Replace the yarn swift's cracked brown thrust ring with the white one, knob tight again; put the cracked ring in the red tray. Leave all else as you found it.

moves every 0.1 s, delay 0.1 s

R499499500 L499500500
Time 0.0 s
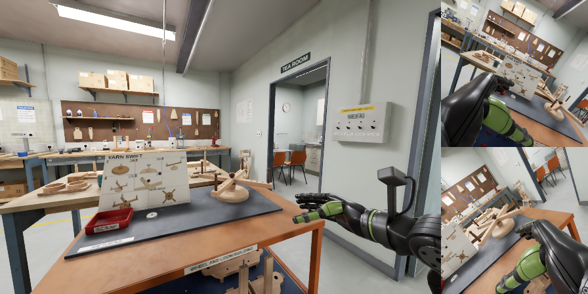C506 R552557346419533548549495587096t515488623i521606624m504606625r487607622l472604602e604613291 L446525279551533580577523441096t515512623i521394624m504394625r487393622l472396602e376556213 E464506

E509505
E533518
E566536
E599555
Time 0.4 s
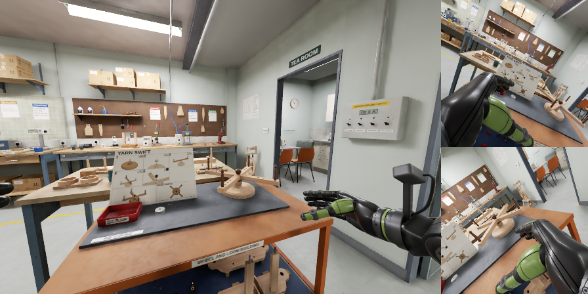C508 R560556342422532554555495583096t515488623i521606624m504606625r487607622l472604602e608612283 L449524282556533576573523436096t515512623i521394624m504394625r487393622l472396602e375555221 E468508

E624568
E636575
E632573
E614563
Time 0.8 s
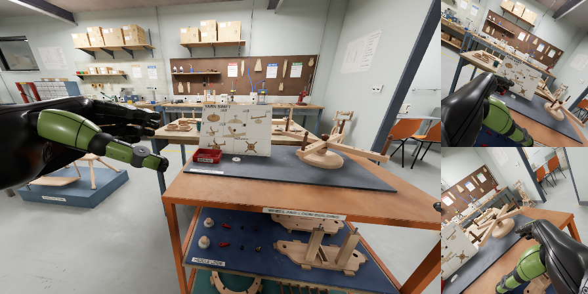C525 R609549296459532585589495545096t515488623i521606624m504606625r487607622l472604602e621605221 L483518299586533538532523408096t515512623i521394624m504394625r487393622l472396602e388548282 E497525

E582545
hold
hold
hold
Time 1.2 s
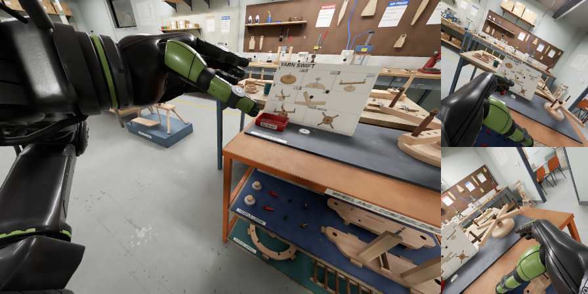C536 R626545256490532594599495512096t515488623i521606624m504606625r487607622l472604602e612601180 L508514301594533507499523403096t515512623i521394624m504394625r487393622l472396602e414544317 E517536

hold
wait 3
L499499502
R499496502e500496500 L499496502e500496500
R499490502e500491500 L499491501e500491500
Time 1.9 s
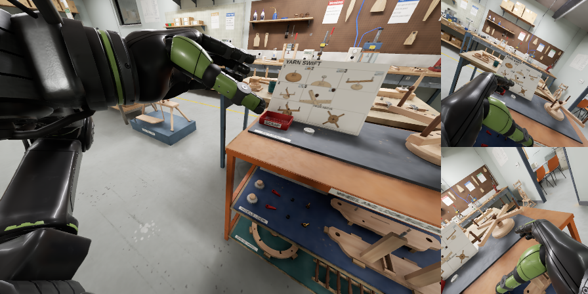C536 R626545254491532594599495511096t515488623i521606624m504606625r487607622l472604602e612601179 L509513301594533505498523403096t515512623i521394624m504394625r487393622l472396602e415544318 E518536

R499485501e500485500 L499485501e500485500
R500481501e500481500 L500481501e500481500
R500476501e502477500 L500477501e501478500
R500473501e504474501 L499474501e501476500
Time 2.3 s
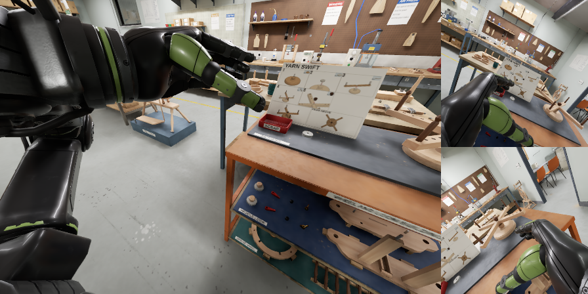C536 R626544254491532594599495511096t515488623i521606624m504606625r487607622l472604602e612600179 L509513301594533505498523403096t515512623i521394624m504394625r487393622l472396602e415543318 E518536

R499475501e503476501 L499475502e501477500
R499478501e501478500 L499478502e501479500
R499480501e499481500 L499481501e500481500
R499480501e499481500 L499480501e500480500
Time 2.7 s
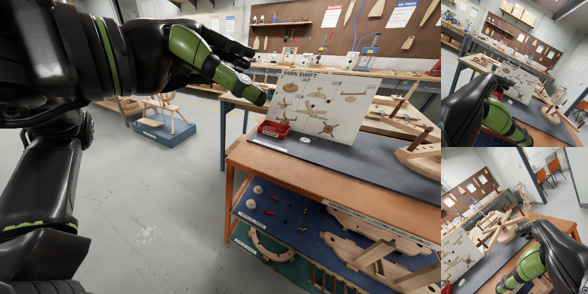C536 R626543254491533594599495511096t515488623i521606624m504606625r487607622l472604602e613599179 L509511301594533505498523403096t515512623i521394624m504394625r487393622l472396602e415543318 E518536

R499479501e500479500 L499479501e500479500
R499479501e500480500 L500480501e500480500
R499480501e499481500 L500481501e500480500
R499479501e499480500 L499479501e500480500
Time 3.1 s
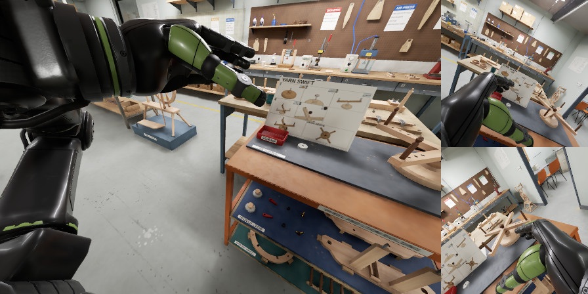C536 R626543254491533594599495511096t515488623i521606624m504606625r487607622l472604602e613599179 L509512301594533505498523403096t515512623i521394624m504394625r487393622l472396602e415543318 E518536

R499478501e500479500 L499478501e500479500
R499479501e500480500 L499479501e500479500
R500479501e500480500 L499480501e500480500
R500479501e500480500 L499480501e500480500
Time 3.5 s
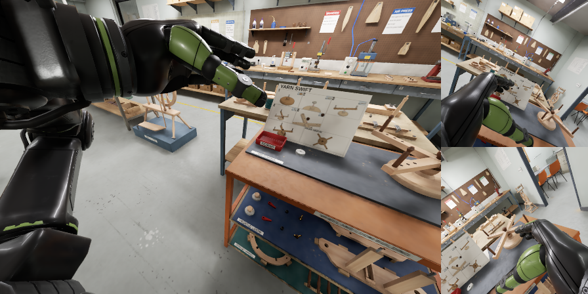C536 R626543254491533594599495511096t515488623i521606624m504606625r487607622l472604602e613599179 L509512301594533505498523403096t515512623i521394624m504394625r487393622l472396602e415543318 E518536

R499479501e500480500 L499480501e500480500
R499479501e500479500 L499479501e500479500
R499478501e500479500 L499479501e500479500
R499479500e499480500 L499479500e500479500
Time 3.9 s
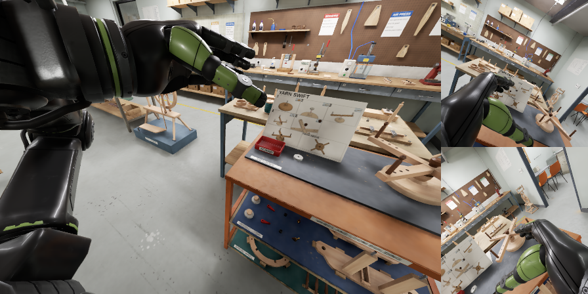C536 R626543254491533594599495511096t515488623i521606624m504606625r487607622l472604602e613599179 L509512301594533505498523403096t515512623i521394624m504394625r487393622l472396602e415543318 E518536

R499478500e500480500 L499479500e500479500
R499480500e499481500 L499480501e499480500
R499484501e496485499 L499484501e498483500
R499490501e495491499 L499490500e498489500
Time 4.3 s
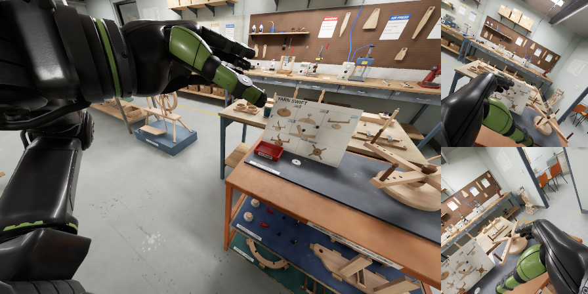C536 R626543254491533594599495511096t515488623i521606624m504606625r487607622l472604602e613599179 L509512301594533505498523403096t515512623i521394624m504394625r487393622l472396602e415543318 E518536

Re497496499
R499498500
hold
hold
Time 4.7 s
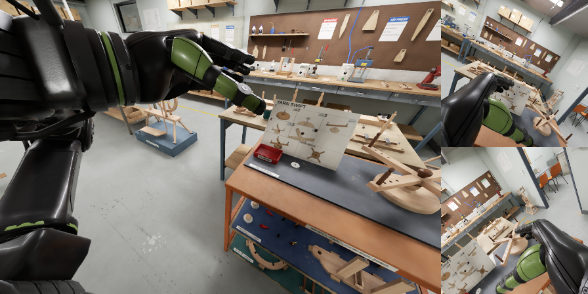C536 R626545254491533594599495511096t515488623i521606624m504606625r487607622l472604602e611601179 L509514301594533505498523403096t515512623i521394624m504394625r487393622l472396602e415544318 E518536

hold
L498499501
B502497498
B505490494
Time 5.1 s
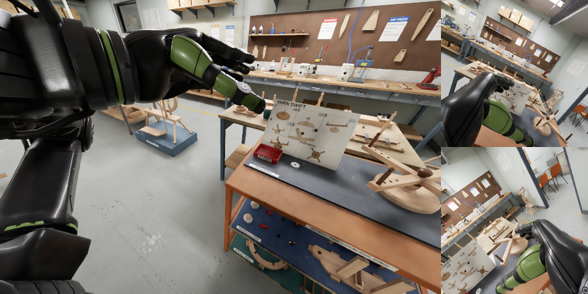C536 R626545254491533594599495511096t515488623i521606624m504606625r487607622l472604602e612601179 L509513301594533505498523403096t515512623i521394624m504394625r487393622l472396602e415544318 E518536

B510482490
B514474485
B517467481
B520459477
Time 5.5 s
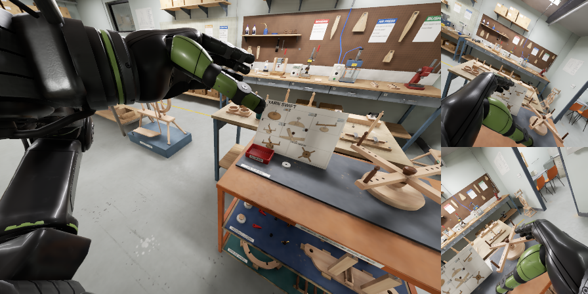C536 R627544254492533594599494511096t515488623i521606624m504606625r487607622l472604602e611601179 L509513301594533505498523403096t515512623i521394624m504394625r487393622l472396602e413544317 E518536

R502500500 B524454475
B526449471
B528445469
B530441466
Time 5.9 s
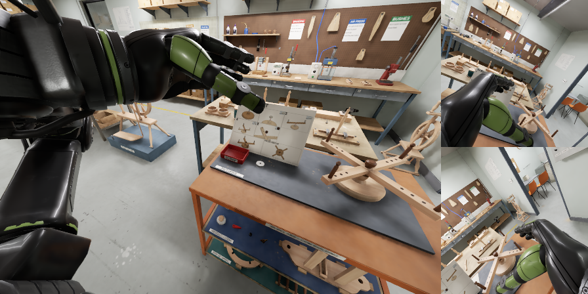C536 R626544254491533594599495511096t515488623i521606624m504606625r487607622l472604602e609601179 L509513301594533505498523403096t515512623i521394624m504394625r487393622l472396602e411544316 E518536

B531439465
B531437464
B532436465
B531437465
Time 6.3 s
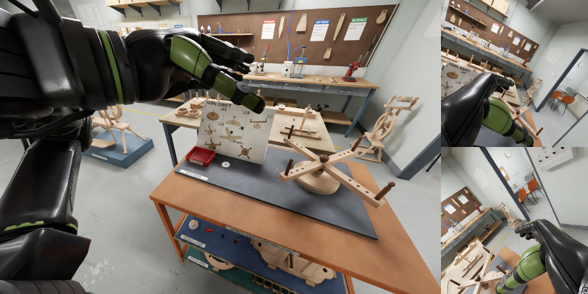C536 R626545254491533594599495511096t515488623i521606624m504606625r487607622l472604602e609601179 L509513301594533505498523403096t515512623i521394624m504394625r487393622l472396602e410544315 E518536

B531438465
B529442467
B528445469
B525450471
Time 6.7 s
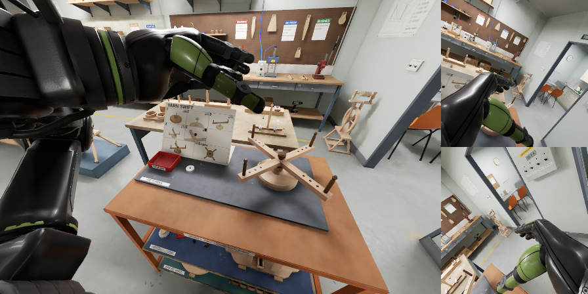C536 R626545254491533594599495511096t515488623i521606624m504606625r487607622l472604602e608601179 L509514301594533505497523403096t515512623i521394624m504394625r487393622l472396602e409544316 E518536

B523455475
B520461478
B517468482
L497499499 B513476486
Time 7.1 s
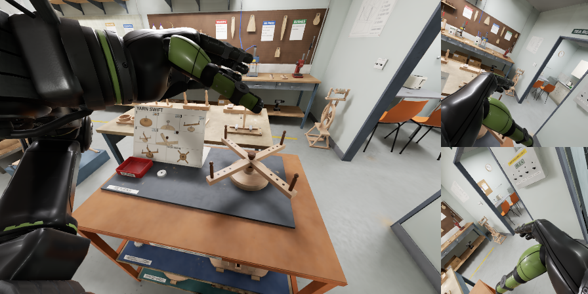C536 R626545254491533594599495511096t515488623i521606624m504606625r487607622l472604602e609600179 L508513301594533505497523403096t515512623i521394624m504394625r487393622l472396602e410544316 E518536

B509484491
B504492495
hold
hold
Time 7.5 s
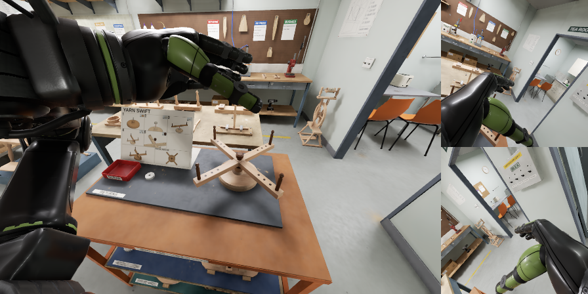C536 R625545254491533594599495511096t515488623i521606624m504606625r487607622l472604602e611600179 L508513301594533505498523403096t515512623i521394624m504394625r487393622l472396602e412544317 E518536

hold
hold
hold
hold
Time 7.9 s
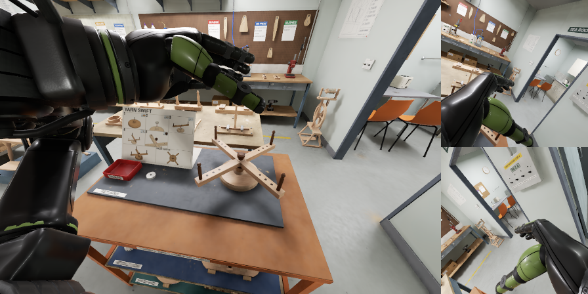C536 R626544254491532594599495511096t515488623i521606624m504606625r487607622l472604602e612601179 L509513301594533505497523403096t515512623i521394624m504394625r487393622l472396602e415544318 E518536

hold
hold
hold
Lr500502500
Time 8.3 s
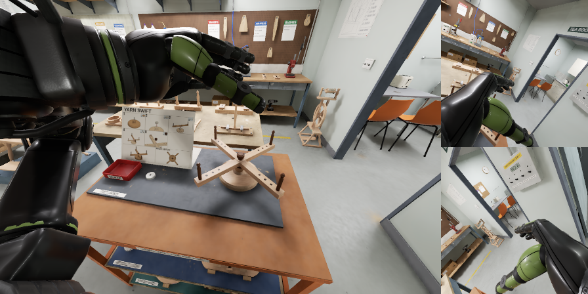C536 R626545254491532594599495511096t515488623i521606624m504606625r487607622l472604602e612601179 L509513301594533505498523403096t515512623i521394624m504394625r487393622l472396602e415544318 E518536

Li501500500m501500500r500520501l501508504
Li502500500r501551487l503537506
Li502500500m502500500r502562458l507561486
Lr502542447l506553460
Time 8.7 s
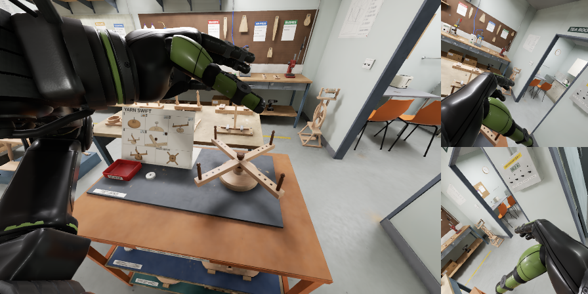C536 R626545254491533594599495511096t515488623i521606624m504606625r487607622l472604602e612601179 L509513301594533505498523403096t515512623i522395624m505394625r488432616l474421609e415544318 E518536

Lr502515463l505526456
Lr501501486l501504474
Ll500500492
Lr500500498l500500498
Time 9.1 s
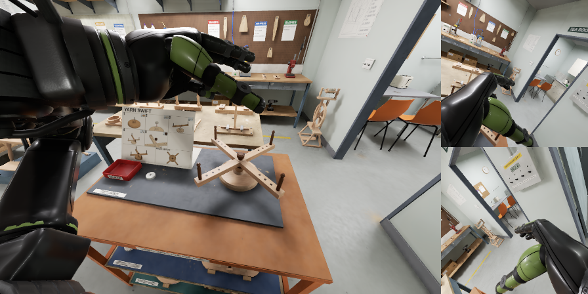C536 R626545254491532594599495511096t515488623i521606624m504606625r487607622l472604602e612601179 L509513301594533505498523403096t515512623i523394624m506394625r490460570l479461564e415544318 E518536

L500500500r500500498l500500498
L501502498498502501500r500500498
L504504496496504501500r500500498l500500498e500500500
L506505494494506501500l500500498e499501500
L507507491492508502500e500501500
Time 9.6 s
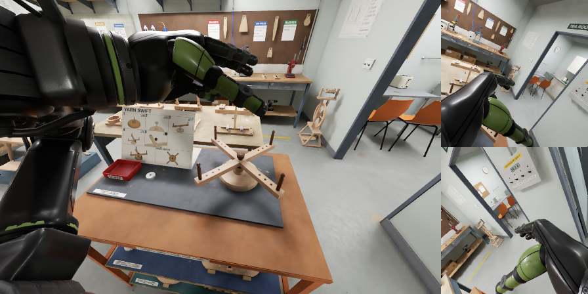C536 R626545254491532594599495511096t515488623i521606624m504606625r487607622l472604602e612601179 L510515300594534502495520402096t515512623i523394624m506394625r490460567l479461562e415544318 E518536

L509509488490510503500e501500500
L510509485487511502500l500500499e500500500
L510509481484513502500e500501500
L510509478482515502500e500503501
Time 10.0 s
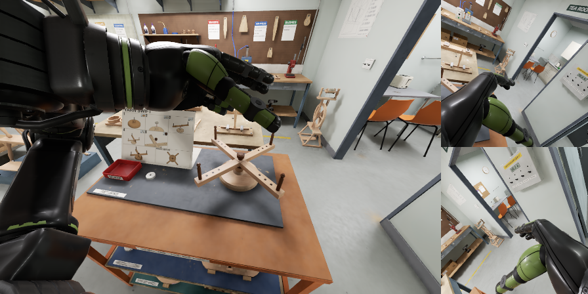C536 R626545254491532594599495511096t515488623i521606624m504606625r487607622l472604602e612601179 L514518294592536484481505402096t515512623i523394624m506394625r490460566l479461560e415544318 E518536

L510507476479516502500e501502501
L508503474476516502500e501501501
L506499473473516501500e501502501
L505493472469516500500e500502501
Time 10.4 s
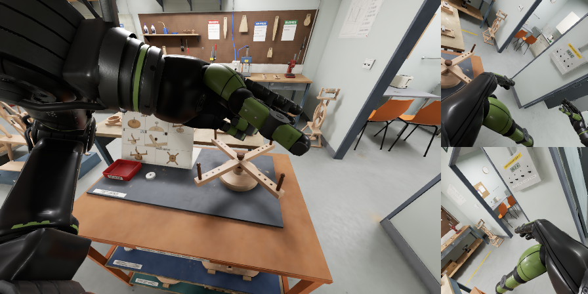C536 R626545254491533594599495511096t515488623i521606624m504606625r487607622l472604602e612601179 L519521282584528453460474412096t515512623i523394624m506394625r490460566l478461560e416544318 E518536

L503486473466516499500e500502501
L501479477463515498500e500502500
L500472483460514498500e501503501
L500465491457513497500e501504501
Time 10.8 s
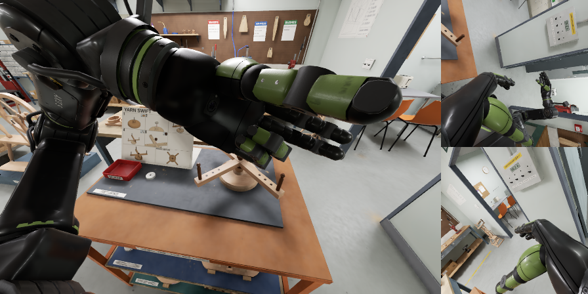C536 R626545254491532594599495511096t515488623i521606624m504606625r487607622l472604602e612601179 L520515270570497429442439446096t515512623i523394624m506394625r490460566l478461560e416545319 E518536

L500459501455511497500e502503501
L501455513453508497500e502504502
L503454526451506497500e503503502
L505457540449503497500e501503501
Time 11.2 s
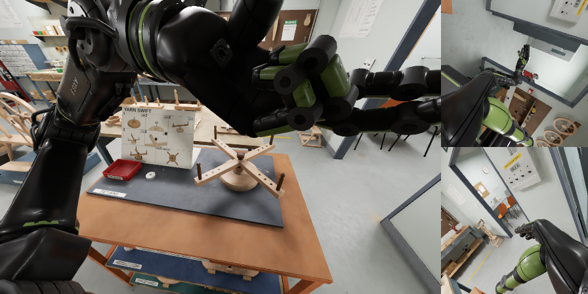C536 R626544254491532594599495511096t515488623i521606624m504606625r487607622l472604602e612600179 L521495271558447438434425503096t515512623i523394624m506394625r490460566l478461560e416546319 E518536

L506462553448501498500e501504501
L507470564447499499500e501506502
L508481574446497500500e500504501
L509494581446495501500e501503501
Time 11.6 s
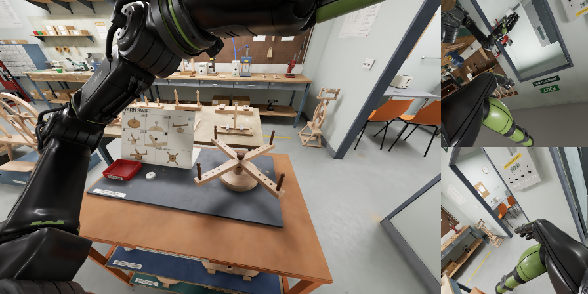C536 R626544254491533594599495511096t515488623i521606624m504606625r487607622l472604602e612600179 L523478294554416492432451554096t515512623i523394624m506394625r490460566l478461560e417547320 E518536

L509508583448493502500e501503501
L508522582449493503500e501503501
L505535579449492505500e501504501
L501543573450490505500e500504501
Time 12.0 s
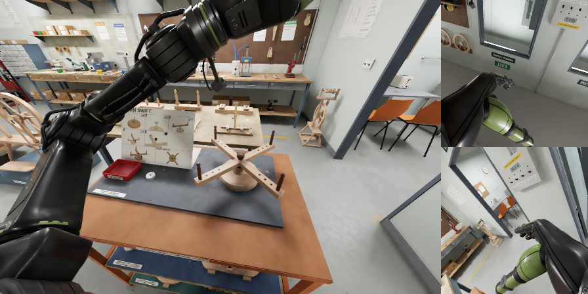C536 R626545254491533594599495511096t515488623i521606624m504606625r487607622l472604602e612601179 L527482332553438557427500568096t515512623i523394624m506394625r490460566l478461560e417548320 E518536

L496550565453489505500e500505501
L491553555455490506500e500506501
L489557545457491507500e500506501
L488557532460492507500e501505501
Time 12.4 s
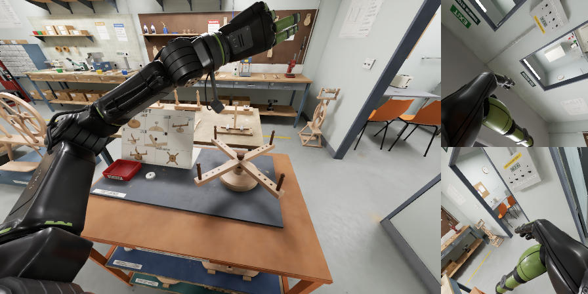C536 R626545254491533594599495511096t515488623i521606624m504606625r487607622l472604602e612600179 L525505362544496590417536542096t515512623i523394624m506394625r490460566l478461560e417550320 E518536

L488557522462493508500e501504501
L488554513464494508500e501504501
L488549504468496508500e501504501
L488545498471497508500
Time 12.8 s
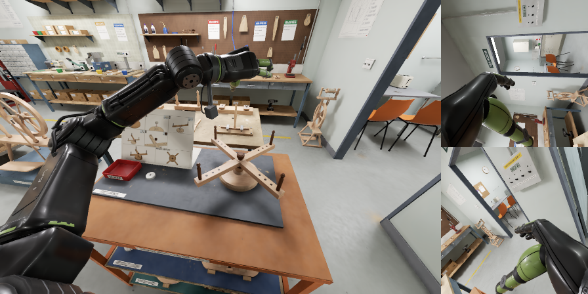C536 R626545254491533594599495511096t515488623i521606624m504606625r487607622l472604602e612601178 L520532372532550580410542510096t515512623i523394624m506394625r490460566l478461560e418552320 E518536

L488540494473498507500
L489533490476499507500
L490527489479499506500
L492522488482500505500
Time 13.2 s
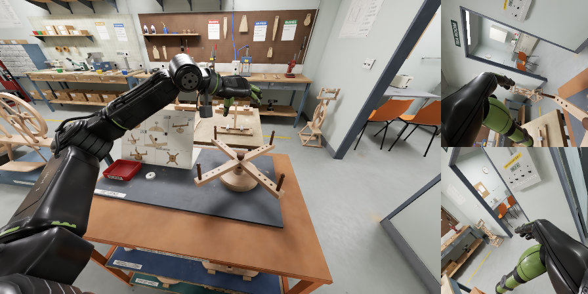C536 R626545254491533594599495511096t515488623i521606624m504606625r487607622l472604602e611601178 L515552369523581555406533492096t515512623i523394624m506394625r490460566l478461560e417554321 E518536

L493518489485501505500
L493513491488501504500
L495508493492500502500
L496504496495500501500
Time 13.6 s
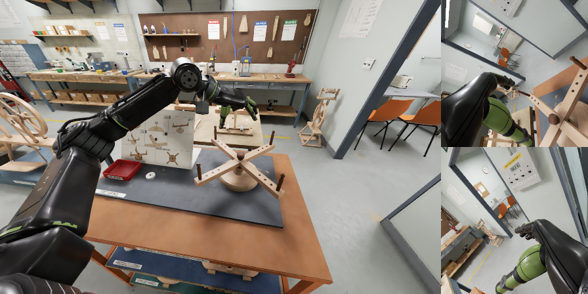C536 R626545254491533594599495511096t515488623i521606624m504606625r487607622l472604602e611601178 L512561364517592534404523486096t515512623i523394624m506394625r490460566l478461560e418555321 E518536

hold
hold
L499499499
hold
Rt501500500i500501500
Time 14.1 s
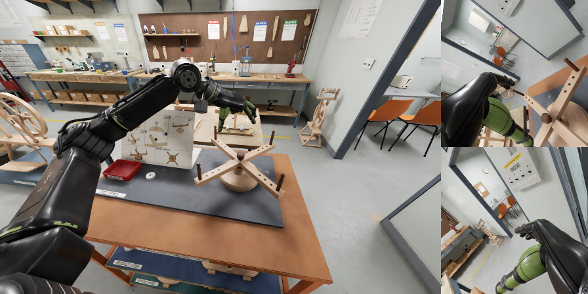C536 R626545254491533594599495511096t515488623i521606624m504606625r487607622l472604602e611601178 L511562363516594530404522485096t515512623i523394624m506394625r490460566l478461560e418556321 E518536

Rt520512503i501507497m500504500r500501500
Rt550542495i502517492m500514497r499509497l499502499
Rt558571477i504532479m500534488r498516493l495508495
Rt534588458i505530478m500534485r496530483l491514489
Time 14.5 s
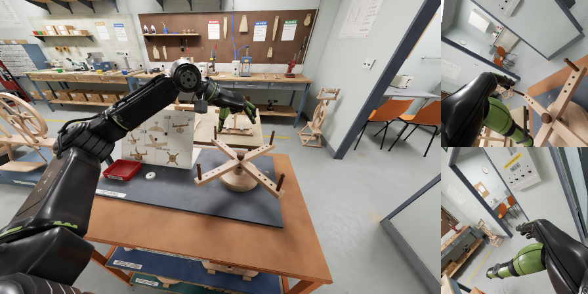C536 R626545254491533594599495511089t552512624i522616620m504616624r487612620l471605602e611601178 L511562363516594530404522485096t515512623i523394624m506394625r490460566l478461560e418556321 E518536

Rt494578456m501528482r496523485l490514486
Rt478548471m501514488r497519484
Rt480520490i500503496m500508492r499509490
Rt491506498i500503496
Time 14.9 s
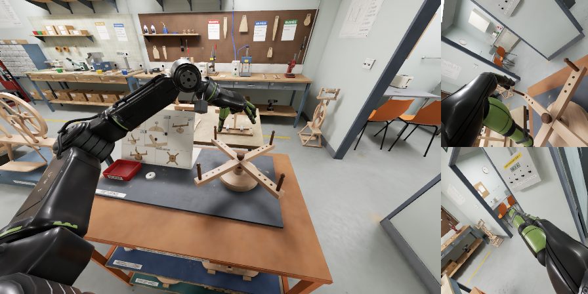C536 R626545254491533594599495511030t562601575i527641600m505651605r483641601l461619590e611601178 L511562363516594530404522485096t515512623i523394624m506394625r490460566l478461560e418556321 E518536

Rt496502500r500502498l499503497
R499499500
R499500501500499500500l500502497
R499501503l500502497e502502504
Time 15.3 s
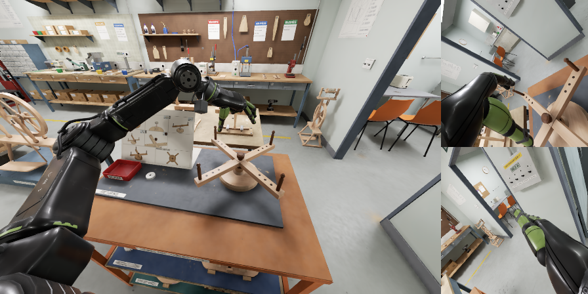C536 R626545254491533594599495511028t556604575i526641600m504653602r483645597l460622587e611601178 L511562363516594530404522485096t515512623i523394624m506394625r490460566l478461560e418556321 E518536

R499502505500498501500l500501498e502502506
R499502507499498501500t501500500e504502507
R499503509499497500500e503502508
R499504512499496500500e503504509
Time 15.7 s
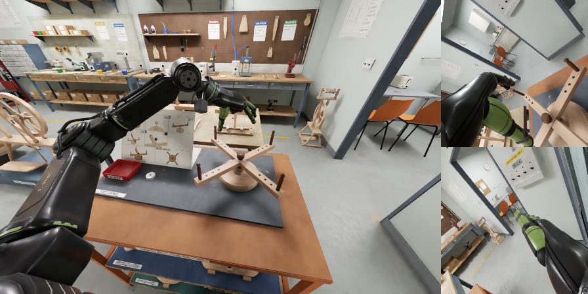C536 R626546257488533594599496514029t557603575i526641600m504653602r483645597l460623585e612601181 L511562363516594530404522485096t515512623i523394624m506394625r490460566l478461560e418555321 E518536

R499505514499496501500e503504511
R498506515499496501500t498501500e504504513
R497506517499495501500e504504514
R496506519498494500500e505504516
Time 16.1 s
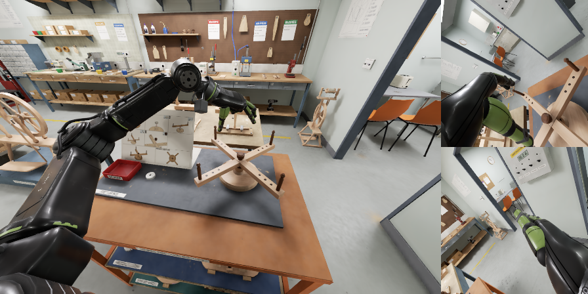C536 R625549264481534592598497521028t557604575i526641600m504653602r483645598l460623585e614603185 L511562363516594530404522485096t515512623i523394624m506394625r490460566l478461560e418555321 E518536

R494506522498493500500t501500500e506503518
R493507524498493499500e505503519
R492507525497492499500e506502520
R490506526497492498500t499500500e506501521
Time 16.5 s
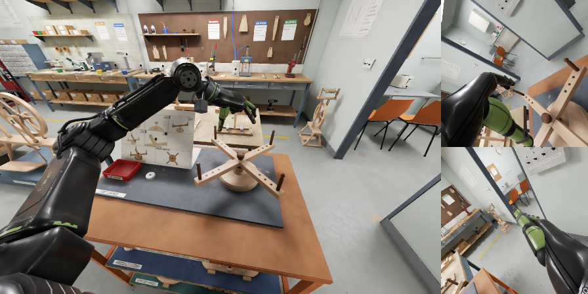C536 R623552274472538588595497532029t557603574i526641600m504653602r483645598l460623585e616605193 L511562363516594530404522485096t515512623i523394624m506394625r490460566l478461560e418555321 E518536

R487506528497492498500t498501500e506500522
R484505529497491497500e506499524
R481503531498490497500t500501500e506499526
R477501532499489496500t500500499e506499527
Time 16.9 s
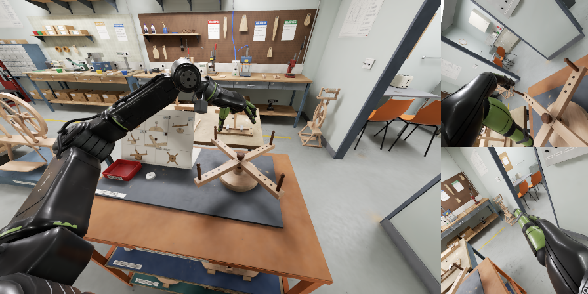C536 R616555286461543582589496545028t556604574i526641600m504653602r483645598l460623585e618605202 L511562363516594530404522485096t515512623i523394624m506394625r490460566l478461560e417555321 E518536

R474499531500488495500t501500500e505498529
R471497531500487494500e504496530
R468496531500488493500e504494531
R466496530500488492500e504492530
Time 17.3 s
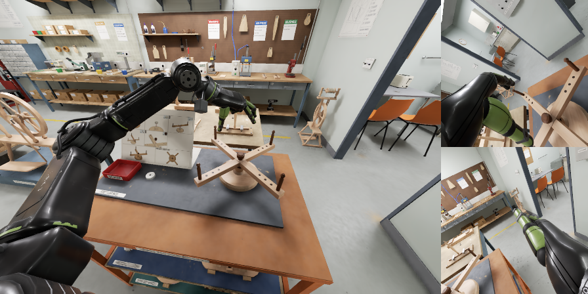C536 R604555300451547573579489561029t557603574i526641600m504653602r483645598l460623585e621603214 L511562362516594530404522485096t515512623i523394624m506394625r490460566l478461560e417556320 E518536

R464497528500488492500t498501500e503490530
R464496526499488491500e504488529
R463497524499488489500
R463497523500489488500t501500500
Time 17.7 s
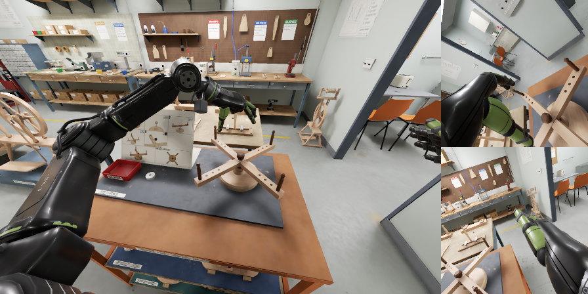C536 R589554311445555563564480574028t556604574i526641600m504653602r483645598l460623585e622598227 L511562362516594530404522485096t515512623i523394624m506394625r490460566l478461560e417555320 E518536

R463498521500489488500e502483526
R464499518499489487500e502480524
R466500516499490487500t499500500e502479521
R467501514500491487500e501478519
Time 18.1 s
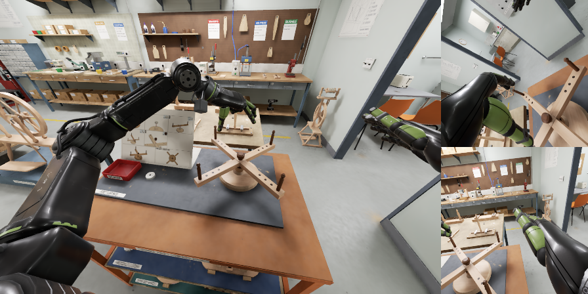C536 R573554320448567553546470583029t557604574i526641600m504653602r483645598l460623585e624590238 L511562362516594530404522485096t515512623i523394624m506394625r490460566l478461560e417555320 E518536

R470504513500492486500e501478517
R473504511500493486500e500478517
R476505509499494486500t498501500e500477515
R479506508499494486500t501500500e499476513
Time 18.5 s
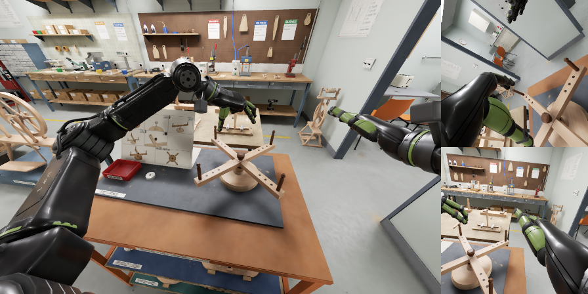C536 R561556325458577547529462588028t556604574i526641600m504653602r483645598l460623585e624580246 L511562362516594530404522485096t515512623i523394624m506394625r490460566l478461560e417555320 E518536

R482507508500495486500e499478511
R485507507500496486500t501500500e499479510
R488507505499496487500t499500500e499480508
R491506505499497488500t500499500e499479506
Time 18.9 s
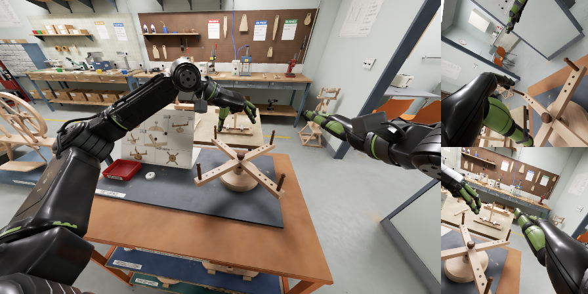C536 R554560328472585544514458590028t557604574i526641600m504653602r483645598l460623585e623570251 L511562362516594530404522485096t515512623i523394624m506394625r490460566l478461560e418555320 E518536

R494506504500498489500t500500501e499480504
R496506504500498490500t499501500e498483504
R497506503499498490500t495502500e498486503 Le500500500
R498504503500498491500t497501500e499486502
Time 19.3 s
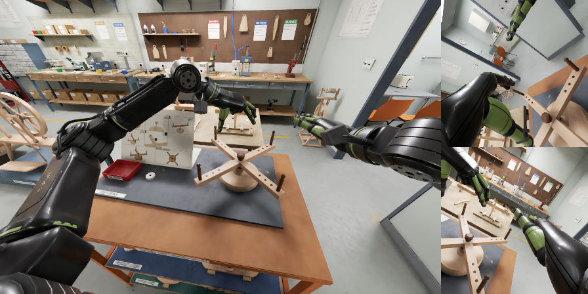C536 R552564330485589543504458590029t557604574i526641600m504653602r483645598l460623585e623563253 L511562362517594530404522485096t515512623i523394624m506394625r490460566l478461560e417556320 E518536

R499505502500499492500t499500500e500489501
R501503501500500494500t502499500e500490500
R500502500500500495500
R501502500500500496500t501500500e498493501
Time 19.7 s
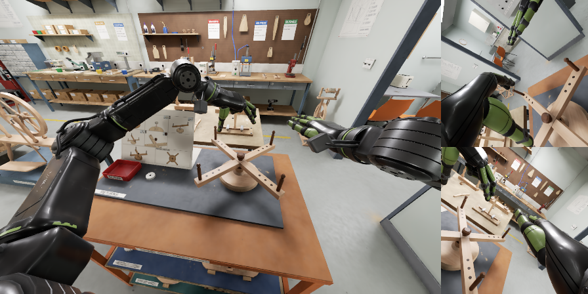C536 R553566332495590543498457590028t555604574i526641600m504653602r483645598l460623585e623557254 L511562362517594530404522485096t515512623i523394624m506394625r490460566l478461560e417555320 E518536

R500501500500499497500
hold
hold
hold
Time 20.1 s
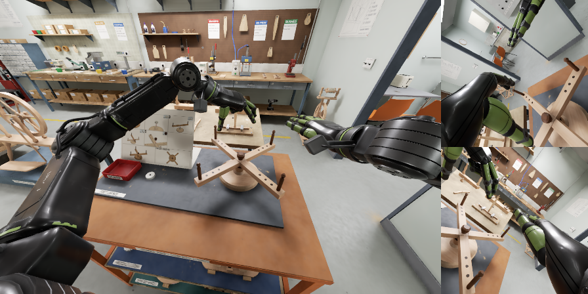C536 R553567332498591542496458590028t556604574i526641600m504653602r483645598l460623585e622554254 L511562362517594530404522485096t515512623i523394624m506394625r490460566l478461560e417555320 E518536

R500499499
hold
hold
hold
R500498498
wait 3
R495503496500501500500 L500508499t500489501i500515501m500512500
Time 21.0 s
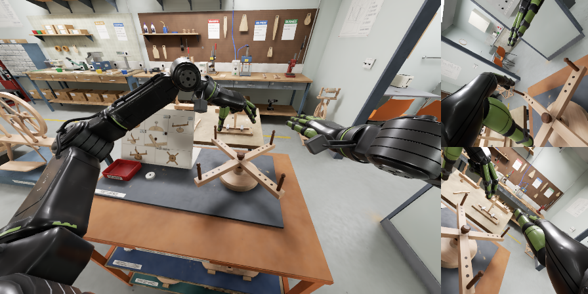C536 R553566332498591542496458590028t556604574i526641600m504653602r483645598l460623585e622554254 L511562362517594530404522485096t515512623i523394624m506394625r490460566l478461560e418555320 E518536

R488508493499502500500 L501519500499500501500
R478516490499503499500t501500500 L503530505497501502500t500486501i501513500m500512500
R470523487499504499500 L507536512496503503500t500488500m500511500
R463529484499504500500 L512537521493504505500t500495500i500505500m500505500
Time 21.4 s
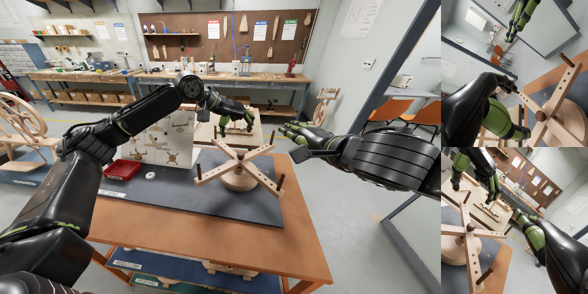C536 R547572329500591542499458591029t557604574i526641600m504653602r483645598l460623585e620555258 L512571364515595527403519485075t515499624i524410625m506407625r490460566l478461560e418558321 E518536

R459532482498505500500t499500500 L516534526491505506500t500495500m500505500
R458533481498505500500 L517532527491505506500t500496500r500499499
R458534480498505499500e457511540 L515531525491504506500t500486500i500506500m500506499r500499498l501499498
R457533479498505499500e450510538 L511530517491504507500t500496500i500503500m500502500r500499500l501500500
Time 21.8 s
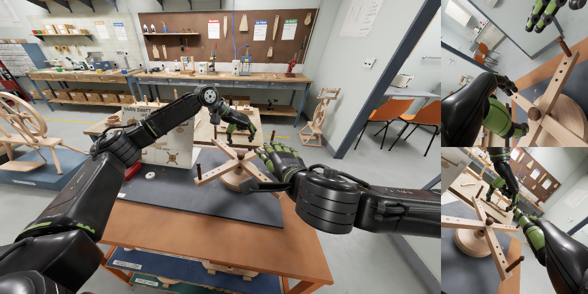C536 R530586321502592540506460592029t557603574i526641600m504653602r483645598l460623585e608559272 L518586375508599513401509490062t515491624i523415625m506414625r490460566l478461559e431563324 E518536

R457533480498506500500t498501500e448511534 L506526509492504506500t500503500i500499500r500500501
R460534483499505500500t501500500e449516527 L502520503494504505500l500500501
R464534487499504499500t501500500e454519520 L501512500496502503500m500499500
R474538497498504499500t500500501 L501507498498501502500
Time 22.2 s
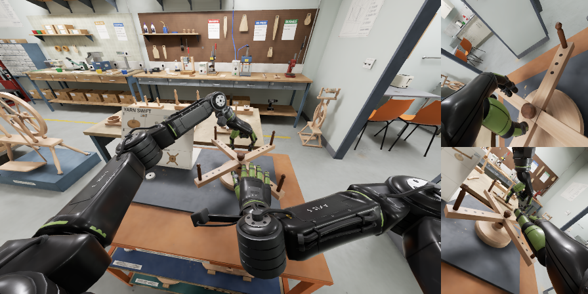C536 R513601313505592538513461591028t556604574i526641600m504653602r483645598l460623585e586565287 L520597378501600501400501496061t515491625i524415625m506415625r490460566l479461560e445565326 E518536

R485539508499503500500t499500500
R496542519
R504543528e507515495 L501499499
R509543532e509513494
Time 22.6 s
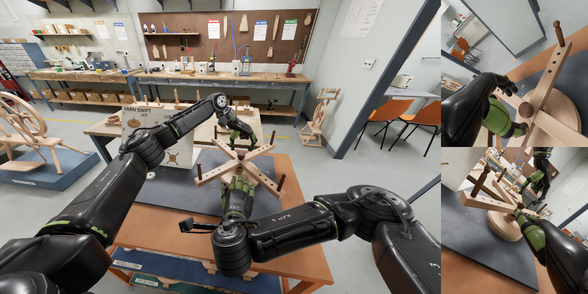C536 R508618318507593537516463591029t555604574i526641600m504653602r483645598l460623585e576575289 L521598378500600500400500496062t515492625i524415625m506415625r490460566l479461560e447565326 E518536

R509542533e507515494
R509539533e504514495
R509534533e501512496
R508528529i500503496e499511497
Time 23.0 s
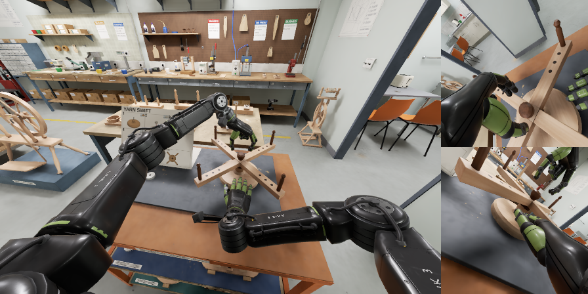C536 R510636333507593536516463592029t556604574i526642600m504653602r483645598l460623585e578581287 L521598378500600500400500496062t515492625i524415625m506415625r490460566l479461560e447565326 E518536

R507523523e498509498
R505517516
R504512510i501503496
R503508505
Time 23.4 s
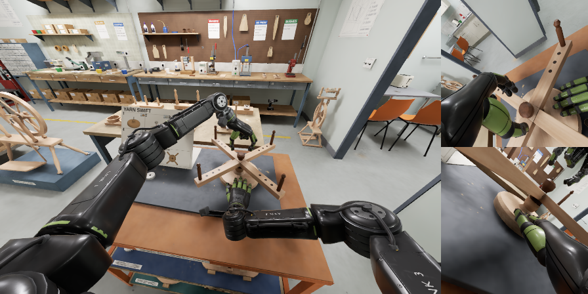C536 R512645343507593537515463592029t556604574i526642599m504654602r483645598l460623585e577585286 L521598378500600500400500496062t515492625i524415625m506415625r490460566l479461560e447565326 E518536

R502506502i501501499
Ri500496503
Ri500497503
R502503501i500499500m501498503
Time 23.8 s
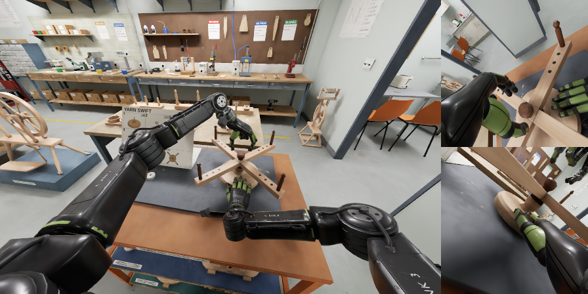C536 R512647344507592539515460591031t556604574i527644597m504655600r482646596l460623585e577586287 L521598379500600500400500496062t515492625i524415625m506415625r490460566l479461560e447565327 E518536

Rm501497503
Ri501499500
Rr500498502
Rm500496504
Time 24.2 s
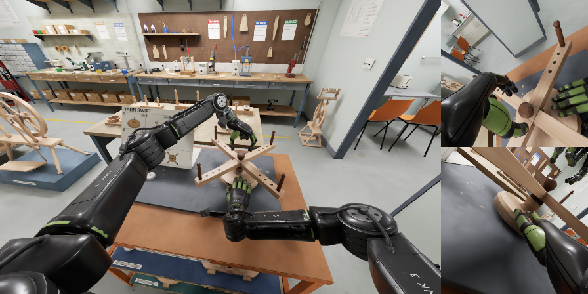C536 R512647344507592539515460590031t556604574i527644595m505655599r483646596l460623585e577587286 L521598379500600500400500496062t515492625i523415625m506415625r490460566l479461560e447565327 E518536

Ri500498503r499498503 L501498498
Rr499498503
Ri500497503r499497503 L500498499
Ri500498502m500496505
Ri500498502
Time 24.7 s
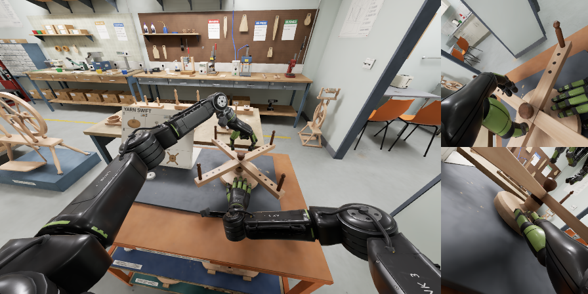C536 R512647344507592539515460590030t556604574i527644596m504655600r482646597l460623585e577586287 L521598378500600500400500496062t515492625i523415625m506415625r490460566l479461560e447565327 E518536

R501504498i500499502m500496505
R501506498m500495506r500497503
R502507498r500497504
Rm501494507
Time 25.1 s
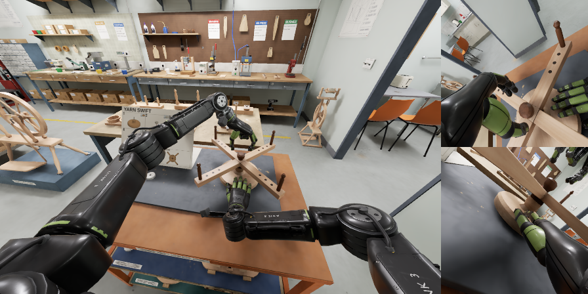C536 R512647344507592540515460590031t556604574i527644595m504655600r482646596l460623585e577587286 L521598378500600500400500496062t515492625i523415625m506415625r490460566l479461560e447565327 E518536

Rm501493508
Ri500498503
Ri500497504m500492509
R501506498r500495505 L501502499t500495500i500505500m500505500
R501508498m500492509 L501508499
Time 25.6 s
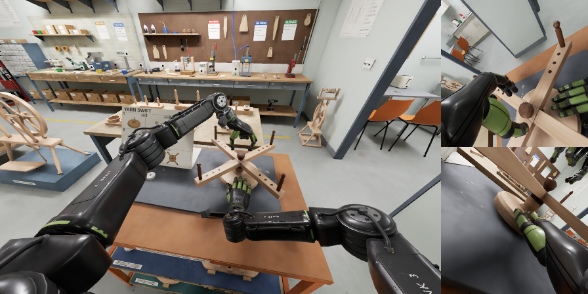C536 R512647345507591540515459590031t556604574i527645596m505655600r482646596l460623585e577587286 L521598379500600500400500496062t515492625i523415625m506415625r490460566l479461560e447565327 E518536

R501509498m500491509r500495505 L501515499i500505500m500505500
R501510498i500497504m500491510r500495506 L500521499499500500500t500496500i500505500m500505500
L500520499t500496500i500505500m500505500
R502510497i500496505m501490511r500494507 L501514499t500496500i500505500m500505500
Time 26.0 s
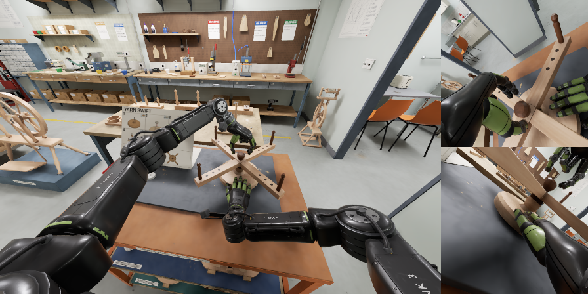C536 R512648345507591541515458589031t556604574i527645595m504655599r482646596l460623585e576588287 L521604379500600500400500496051t515487625i523421625m506421625r490460566l479461560e447568327 E518536

Ri501495506 L501507500t500496500i500505500m500505500
R502510497i501494506 Lt500496500i500505500m500505500
R502511497m500489512r500493508 Lt500496500i500505500m500505500
Ri500495505r500492508 Lt500495500i500505500m500505500
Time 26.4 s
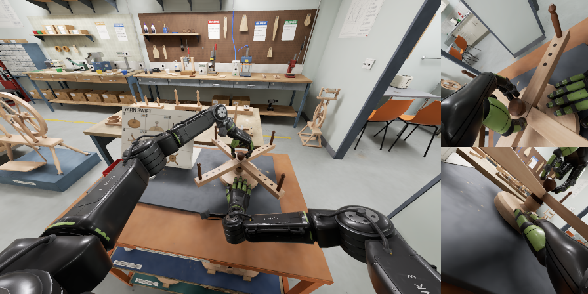C536 R512648345507590542515457589032t556604574i527645595m504656599r482647595l460623585e576588286 L521608379500600499400500496040t515482625i523427625m506427625r490460566l479461560e447571327 E518536

Ri500495506m500488512r500492509 Lt500495500i500505500m500505500
R501511497i500494506 Lt500495500i500505500m500505500
Rm500488513r500491509 Lt500498500i500501500m500501500
Ri500494507m500486514r500492509 L500499499t501486496i499506498m500506497r500500498l500500499
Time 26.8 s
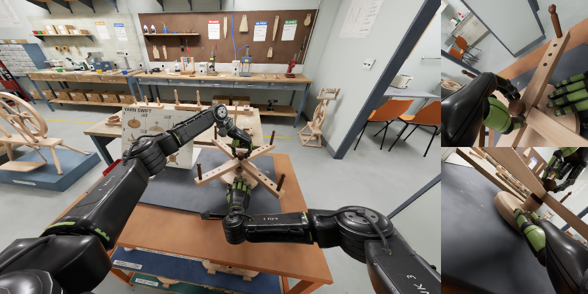C536 R512648345508590543515457589031t556604574i527645595m505655599r482646596l460623585e576588286 L521608379500600500400500496031t515478625i524432626m506432626r490460566l479461560e447571327 E518536

Rr500491509 Lt502473492i498512496m500512495r500500497l500500497
Ri500494507 Lt503466487i498517494m500516493
Rm500486514r500491509 Lr500500497l501500497
Ri500493507m500486514r500491509 Lt502470490i498516495r500500497
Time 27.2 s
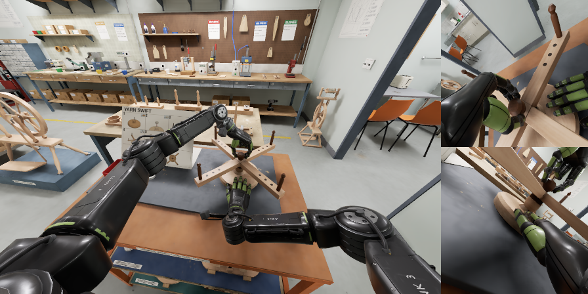C536 R512648345508590543515456589031t556604574i527644596m504655600r482646597l460623585e576588286 L521608379500600499400500496028t516476624i523433625m506432625r490460564l479461557e447571327 E518536

Rm500485514 Lt502469489i498516495m499517493l501499498
L501499499500497500500t503467488i498517495r500500497l500499498
L501499499500493500500l500500498e492496500
Rr500491509 L500498500500490500500t503470490i497514496m500515494r500500497l500500498
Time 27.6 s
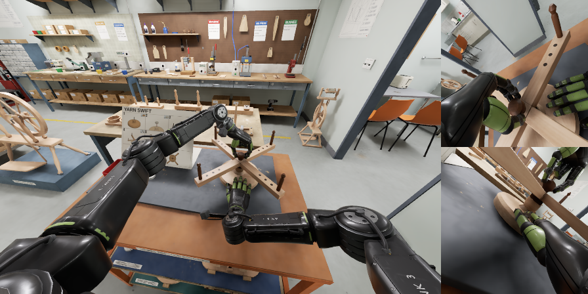C536 R512648345508590543515456588030t556604574i527643596m504654601r482645597l460623585e576588286 L521608379500600499400500495027t515475624i524434625m506433625r491460561l479460555e446571327 E518536

L500498500500488500500t503475492i497511497m500513495l500499498
Rm500485514 L500498500500488500500t505471490i497513496m499515494r499499498l500499498
L500498500500488500500t507468488i497515495m499517493
L500498500500488500500t508467488i497516495m499519493l500499499
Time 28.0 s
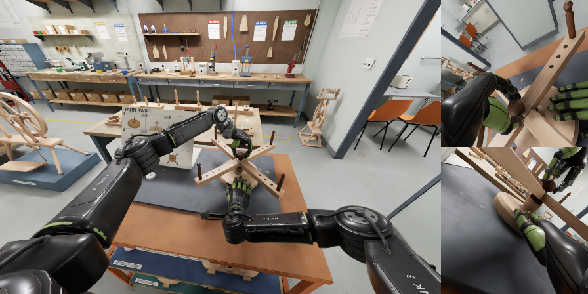C536 R512648346508590543515456589030t556604574i527643597m504654601r482645597l460623585e576588287 L521608378500600499402500479027t512475624i524434625m507432625r490460558l479459552e442570326 E518536

Ri500494507r501491509 L500498501500488500500t510467488r500499499
L500498501500487500500m498519492
Rm500485515 L500498501500486500500t513467488i497514495r500499499
L500498501500483500500
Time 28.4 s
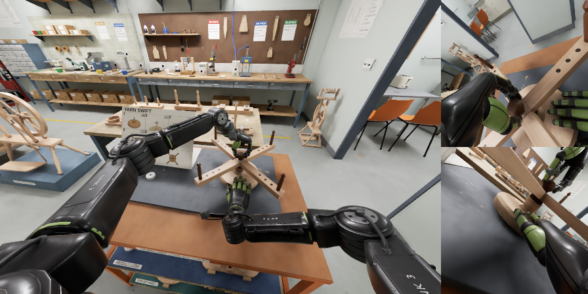C536 R512648346508590543515456589030t556604574i527644597m504654601r482645597l460623585e576588287 L521608378500600499407500462026t509475624i524436625m507431626r490458557l478458551e439569326 E518536

Rm500484515 L500498501500479500500t514467487r500499499
Ri500494506m500485514 L500498500500473501500
L500498499499465501500
Rm500484514 L501499498499463500500
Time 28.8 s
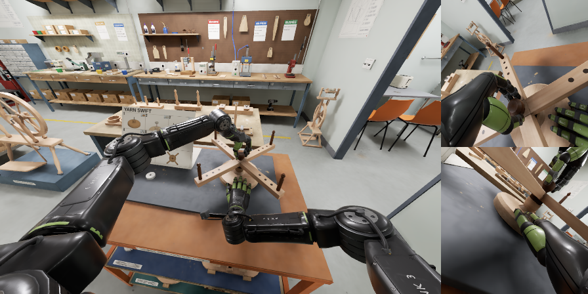C536 R512648345508590544515456588030t556604574i527643597m504654602r482645598l460623585e576588286 L521608379500600500423500436027t516474624i523434625m506432625r490458556l478458551e437568326 E518536

L501499497499468500500t503469489i498518494e511493502
L501498497499478501500
Rr500492509 Lt500470489
L501499497500497500500
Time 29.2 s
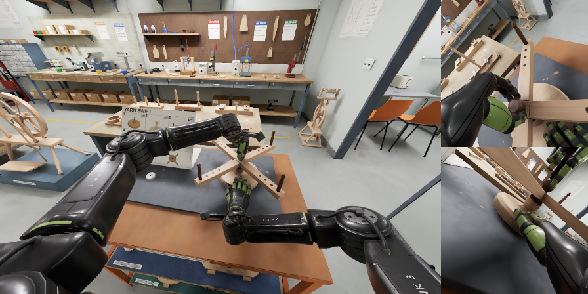C536 R512648345508590544515456588030t556604574i527643597m504653602r482644598l460623585e576588286 L521609379500600500459500409026t520474624i524433625m505433625r490457556l478458551e440565326 E518536

hold
Rm500484515r500493508 L501499497t499470489
hold
Rr501493507 L505499500t499483495i498510497m500510496
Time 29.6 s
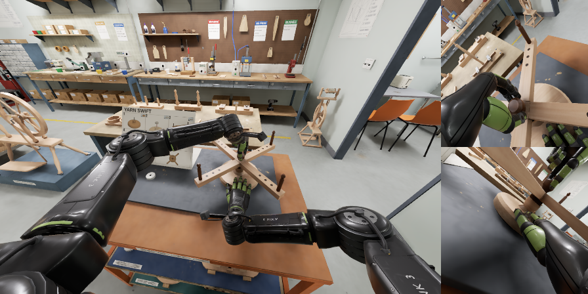C536 R512648345508590544515456588030t556604574i527643597m504653602r482645598l460623585e576588286 L521609379501600501462501407026t520473624i524433625m505432625r490457556l478458551e440565326 E518536

Rr501492509 L513500505499501501500t500498500i500501500m500501500
Rr501493507 L519500508t501501500i500497500m500498500
Rm501484515 L520500508t502500499i501492501m500494501
R501513496492500502500 L514500508t500500499m500495500
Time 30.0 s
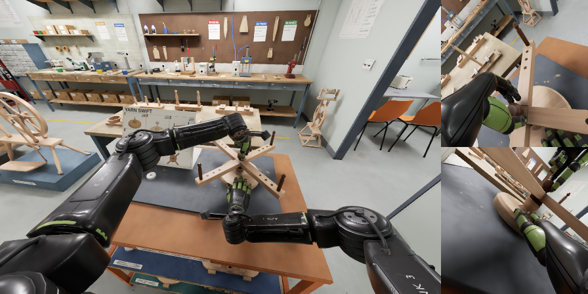C536 R513648346508590543515456588030t556604574i527643597m504653602r482645598l460623585e576588287 L525608381500600500461500408030t519479625i524435625m505434625r490457556l478458551e446565328 E518536

Ri499495506r500493506 L508500507t499503499r500500501
R501512495 L503500509t497502500m501499500r500503503l500501501
R501512495r500492507 L499500511t497500500r500502506l501502505
Ri499495505 L496500512t497499500r500501504l500501504
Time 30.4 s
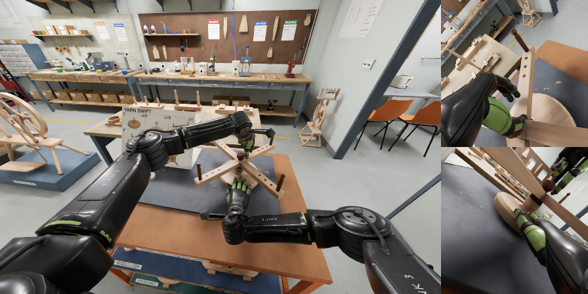C536 R512648345508590544515456588030t556604574i527644597m505654601r483645597l460623585e575589286 L528608385500600500461500408036t519479624i524429625m505429625r490458557l478458551e451565327 E518536

Rr500491508 L491500512t496499500r500500503l500501503
L485500510t494499500r500500502l500500502
Rm499483515r500491509 L481500507t492500501
Ri499495506r500492508 L480501502t491504501r500500502l500500502
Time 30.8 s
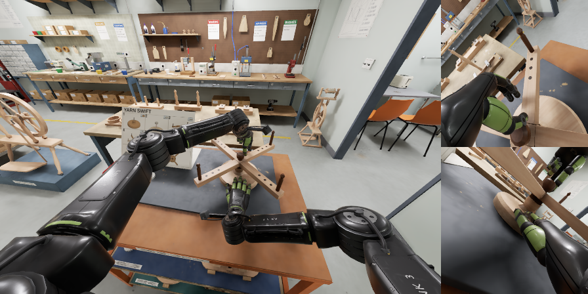C536 R512648345508590543515456589030t556604574i527644597m505654601r483644597l460623585e575588287 L526608389500600500461500408031t522475623i524429625m506428625r490460562l478460556e450565327 E518536

L481502496t490508501r500500502e482499500
Ri499495506r500491509 L485502492t493512502e482499499
Ri499495505m500483516 L491501488t496514502l501501501e486501499
Ri499496504 L497500487t500511501e490501499
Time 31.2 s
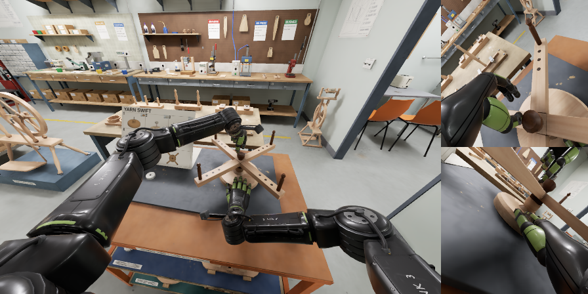C536 R512647345508590544515456588030t556604574i526644597m504654601r482644597l460623585e576588286 L519608389500600500462500408031t511474624i524429625m506428625r490460564l478460558e444564327 E518536

Ri500496504 L502500488t502506500e496498500
Ri500495505 L506500490t504500500e501500500
Rr501491509 L511499490t505497500e505501500
L514499491t506495500e510500501
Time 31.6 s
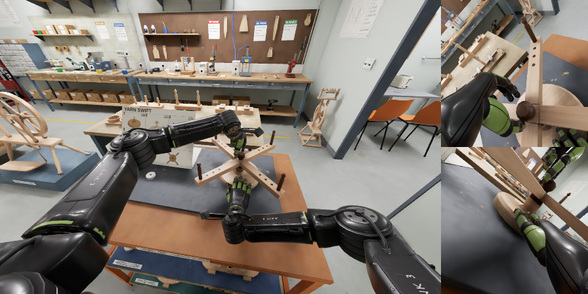C536 R512647345508590543515456588030t556604574i526644597m504654602r482644597l460623585e576588287 L519608384500600500461500408041t510485625i524429625m506428625r490460564l479461558e442564327 E518536

Rr501492509 L517499493t508493500e513499501
L518499496t509491499
Rm501482516r501493508 L517499501t508488499
L512500505t504488499
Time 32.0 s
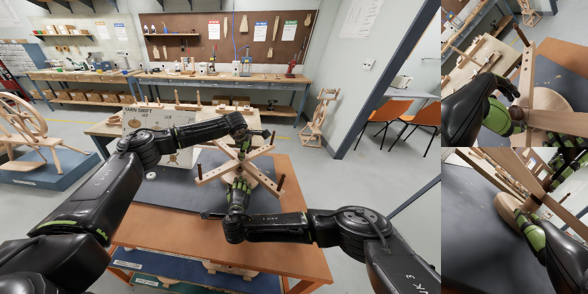C536 R513648346508590543515456588030t556604574i526643597m504654602r482645598l460623585e576588287 L525608382500600500461500408042t516486625i524429625m506428625r490460564l479461558e446565327 E518536

L508500508t501493499
Rr500494507 L504499510t497500500r500500501
L499499512t496503500l500500501
L495499512t496504501
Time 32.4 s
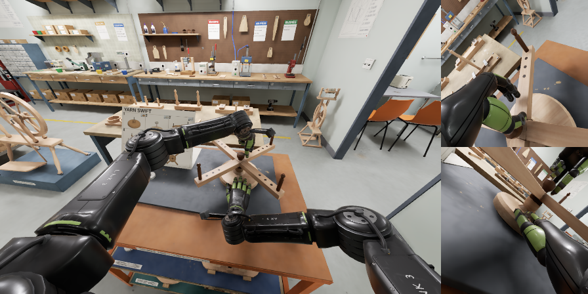C536 R512648345508590544515456588030t556604574i527643597m505654602r483645598l460623585e575588287 L529608385500600499461499408031t519474624i524429625m506428625r490460565l479461558e451565327 E518536

Rm500482515 L491500511
Rr500493508 L486500510t495502500
Rr500494506 L481501507t493503500
Rm499482516r500493507 L479501503t491506500
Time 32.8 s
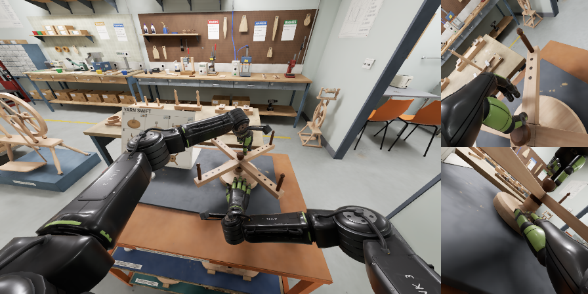C536 R512648345508590544515456588030t556604574i527643597m505653602r483645598l460623585e575588287 L526607389500600500461500408031t521474624i524429625m506428625r490460565l479461559e450565327 E518536

Rm499481516r499494506 L481502496t490510501
Rr499494505 L485502491t492513502
Ri499496505r500494505 L491501488t496514502
Rm500481517r501493506 L497500487t500510501
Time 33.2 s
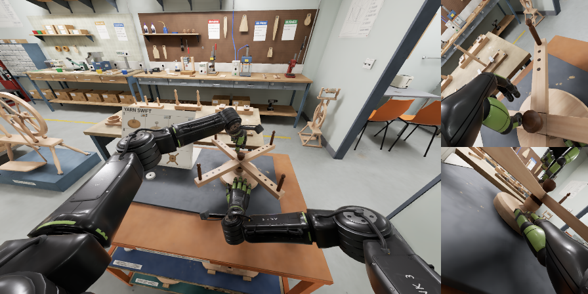C536 R512648345508590544515456588029t556604574i526643597m504653602r482645598l460623585e576588286 L519608389500600500462500408032t511475624i524429625m506428625r490460565l479461559e444565327 E518536

L502499488t502504500
Rr501494506 L506499490t504497500e500497500
Ri500496505 L511499490t505494500e504496500
Rm501481517 L514499491t506492500
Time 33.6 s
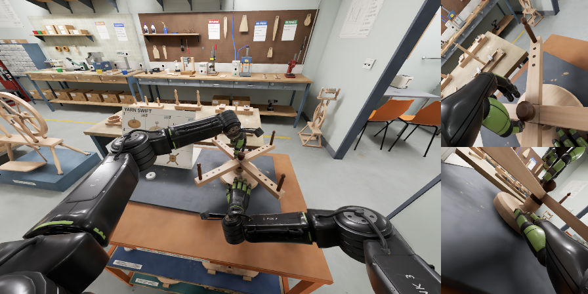C536 R512648345508590543515456588030t556604574i526644597m504654601r482644597l460623585e576588287 L519608384500600500461500408041t510485625i524429625m506428625r490460565l479461559e442565327 E518536

Ri500495506 L517499494t508491500
Ri500492508 L519499497t509489499
Ri501495505 L517499501t508486499
Ri500493507 L512499505t504486498
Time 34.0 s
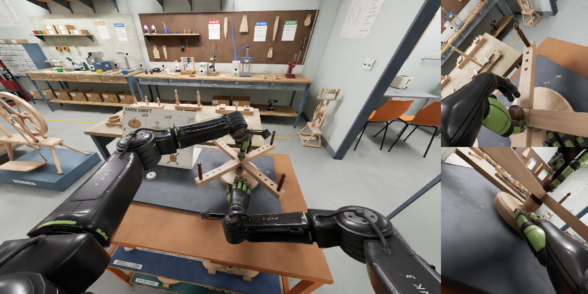C536 R513648346508590543515456588030t556604574i526644597m504654601r482645597l460623585e576588287 L525608382500600500461499408042t515485625i524429625m506428625r490460565l479461559e446564327 E518536

Ri500495504m500481518 L507500508t501491499
Rr500494507 L504499509t498500500
L499499512t496505501r500500501
Ri499496505m500482516 L496499512
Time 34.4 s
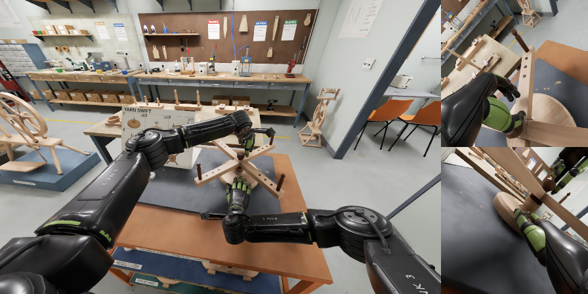C536 R512648345508590544515456588030t556604574i527643596m505654602r483645597l460623585e576588287 L528608385500600499461499408028t519472624i524429625m506428625r490460565l479461559e451564327 E518536

Ri499497504r500493508 L491500512t497505500
Ri499496505m499482516 L486501510t496504500
Ri499495505m499481517 L482501506t494505500
Rr500494507 L481501502t492507501
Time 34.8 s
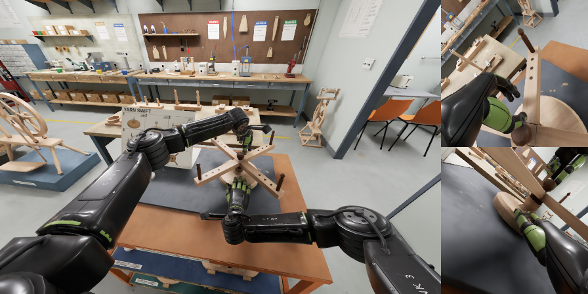C536 R512648345508590543515456588030t556604574i527644596m505654601r483645597l460623585e575588287 L526607389500600500461500408030t520473624i524429625m506428625r490460566l479461559e450565327 E518536

Ri499495505r499493507 L481502496t491511501
Ri499495506r500492508 L485502491t493513502
Rr500491509 L490502488t496514502
Rr500494506 L497500487t500510501
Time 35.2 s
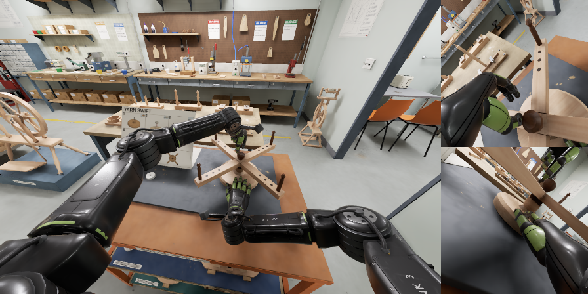C536 R512648345508590544515456588030t556604574i526643596m504654602r482645598l460623585e576588286 L519607389500600500462500408032t511476624i524429625m506428625r490460566l479461559e444565327 E518536

Rm500481516 L503499488t502504500e497498500
Rr501494506 L507499490t504496500e501497500
Rm500480516 L510499491t505494500e506497501
Ri500495505 L514500491t506492500
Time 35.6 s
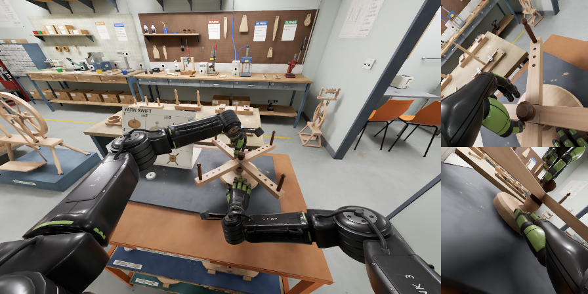C536 R512648346508590543515456588030t556604574i526643597m504653602r482645598l460623585e576588287 L519608384500600500461500408042t510485625i524429625m506428625r490460566l479461559e442565327 E518536

L517499492t508491500
Rm501479517 L519499496t509489499
Rm501479518 L517499501t508486499
Rr501494506 L513499505t504486498
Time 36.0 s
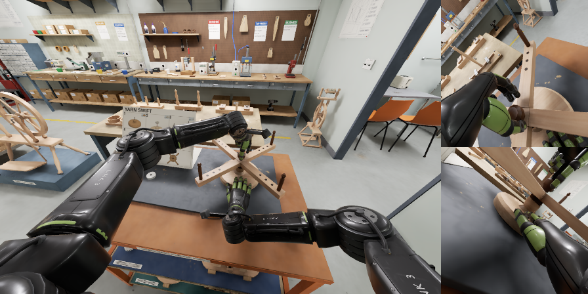C536 R513648346508590543515456588029t556604574i527643597m504653602r482645598l460623585e576588287 L525607382500600500461499408042t515485625i524429625m506428625r490460566l479461559e446564327 E518536

L508499508t501491498
R501512495 L504499510t498499500
Rm499479518 L499500512t497505501
L495500512t497506501
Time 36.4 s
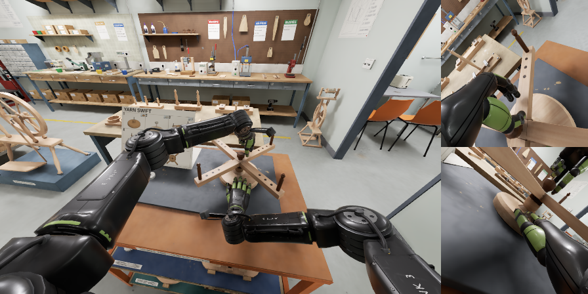C536 R512647346508590544515456588029t556604574i527643597m505653602r483644598l460623585e576588287 L529607385500600500461499408028t519472623i524429625m506428625r490460566l479461559e451564327 E518536

L491500511t497505501
Ri499496505m499480518 L486500510t496504500
Rr500495505 L482500507t493504500
L480501502t492507501
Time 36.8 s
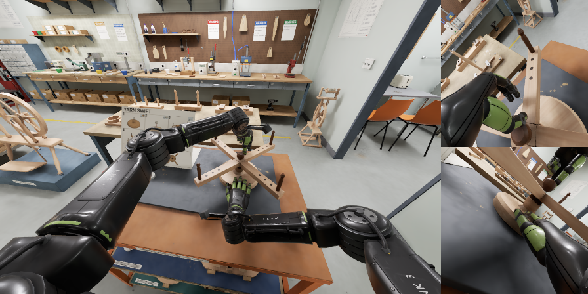C536 R512647345508590543515456588030t556604574i527643597m505653602r483644598l460623585e575588287 L526607389500600500461500408030t520474624i524429625m506428625r490460566l479461559e450564327 E518536

Ri499496504 L482502496t491510501
Ri499497503r499495506 L486502491t493513502
Ri499496504r500495506 L491501488t497513501
Rm500480517 L497500487t500509501e489497499
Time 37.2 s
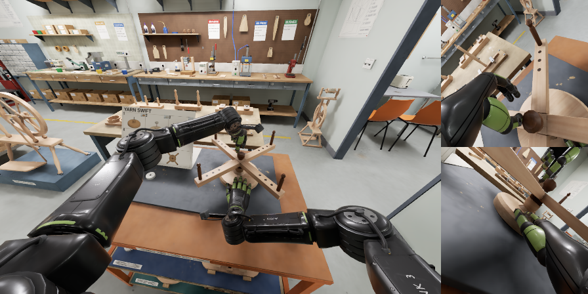C536 R512648345508590544515456588030t556604574i526644597m504654602r482645597l460623585e576588286 L519607389500600500461500408033t511476624i524429625m506428625r490460566l479461559e444565327 E518536

Rr501495505 L502499488t503503500
L507499490t504496500
Ri500496505 L511499490t505494500
L512499492t506493500
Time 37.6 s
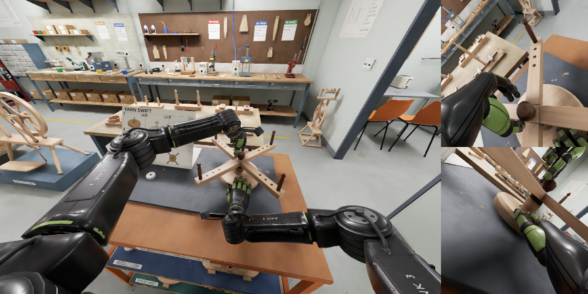C536 R512647345508590543515456588030t556604574i526643597m504653602r482645598l460623585e576588287 L519607384500600500461500408041t510485624i524429625m506428625r490460566l479461559e442564327 E518536

L509499495t508491500
Ri501497503 Lt509489499
Lt509487499
Lt508486499
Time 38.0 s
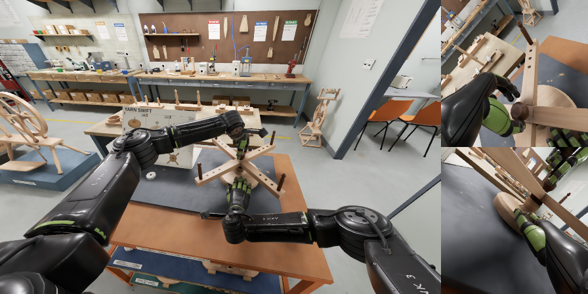C536 R513647346508590543515456588030t556604574i526644597m504653602r482645597l460623585e576588287 L522607382499600500461499408042t511486625i524429625m506428625r490460566l479461559e443564327 E518536

Ri500495504 Lt508484498
Rm500479518 L509499500t506483498
L515499499t505482497
Ri500494506 L517499501t503481497
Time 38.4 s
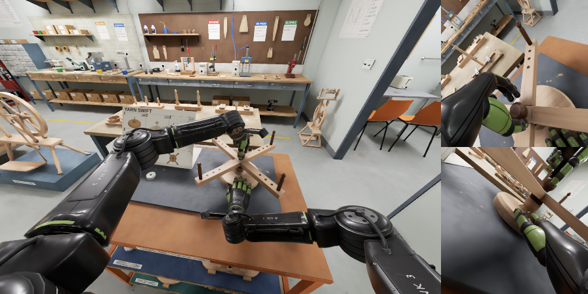C536 R513647346508590543515456589030t556604574i527643596m504654602r482645597l460623585e576588287 L523607382500600499461499408041t518485625i524429625m506428625r490460566l479461559e444564327 E518536

Ri500495505 L513499505t499485497
L509499507t497494499
L505499509t495507502
Ri499496505 L500499512t496511502
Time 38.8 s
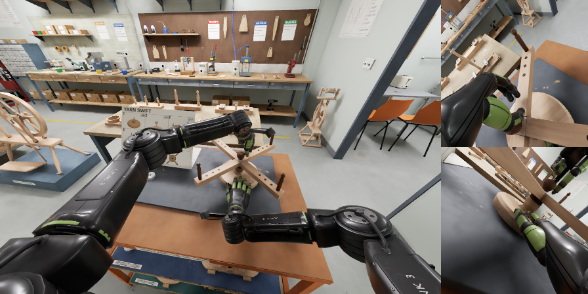C536 R512647345508590543515456588029t556604574i527643597m505653602r483645598l460623585e576588287 L528607383500600499461499408023t520466622i524429625m506428625r490460566l479461559e450564327 E518536

L496500513t497510502
L491500512t498506501
Ri499495506 L485500511t496504500
L481500507t494505500
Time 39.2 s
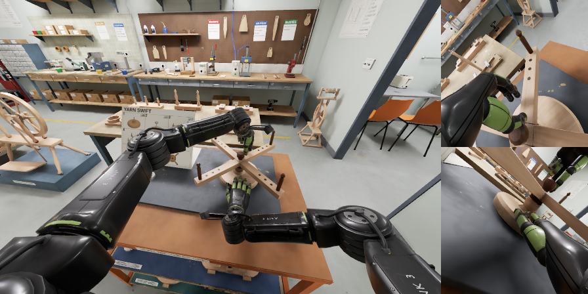C536 R512647345508590543515456588030t556604574i527643597m505653602r483645598l460623585e575588287 L527607388500600500461500408032t520475624i524429625m506428625r490460566l479461559e451564327 E518536

Ri499496505 L480501502t492507500
L482502495t491510501
Rr500496505 L485502490t493513501
Rm499479517r500496505 L491501487t497514502
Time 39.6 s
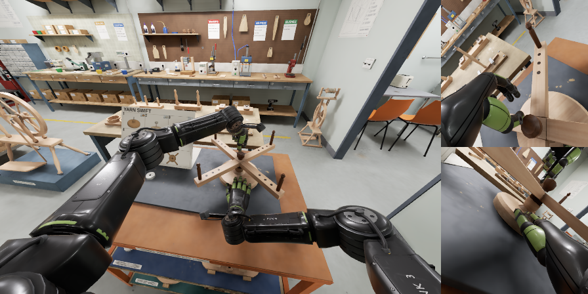C536 R512647345508590544515456588030t556604574i527644597m504653602r482645598l460623585e576588286 L521606390500600500462500408028t514471623i524429625m506428625r490460566l479461559e446564327 E518536

Ri500496504 L498500487t500510501e490497499
Rr500496504 L504499488t503501501
Rr501495505 L508499489t504495500
Rm500479518r501496505 L513499490t505493500
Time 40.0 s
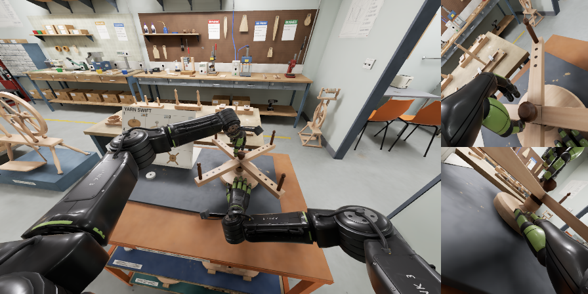C536 R512647345508590543515456588030t556604574i526644597m504653602r482645598l460623585e576588287 L519607385500600500461500408041t510485625i524429625m506428625r490460566l479461559e441564327 E518536

L517499492t506492499
Rr501496504 L519499495t508491499
Ri500496505r501492508 L519499498t509488499
Rr501492508 L515499504t506486499
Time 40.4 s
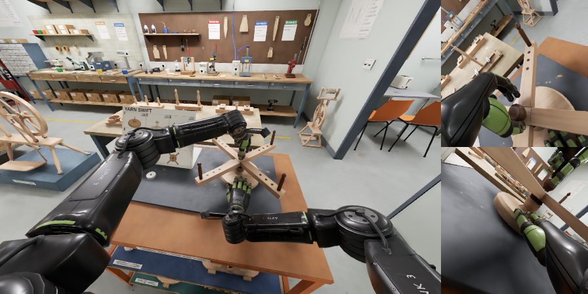C536 R513647346508590543515456588030t556604574i526644597m504653602r482645598l460623585e576588287 L525607382500600499461499408043t513487625i524429625m506428625r490460566l479461559e446564327 E518536

Rm500479518r500496503 L510499508t502488499
Ri500497503r500497502 L505499511
Rr500497501 L500499513t498502500
R501512495m499481517 L496500513t497506501
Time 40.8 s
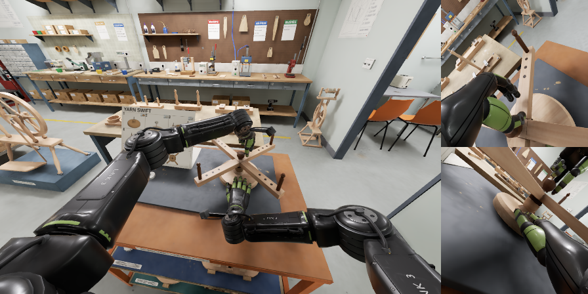C536 R512647346509590544515455588029t556604574i527643598m505652603r483644599l460623585e575588287 L528606385500600499461499408029t519472624i524429625m506428625r490460566l479461559e451564327 E518536

L491500511t497506501
Rr500495503 L486500509
Ri499496504m499480518 L482500507t494504500
Rm499480517r499496504 L480500501t492507500
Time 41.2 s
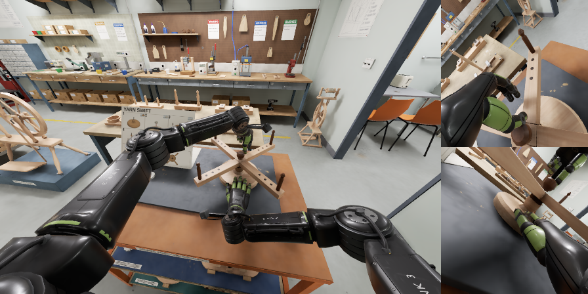C536 R512647345508590543515456589030t556604574i527644597m505654602r483644597l460623585e575588287 L526606389500600500461500408030t521473624i524429625m506428625r490460566l479461559e450564327 E518536

L481501495t491510501
Rr499498503 L485502490t493513501
Rr500496505 L491502487t497513502
Rm500480518 L499500487t500509501e491497499
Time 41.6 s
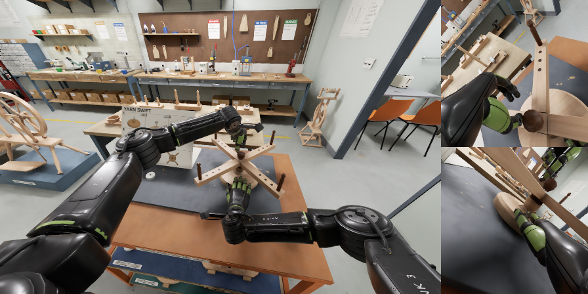C536 R512647345508590543515456589030t556604574i526644596m504654602r482644596l460623585e576588286 L519606388500600500461500408033t511476624i524429625m506428625r490460566l479461559e444564327 E518536

L504499488t502503501
Rr501496505 L509499489t504497500
Ri500496505m500479518 L513499490t505494500
L516499492t506493499
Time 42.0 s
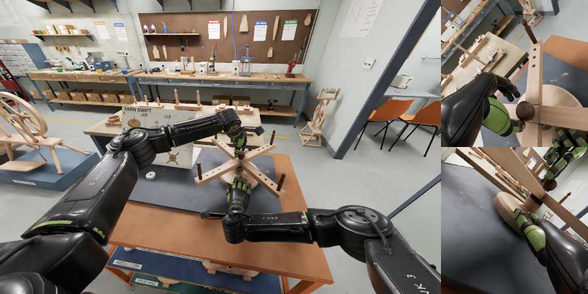C536 R512647345508590543515456589030t556604574i526644596m504654602r482644597l460623585e576588287 L520606384500600500461500408042t510485625i524429625m506428625r490460566l479461559e442564327 E518536

Rr501495506 L519499495t508491499
L519499499t509488499
Ri501496504r501496505 L515499504t506486499
Rr501497504 L509499508t502488499
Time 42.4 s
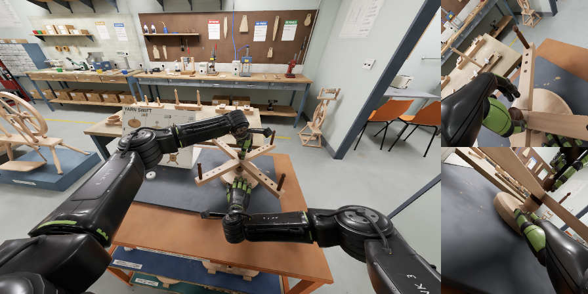C536 R512647346508590543515456589030t556604574i527644597m504653602r482644598l460623585e576588287 L526606382500600499461499408040t517483625i524429625m506428625r490460566l479461559e447564327 E518536

Ri500496504 L505499510t500495499
L500499512t497502500
Rr500497503 L496499513t497505501
Rr500498503 L491500512t497505501
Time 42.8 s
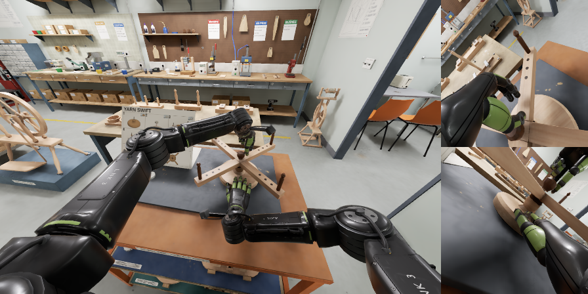C536 R512647345508590543515456588030t556604574i527643597m505653602r483645598l460623585e576588287 L528606386500600499461499408030t518473623i524429625m506428625r490460566l479461559e451564327 E518536

L486500510t496504501
Ri499496504 L482500506t494504500
Rm499479517r500495506 L480501502t493507501
Rr499494506 L481501495t492510501
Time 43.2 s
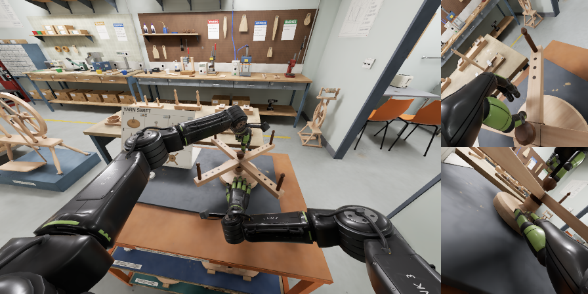C536 R512647345508590543515456589030t556604574i527643597m505654602r483645597l460623585e575588287 L524606390500600500461500408028t519471624i524429625m506428625r490460566l479461559e449564327 E518536

Rm499479517r500493506 L485502490t494512501
Rr500494506 L492502487t497513501
Ri499496505r500498502 L498500487t500509501e491499499
Ri500496505m500479517r500498502 L504499488t502505501e498498500
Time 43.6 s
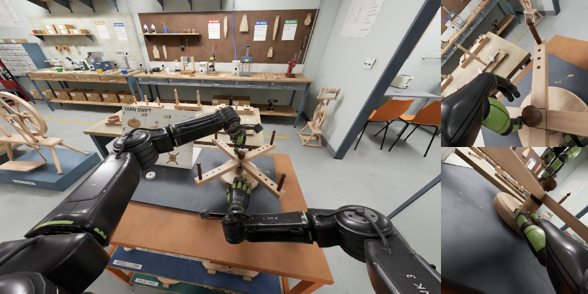C536 R512647345508590543515456588029t556604574i526643597m504653602r482644598l460623585e576588286 L519606387500600500461500408037t511480624i524429625m506428625r490460566l479461559e443564327 E518536

Ri500497504 L508499489t503499500e501496500
Rm500479518 L513500490t504497500e509499501
L516498492t505494500e513501501
Rr501497503 L518498495t507492500e515500501
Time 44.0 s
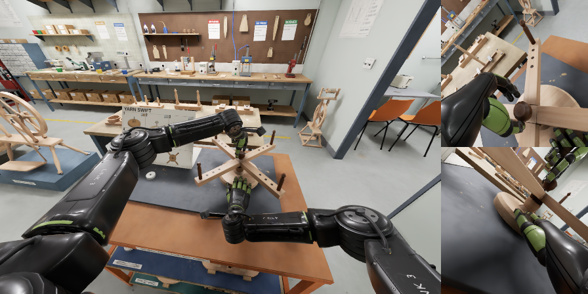C536 R512647345508590543515456589030t556604574i526644597m504653601r482645597l460623585e576588287 L521606383500600500461499408043t509486625i524429625m506428625r490460566l479461559e443564327 E518536

L518499498t508489499e516499501
R502512496 L515499503t506487499
Rr501496504 L510498507t503488498
Rr500496505 L505499511t500494499
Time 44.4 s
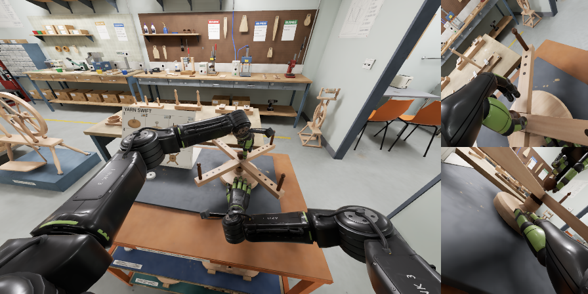C536 R512647346508590543515456589030t556604574i527644597m505654601r483645597l460623585e576588287 L527606382500600500461500408036t517479624i524429625m506428625r490460566l479461559e448564327 E518536

L500499513t498501500
Ri500496504 L496500513t497504501
Rm499478519 L491500512
L486501510t496503501
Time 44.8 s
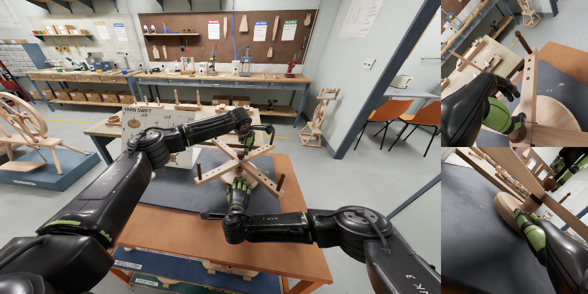C536 R512648345508590543515456588030t556604574i527644597m505654601r483645597l460623585e576588287 L528606387500600499461500408032t519476624i524429625m506428625r490460566l479461559e452564327 E518536

Ri499496504 L481501507t494503501
L480501502t492506501
L481501496t492509501
L487502490t496510501
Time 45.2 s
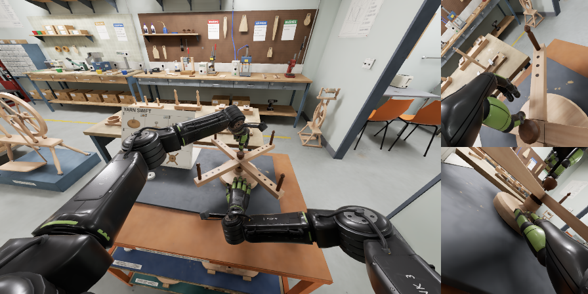C536 R512648345508590543515456588030t556604574i527643596m505653602r483645597l460623585e575588286 L522606390500600500462500408029t515472624i524429625m506428625r490460566l479461559e447564327 E518536

L492500488t499507500
L499499488
L504499489t503499500
L509500490t504496500e502496500
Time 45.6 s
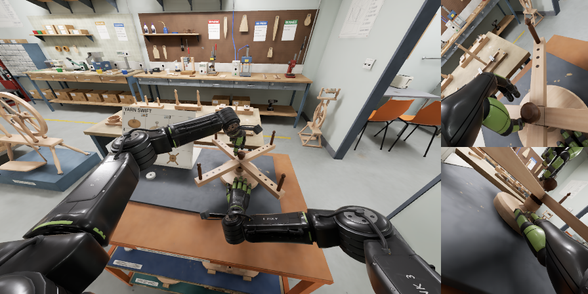C536 R512648345508590543515456588030t556604574i526643596m504653602r482645597l460623585e576588287 L519606386500600500461500408039t511482625i524429625m506428625r490460566l479461559e442565327 E518536

L512500490t505495500
Rm500478519 L509499489t506494500
L503499489t507492499
Ri500496505 L499500492t506491499
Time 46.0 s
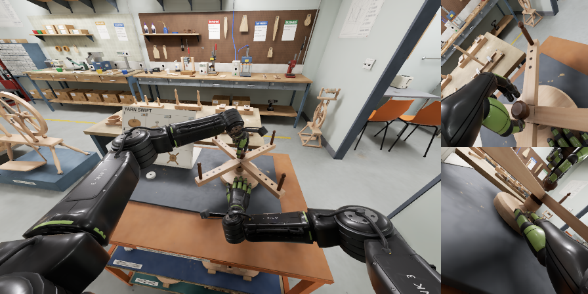C536 R513647346508590543515456588030t556604574i526644596m504654602r482645597l460623585e576588287 L522606382500600500461499408040t512484625i524429625m506428625r490460566l479461559e443563327 E518536

L498499495t503493499
hold
Lt499500500
L501499499t498502500
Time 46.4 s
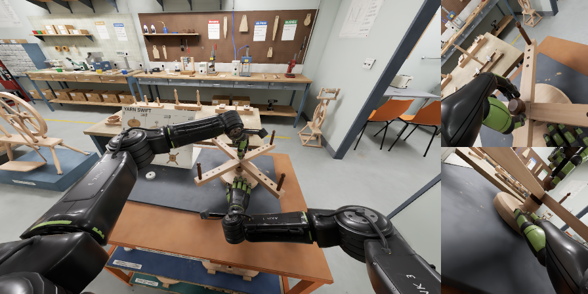C536 R512647345508590543515456588030t556604574i527644597m504654602r482645597l460623585e576588287 L521606379500600500461500408032t518475624i524429625m506428625r490460566l479461559e441563327 E518536

Lt497502500
Ri500496504 Lt498502500
Lt499497500i499504500m500505500
Lt500495499i499503499m500503499r500500499
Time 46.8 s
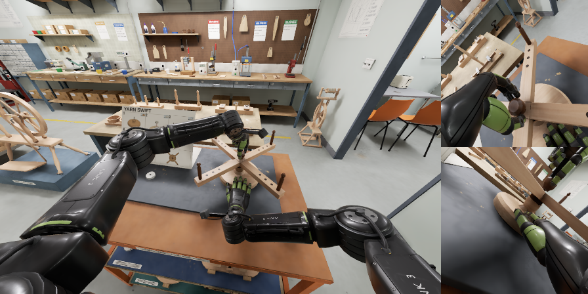C536 R512647345508590543515456588030t556604574i527644597m504654602r482645597l460623585e576588287 L521606379500600500461500408034t516477624i524429625m506428625r490460566l479461559e441563327 E518536

Lt500489498i499506499m500505498r500500497l500499498
Lt501484496i499507498m500507497l501500497
Lr500500497l501499497
Lt501486497r500500497l501499498
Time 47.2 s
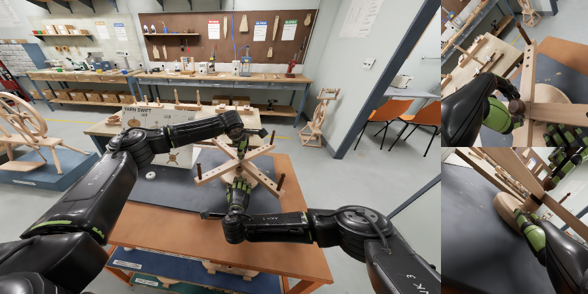C536 R512647345508590543515456588030t556604574i527643597m504654602r482645597l460623585e576588287 L521606379500600500461500408029t516475624i523432625m506430625r490460564l479461558e441563327 E518536

Rr501495505 Lt500490498i500505499m500506498r500500497l500500498
L500497500m500506499r500500497l500500498
Ri500496505 L500495500r500500497l500500498
Ll500499498
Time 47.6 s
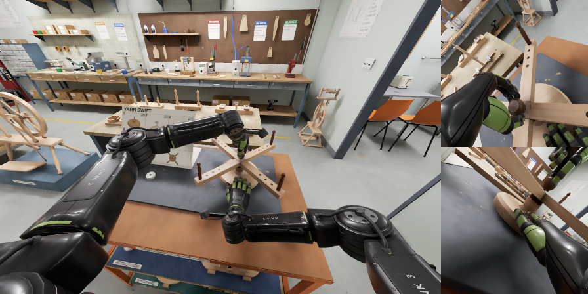C536 R512647345508590543515456588030t556604574i527643597m504653602r483645597l460623585e576588287 L521606379500600500461500408029t516474624i524432625m506430625r490460561l479460555e441563327 E518536

Lm500506498r500499497l500499498
Ri500496504m499478519
hold
Ri500497503 L501498499r499499499l500499499
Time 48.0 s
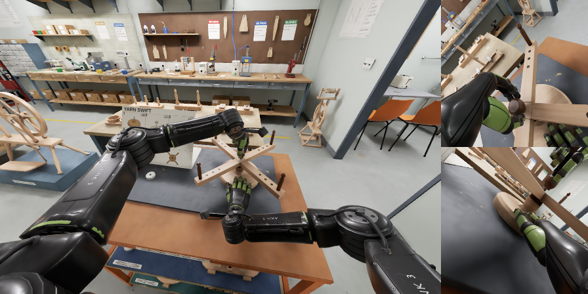C536 R512647345508590544515456588030t556604574i527643597m504653602r483645598l460623585e576588287 L521605379500600500461500408029t516475624i524432625m506430625r491459557l479459552e441563327 E518536

R501511496i500496504r500496504 L501495499
L500490499
R501510496r500496505 L496484499r500498499
R501509495491500502500 L489479497
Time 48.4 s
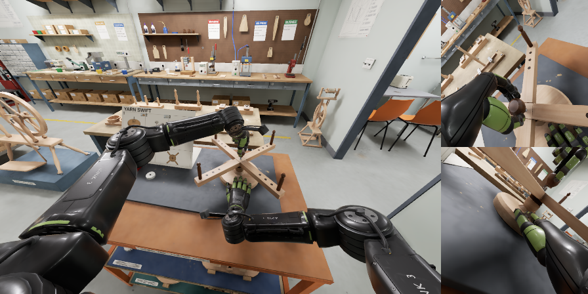C536 R512647345508590543515456588029t556604574i527643597m504653602r482644598l460623585e576588287 L521602379500600500461500408028t516475624i524432625m506430625r490458556l478458551e441562327 E518536

R501506495490500503500e504495500 L479475495
R501501493490500503500e506492500 L468473493
R500495488489500503500m499479517r501497503e508491500 L458473490
R498488481489499503500m499479516r500497503e509490500 L453475488500501500500t501487497i499505499m500507498
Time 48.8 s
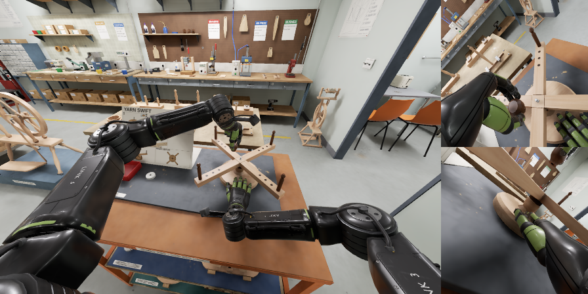C536 R512646344507592539516460590028t556604574i527641599m505651604r483643600l460623585e576586286 L510592376500600500461500408028t515474624i524433625m506430625r490457556l478458551e432558325 E518536

R496480472m499480516r500498502e509488501 L450478486t501485497i499506499m500508498
R496471469494500502500i500503497m500482513r500502497 L449482485t501484496i499507499m500509497
R497462471i500504496m500493505r500504496 L447490485500500501500
R499454476m500511492r500504496e505478503 L446495486
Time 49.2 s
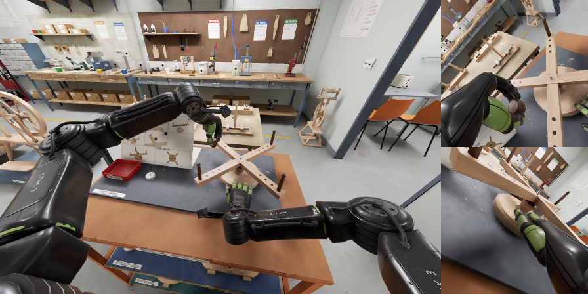C536 R511636333505595531516468594018t556604574i527641599m504632620r483642601l460623585e580581287 L488584370501600500461500408027t516474624i524433625m506430625r490457556l478458551e413556318 E518536

R501448481m500519485e506474503 L446500486
R502446485m500517485e507473502 L448504487500501500500
R502449486e506474502 L452511488t501489498i499504499m500507498
R502457488m501504495e503476502 L458520488500501501500t501490498
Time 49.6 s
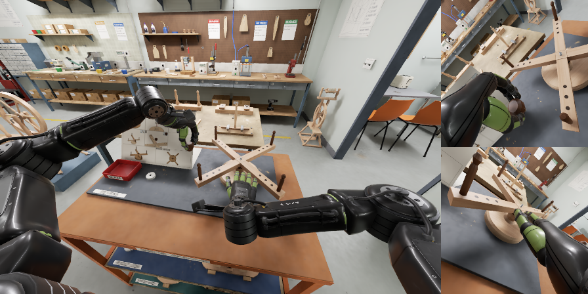C536 R512616325505595530516469594028t556604574i527643597m504651605r483645598l460623585e583572288 L465586365501600500460500408027t516474624i524433625m506430625r490457556l478458551e395558305 E518536

R502469491 L464532489
R502481495500500500500 L469540491m500506498
R501492497 L473545492
L478547493t500490498i499503499
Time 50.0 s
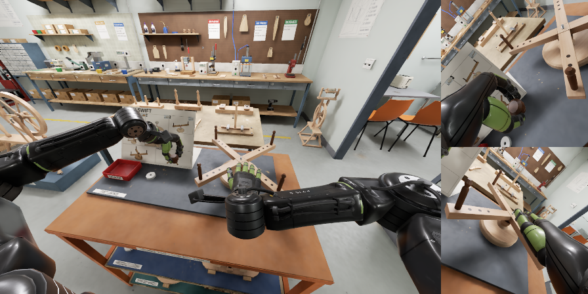C536 R512605323505595530516469594030t556604574i527643597m505653602r483645598l460623585e584564289 L450601361500600500459500409028t516474624i524433625m506430625r490457556l478458551e383561291 E518536

R501499499 L484546494
L490545496
L495543497500500500500i499504499
L499539498t500488497i499505499
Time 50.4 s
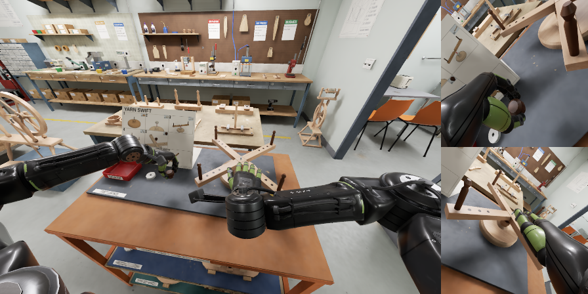C536 R512604323505595530516470594030t556604574i527643597m505653602r483645598l460623585e584564288 L444621359500600500459500409028t516474624i524433625m506430625r490457556l478458551e379564284 E518536

L501531498t500489497
L501524498500500500500
L501515498t501489497
L501509498
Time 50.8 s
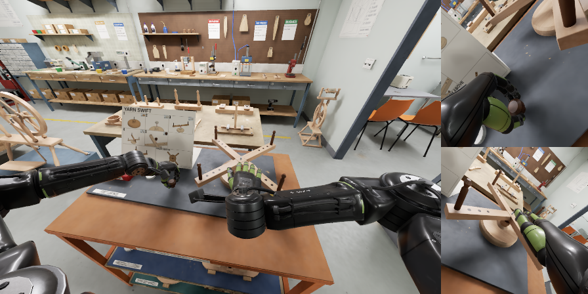C536 R512604323505595530516470594030t556604574i527643597m505653602r483645598l460623585e584564288 L444634359500600499459499409028t516474624i523433625m506430625r490457556l478458551e380567285 E518536

L501505499
hold
L500500499
L500500499i500504499
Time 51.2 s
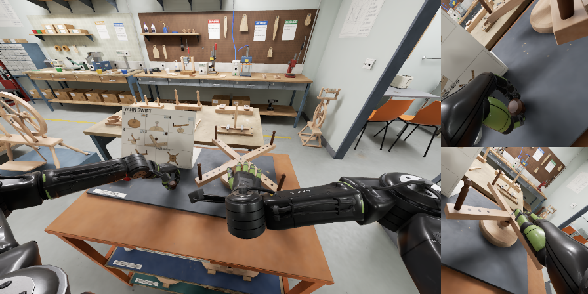C536 R512604323505595530516470594030t556604574i527643597m505653602r483645598l460623585e584564289 L444636359500600500459500409028t516474624i523433625m506430625r490457556l478458551e380567286 E518536

hold
Lt500487497i499505499m500507498
Rt501499501i500499501 Lt500486497
Rt516486508i499493508m500496505r500495505l500500501
Rt523459526i498482517m501482515r501461522l501485513
Rt506430542i498474521m501466521r505414510l508447518
Rt466411543i498475517m501462517r507407472l517421492
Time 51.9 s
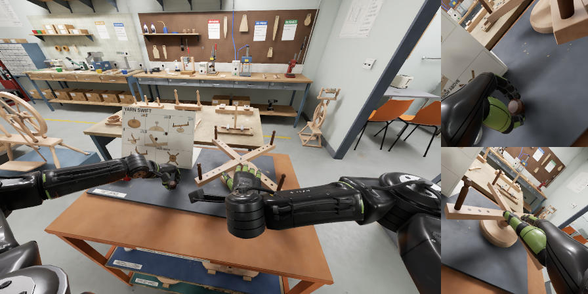C536 R512605323505595530516470594042t576580590i526632609m505642612r483620615l461614594e584564289 L444636359500600500459500409028t516474624i523433625m506430625r490457556l478458551e380567286 E518536

Rt444423526i499481511m501474509r506439448l516436462
Rt454452507i499488506m501486503r503480462l516472461
Rt477477498l506497479
Rt488492497r500500494l501500493
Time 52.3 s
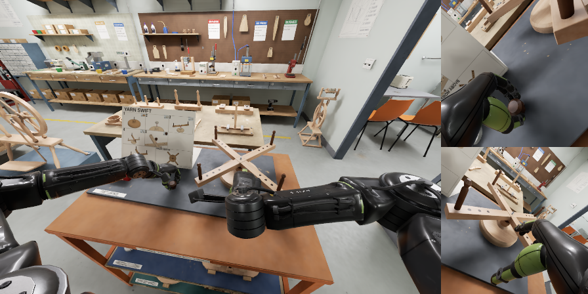C536 R512605323505595530516470594096t524493625i524608624m506608625r490540571l479539565e584564289 L444636359500600500459500409028t516474624i523433625m506430625r490457556l478458551e380567286 E518536

R501499502t493505500i500494501m500494500l500500496 Lt500491498i500503499m500504499
R502498509499500501500t495506501i500495501 L500499499t500499500i500501500m500501500
R505496519497500501500t498507501i500497500 L500497499t500502500i500498500m500498500
R508494533495499501500i500501499m500496500 L500494499t500504500i500496500m500496500
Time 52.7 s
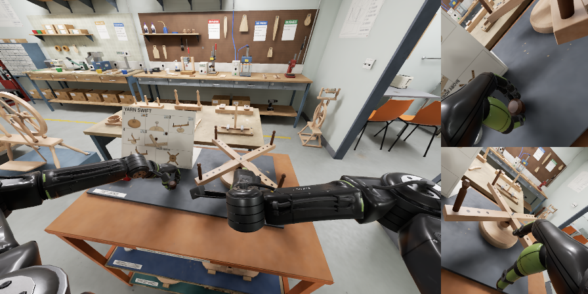C536 R512604326505596529516471594091t515494624i523597627m506602626r490540566l479539560e584564288 L444636359500600499459499409029t516475624i524432625m506430625r490457556l478458551e381567286 E518536

R509492544494499502500i500503498m500496500e503492499 L501487499501500500500t500508500i500491500m500492500r500501501l500501501
R511491550494500502500i501504498e499492501 L502477499502500500500t500519500i500480500m500481500r500501502l500500503e498493498
R511491553493500502500i501505498e494495503 L502467499503499500500t500518500i500482500m500484500r500502506l501502505
R511491554493499502500t500504501i500504499m500496500r500500499e488496506 L502458500507497500500t499512500r500501504l500501503
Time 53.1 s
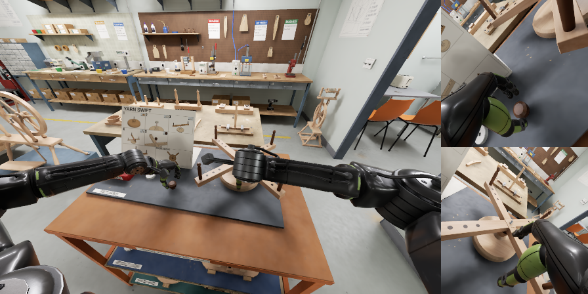C536 R516601345504598519516480597084t515497625i523595627m506598626r490540566l479539559e586562288 L444629359500600501459501409057t516489625i524417626m506416626r490458557l478459553e380566285 E518536

R510494552493499503500t500499500i500507498m500499500r499500500e482497508 L503452499510496499500i500496500r500501507l501502504
R510497548493500503500i500504498r499500500e478498509 L504446500513495499500r500501505
R509500542494500502500m500502500r500500501e472500509 L504446500515494499500r500501503l501501503
R507504535494500502500e472502508 L504451500514494500500r500500502
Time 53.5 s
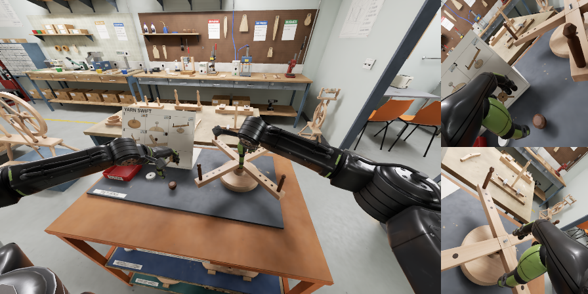C536 R519600367501600507517493598085t515497625i523597627m506597626r489540566l479539559e579561290 L445609360500598518466517408072t515496625i524410626m506410625r490460565l479461558e378563280 E518536

R505505527495500502500e473502507 L504458499512496500500
R504504518497500501500i501504498e478501505 L503469499509497500500l500500501
R502503510t500504501i501506499m500498500r500500499e485501504 L502483499505498500500
R501500503500499500500t501516502i500501500m500492500r500500497l500501498e492501502 L502492499
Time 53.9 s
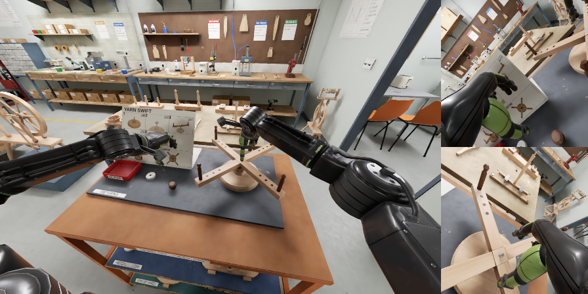C536 R521601378500600500517500599085t515496625i523596627m506597626r490540567l479539559e568561293 L446594361499594533472531409072t515496625i524410626m506410625r490459566l479461559e377561278 E518536

Rt501527501i499493501m500487499l501500497e497501501
R501499498t501525499i499490502m500488499r500500497l501500497
Rt500486498i500503498m500508500r500500502l500500502
Rt499482499i501501498m500503501r500500502l500500502
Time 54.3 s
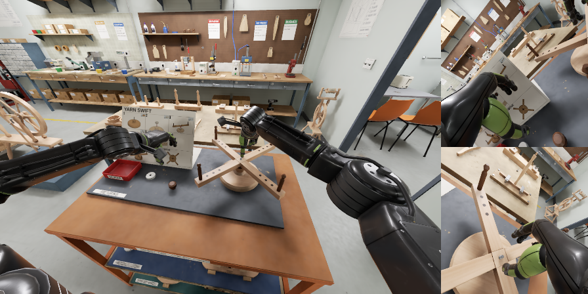C536 R521602378500600500516500599051t516522626i523590628m506585625r490540563l479539557e567561293 L446593361499594534472532410072t515496625i524410626m506410625r490459566l479461560e377561279 E518536

Rt499478498i501506497m500510500
Rt500491499m500505500l500500501
R501499498
Ri500501500
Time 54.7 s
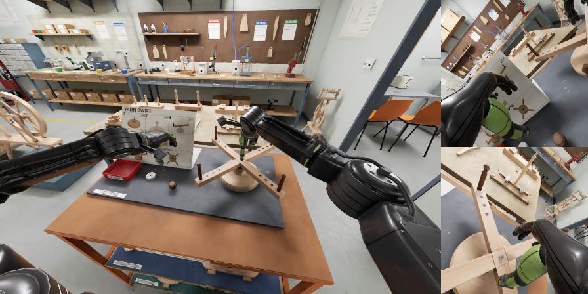C536 R521602378500600500516500599084t515497624i524597625m506596625r490540566l479539559e567561293 L446593361499594534472532410072t515496625i524410626m506410625r490459566l479461560e377561279 E518536

hold
hold
R499508500500499500500t500503500i500495501m500497500
R498519501500498500500t500504500i500494500m500496500
R498527501500498500500t500504500m500496500
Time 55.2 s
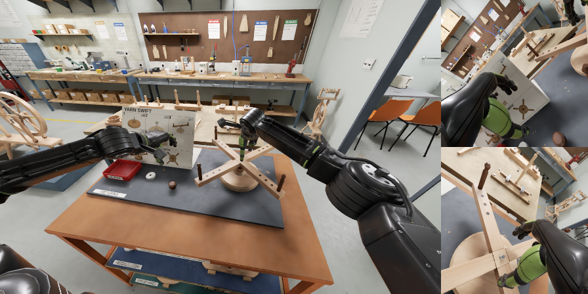C536 R521604379500600500515500599082t515498625i524595626m506596626r490540566l479539559e567562293 L446593361499594534472532410072t515496625i524410626m506410625r490459566l479461560e377561279 E518536

R499528500t500504500i500496500m500495500
R500521499t500504500i500495500m500495500
R500513498i500495500m500495500
Rt500503500i500495500m500495500
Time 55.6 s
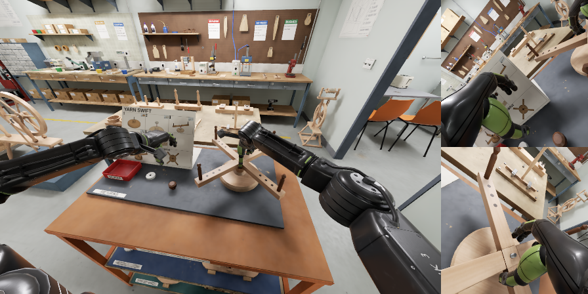C536 R520615379500600500513500599071t515503625i524588625m506590626r490540566l479539559e565568293 L446593361499594533472532409072t515496625i524410626m506410625r490459566l479461560e377561279 E518536

R501501498t500503500i500495500m500495500
Rt500503500i500495500m500495500
Rt500504500i500495500m500495500
Ri500495500m500495500
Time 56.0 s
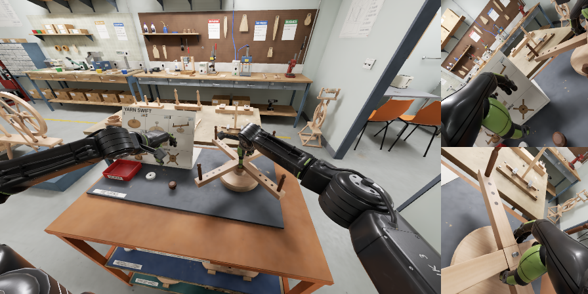C536 R520616379500600500513500599062t515506625i524582625m506584626r490540566l479539559e565569293 L446593361499594534472532410072t515496625i524410626m506410625r490459566l479461560e377561279 E518536

Rt499499500i500499500m500499500
Rt500514499i499494499m500494498r500501499l500500499
Rt501530495i499487498m499487496r500500497l501500497
Rt503541491i499481497m499481495
Rr500500497l501501497
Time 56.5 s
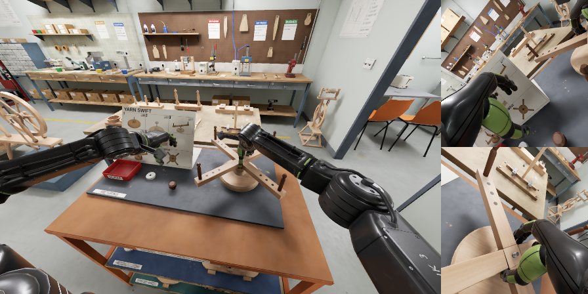C536 R520616379500600500513500599055t515510624i523579625m507581625r490540564l479539558e565569293 L446593361499594533472532409072t515496625i524410626m506410625r490459566l479461560e377561279 E518536

Rt503540489i499477495m499478494r500500497l501500498
Rl500500498
Rt503541489i499478496r500500497l500500498
Ri499479496m498480495l500500498
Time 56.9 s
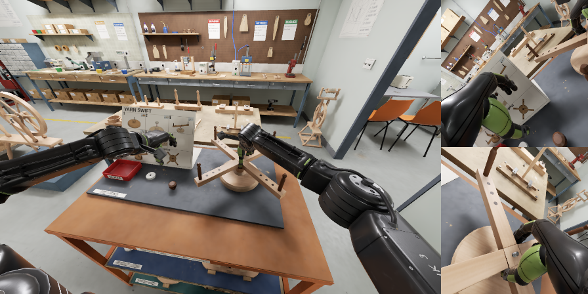C536 R520616379500600500513500599052t515511624i523578625m508579625r490540561l479539555e566569293 L446593361499594533472532409072t515496625i524410626m506410625r490459566l479461560e377561279 E518536

hold
Rr500501498l500501498
R500498498
R500495498 L501498499
R501490499r499501499l500501499 L501497499
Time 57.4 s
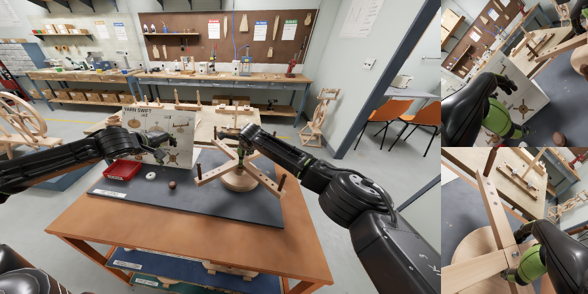C536 R520616379500600500513500599052t515511625i522578625m508579625r490541557l479541552e565569293 L446593361499594533472532409072t515496625i524410626m506410625r490459566l479461560e377561279 E518536

R500482499e498487501
R500474498e498485501 L500497498
R501468498m498480494r500501499e497485501 L500497497
R504465498e499484501 L502497498
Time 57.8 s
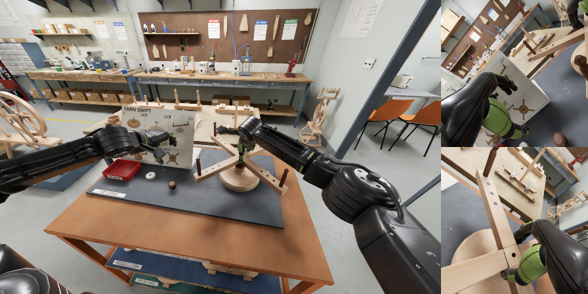C536 R520609379500600500513500599052t515511625i522578625m508579625r490541557l478541551e566565293 L446592361499594533472532410072t515496625i524410626m506410625r490459566l479461560e377561278 E518536

R514471494500499500500e511488499 L509499499500499499500
R526479490e525493495 L519500500499498497500
R542488485e540497489 L535500501498498495500
R552494481e548501485 L547501503498497494500
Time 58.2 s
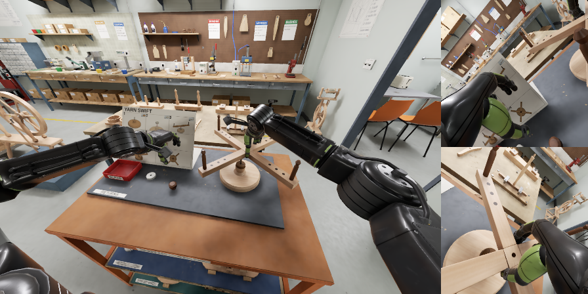C536 R528599377500600500512500599052t515511625i522578625m508579625r490542556l478541551e572561292 L452593361501595533474532409072t515496625i524410626m506410625r490459566l479461560e379561282 E518536

R556497479e548504481 L554501503497496494500
R554496480e545501478 L556500503497495493500
R553498479500500500500e542501476 L555502503497495493500
R553496479e539501473 L555501504497495493500
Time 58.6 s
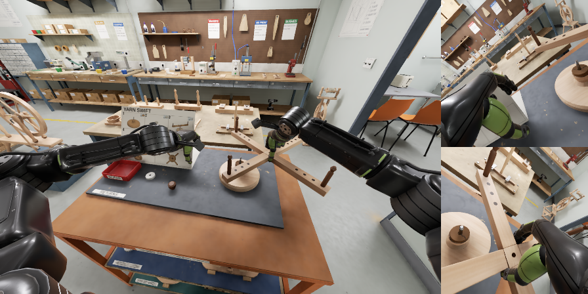C536 R550599369500600500513500599052t515511625i522578625m508579625r490542556l478541551e592561284 L474593364508595529483530406072t515496625i524410626m506410625r490459566l479461560e390563300 E518536

R553496479e535502473 L552503505496495495500
R554497480500500500500e532502472 L550505507495495497500
R554497480 L545509511493494500500
R551497480 L540512514491494502500
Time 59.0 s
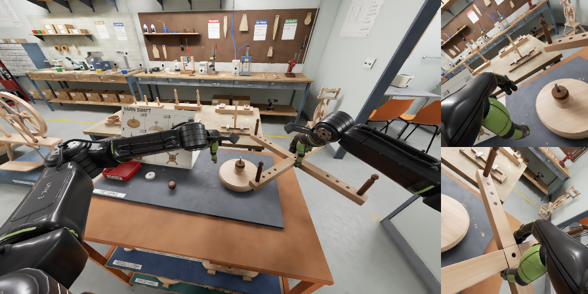C536 R573599362500600500513500599052t515511625i522578625m508579625r490542556l478541551e609562272 L496595367512597523492524403072t515496625i524410626m506410625r490459566l479461560e410566316 E518536

R539497485 L537514516490494504500
R525497490 L535515516490494505500e552499514
R511496494 L533515515490494505500e552498510
R502497497 L530514515491494504500e549498506
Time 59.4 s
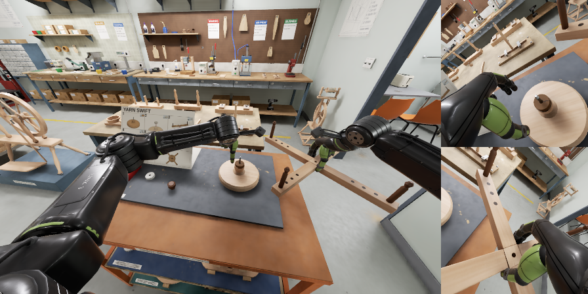C536 R588599357500600500513500599052t515511625i522577625m507579625r490542556l478541551e616563262 L511602374504600509500509400072t515496625i524410626m506410625r490459566l479461560e432567324 E518536

L522511511493496503500
L514506506496497502500
L506501502
hold
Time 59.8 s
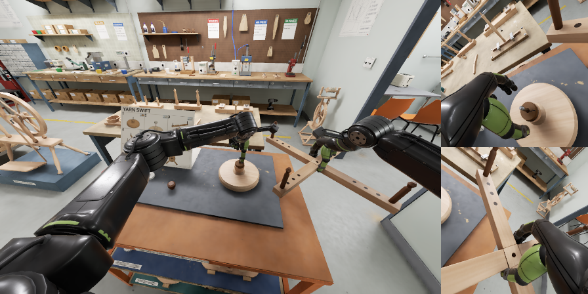C536 R588599356500600500513500599052t515511625i522578625m507579625r490542556l478541551e617563261 L520606378500600499506499400072t515496625i524410626m506410625r490459566l479461560e448565326 E518536

hold
hold
hold
hold
R498497499 L498499499
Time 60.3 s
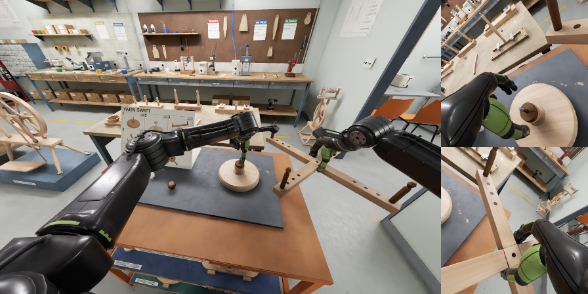C536 R588599356500600500513500599052t515511625i522578625m507579625r490542556l478541551e617563261 L520606378500600500506500400072t515496625i524410626m506410625r490459566l479461560e449566326 E518536

R497496500 L497499499
hold
Ri501480496m497479494r500501500
hold
hold
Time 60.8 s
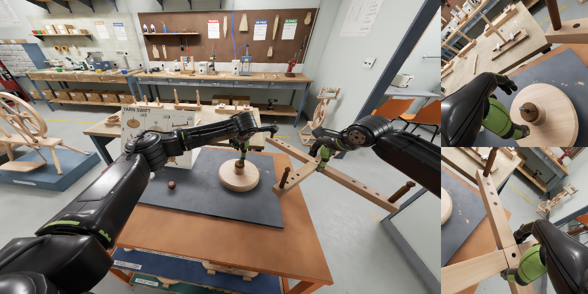C536 R588599357500600500513500599052t515511625i523578625m507579625r490543556l478541551e617563262 L520606379500600500506500400072t515496625i524410626m506410625r490459566l479461560e449566326 E518536

L499503498t500496500i500504500m500505500
L498509498
L498517498i500504500m500505500
L498523498t500497500i500504500m500505500
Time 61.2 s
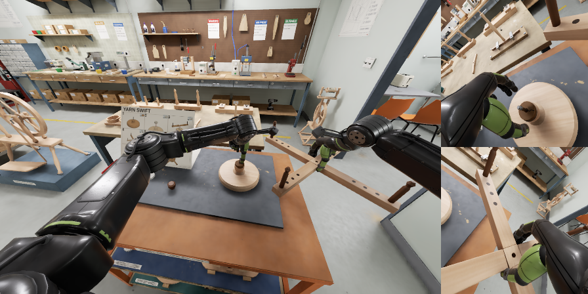C536 R588599357500600500513500599052t515511625i523578625m507579625r490543556l478541551e617563262 L520609378500600500506500400065t515493625i524413626m506414625r490459566l479461560e449567326 E518536

L498525499t500496500i500504500m500505500
L498522499i500505500m500505500
L498514499t500496500i500505500m500505500
L499508498t500496500i500505500m500505500
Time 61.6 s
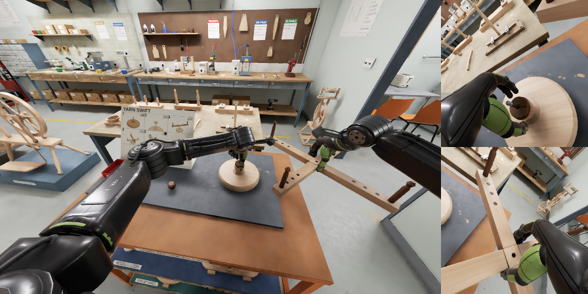C536 R588599357500600500513500599052t515511625i523578625m507579625r490543556l478541551e617563262 L520619378500600500506500400055t515490625i524419626m506420625r490459566l479461560e448572325 E518536

Lt500496500i500505500m500505500
Lt500496500i500505500m500505500
Lt500496500i500505500m500501500
Lt500496500i500506500
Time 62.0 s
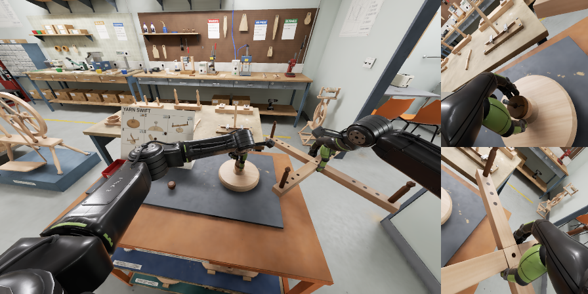C536 R588599357500600500513500599052t515511625i523578625m507579625r490543556l478541551e617563262 L520621378500600500506500400045t515485625i524424626m506425626r490459566l479461560e448574325 E518536

Lt500495500i500501500m500499500
Lt500495500
Lt500495500
Lt500495500
Lt501493499i499506499m500505499r500500499l500500499
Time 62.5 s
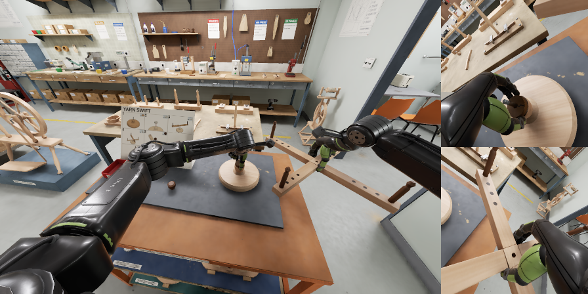C536 R588599357500600500513500599052t515511625i523578625m507579625r490543556l478541551e617563262 L520620378500600500506500400040t515479625i524425626m506423626r490459566l479461560e448573325 E518536

Li499507499r500500497l500499498
Lt501491498i499508499m500507499l501500497
Lt500490498i499508499r500500497l501500497
Lt500488497m500506498r500500497l500500498
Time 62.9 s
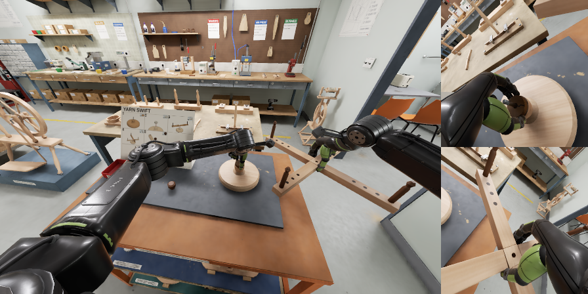C536 R588599357500600500513500599052t515511625i523578625m507579625r490543556l478541551e617563262 L520620378500600500506500400038t515479625i524426626m506425626r490459564l479461557e448573325 E518536

Lt501487497i499508498m500506498r500500497l500499498
Lt501486497i499509498m500507498
Lt501485497i499510498m500508498r500499498l500499498
hold
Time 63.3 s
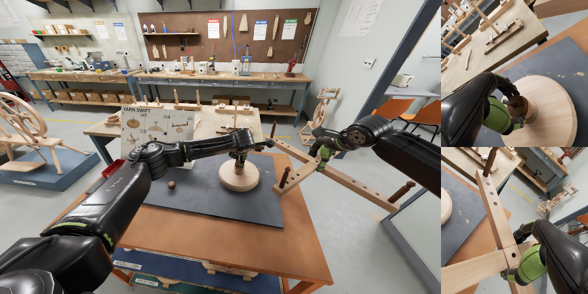C536 R588599357500600500513500599052t515511625i523578625m507579625r490543556l478541551e617563262 L520620378500600500506500400037t515478624i524427625m506426625r490459560l479460554e448573325 E518536

Lt501483496i499510498m500509498r500499498l500499498
hold
Lt501481495i499511498m500510497r499499498
Lt501480495i499512498l500500499
Lt502479495m500511497r500499498
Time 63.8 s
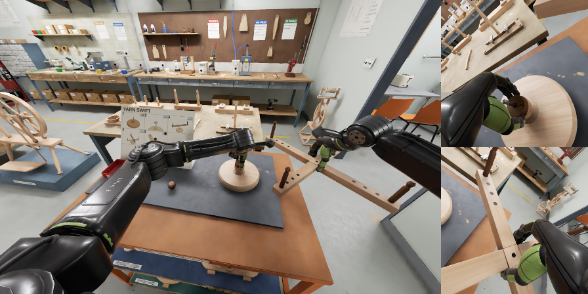C536 R588599357500600500513500599052t515511625i523578625m507579625r490543556l478541551e617563262 L520620378500600500506500400036t515477624i524427625m506426625r490458558l478459552e448573325 E518536

L499497499
L499493499
L499486499
L499479499
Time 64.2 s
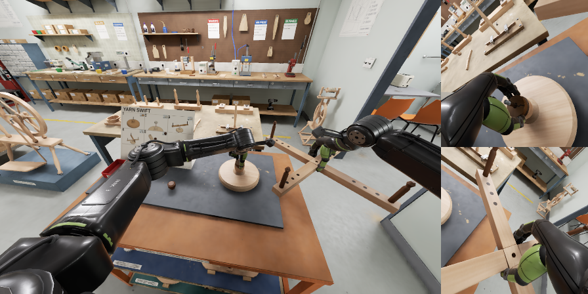C536 R588599357500600500513500599052t515511625i523578625m507579625r490543556l478541551e617563262 L520619378500600500506500400036t515478624i525427626m506426625r490457557l478459552e448573325 E518536

L499472499e503484502
L498469499
L493469498501499500500
L484473495503498499500
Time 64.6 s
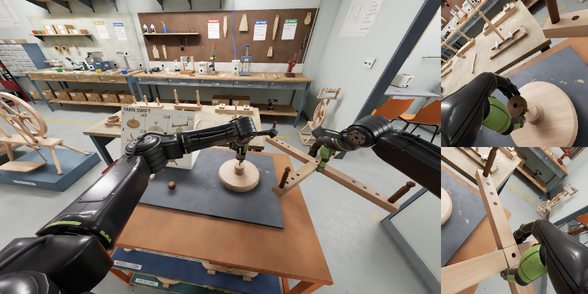C536 R588599357500600500513500599052t515511625i523578625m507579625r490543556l478541551e617563262 L520608378500600500506500400036t515478624i525427626m506426625r490457557l478459552e448568326 E518536

L472479490505496498500
L461485486507495498500
L452491483509493497500
L446495481510492497500e447503488
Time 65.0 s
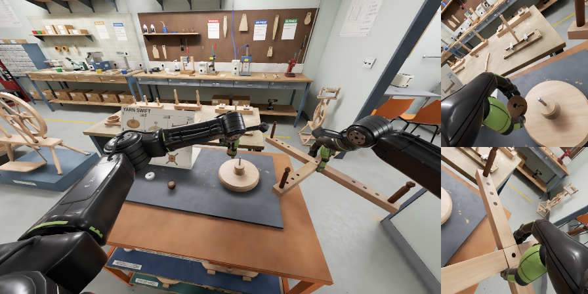C536 R588599357500600500513500599052t515511625i523578625m507579625r490543556l478541551e617563262 L507600374502600509513509401036t515478624i525427626m506426625r490457557l478459552e437565325 E518536

L444497480510492497500e446501484
L445497480510492497500
L445498481510492497500
L445498484509492497500
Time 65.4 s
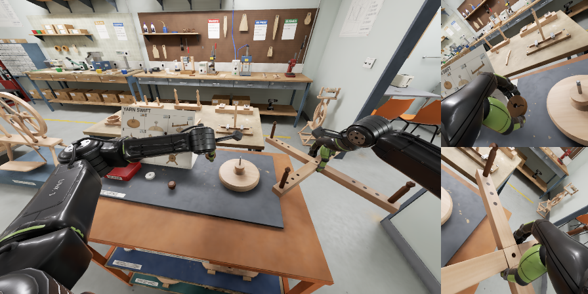C536 R588599357500600500513500599052t515511625i523578625m507579625r490543556l478541551e617563262 L484599366505597525525523406036t515478624i525427626m506426625r490457557l478459552e415566318 E518536

L445501490506491498500
L446502496503490498500e463497471
R500498499 L446504504499490499500e468493472
L446506510496489499500
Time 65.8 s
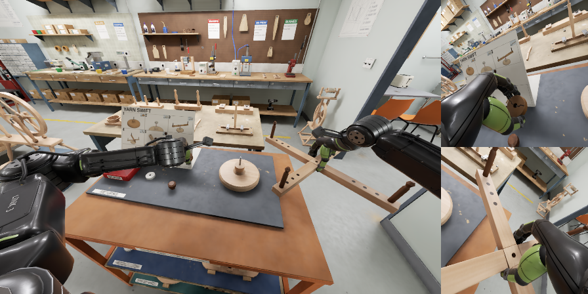C536 R588599357500600500513500599052t515511625i523578625m507579625r490543556l478541551e617563262 L461600363505594534538529412036t515478624i525427626m506426625r490457557l478459552e396567306 E518536

L446508513494488500500
L446507514494489500500
L446507515494489499500
L446507514495488499500
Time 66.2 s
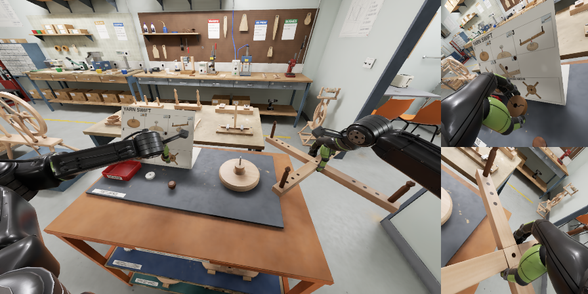C536 R588598357500600500513500599052t515511625i523578625m507579625r490543556l478541551e617563262 L437603369501597526553521418036t515478624i525427626m506426625r490457557l478459552e386565295 E518536

L446507514495488499500t503478494i498512497l500499499
L446507514494488499500
L446507514494489500500
L446507514495489500500
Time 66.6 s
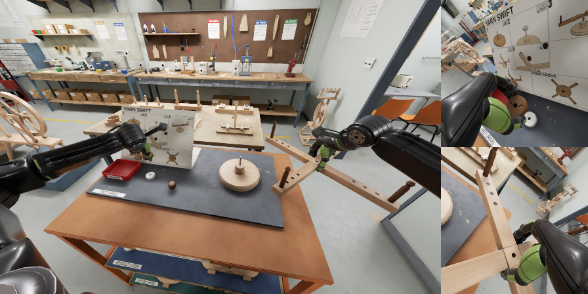C536 R588598357500600500513500599052t515511625i523578625m507579625r490543556l478541551e617563262 L414607375500599517567513427036t515478624i524428625m506426625r490457556l478458551e382564289 E518536

L448508513495488499500e500497501
L449509512495488499500
L452510510495489500500
L455513507494489500500
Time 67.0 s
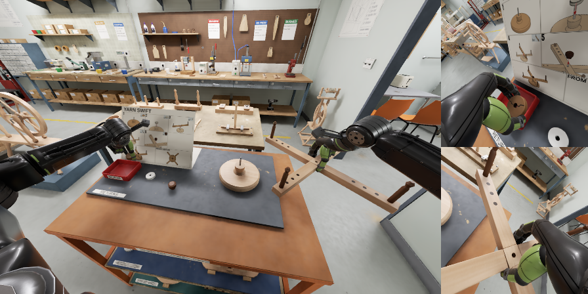C536 R588599357500600500513500599052t515511625i523578625m507579625r490543556l478541551e617563262 L391612380499600508579506438036t515478624i524428625m506426625r490457556l478458551e381564288 E518536

L461512505495489500500
L467510503496491500500
L477507502497494500500
L485504501498496500500
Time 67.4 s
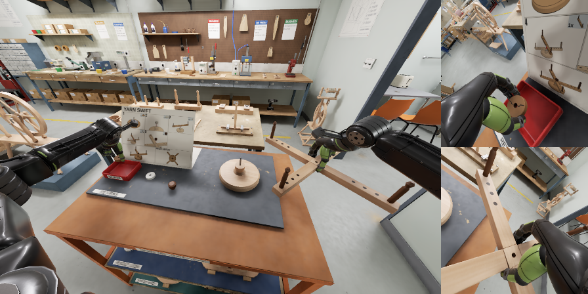C536 R588599357500600500513500599052t515511625i523578625m507579625r490543556l478541551e618563262 L375618382500600500587500450036t515478624i524428625m506426625r490457556l478458551e384565292 E518536

L493501500
hold
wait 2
L501498498
L501501498
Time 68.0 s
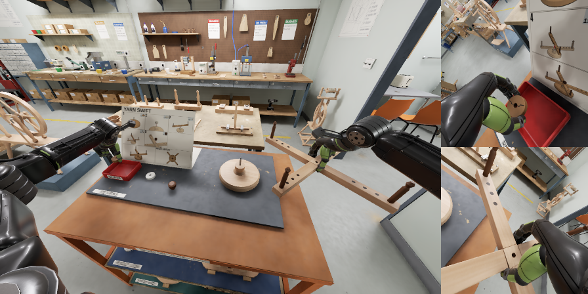C536 R588599357500600500513500599052t515511625i523578625m507579625r490543556l478541551e618563262 L372619383500600499588500452036t515478624i524428625m506426625r490457556l478458551e385566293 E518536

L501506499
L501514500501501500500
L502523500
L502528499500501500500
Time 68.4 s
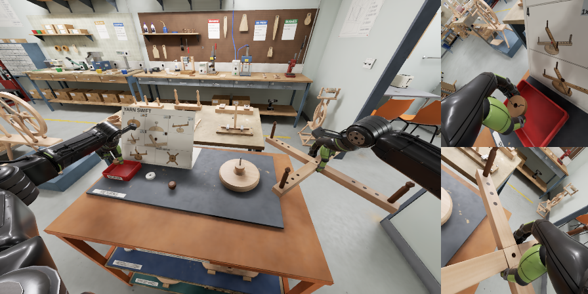C536 R588599357500600500513500599052t515511625i523578625m507579625r490543556l478541551e617563262 L373624383500600500587500451036t515478624i524428625m506426625r490457556l478458551e385567294 E518536

L501529499500501500500
L501525499
L501518498
L501510498
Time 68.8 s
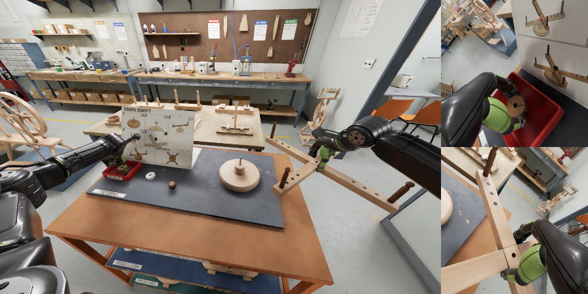C536 R588599357500600500513500599052t515511625i523578625m507579625r490543556l478541551e617563262 L373636383500600499587500450036t515478624i524428625m506426625r490457556l478458551e387571295 E518536

L501505498
hold
hold
hold
Lt501484496i499509498m500508498
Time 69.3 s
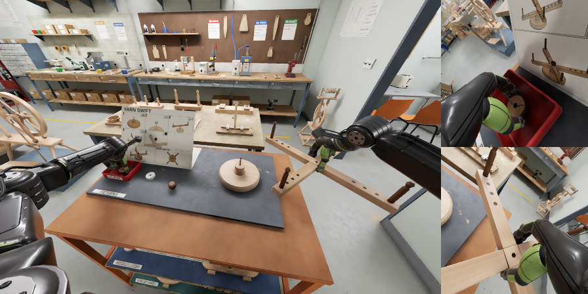C536 R588599357500600500513500599052t515511625i523578625m507579625r490543556l478541551e617563262 L373638383500600500587500450036t515478624i524428625m506426625r490457556l478458551e387572295 E518536

L500498499t500494499i500503499m500503499
L500494499t500501500i500499500m500499500e501496502
L500489499t500503500i500497500m500497500
L500482498t500504500i500495500m500495500
L502476498500501500500t500517500i499483500m500483500r500501502l501502503
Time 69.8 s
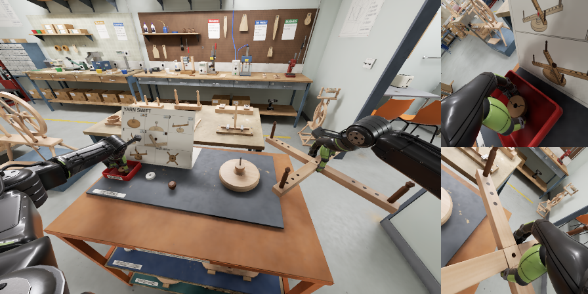C536 R588599357500600500513500599052t515511625i523578625m507579625r490543556l478541551e617563262 L373636383500600500587500451040t515480624i525426625m506424625r490457556l478458551e387570295 E518536

L507472497502503501500t500517500m500486500r500502506l500501503
L513470496504505502500t500512500i499490500r500502506l501502506
L522474493505507503500m500498500r500501502l500500504
L530479491506510503500r500500502l500500502
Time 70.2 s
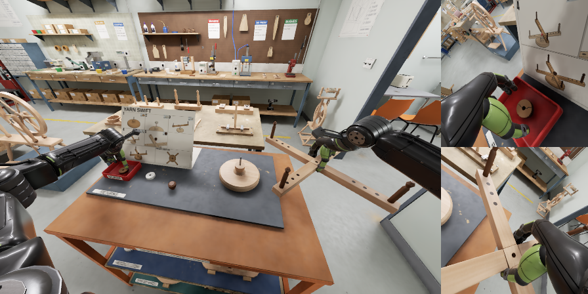C536 R588599357500600500513500599052t515511625i523578625m507579625r490543556l478541551e618563262 L376626383498600502585503447072t515496625i524410625m507410625r490459561l478460554e384567292 E518536

L538486489506513503500r500500502l500500502
L543493489504515502500r500500504
L544499489500515500500r500500502
L541503490496515499500r500500502l500500501
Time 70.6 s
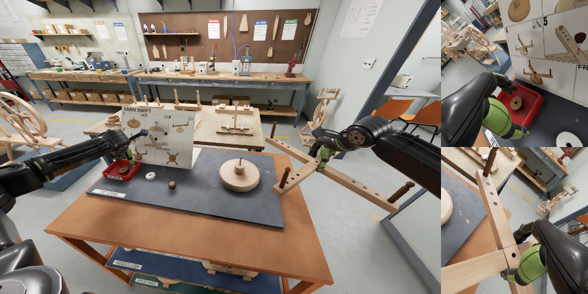C536 R588599357500600500513500599052t515511625i523578625m507579625r490543556l478541551e617563262 L391620380495599511574511433073t515497625i524410626m507409626r490460564l478460558e380565287 E518536

L537505491493513498500
L531506493492511498500
L522504495494508498500l501501501
L514502496496505498500
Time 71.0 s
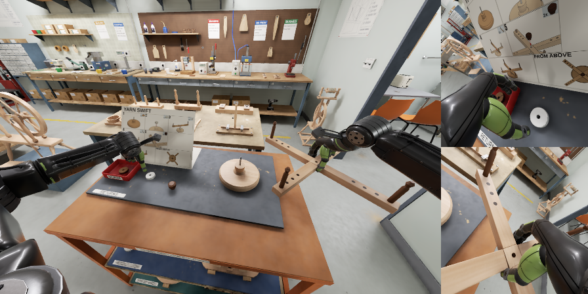C536 R588599357500600500513500599052t515511625i523578625m507579625r490543556l478541551e617563262 L406623376498600503559504420073t515497625i524410626m507409626r490460566l478460559e382566289 E518536

L506500497
hold
hold
hold
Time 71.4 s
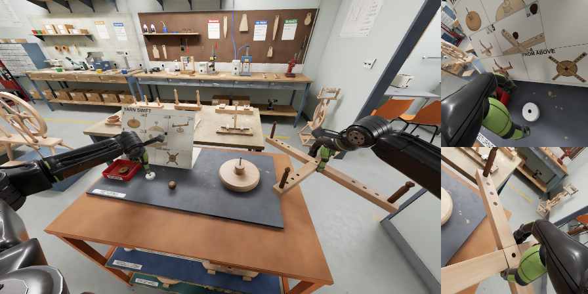C536 R588599357500600500513500599052t515511625i523578625m507579625r490543556l478541551e617563262 L410624376500600499556500417073t515497625i524410626m507409626r490460566l479461560e382567290 E518536

hold
L502498499
hold
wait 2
L500503498t500496500i500504500m500505500
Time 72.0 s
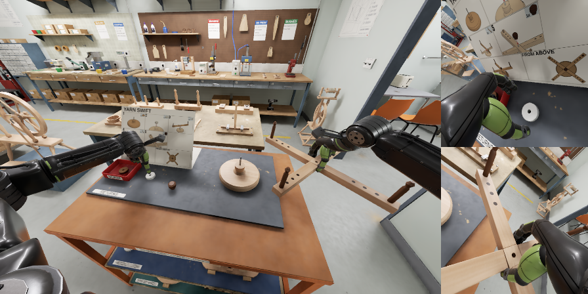C536 R588599357500600500513500599052t515511625i523578625m507579625r490543556l478541551e617563262 L410624376500600500556500417073t515497625i524410626m507409626r490460566l479461560e382567290 E518536

L500510498e501499502
L500519497i500504500m500505500
L500525497t500496500i500504500m500505500
L500527497i500504500m500505500
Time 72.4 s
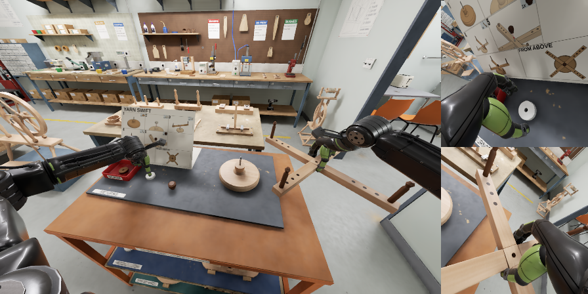C536 R588599357500600500513500599052t515511625i523578625m507579625r490543556l478541551e617563262 L410630375500600500556500417064t515494625i524414626m506414626r490460566l479461560e383567290 E518536

L500524498t500496500i500505500m500505500
L500516498t500497500i500504500m500505500
L500508498t500496500i500505500m500506500
Lt500496500i500505500m500506500
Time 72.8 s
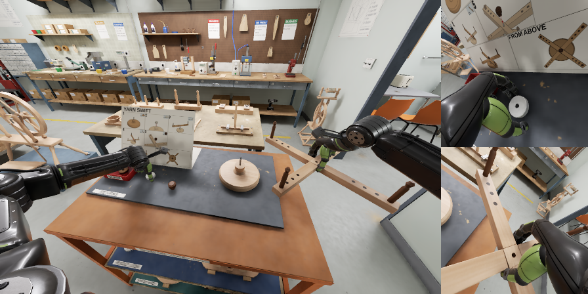C536 R588599357500600500513500599052t515511625i523578625m507579625r490543556l478541551e617563262 L410639375500600500556500417054t515489625i523419626m506421626r490460566l479461560e384569291 E518536

L501500498t500496500i500505500m500506500
Lt500496500i500505500
Lt500496500i500506500m500506500
Lt500495500i500505500m500506500
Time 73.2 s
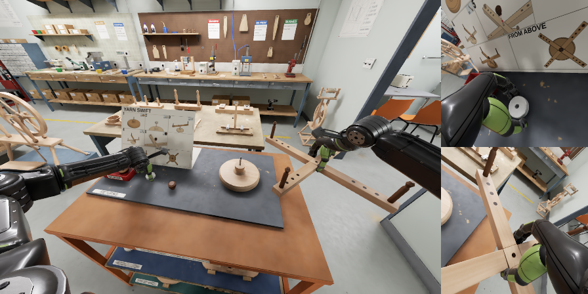C536 R588599357500600500513500599052t515511625i523578625m507579625r490543556l478541551e617563262 L410639375500600500556500417045t515485625i523426626m507424626r490460566l479461560e384570291 E518536

Lt500495500i500506500m500506500
Lt500500499i500501500m500507499
Lm500507499
Lm500507499
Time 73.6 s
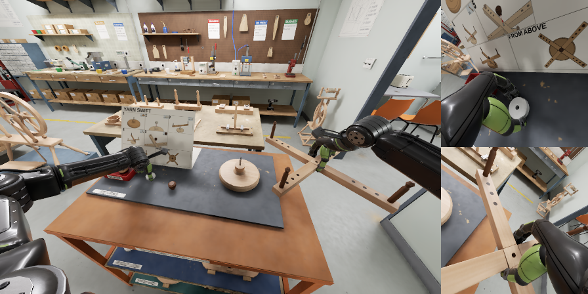C536 R588599357500600500513500599052t515511625i523578625m507579625r490543556l478541551e617563262 L410639375499600500556501417040t515483624i524429626m507428626r490460566l479461560e384570291 E518536

Lt500494500i500504499m500503499
Lt501484498i499508498m499505498r500500498l500500498
Lt501477496i499511498m499509497r500500497
Lt502477495i499512497m499511496l501500497
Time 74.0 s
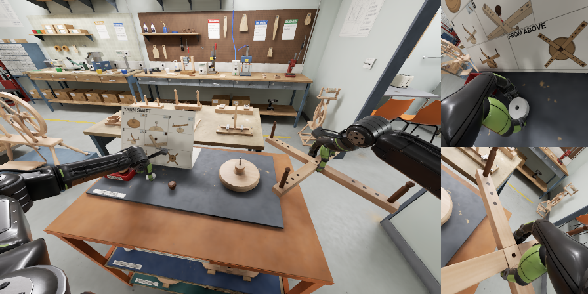C536 R588599357500600500513500599052t515511625i523578625m507579625r490543556l478541551e617563262 L410639375500600500556500417037t515482624i524430625m506429625r490460565l479461559e384570291 E518536

Li499513497r500500497
L501500498r500500497l501499497
Li498513497
Lr499500497l500500498
Ll500500498
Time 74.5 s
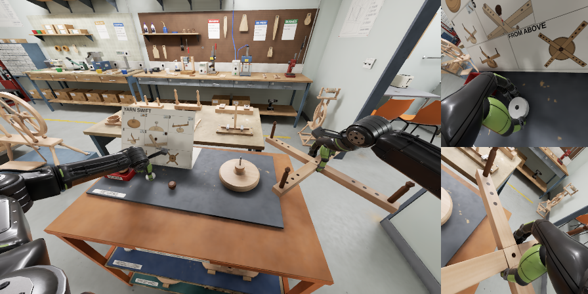C536 R588599357500600500513500599052t515511625i523578625m507579625r490543556l478541551e617563262 L410639375500600500556500417036t515481624i524430625m506430625r491460561l480460555e384570291 E518536

Lr500499497l500500498
hold
Lr500499498l500499498
Rt504541489i501481496m497479494 L501499498
L501494498
L502487498500501500500r499499499l500499499
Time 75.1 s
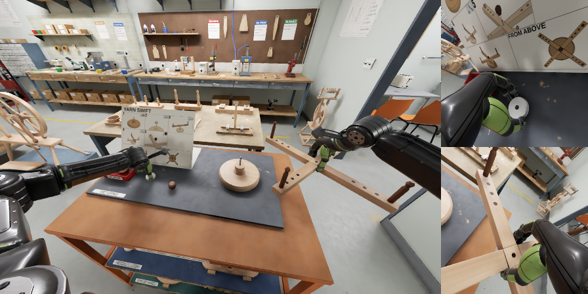C536 R588599357500600500513500599053t516511625i523578625m506579625r490543556l478541551e617563262 L410639375500600500556500417036t515481624i524430625m506430625r490459557l479459552e384570291 E518536

L508478497501502500500
L518472494503502500500
L532471490506504499500
L543473486508505499500
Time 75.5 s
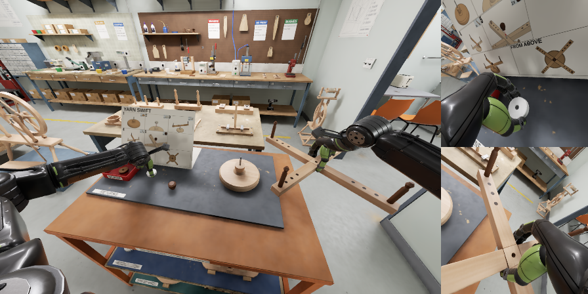C536 R588599357500600500513500599053t516511625i523578625m506579625r490543556l478541551e617563262 L415630374500600503554503416036t515481624i524430625m506430625r490458556l478458551e383568290 E518536

L548475484509506500500
L551475485509507500500e507499511
L551476485509507499500
L550476485509506499500
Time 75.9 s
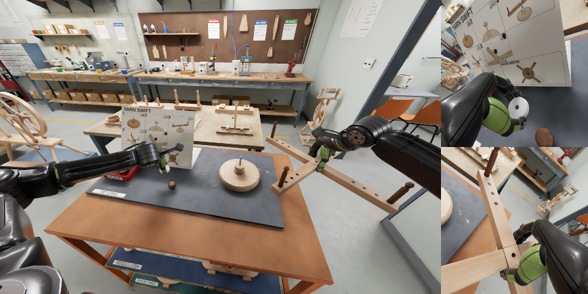C536 R588599357500600500513500599053t516511625i523578625m506579625r490543556l478541551e617563262 L436620369501599517545514412036t515481624i524430625m506430625r490458556l478458551e384568292 E518536

L549476484509506499500
L550476485509506499500
L551477487508506499500e526502527
L551480491506507500500
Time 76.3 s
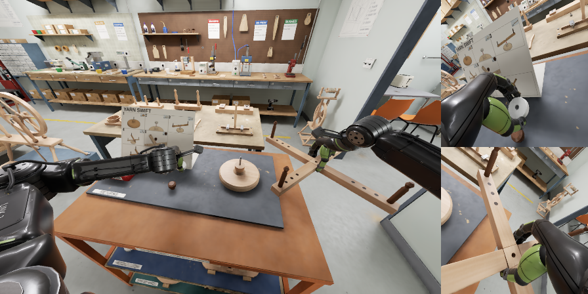C536 R588599357500600500513500599053t516511625i523578625m506579625r490543556l478541551e617563262 L458610364504595530538526411036t515481624i524430625m506430625r490458556l478458551e391569300 E518536

L551485500502507501500
L552490509497507501500
Rt502541489m498480494 L552494516493507502500
L552495520491507503500m500510498r500499499e551494527
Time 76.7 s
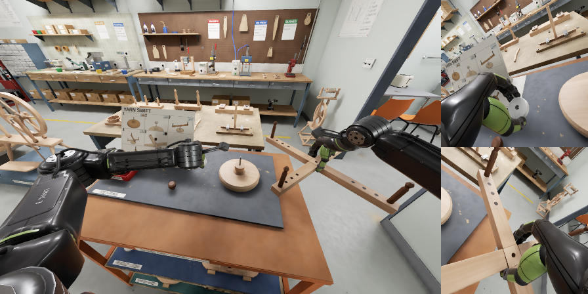C536 R588599357500600500513500599053t516511625i523578625m506579625r490543556l478541551e617563262 L480604366506595530528527408036t515481624i524430625m506430625r490458556l478458551e406570313 E518536

L553496521491507503500
L552496520491506502500
L550497518491506502500
L547499516492507502500
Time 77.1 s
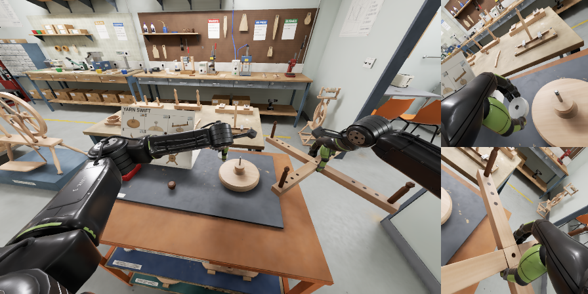C536 R588599357500600500513500599053t516511625i523578625m506579625r490543556l478541551e617563262 L502603375503599515518514403036t515481624i524430625m506430626r490457556l478458551e427568323 E518536

L540502511492507502500
L530505505492506502500
L520505501494505502500
L511503499497503501500e514496500
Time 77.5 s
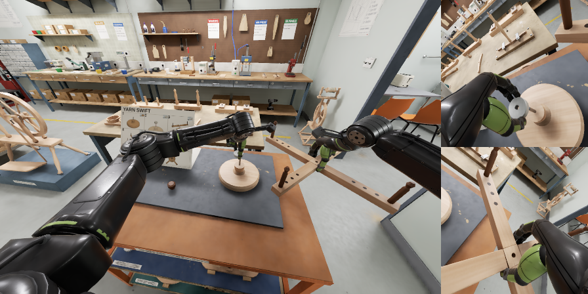C536 R588599357500600500513500599053t516511625i523578625m506579625r490543556l478541551e617563262 L518605379500600502509502400036t515481624i524430625m506430626r490457556l478458551e446567326 E518536

L504501498499502500500e506497500
Rt501541489
hold
hold
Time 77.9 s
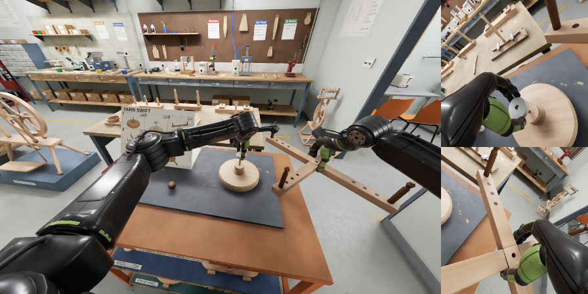C536 R588599357500600500513500599053t515511625i523578625m506579625r490543556l478541551e617563262 L520606378500600500506500400036t515481624i524430625m506430626r490457556l478458551e449566326 E518536

hold
hold
L498499499
L497499499
hold
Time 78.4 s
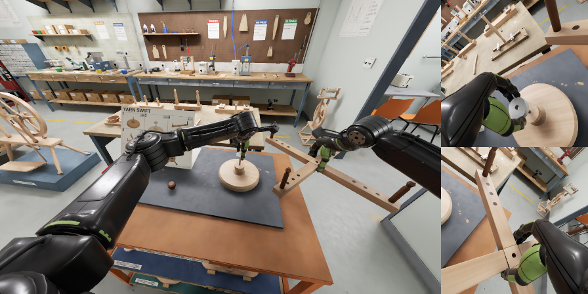C536 R588599357500600500513500599053t515511625i523578625m506579625r490543556l478541551e617563262 L520606378500600500506500400036t515481624i524430625m506430626r490457556l478458551e449566326 E518536

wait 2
L498500500
L497502500
L497503501
L497504500
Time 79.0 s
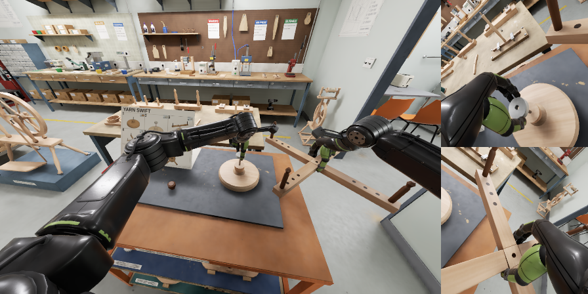C536 R588599357500600500513500599053t515511625i523578625m506579625r490543556l478541551e617563262 L520606379500600500506500400036t515481624i524430625m506430626r490457556l478458551e449566326 E518536

L498504499
L499504499
L499505499
L499505499
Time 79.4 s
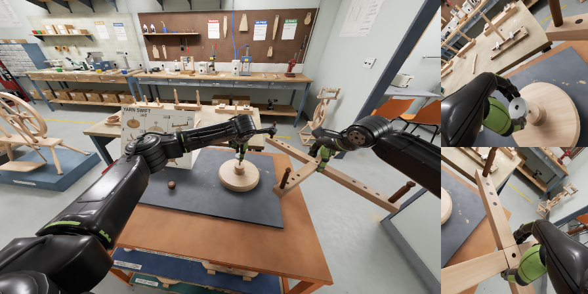C536 R588599357500600500513500599053t515511625i523578625m506579625r490543556l478541551e617563262 L519608379500600500506500400036t515481624i524430625m506430626r490457556l478458551e448567326 E518536

L498504499
L498504499
L498505498
L498505499
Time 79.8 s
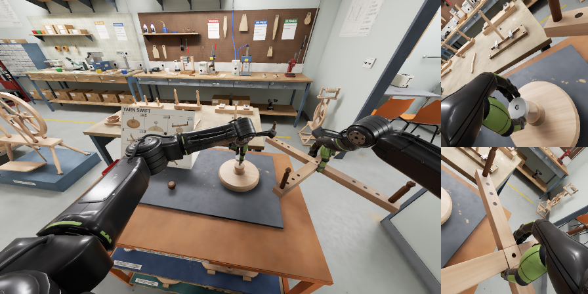C536 R588599357500600500513500599053t515511625i523578625m506579625r490543556l478541551e617563262 L519611379500600500506500400036t515481624i524430625m506430626r490457556l478458551e448569326 E518536

Rt504541489 L499505499
L499505499t500478495i498514496m501510496
L498505499
L498504499
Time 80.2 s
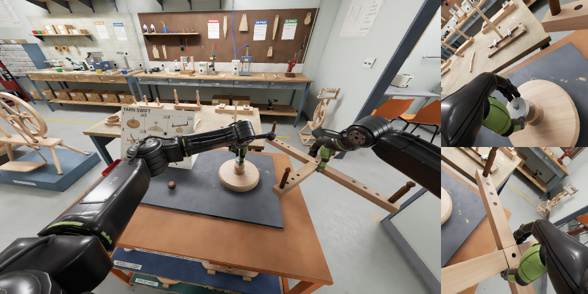C536 R588599357500600500513500599053t515511625i523578625m506579625r490543556l478541551e617563262 L519614379500600500506500400036t515481624i524430625m506430626r490457556l478458551e448570326 E518536

L498504498
L498505498
L498505499
L498505499
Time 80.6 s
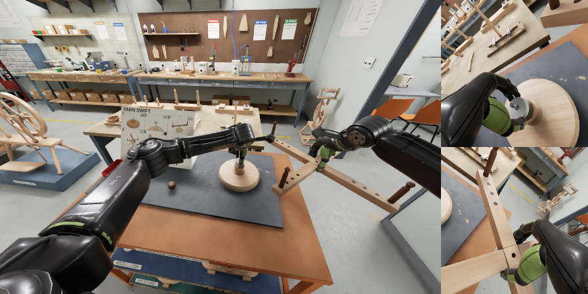C536 R588599357500600500513500599053t515511625i523578625m506579625r490543556l478541551e617563262 L519616379500600500506500400036t514481624i524431625m507430625r490457556l478458551e448572326 E518536

L498505498t502478495m499509497
L498505498
L498505499
L498505499
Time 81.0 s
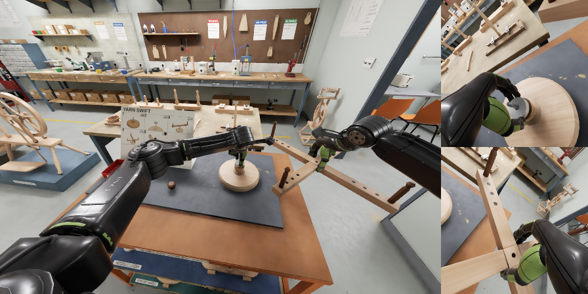C536 R588599357500600500513500599053t515511625i523578625m506579625r490543556l478541551e617563262 L519618379500600500506500400036t514481624i524431625m507430625r490457556l478458551e448573325 E518536

L498505499
hold
L498498499
Lt503477495
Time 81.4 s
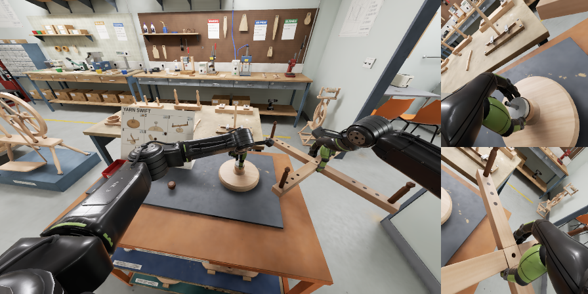C536 R588599357500600500513500599053t515511625i523578625m506579625r490543556l478541551e617563262 L519620379500600500506500400036t514481624i524431625m506430625r490457556l478458551e448574325 E518536

L498499499
hold
hold
hold
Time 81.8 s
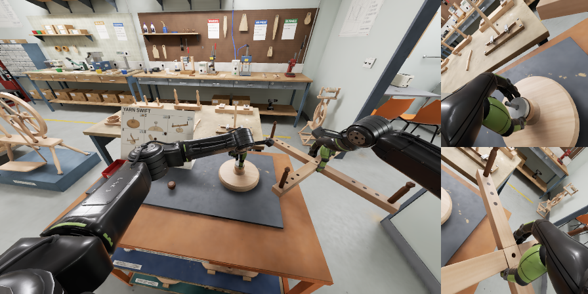C536 R588599357500600500513500599053t515511625i523578625m506579625r490543556l478541551e617563262 L519620379500600500506500400036t515481624i524431625m506430625r490457556l478458551e448574325 E518536

Lt502483497i498510498m500507498
R499496499 L498497498t500494499i499503499m500502499
R498495499 L498492498t500501500i500499500m500499500
L499486499t499503500i500497500m500497500
R498495498 L499475499t499505500i500496500m500496500
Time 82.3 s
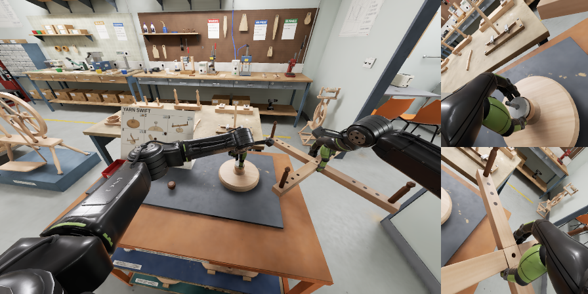C536 R588599357500600500513500599053t515511625i523578625m506579625r490543556l478541551e617563261 L519619379500600500506500400038t516482624i524429625m507429625r490457556l478458551e448573325 E518536

L497468498t500513500i500485500m500485500r500501504l500501504
L489470496502501500500t500509500i500487500m500487500l500501503
L478476493504503499500t500504500i500492500m500492500r500502507l501502506
L464485487507505499500r500501503l500500503
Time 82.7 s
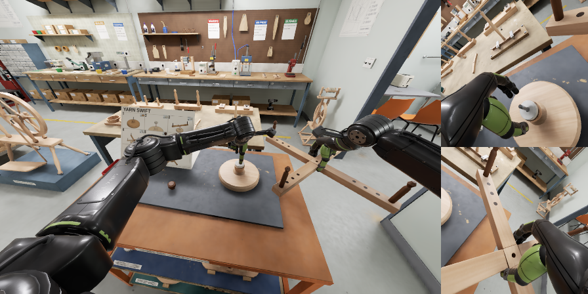C536 R588598357500600500513500599053t515511625i523578625m506579625r490543556l478541551e617563262 L517608378500600501506501400061t515493625i524416626m507416626r490458559l478459553e446569326 E518536

R497497500 L452492483510507499500r500500502l500500503e442499491
R492497501 L446498481511508499500r500500502l500500502
R485497504 L444499480512509499500
R474497508 L444500480511509499500r500500502
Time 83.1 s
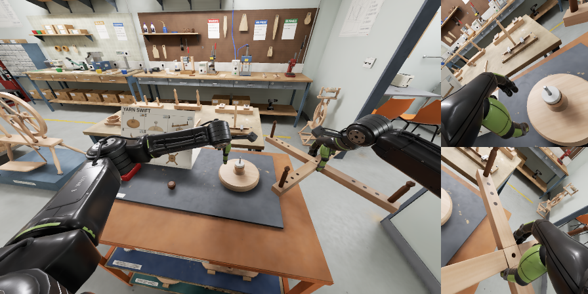C536 R587598357500600500513500599053t515511625i523578625m506579625r490543556l478541551e616563262 L500604373502599515496515401062t515492625i524415626m507415626r490459563l478460557e423568322 E518536

R465498512t502541489 L445500480510509499500r500500502l501500501
R455498516 L448503482507508500500
R449499518 L451508485503508501500
R446499519e465495531 L455514489497509502500r500500501l500501501
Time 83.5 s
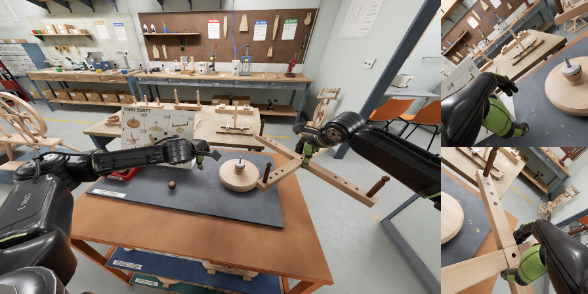C536 R573598362500600500513500599053t515511625i523578625m506579625r490543556l478541551e610563271 L477605365505596528484529406062t515492625i524415626m507415626r490459565l479460559e396569306 E518536

R446499519e462495529 L458519493492509503500
R447498519500501500500e458496528 L461521495489508504500
R448500518e455498526 L462521495488508504500
R450500517e454498523 L463521495488508504500
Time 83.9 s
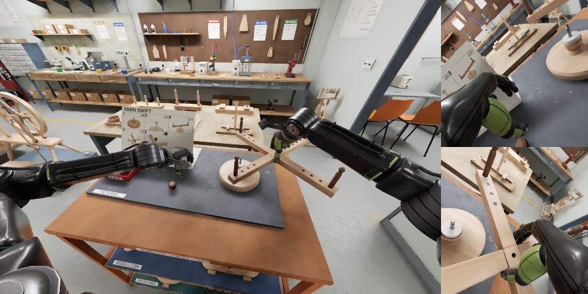C536 R550599370500600500513500599053t515511625i523578625m506579625r490543556l478541551e594562283 L459614361505598518471519406062t515492625i524415626m507415626r490460566l478461560e383566290 E518536

R453499515e454497519 L466519495490507504500
R458501512e457500515 L474514495492505503500
R465503509e461501512 L483509496495503502500
R475504505500500500500e470501507 L493504498497502501500
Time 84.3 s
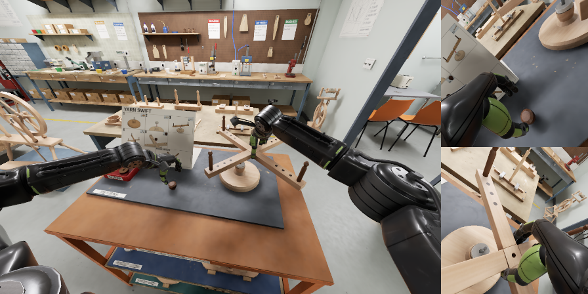C536 R529601377500600500513500599053t515511625i523578625m506579625r490543556l478541551e575561291 L445622359501600502461502408062t515492625i524415626m507415626r490460566l478461560e379564283 E518536

R482503502e478501504
R490502500e486501502
R494501499
hold
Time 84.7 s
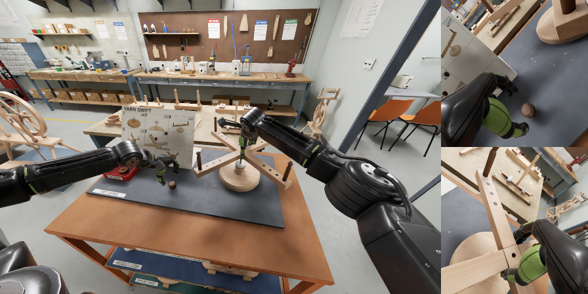C536 R521603379500600500513500599053t515511625i523578625m506579625r490543556l478541551e566561293 L443624358501600499459499409062t515492625i524415626m507415626r490460566l478461560e379564283 E518536

hold
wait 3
L502498498
R502496497
L502498498
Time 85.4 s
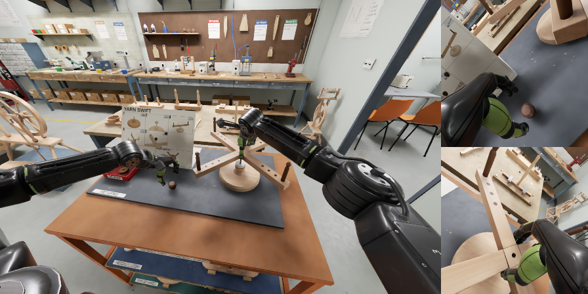C536 R520603379500600500513500599053t515511625i523578625m506579625r490543556l478541551e565562293 L443624358501600499459500409062t515492625i524415626m507415626r490460566l478461560e379564283 E518536

hold
hold
hold
R500498498
R500500497
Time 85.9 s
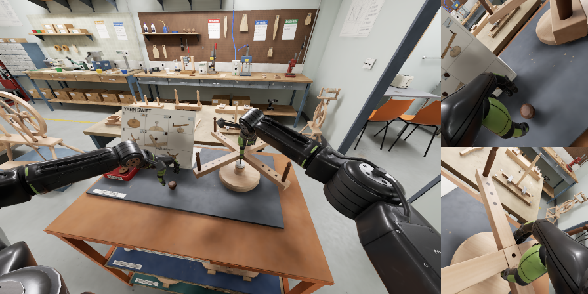C536 R520603379500600500513500599053t515511625i523578625m506579625r490543556l478541551e566562293 L443624358501600499459500409062t515492625i524415626m507415626r490460566l478461560e379564283 E518536

R500502497
R500503497
R500503498
R501503498
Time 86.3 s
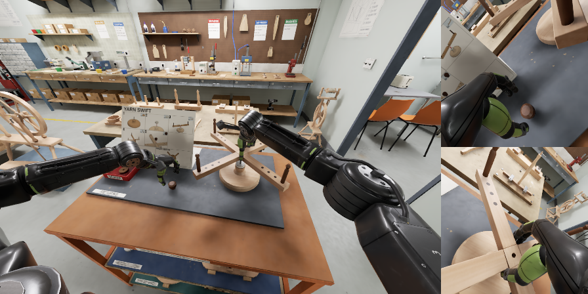C536 R520605379500600500513500599053t515511625i523578625m506579625r490543556l478541551e566563293 L443623358501600499459500409062t515492625i524415626m507415626r490460566l478461560e379564283 E518536

R501502498
R501502498
R501504498
R501506498
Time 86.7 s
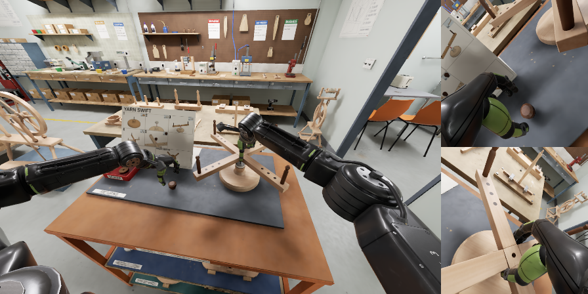C536 R520607379500600500513500599053t515511625i523578625m506579625r490543556l478541551e566564293 L443623358501600499459500409062t515492625i524415626m507415626r490460566l478461560e379564283 E518536

R500503498
R500502498
R501503497
R501505497
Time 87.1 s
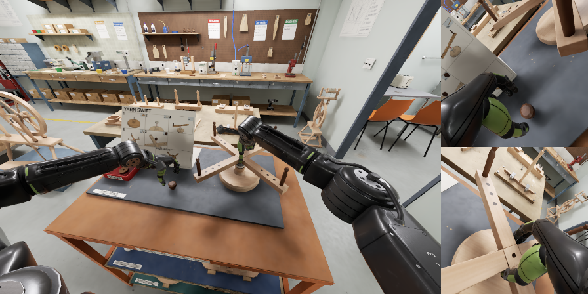C536 R520609379500600500513500599053t515511625i523578625m506579625r490543556l478541551e566565293 L443623358501600499459500409062t515492625i524415626m507415626r490460566l478461560e379564283 E518536

R501507498
R501510498
R501497498
R501497498
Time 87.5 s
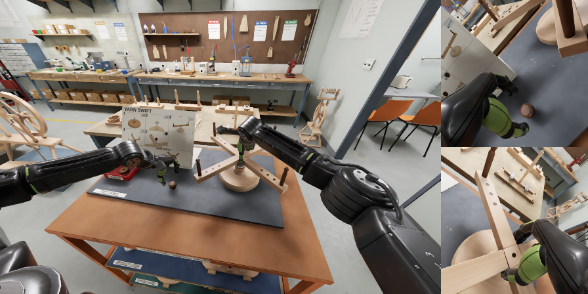C536 R520610380500600501513499599052t515511624i523578625m506579625r490543556l478541551e566566294 L443623359501600499459500409062t515492625i524415626m507415626r490460566l478461560e379564284 E518536

hold
hold
hold
hold
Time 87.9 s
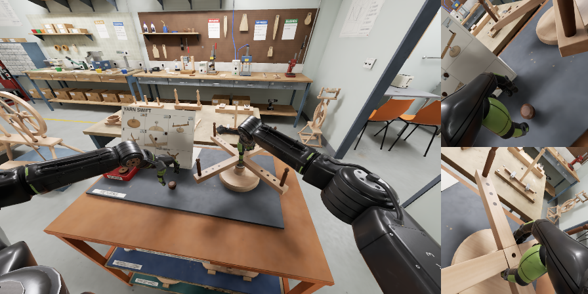C536 R520610379500600500513500599053t515511625i523578625m506579625r490543556l478541551e566566292 L443624358500600499459499409062t515492625i524415626m507415626r490460566l478461560e379564283 E518536

hold
R500498498
R500500498
R501502497
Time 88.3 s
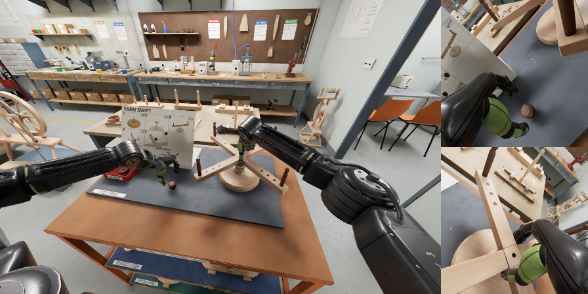C536 R520610379500600500513500599053t515511624i523578625m506579625r490543556l478541551e566566293 L443623358501600499459500409062t515492625i524415626m507415626r490460566l478461560e379564283 E518536

R501503497t504541489
R501503498
R500503498
R500502498
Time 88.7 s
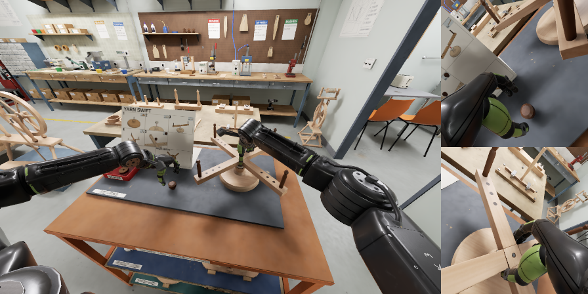C536 R520612379500600500513500599053t515511625i523578625m506579625r490543556l478541551e566567293 L443624358501600499459500409062t515492625i524415626m507415626r490460566l478461560e379564283 E518536

R500502498
R500503497
R501503497
R501501498
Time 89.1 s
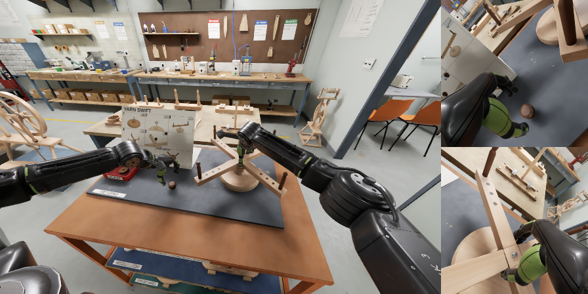C536 R520614379500600500513500599053t515511625i523578625m506580625r490543556l478541551e566568292 L443624358500600499459500409062t515492625i524415626m507415626r490460566l478461560e379564283 E518536

hold
hold
Rt504537491i500482496m498481495 L500506499t500498500i500502500m500503500
R500497498t501517498i501492499m499491498 L500515499t500495500i500504500m500505500
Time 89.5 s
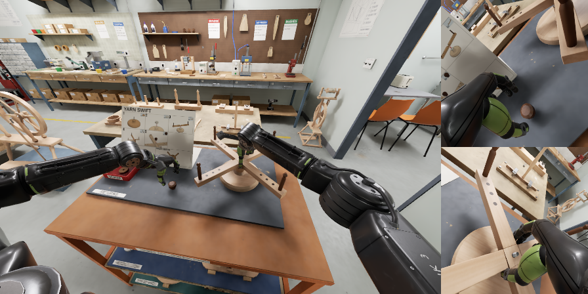C536 R520615379500600500513500599053t515511625i523578625m506579625r490543556l478541551e566569292 L443624358501600499459500409062t515492625i524415626m507415626r490460566l478461560e379564283 E518536

R500496498t500499500i500501500m500501500 L500522499i500504500m500505500
R500495497t499497500i500503500m500503500 L500524499t500496500i500505500m500505500
R500491498t500496500i500504500m499504500 L500520499t500496500i500505500m500505500
R501487498t500489499i501512500m499512500r500498502l500499502 L500512499t500496500i500505500m500506500
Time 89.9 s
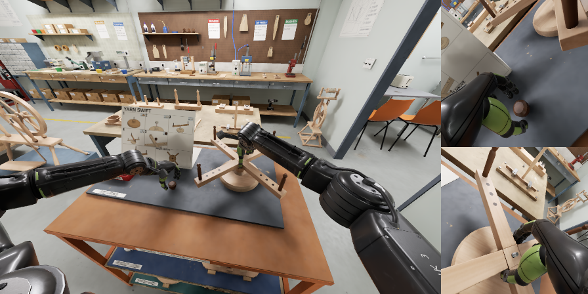C536 R519614379500600500513500599059t515508625i523581625m507583626r490543556l478541551e566569292 L443634359500600499459499409051t515487625i524420626m507421626r490460566l478461560e380566284 E518536

R501480496t501486499i501517499m499516499r500499504l501498505 L500505499t500496500i500506500m500506500
R501475493501500500500t500492500i501511500m500509500r500497505l500499504 Lt500496500i500506500m500506500
R499476484503500500500t500499500i500503500r500499506 Lt500496500i500506500m500506500
R497481471505500499500l500500502e525493495 Lt500496500i500506500m500506500
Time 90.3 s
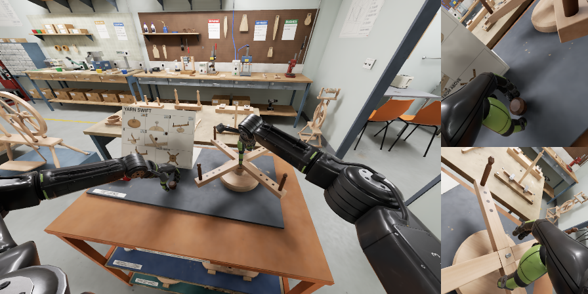C536 R519606377500600502513498599085t515496624i524596625m506596625r490540561l478540555e567565293 L443636359500600499459500409039t515482625i524428626m507429626r490460566l478461560e380567285 E518536

R495488457508500498500t500503500m500499500r500501503e534494491 Lt500495500i500506500m500506500
R494494447510501498500r500500502 Lt500495500i500506500m500506500
R493499441510501498500r500500502l500500502 Lt499500500i500506500m500501500
R492498441509500498500 Lt500493499i499504499m500504498
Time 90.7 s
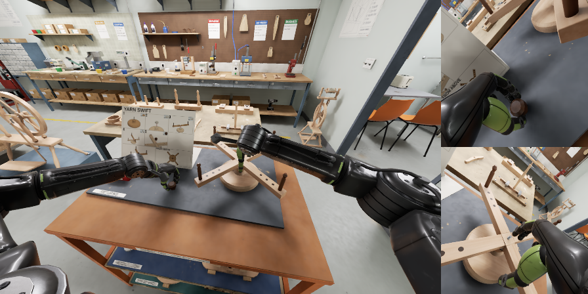C536 R517602359502599514514485598081t515499624i524595625m506595626r490540565l478540557e581563289 L443636359500600499459500409031t515480625i524434626m507434626r490460566l478461560e380567285 E518536

R492499441509500498500 Lt501481495i498508497m499508496r500500497l501499498
R492500442510500498500l501500501e506501497 L501499499t503470491i498511495m499513494
R492501444509500498500 Lt503469490i498513495m499513494r500500497l501500497
R493500449508500498500 Li498515496m500515495r500500497l501500497
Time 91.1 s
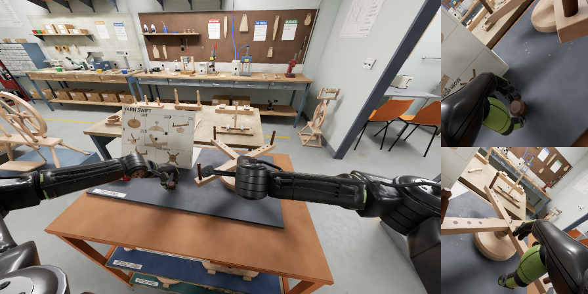C536 R514602335503595530513470595080t515499624i524595625m506595626r490540566l479540559e588565287 L443636359500600499459500409028t515478624i524435625m506434625r490460564l479460558e380567285 E518536

R495500461506500499500l500499501 Lt503471491m500515494
R497500474504501499500 Lr500500497l500500498
R498500487 Lr500500497l500500498
hold
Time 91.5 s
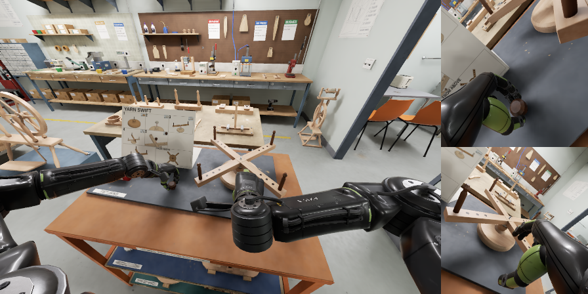C536 R513602321504592538513462592080t515499624i524595625m506595626r490540566l479539560e586566288 L443636359500600499459500409028t515477624i524435626m507434626r490460560l479461555e380567285 E518536

Li497515495r500499497l500499498
hold
hold
Lr500499499l500499499
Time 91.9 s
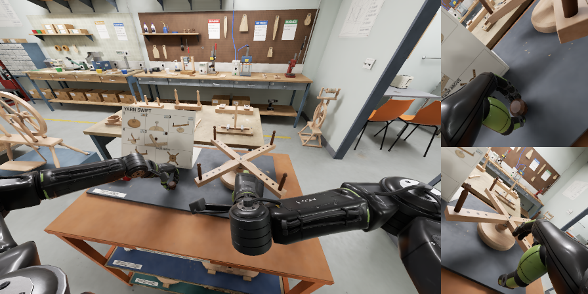C536 R513602320505593537513463592080t515499624i524595625m506595626r490540566l479539560e585567288 L443636359500600499459500409028t515477624i524435626m507434626r490459557l479460552e380567285 E518536

hold
R500500499
Lr499499499l500499499
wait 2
Rt505503501i500503499
Rt533521500i501514496m500509500r500499505l500500501
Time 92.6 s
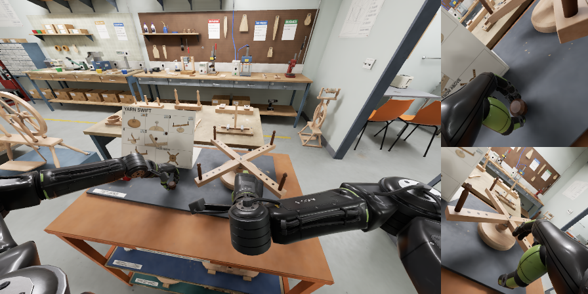C536 R513602320505593537513463592080t515499624i524595625m506595626r490540566l479539560e585567288 L443636359500600499459500409028t515477624i524435626m507434626r490458556l478458551e380567285 E518536

Rt554548487i502528489m500526497r498509534l500500514
Rt550571468i502535482m499548485r493551553l492523540
Rt516579454i502531479m498542482r493595531l481566536
Rt487561460m498525484r495588501l481577512
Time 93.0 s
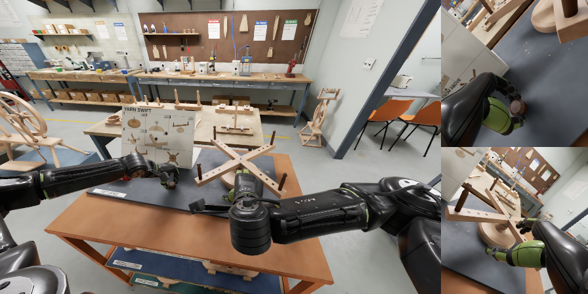C536 R513602320505593537513463592065t569543613i526622615m506623622r488550603l479540579e585567288 L443636359500600499459500409028t515477624i524435626m507434626r490458556l478458551e380567285 E518536

Rt483532478i500509492m499510491r499550482l488557488
Rt491511491i500505494m500507493r500514490l498522487
Rt494505497r499509492l500508492
R501503500t495503499m500503497r500507493l500505494 L500496499
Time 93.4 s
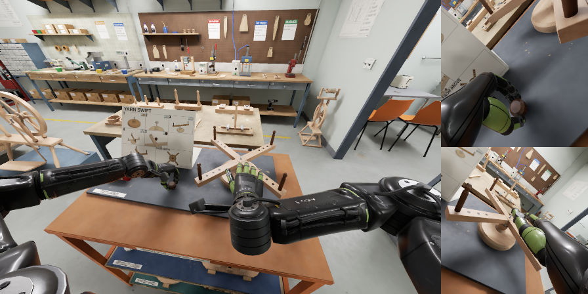C536 R513602320505593537513463592029t561602574i526642599m504650605r483638604l460618591e585567288 L443636359500600499459500409028t515477624i524435626m507434626r490458556l478458551e380567285 E518536

R500511503t496502501i500501499r500505495l500504496 L500491499
R500524507e499510499 L501482499500499500500
R499537512e498515499 L502471499500496500500
R500547516t499500501e497522498 L504460500500492500500
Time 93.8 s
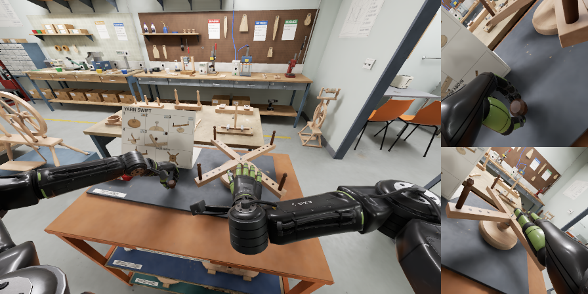C536 R512608322505593537513463592029t557604574i527643596m504653602r483645597l460623585e585569288 L443633359500600499460500409028t515477624i524435626m507434626r490458556l478458551e380566285 E518536

R500552516e495527497 L506452500500488500500
R500549519501500500500e494525497 L510447501500485500500
R502545523e493519498 L516446502500483501500
R504538526t501500500 L520447504499482501500
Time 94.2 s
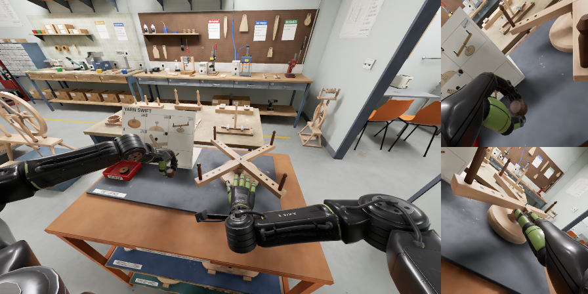C536 R512629330505593537513463592029t556604574i527643597m504653602r483645598l460623585e583579287 L445614360501600500475500403028t515477624i524435626m507434626r490458556l478458551e380564286 E518536

R505529527 L525448505499482500500
R505523522t499500500 L530454506500482500500
R504517515t497501500 L535461507500482500500e538487540
R502513508t496501500 L541472508499482500500
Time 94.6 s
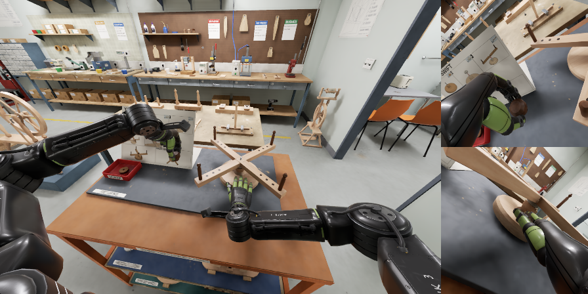C536 R513643342505593537513463592030t557603574i527643597m504653602r483645598l460623585e581585285 L455592362501600500502500400028t515477624i524435626m507434626r490458556l478458551e390561300 E518536

R501507504t499501500 L548483510499482501500
R501504501t502499500 L554493511500482501500
R501503501499500500500 L556497512500482500500e564492532
Rt501500500m500498503r500499501 L556501512499482500500e565483524
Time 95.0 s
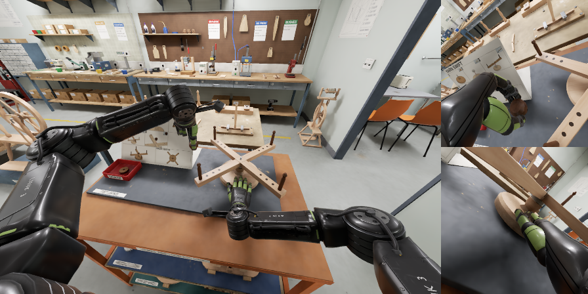C536 R513646345505592539513461591030t555604574i527644596m504655600r482646597l460623585e580587285 L474584367500600500529500404028t515477624i524435626m507434626r490458556l478458551e412557318 E518536

L555506512499482500500e565474516
Ri500499501m500497504 L554511512500482500500e564476509
R501501499i501499502m501498502 L552516511501482500500e566491505
Rt501500500r500498501 L549522510501483500500
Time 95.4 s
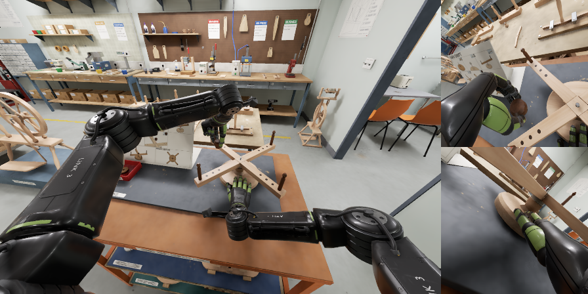C536 R512647345505592539512460591031t556604574i526644596m504655600r482646596l460623585e579588285 L497586373500600499554499416028t515477624i524435626m507434626r490458556l478458551e439548325 E518536

Rm501498503r500498502 L546525510500484500500
Ri501500500m500496505 L538524508500486500500
Ri500499501 L526522504500490500500
Rt499500500m500495505r500498503 L513518502500495500500
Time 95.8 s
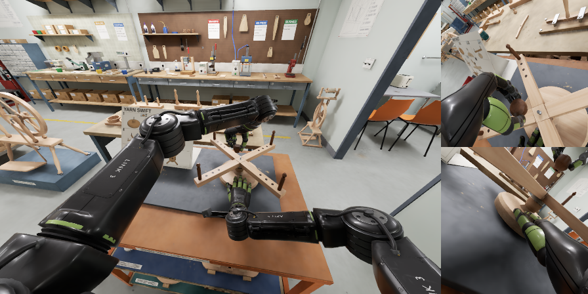C536 R512647345505592539512460591031t557604574i527645596m505655600r482646596l460623585e578588285 L516595378500600500573500431028t515477624i524435626m507434626r490458556l478458551e467552324 E518536

Ri499500500 L504512501
Ri500499501m500496504 L500506500
Ri500499501m500495505
L500500499501500500500
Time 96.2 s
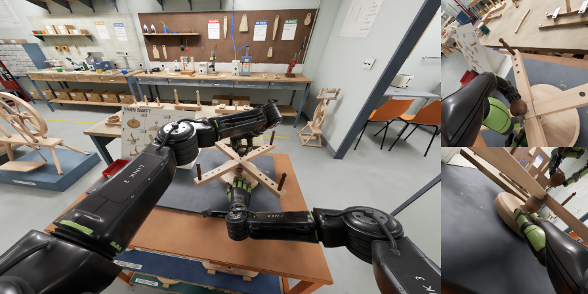C536 R512646345505592539512460591031t556604574i527644596m504654600r482645597l460623585e579587285 L520601379500600500576500435028t515477624i524435626m507434626r490458556l478458551e473555323 E518536

Ri500498501
Ri500498502m500495506
R501504498r500498501
R500506498i499498503m500494506
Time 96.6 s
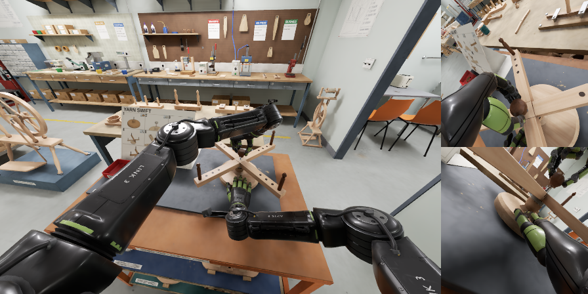C536 R512646345505592539512460591030t556604574i527643596m505654601r482645597l460623585e579587285 L520601379500600501576500435028t515477624i524435626m507434626r490458556l478458551e473556323 E518536

R500507498i499498502m500494506r500498502
Rm500494507r500498502
hold
Ri500497503r500497503
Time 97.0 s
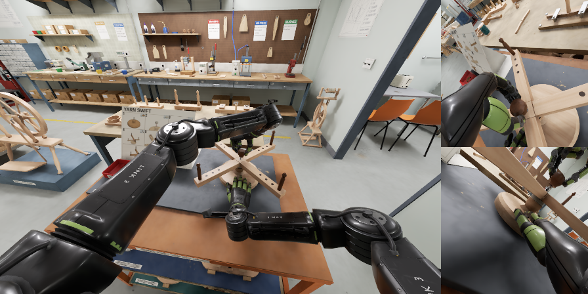C536 R512647345505591540512459591031t556604574i527644596m504655600r482646596l460623585e578588285 L520601379500600501576500435028t515477624i524435626m507434626r490458556l478458551e473556323 E518536

Ri500497504m500492508r500498502
R501506497m500492509 L499500499
R501508497m500492509 L498502500
R500509497i499496504r500497505 L497504500
Rm500490510r500496506 L498504500
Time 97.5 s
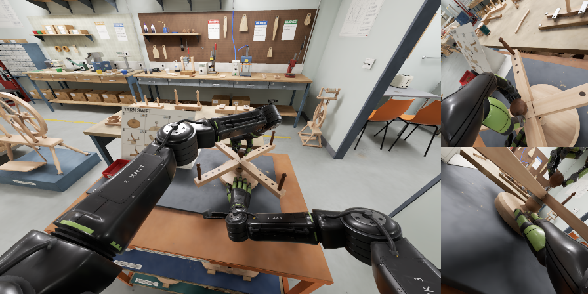C536 R512647345505591541512459590031t556604574i527645595m505656599r482646595l460623585e578588285 L520602379500600501576500435028t515477624i524435626m507434626r490458556l478458551e473556323 E518536

R501509497i499495506m500490511r500496505 L499504500
R501510497m500489511r500495506 L500504500
R501511496m500489512r500495506 L500505499
Ri500494506 L500506499
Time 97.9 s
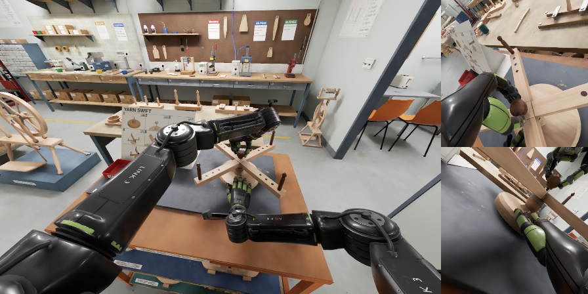C536 R512648345505591542512458590032t556604574i527645595m504656599r482647595l460623585e578589285 L519604380500600501576500435028t515477624i524435626m507434625r490458556l478458551e472557323 E518536

Rm500488513r500496505 L499504499
R500511496i500494507 L499502499
Ri499494507r499495505
Ri499493508 L499499499
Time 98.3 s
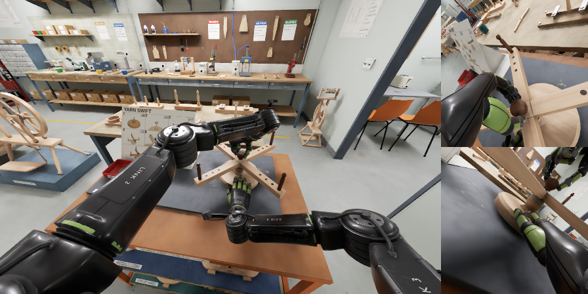C536 R512648345505590543512457589032t556604574i527645595m504656599r482647595l460623585e578589285 L519605380500600501576501435028t515478624i524435626m507435625r490458556l478458551e472558324 E518536

Rm500487513
Ri499492509m500486514r500492508l500500499
R501511496m500486514
Ri500492509m500485515
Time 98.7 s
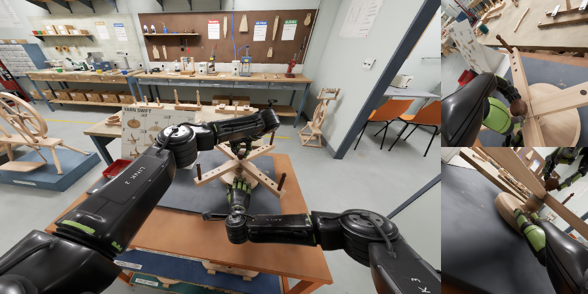C536 R512648345505590543512457589031t556604574i527645595m504655599r482646595l460623585e578590285 L519605379500600501576501435028t515478624i524435626m507435625r490458556l478458551e472558323 E518536

Rm500485515r500493508l500501500
Rm500484515r500492508l500500501 L499500500500502500500
Ri500492508r500492508 L499500499499509500500
Rm500484515r500492508 L499500499500519499500
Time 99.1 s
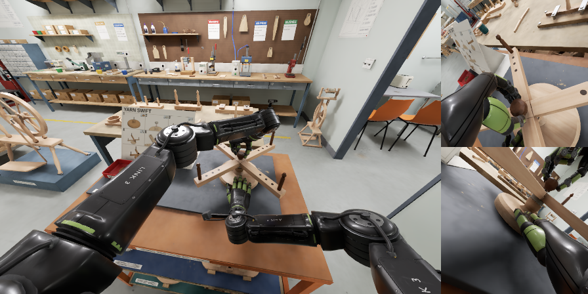C536 R512648346505590544512456589031t556604574i527644596m504655600r482646596l460624584e578590285 L519605380500600501575501434028t515478624i524435626m507435625r490458556l478458551e472558324 E518536

R500513495r500493508 L499500500500533499500
L499500499500543499500i498515495m499514495r500499500
Rm500484515r500492509 L499499499500548500500
R500512495r500492508 L499499498501548500500
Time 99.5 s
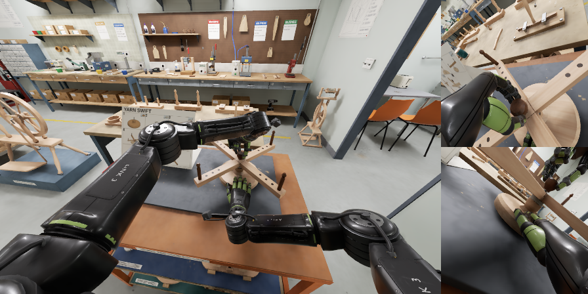C536 R512648346505590544512456589030t556604574i527643597m504654601r482645597l460623586e578590285 L519606380500600500540500408028t517478624i524435626m506435625r490457556l478458551e458558327 E518536

L499500498501548499500
L499500498501546499500
L499499498500531499500
L499499498500512500500
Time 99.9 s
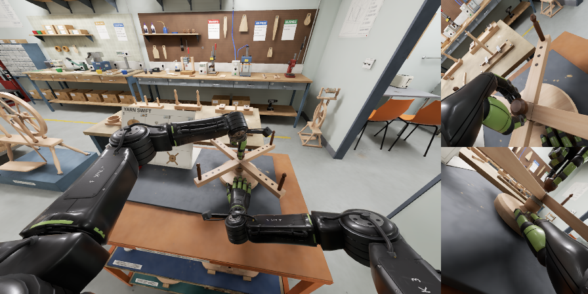C536 R512647346506590544512456589030t556604574i527643597m504654602r482645597l460623586e578589285 L520606380500600501472500404028t517477624i524433626m506435626r490457556l478458551e441561327 E518536

L499500498500503500500t499473491i498517494
Rm500484515
hold
L500499499500500500500
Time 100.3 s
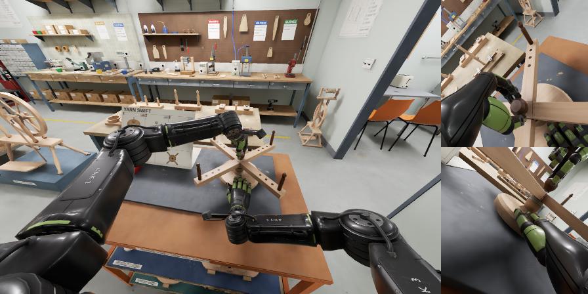C536 R512647346506590544512456589030t556604574i527643597m504654602r482645598l460623586e578589285 L519606380500600501462501408027t517476624i525433626m506434626r490457556l478458551e439561326 E518536

Rr501493508 L499497499
L499494499
Ri499494506 L498494499
Rr500494507
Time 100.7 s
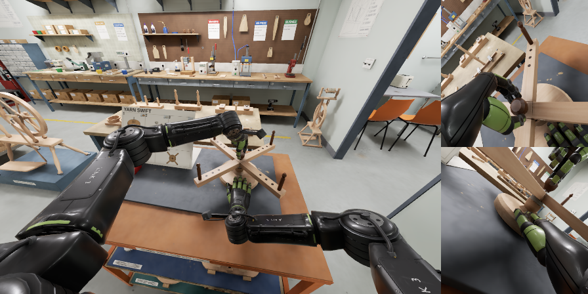C536 R512647346506590544512456589030t556604574i527643597m504654602r482645598l460623586e578589285 L519606379500600501462501408027t516476624i526433626m506434626r490457556l478458551e439561326 E518536

hold
Rm500483515
L499495500t499478494i497514496m500512495
Rr500493507 L497498507t500492498i499505499m500505498
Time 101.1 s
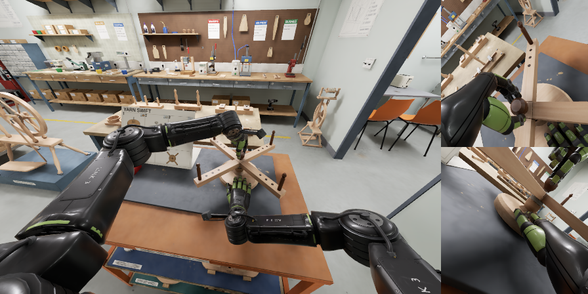C536 R512647345506590544512456589030t556604574i527643597m504654602r482645598l460623586e578589285 L519606379500600501462500408027t516476624i526433626m506434626r490457556l478458551e439561326 E518536

Rr500494506 L494502514t500501500i500499500m500499500
Rr500493506 L492503518t500502500i500496500m500496501
Rr500494505 L493503518t499501499i500493500m500492501
Rr501493506 L499501514
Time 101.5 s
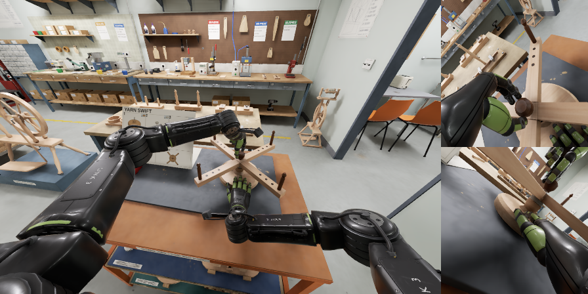C536 R513647346506590543512456589030t556604574i526643597m504654602r482645598l460623586e578589286 L518607384500600500462500408034t517482625i526433625m506434626r490457556l478458551e439562327 E518536

L504499511
R501513494i500495506 L509499508
Ri501495506r501494506 L512499505
L515499502
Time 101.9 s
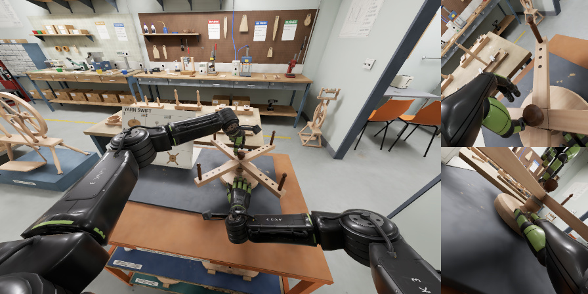C536 R513647346506590544512456589030t556604574i526643597m504654602r482644597l460623586e578589285 L518607389500600500462500408040t515483624i526427625m506429626r490457556l478458551e443563327 E518536

Rm501483516r501494506 L518499498t505497500
Ri501495505 L519499493t507497501
Ri501494506 L520499488t511498501
Ri501495505r502495507 L517500483t515502502
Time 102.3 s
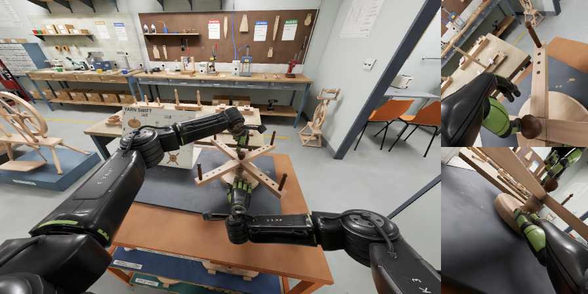C536 R513648346506590544512456589030t556604574i526644597m504654601r482645597l460623586e579590285 L523607390500600501461501408035t507478623i526427625m506429626r490457556l478458551e448563327 E518536

Ri501494506 L513500479t516509502
Rm501482516r501493508 L504502481t513516503e495497500
L495502487t504514501
L491499492t496502500m500498500r500502502l500501502
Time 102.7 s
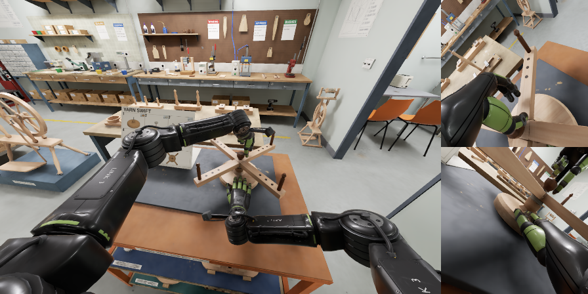C536 R512648346506590544512456589030t556604574i528644597m506654601r484646597l460623586e578590285 L527607384500600501461501408036t523479624i526427625m506429626r490457556l478458551e448562327 E518536

Ri499495506 L490499495t492497500i499501500r500502504l500501503
Rm500482516 L488499499t492495500m500499499r500502507l501502505
L486500502t494496500i499501500l501501503
Ri499495505 L484500507t492496500i499500500r500500504
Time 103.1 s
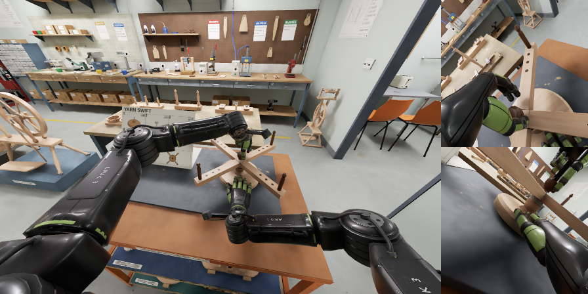C536 R513647346506590544512456589030t556604574i527643597m505653602r483645598l460623586e578590285 L524607381500600501461501408039t521482624i525428625m506428626r490459560l478459554e444562327 E518536

Ri499496504 L484500511t491494499r500500502l500500502
L487500513t492491499
Ri499495505m500482516r500493506 L492499513t495489498
L499499511t499493499l501501501
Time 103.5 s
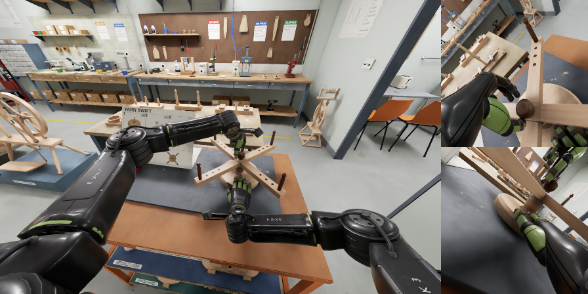C536 R513647346506590544512456589030t556604574i527643597m504653602r482645598l460623586e578589285 L518607385500600501462501408037t512480624i524428625m506428625r490459564l478460557e440562327 E518536

L503500509t502499500
L508500507t504503501r500500501l501500501
L512500506l500500501
Rr501494507 L514499503r500500501
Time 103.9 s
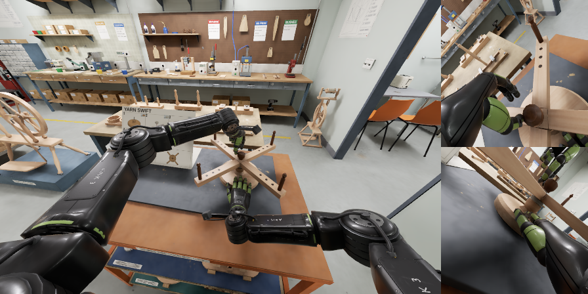C536 R513647346506590544512456589030t556604574i526643597m504653602r482644597l460623586e578590285 L518607389500600500462500408033t513476624i524428625m506428625r490459565l479461558e443562327 E518536

L516500498
L517499493t505501500
Ri500496505r501493507 L518500489t508502501
L515500484t510506501
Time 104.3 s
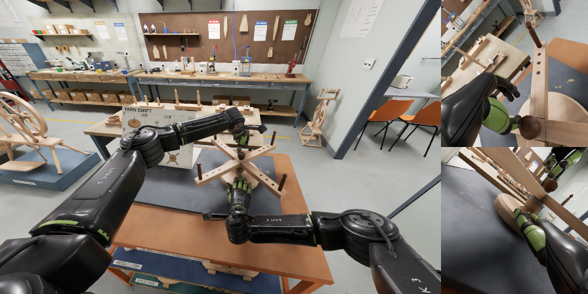C536 R513647346506590544512456589030t556604574i526643597m504653602r482645597l460623586e579590285 L523607390500600501462501408031t508474623i524428625m506428625r490460566l478461559e448563327 E518536

Ri501496505m502482516 L511500480t511510502
Ri501496504 L502502482t509516503e494497500
Rr501493508 L495502486t503516503
L491500492t500510501
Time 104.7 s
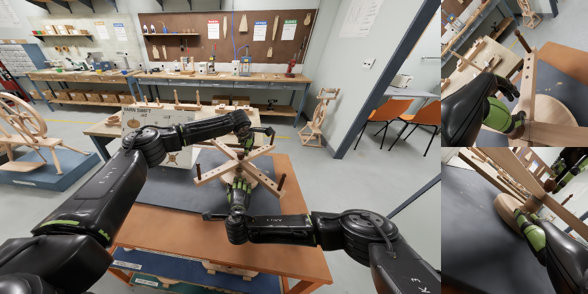C536 R512647346506590544512455589030t556604574i527644597m505653602r483645597l460623586e578590285 L527607384500600501461501408033t520476624i524428625m506428625r490460566l478461559e448562327 E518536

L490499495t496502500
Ri499496504r500493507 L487499499t495496499
Rr500494507 L486499502t494494499
Rm500482516 L485500506t494493499
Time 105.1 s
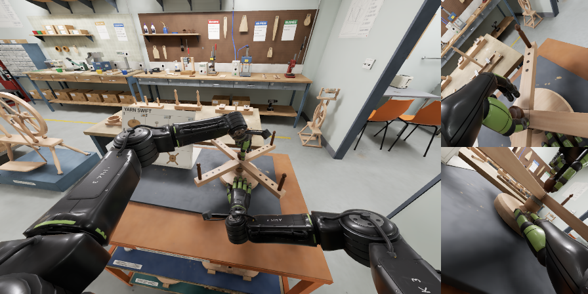C536 R513647346506590544512456589030t556604574i527643597m505653602r483645598l460623586e578590285 L523607381500600501462501408041t520484625i524428625m506428625r490460566l478461559e443562327 E518536

Rr500494506 L485500510t492491499
Ri499496505m500481517r500490510 L488499512t493489499
Rr500491509 L493499512t496488499
Rr501493506 L499500511
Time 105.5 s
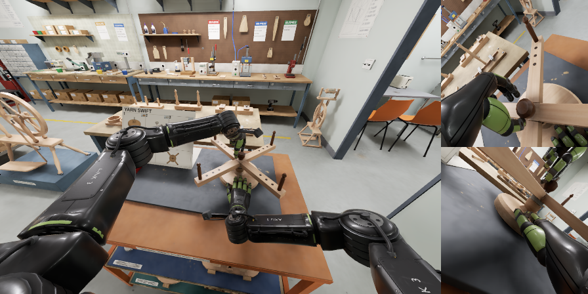C536 R513648346506590544512456589030t556604574i526643597m504654602r482645598l460623586e578590285 L518607385500600501462501408037t512479624i524428625m506428625r490460566l478461559e440562327 E518536

Rr501495505 L503500510t502500500
Ri500496504r501494506 L508500508t503504500
L512500506
L514499502
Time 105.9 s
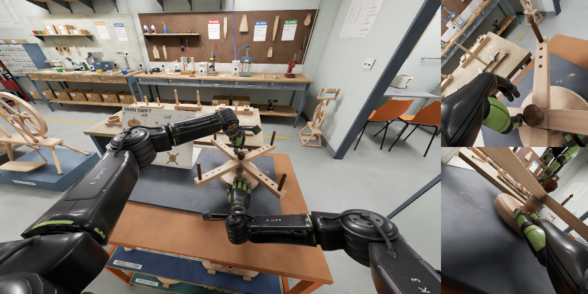C536 R513648346506590544512456589030t556604574i526644597m504654602r482645597l460623586e578590285 L518607389500600500462500408032t513475624i524428625m506428625r490460566l478461559e443563327 E518536

L516499498500500500500t502501501
L517499494t505501501
L518499489t508502501
Ri501496505 L515500484t510505501
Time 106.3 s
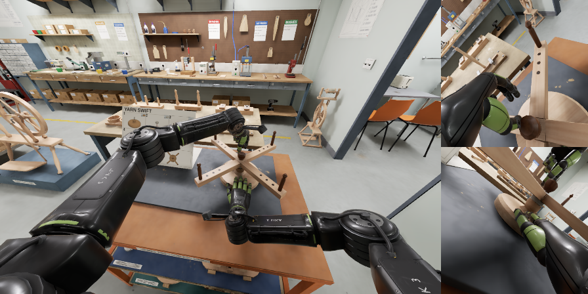C536 R513648346506590544512456589030t556604574i526643597m504654602r482645597l460623586e579590285 L524607390500600500462500408031t508474623i524428625m506428625r490460566l478461559e449563327 E518536

Rm502481517 L510500480t511510502
L502502482t508515503e494497500
Ri500497503 L495502486t503516502
Rm500480517 L491500492t499510501
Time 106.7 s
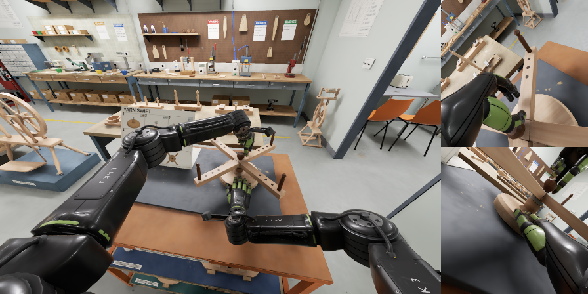C536 R512648346506590544512456589030t556604574i528644597m505654602r483645597l460623586e578590285 L527607384500600500461500408033t520476624i524428625m506428625r490460566l478461559e448562327 E518536

L489499495t497505500
Ri500495504r500493507 L487499499t495497500l501500501
L486499502t494494499
L486500506t494492499
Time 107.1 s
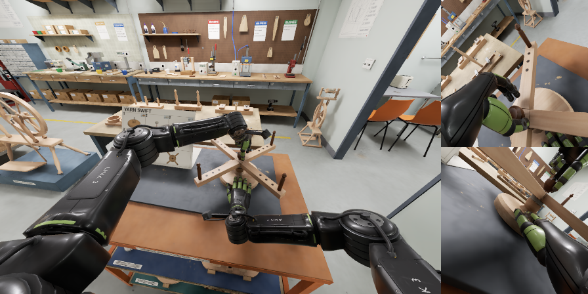C536 R513648346506590544512456589030t556604574i527644596m505654601r483645597l460623586e578590285 L523607381500600501462501408042t520485625i524428625m506428625r490460566l479461559e443562327 E518536

Ri499497504 L486500509t493491499
Ri499498503m500480517r500493507 L488500512t494489499
Ri499497504 L493499512t496488499
Ri500495505 L499499511t499492499
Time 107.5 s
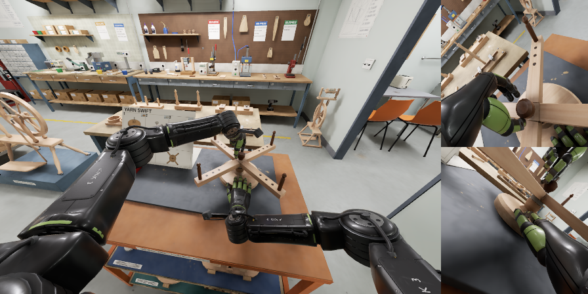C536 R513648346506590544512456589030t556604574i527643596m504653602r482645597l460623586e578590285 L518608385500600500462500408037t513480624i524428625m506428625r490459566l479461560e440562327 E518536

Ri500496505r501493508 L504499510t502500500
Ri500496505 L508500508t503504500
L511500506
L514500502
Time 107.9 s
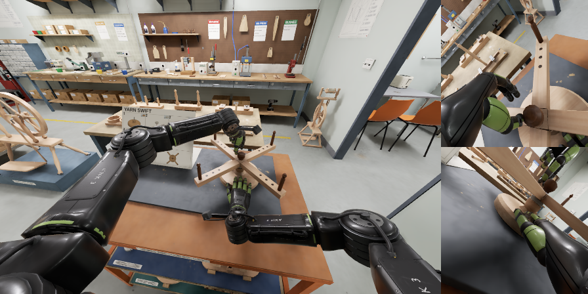C536 R513647346506590544512456589030t556604574i527643597m504653602r482645598l460623586e578590285 L519607389500600500462500408032t514475624i524428625m506428625r490459566l479461560e443563327 E518536

Rr501494507 L516500498t502501501
Ri500496504 L517500494t505500501
Rr501495506 L517500489t508502501
Ri501496504r501494506 L515500484t510505501
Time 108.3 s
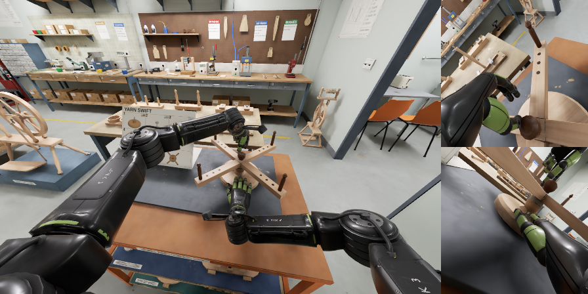C536 R513647346506590544512455589030t556604574i526643597m504653602r482645598l460623586e579590285 L524607390500600500462500408031t508474623i524428625m506428625r490459566l479461560e449563327 E518536

Rm502481517 L511500481t510510502e500496500
Rr501494506 L503502482t508515503
Rr501495505 L495502486t503516502
Rr500494506 L490500491t499509501
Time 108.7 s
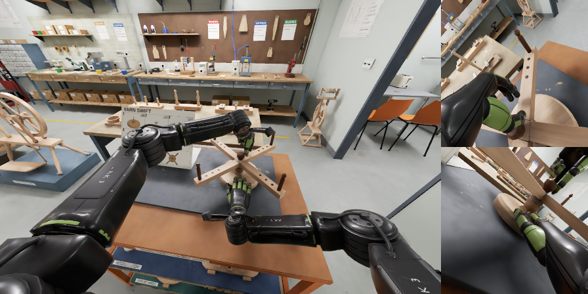C536 R512648346506590544512455589030t556604574i528643597m505654602r483645597l460623586e578590285 L527607384500600500461500408032t520475624i524428625m506428625r490459566l479461560e448561327 E518536

Rm500480518 L489499495t497505500
Rr500493506 L487499499t495497500
L487500502t494495499
Ri499496504 L490500503t494493499
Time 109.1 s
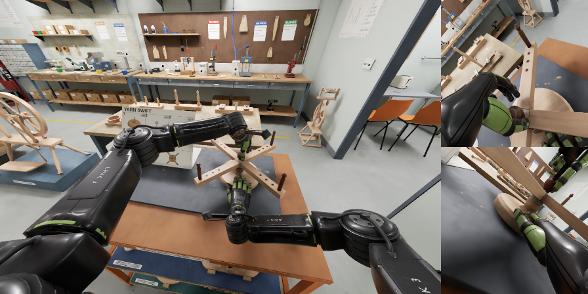C536 R513648346506590544512456589030t556604574i527643597m505654602r483645597l460623586e578590285 L523608381500600501462501408042t520485625i524428625m506428625r490459566l479461560e444562327 E518536

Rm500480518r500494506 Lt493491499
Rr500495506 Lt494490499
Ri499496505r500495506 Lt495489499
Lt496488499
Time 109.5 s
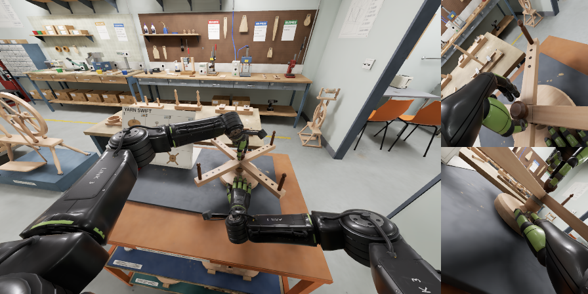C536 R513648346506590544512456589030t556604574i527643596m504654601r482645597l460623586e578590286 L521608382500600500462500408042t515485625i524428625m506428625r490459566l479461560e442562327 E518536

Ri500496505m501480518r500493508 L498499503t498487498
L493499507t499486498
Rm501480517 L490499510t500485498
L492499512t502486498
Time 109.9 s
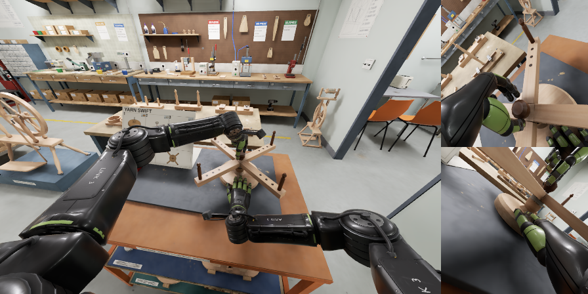C536 R513648346506590544512456589030t556604574i526644597m504654602r482645597l460623586e578590286 L519608383500600500462500408039t512482625i524428625m506428625r490459566l479461560e441562327 E518536

Rm501480517r501493507 L497499511
Rm501480517 L502500510t503497499
L505500509t502506501
Ri500496504 L509500507t501509502
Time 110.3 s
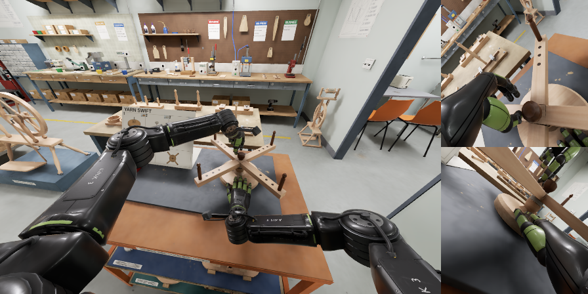C536 R513647346506590544512455589030t556604574i527643597m504653602r482645598l460623586e578590285 L517608387500600500462500408025t514468623i524428625m506428625r490459566l479461560e441562327 E518536

L512499505t501508502
L516499501t501505501
L517499497t503502500
L518500491t506502500
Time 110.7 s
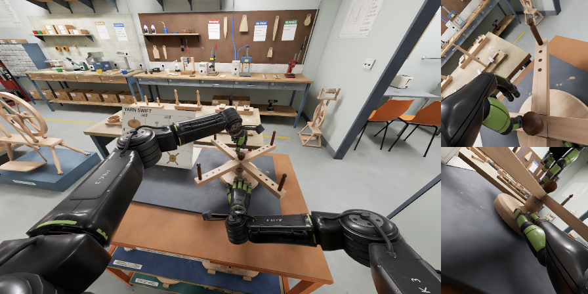C536 R513647346506590544512455589029t556604574i526643597m504653602r482645598l460623586e578590285 L521608390500600500462500408034t511477624i524428625m506428625r490459566l479461560e447563327 E518536

L516500486t508505501
Ri501497503 L512500482t509509502
L506501482t509514503e497496500
Rm501481517r501494506 L499502484t505516503
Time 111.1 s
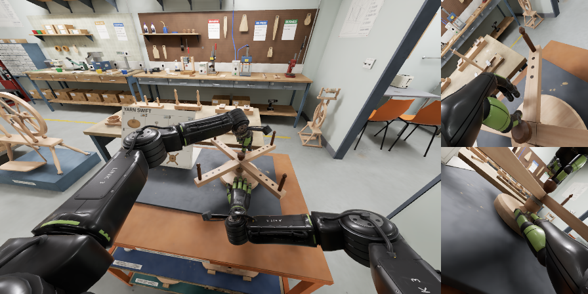C536 R512647345506589544512455589029t556604574i527643597m504653602r482645598l460623586e578590285 L527607386500600501461501408025t516468622i524428625m506428625r490459566l479461560e449562327 E518536

L493501489t500514501
L490499493t496503500
Rr500494507 L488500497t495498499
Ri499497504 L487500500t495495500
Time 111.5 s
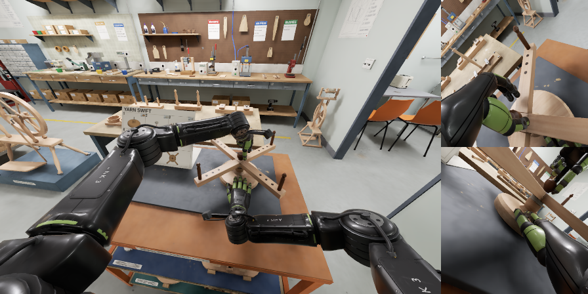C536 R513647346506590544512456589030t556604574i527644596m505654601r483645597l460623586e578590285 L525608382500600501462501408041t520484625i524428625m506428625r490459566l479461560e446561327 E518536

L485500504t494494499
Ri499496504m500480518 L483499508t493493499
Rm500479518r499494506 L485500511t492491499
L489500513t494489499
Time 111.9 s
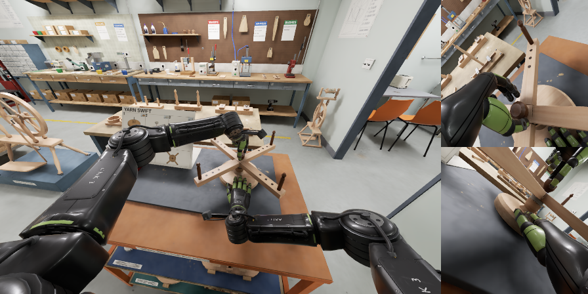C536 R512647346506590544512456589030t556604574i527644596m505654601r483645597l460623586e578590286 L520608383500600500462500408042t518485625i524428625m506428625r490459566l479461560e441562327 E518536

L495499512t498490499
Ri500496505r501494507 L501499511t500496499
L506499509t502502500
L510500507t503504501
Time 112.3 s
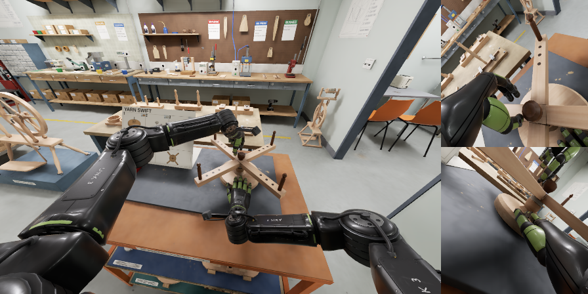C536 R513647346506590544512456589030t556604574i526643597m504653602r482645597l460623586e578590285 L517608387500600500462500408031t512474624i524428625m506428625r490459566l479461560e441562327 E518536

L512500505
Rr501493507 L515500501
Ri500496504 L517500497t503501500
Rr501493506 L517500491t506501500
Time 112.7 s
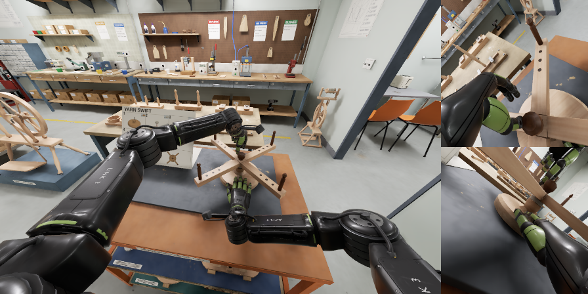C536 R513647346506590544512455589030t556604574i526643597m504653602r482645598l460623586e578590285 L521608390500600500462500408035t510478624i524428625m506428625r490459566l479461560e447562327 E518536

Rr501495505 L516500487t509503501
Ri501497504r501494505 L513500482t510507502
L507501481t510512502
Rm501480517r501494506 L499502483t506516502e492496500
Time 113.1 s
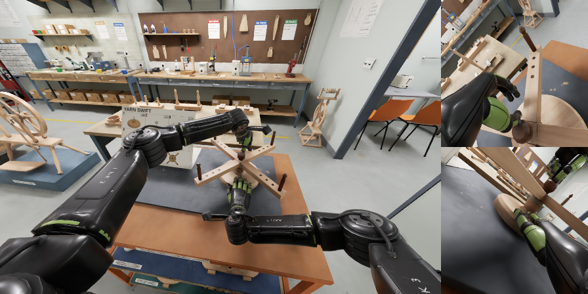C536 R512647345506589544512455589030t556604574i527643597m504653602r482645597l460623586e578590285 L527607387501600501461501408024t515467622i524428625m506428625r490459566l479461560e450562327 E518536

Ri500496504r500493507 L493501488t501514501e491498500
L490499493t498507501e489499500
L488500497t496500500
Ri500497503 L487500501t495496500
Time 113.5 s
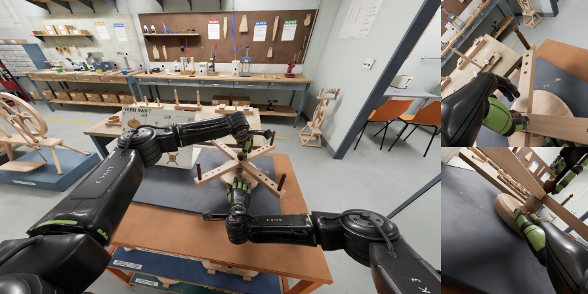C536 R513648346506590544512456589030t556604574i527643597m505653602r483644597l460623586e578590285 L525608382500600501462501408041t520484625i524428625m506428625r490459566l479461560e446562327 E518536

L487499501t494493500
Rm500480517r500493508 L489499497t493492499
L492499494500497500500t493491499
Ri499497503 L496499495500490500500t495492499
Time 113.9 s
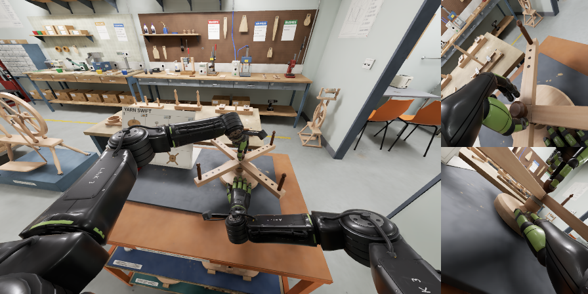C536 R512648346506590544512456589030t556604574i527643597m505653602r483644597l460623586e578590285 L521608381500600501462501408040t517483625i524428625m506428625r490459566l479461560e441562327 E518536

Rr500494506 L499499496499481500500
L501500497499472501500t501500500
L501499498499465501500t502502500e529494501
Ri500497504 L501499499499462501500t503503500
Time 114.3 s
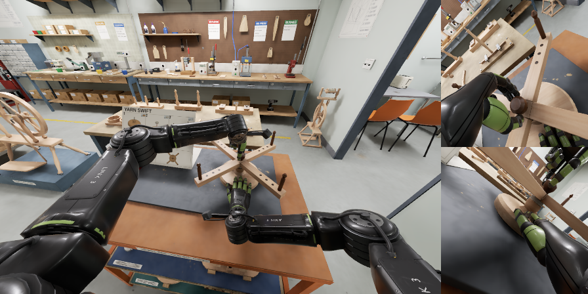C536 R513648346506590544512456589030t556604574i526643597m504653602r482645597l460623586e578590285 L520608379500600500487500401033t512476624i524428625m506428625r490459566l479461560e444561327 E518536

Rm501480517 L501499500499462501500t502502500
L501500500499462501500
L500500500499462501500
L500500500499463502500e543499491
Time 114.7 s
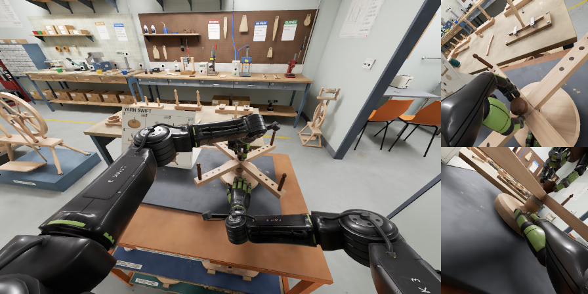C536 R512648346506590544512456589030t556604574i526644597m504653602r482645597l460623586e578590285 L520607379500600500543500409036t515479624i524428625m506428625r490459566l479461560e459560327 E518536

Ri501497503r501494507 L500500499499470502500
L500499499500484501500t500499500
hold
Rr500494507
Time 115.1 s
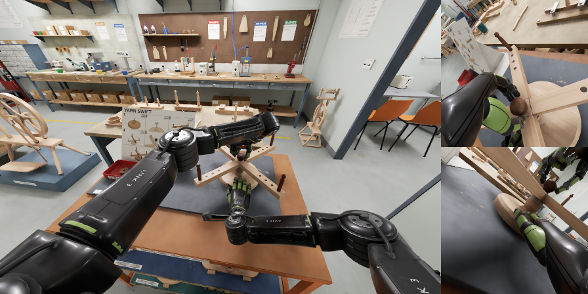C536 R512649346506590544512456589030t556604574i527644597m505654602r483645597l460623586e577590285 L519608379499600499576500435036t515479624i524428625m506428625r490459566l479461560e473561324 E518536

Ri500496504r500495506
Rr500495505
Rr500494506
Ri499496504 L499500502
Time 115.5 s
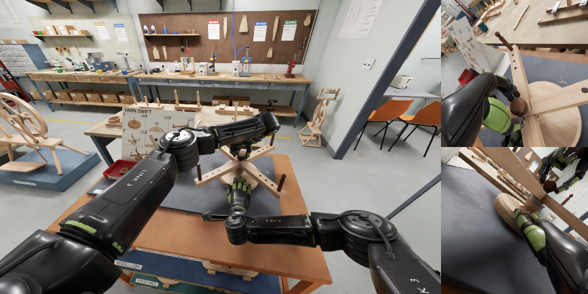C536 R512648346506590544512456589030t556604574i527643597m505654602r483645597l460623586e578590285 L520608379499600499576500435036t515479624i524428625m506428625r490459566l479461560e473561324 E518536

hold
Rm500480518 L499500501t500498500
Ri500496505
Rm500479518 Lt501497500
Lt501498500i500503500m500502500
Rr500494507 L499500500500502500500i500509500m500509500
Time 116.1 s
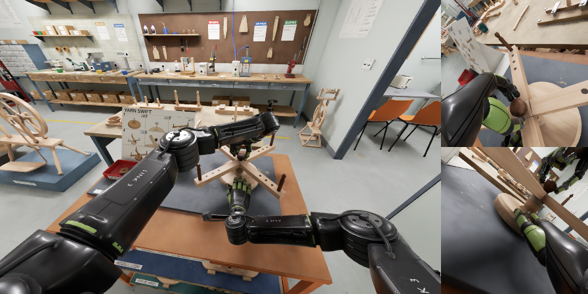C536 R512648346506590544512456589030t556604574i527644597m504654601r482645597l460623586e578590285 L519608379499600499576500435037t514480625i524428625m506428625r490459566l479461560e473561324 E518536

L499500500500505500500t501489498i499505499m500504499r500500499l500500499
Rr500494506 L499500500501513500500t502477494i499508497m500507497r500500497l500500497
Rr500493507 L499500500501522499500t503466489i498511496m500510495
Ri499496504 L498499501500528499500t503467489i498514496m500511495r500500497l501500497
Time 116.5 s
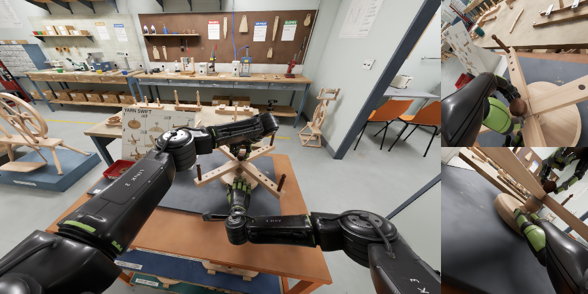C536 R512648346506590544512456589030t556604574i527643597m504653602r482645598l460623586e578590285 L519608379499600500569501428030t515477624i524432625m506433624r490460565l479461559e470561325 E518536

Rr500494506e501502500 L498499501500532499500t503467488i498516495m499513495r500500497l501499498e466496506
L498499501501533499500l501499498
L498499501501533499500r500500497l500500498
L498499501501534499500l500500498
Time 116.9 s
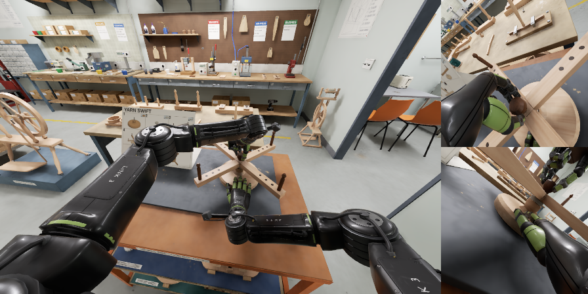C536 R512648346506590544512455589030t556604574i527643597m504653602r482645598l460623586e578589286 L520608379500600500531500405027t516475624i524432625m505434624r490460561l479460555e456560327 E518536

L499499500501534499500t502468488r500499497l500500498
L499499500501534500500
Ri500497504 L499499501501534499500i497517495r500499498l500499498e476501499
L498499501501533499500
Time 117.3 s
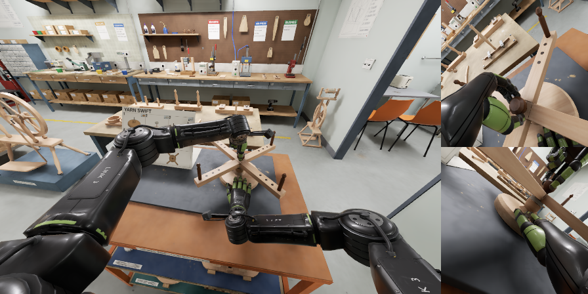C536 R512648346506590544512456589029t556604574i526643597m504653602r482645598l460623586e578589285 L520608379499600500482500402027t516475624i524432625m505434624r490459558l479460553e443562327 E518536

L498498500501533499500
Ri500497503 L498498501501534499500t501469489i498519494m501512495r500499499l500499499
Ri500498503 L498498501501534499500
L498498501501533499500
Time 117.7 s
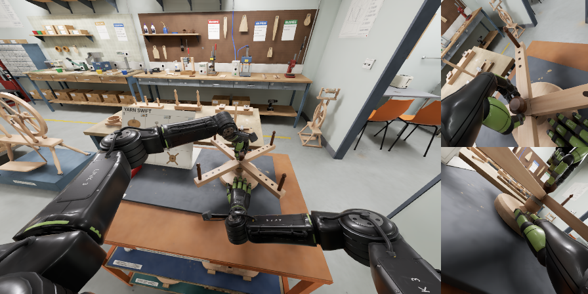C536 R512648346506590544512455589030t556604574i526643597m504653602r482645598l460623586e578589285 L520608379500600500437500422027t516474624i524431625m505434624r490458557l478459551e436563326 E518536

Ri500497503m501480517 L498498501501533499500
L498498501501533500500
L498498501500534500500
L498499501500534499500
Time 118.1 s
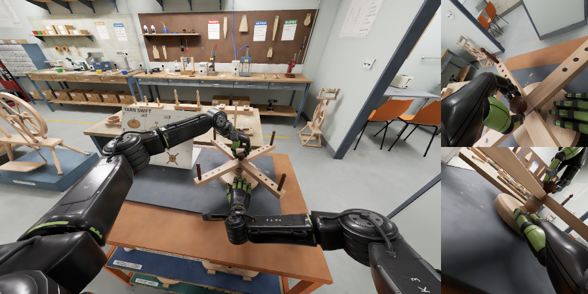C536 R512648346506590544512456589030t556604574i527644597m504653602r482645597l460623586e578589285 L520608379500600500408500461027t516473624i525430625m506433624r490458556l478458551e437567326 E518536

L498499501500533499500t500472489m500515494r499499499
L498499500501524500500
hold
L497499500500503500500
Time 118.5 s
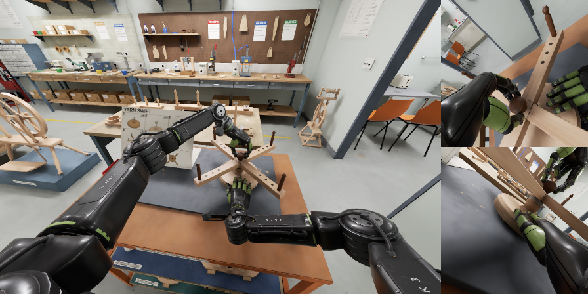C536 R512648346506590544512456589030t556604574i527644597m505653602r483645597l460623586e578589285 L520608379501600500400501505027t515473624i526430625m507432624r490457556l478458551e448569327 E518536

hold
hold
L497499500500492500500t503475491i496518494m499514494
Rr500495506 L498499500500483500500t501488497i498508498m500507498e480499500
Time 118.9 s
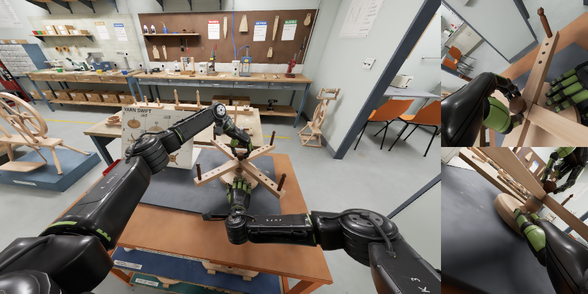C536 R512648346506590544512456589030t556604574i527644597m505653602r482645597l460623586e578589285 L520608379501600500400501508027t514473624i526430625m507432625r490457556l478458551e449569327 E518536

Rm500479518 L498498500499472500500t500501500i500499500m500499500
L498498500499463500500t500502500i500497500m500498500
Ri500496504r500495505 L499499499499459500500t500503500i500497500m500497500
Rr500496504 L500499498499459500500
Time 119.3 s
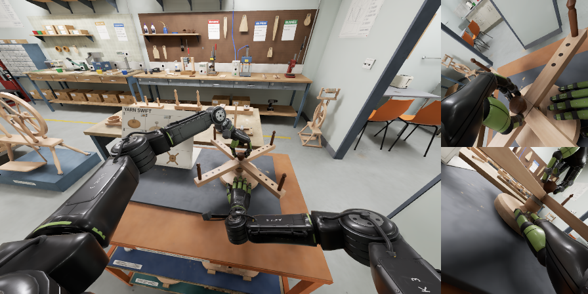C536 R512648346506590544512456589030t556604574i527644597m504654602r482645597l460623586e578589285 L520608379500600500405500470031t514474624i526428626m507429625r490457556l478458551e439567326 E518536

Rm501479518r500495505 L501499498499460500500
Rr501494506 L502499499499459500500
L502500499499456501500m500502500
L502500499499453501500t501502500r500500501l500500501
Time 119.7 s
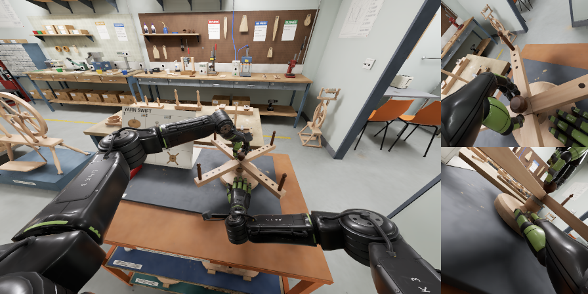C536 R513648346506590544512456589030t556604574i527643597m504654602r482645597l460623586e578589285 L519608379500600500439500421035t514476624i526426625m507428625r490457556l478458551e436563326 E518536

L502500499499449501500i499502500m500501500r500502504l500502504
L502499500499445501500r500501504l500501503e546495501
L501499500499444502500i499501500m500499500r500502507l501502505
Ri500496505 L501499499499445502500t501500501l501500503
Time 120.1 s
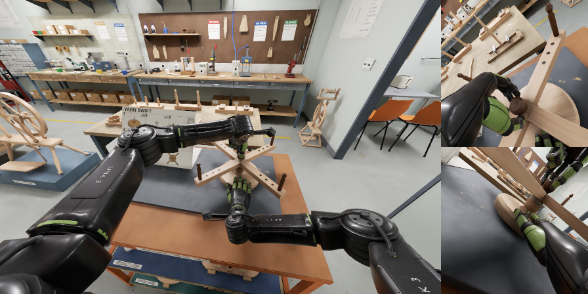C536 R513648346506590544512456589030t556604574i527643597m504653602r482645597l460623586e578589285 L520608380500600500509500400035t514478624i525428625m507429625r490459559l478460554e450561327 E518536

Re501502499 L501500499499452501500i499500500r500501504e554499491
Ri500496504 L500500499499462501500l500500502
Ri500496504 L499500499499479501500t501498500
L499501498499493501500
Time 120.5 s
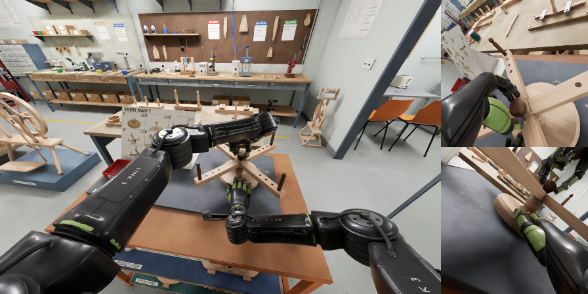C536 R512647346506590544512456589030t556604574i527643597m505653602r483645597l460623586e578589286 L520607380500600501571501430037t515480625i524428625m507428625r490460564l478460557e470560324 E518536

L499500499
Rr500495506
Li500507500m500506501r500500502l501501502
L500500500500503500500t500495499i500502500m500501500l501501501
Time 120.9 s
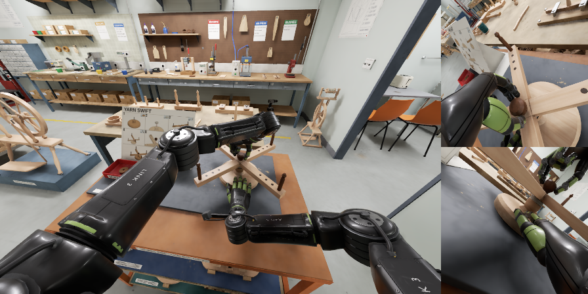C536 R512647346506590544512456589030t556604574i527643597m505653602r483645597l460623586e578589285 L520607379499600500576501435036t515479625i524428625m507428625r490460564l478460558e473560324 E518536

L500500500500508500500t501484496i499506498m500505498r500500499l501500499
Rr500495505 L499500500500517499500t502474493i498510497m499508496r500500497l501500497
L499499500500525499500t502470490i498513496m499512495
Ri499497504 L498499500501530499500t502469489i498515496m499513495r500500497l501500497
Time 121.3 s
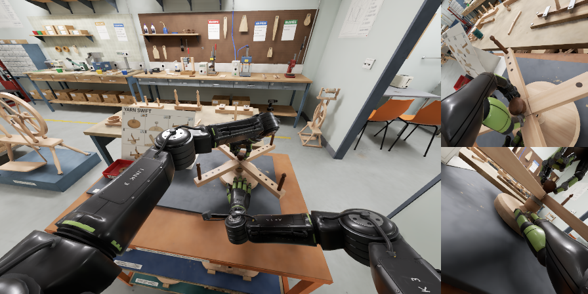C536 R512647346506590544512456589030t556604574i527643597m505653602r483645597l460623586e578589286 L520607379499600500567500425029t516475624i523431625m506432624r490460564l479461558e469561325 E518536

L498499500501532499500r500500497e466497506
Rr499495506 L498499500500533499500t502468488i498517495m500514495l500500498
L498499501500534500500r500500497l500500498
Ri499497503 L498499500501534499500l500500498
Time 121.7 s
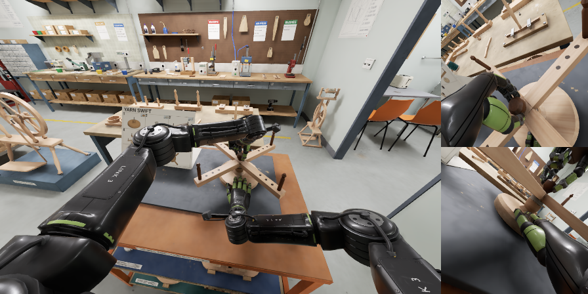C536 R512648346506590544512456589030t556604574i527644597m505654602r482645597l460623586e578589285 L520608379500600500526500404027t516474624i523431625m505432624r490460561l479461555e455560327 E518536

L498499500501534499500
Rr500494506 L498499500501534499500r500499498l500499498e472502499
Ri500496504 L499499500501534499500
Rr500494505 L499498501501534499500t500469489
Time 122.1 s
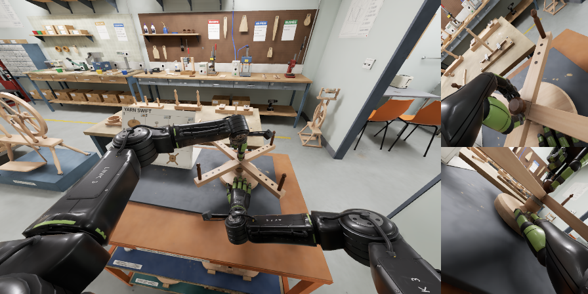C536 R512648346506590544512456589030t556604574i526644597m504653602r482645597l460623586e578589285 L520608379500600500477500403027t517474624i523431625m506432624r490460559l479460553e442561327 E518536

L499498501501534499500r500499499l500499499
L499498500501534499500
Ri500497504m500478519 L499498500501534499500t496470488i499519494r500499499l500499499
Rr500495505 L499498501501534499500t494470489r500499499
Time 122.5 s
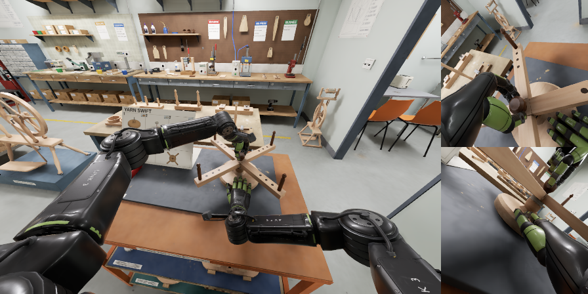C536 R512648346506590544512456589030t556604574i526643597m504653602r482645597l460623586e578589285 L520609379500600500434500425026t521473624i523430625m505433624r490459557l478459551e436564326 E518536

L500499499500492500500t492471489
Rr500496505 Lt489471489r499498499
Ri500497503m501478519r501496505
Rr501495506 L500499500500498500500
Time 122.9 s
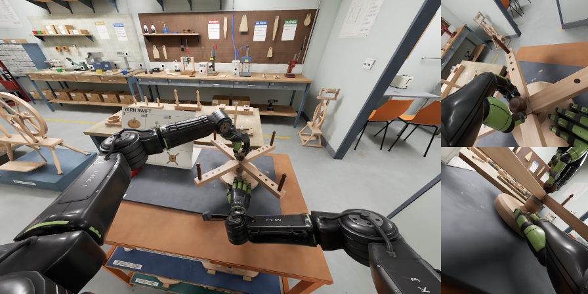C536 R512648346506590544512456589030t556604574i526644597m504654602r482645597l460623586e578589285 L520609379500600500429500430026t519473624i524430625m505432625r490458556l478459551e435564326 E518536

hold
Ri500496504r501494507 L499499500500502500500
L499499500500506500500t493471488i497518494
L499499501501509500500
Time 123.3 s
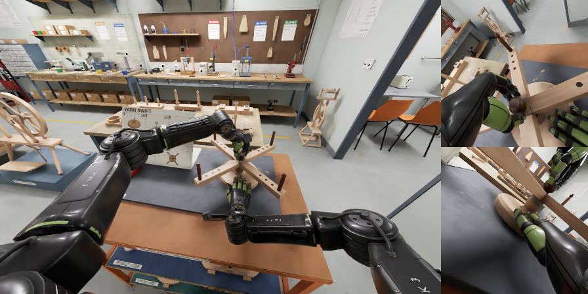C536 R512648346506590544512456589030t556604574i527644596m504654602r482645597l460623586e578589285 L520609379500600500430500428026t518473624i524430625m505432625r490457556l478458550e436564326 E518536

Rr500494506 L499499501501510500500
Ri500497504 L499499500500510499500
L500499500500497500500t490471488i498519494m501514494
hold
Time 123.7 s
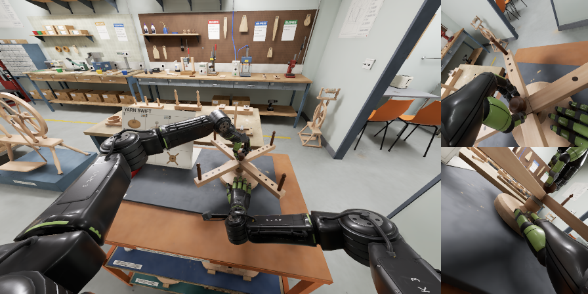C536 R512648346506590544512456589030t556604574i527643597m504654602r482645597l460623586e578589285 L520609379500600500422500437026t520472624i523430625m505433625r490457556l478458550e435565326 E518536

hold
Ri500497503
Lt489471488
Rm501478518 Lt494484495i499511497m501508497
R500512496 Lt499498500i500501500m500501500
R500511496 L500498500t500502500i500498500m500498500
Lt499503500i500496500m500496500
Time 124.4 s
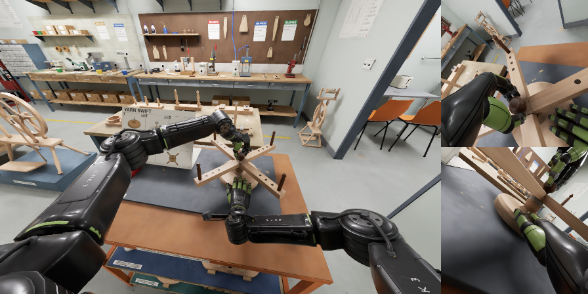C536 R512648346506590544512456589030t556604574i527643597m504653602r482645598l460623586e578589285 L520609379499600500427500432028t519474624i524430625m505432625r490457556l478458550e436565326 E518536

R501511495 L500496499t498510500i500491500m500491500r500501502l500501501
L500493499t497524499i500479500m501477500r500502504l500501503
L501489499t497521500i500484500m501481500r501503505l501502506
Rr500495505 L501483498t498512500m501489500r500501506
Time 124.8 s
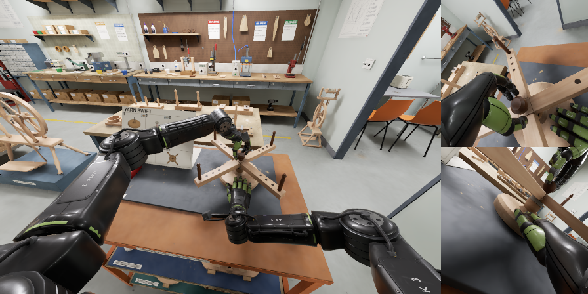C536 R513647346506590544512456589029t556604574i527643597m504653602r482644598l460623586e578589285 L520607379499600500426500432051t517485625i524418626m505421625r490458558l478459552e436564326 E518536

R500509495491500502500 L498476496501499499500r500500504l501500502
R500505495490500502500 L494470490503497498500r500500504l500500502
R499499491489500502500m500479517r500496505 L489468482504494496500r500500502l500501502
R498492484488500503500r500496505 L483466474506492494500r500500502l500501503e467486491
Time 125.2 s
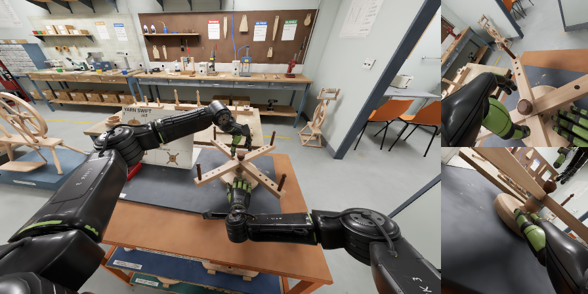C536 R512647345506590542512457590029t556604574i527643598m505653603r482644598l460623586e578588285 L519600378501600501427501432073t515497624i524409625m506410625r490459563l479460556e433560325 E518536

R496485475489500503500i500499501r500497503 L478466466508490493500e460486487
R494479464i500502498m500483514r500497503 L476465460509488492500r500500501
R493475457r500503496e504491501 L475465457510486491500
R493473454497500500500i500502498m500496503r500505495e500493502 L475466457510486491500
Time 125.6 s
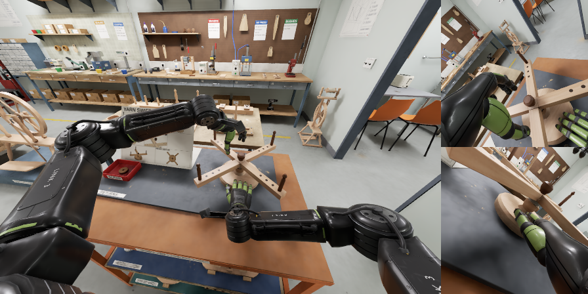C536 R511641335504595532513467594022t556604574i527641599m505639615r483640603l460623586e581585285 L510584364510598515440518422073t515497625i524409625m506410625r490459566l478461559e417555319 E518536

R493471453i500501499m500513490e498494503 L477470461509487492500
R492471454m500518485r500502498e493494505 L480474467508489493500
R494474460m500515486 L485480474506491495500
R496481470 L490486482504494496500
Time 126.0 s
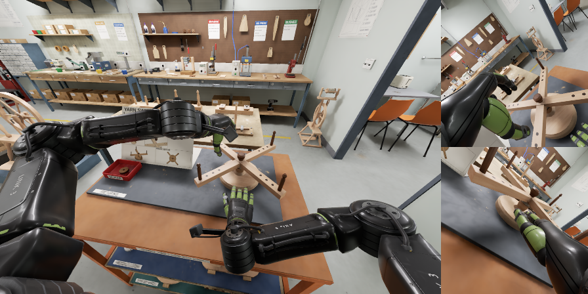C536 R509630317504595531513469594026t556604574i527644597m505646610r482645598l460623586e580582287 L501571349519593532459537417073t515497625i524409625m506410625r490459566l478461559e406552314 E518536

R498488481m500503497 L495492490502497498500
L499496495
L501498498
hold
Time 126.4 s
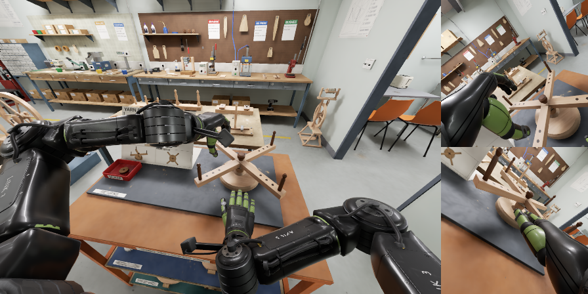C536 R508624308504595530513470594030t556604574i527644597m505653602r482645598l460623586e578582288 L498567344520590538466543416073t515497625i524409625m506410625r490459566l478461559e405550312 E518536

hold
hold
hold
L501499497
L501498496
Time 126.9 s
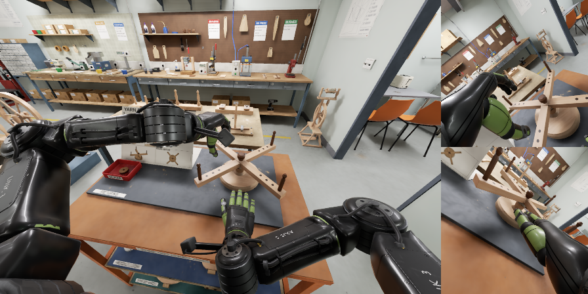C536 R508624308504595530513470594030t556604574i527644597m505653602r482645598l460623586e578582288 L498567344520591537465542416073t515497625i524409625m506410625r490459566l478461559e405550312 E518536

hold
L501499498
hold
hold
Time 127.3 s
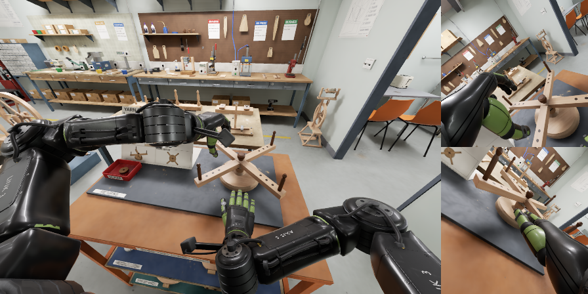C536 R508624308504595530513470594030t556604574i527644597m505653602r482645598l460623586e578582288 L498567344520591537465542416073t515497625i524409625m506410625r490459566l478461559e405550312 E518536

hold
hold
hold
hold
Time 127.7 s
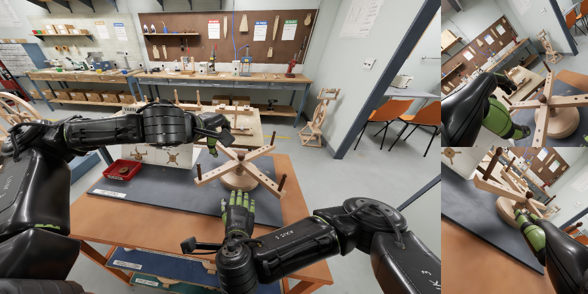C536 R508624308504595530513470594030t556604574i527644597m505653602r482645598l460623586e578582287 L498567344520591537465542416073t515497625i524409625m506410625r490459566l478461559e405550312 E518536

hold
hold
hold
hold
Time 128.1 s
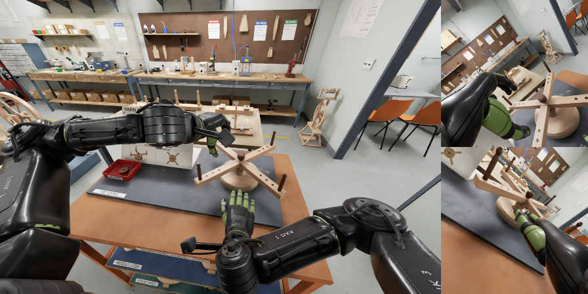C536 R508624308504595530513470594030t556604574i527644597m505653602r482645598l460623586e578582287 L498567344520591537465542416073t515497625i524409625m506410625r490459566l478461559e405550312 E518536

done
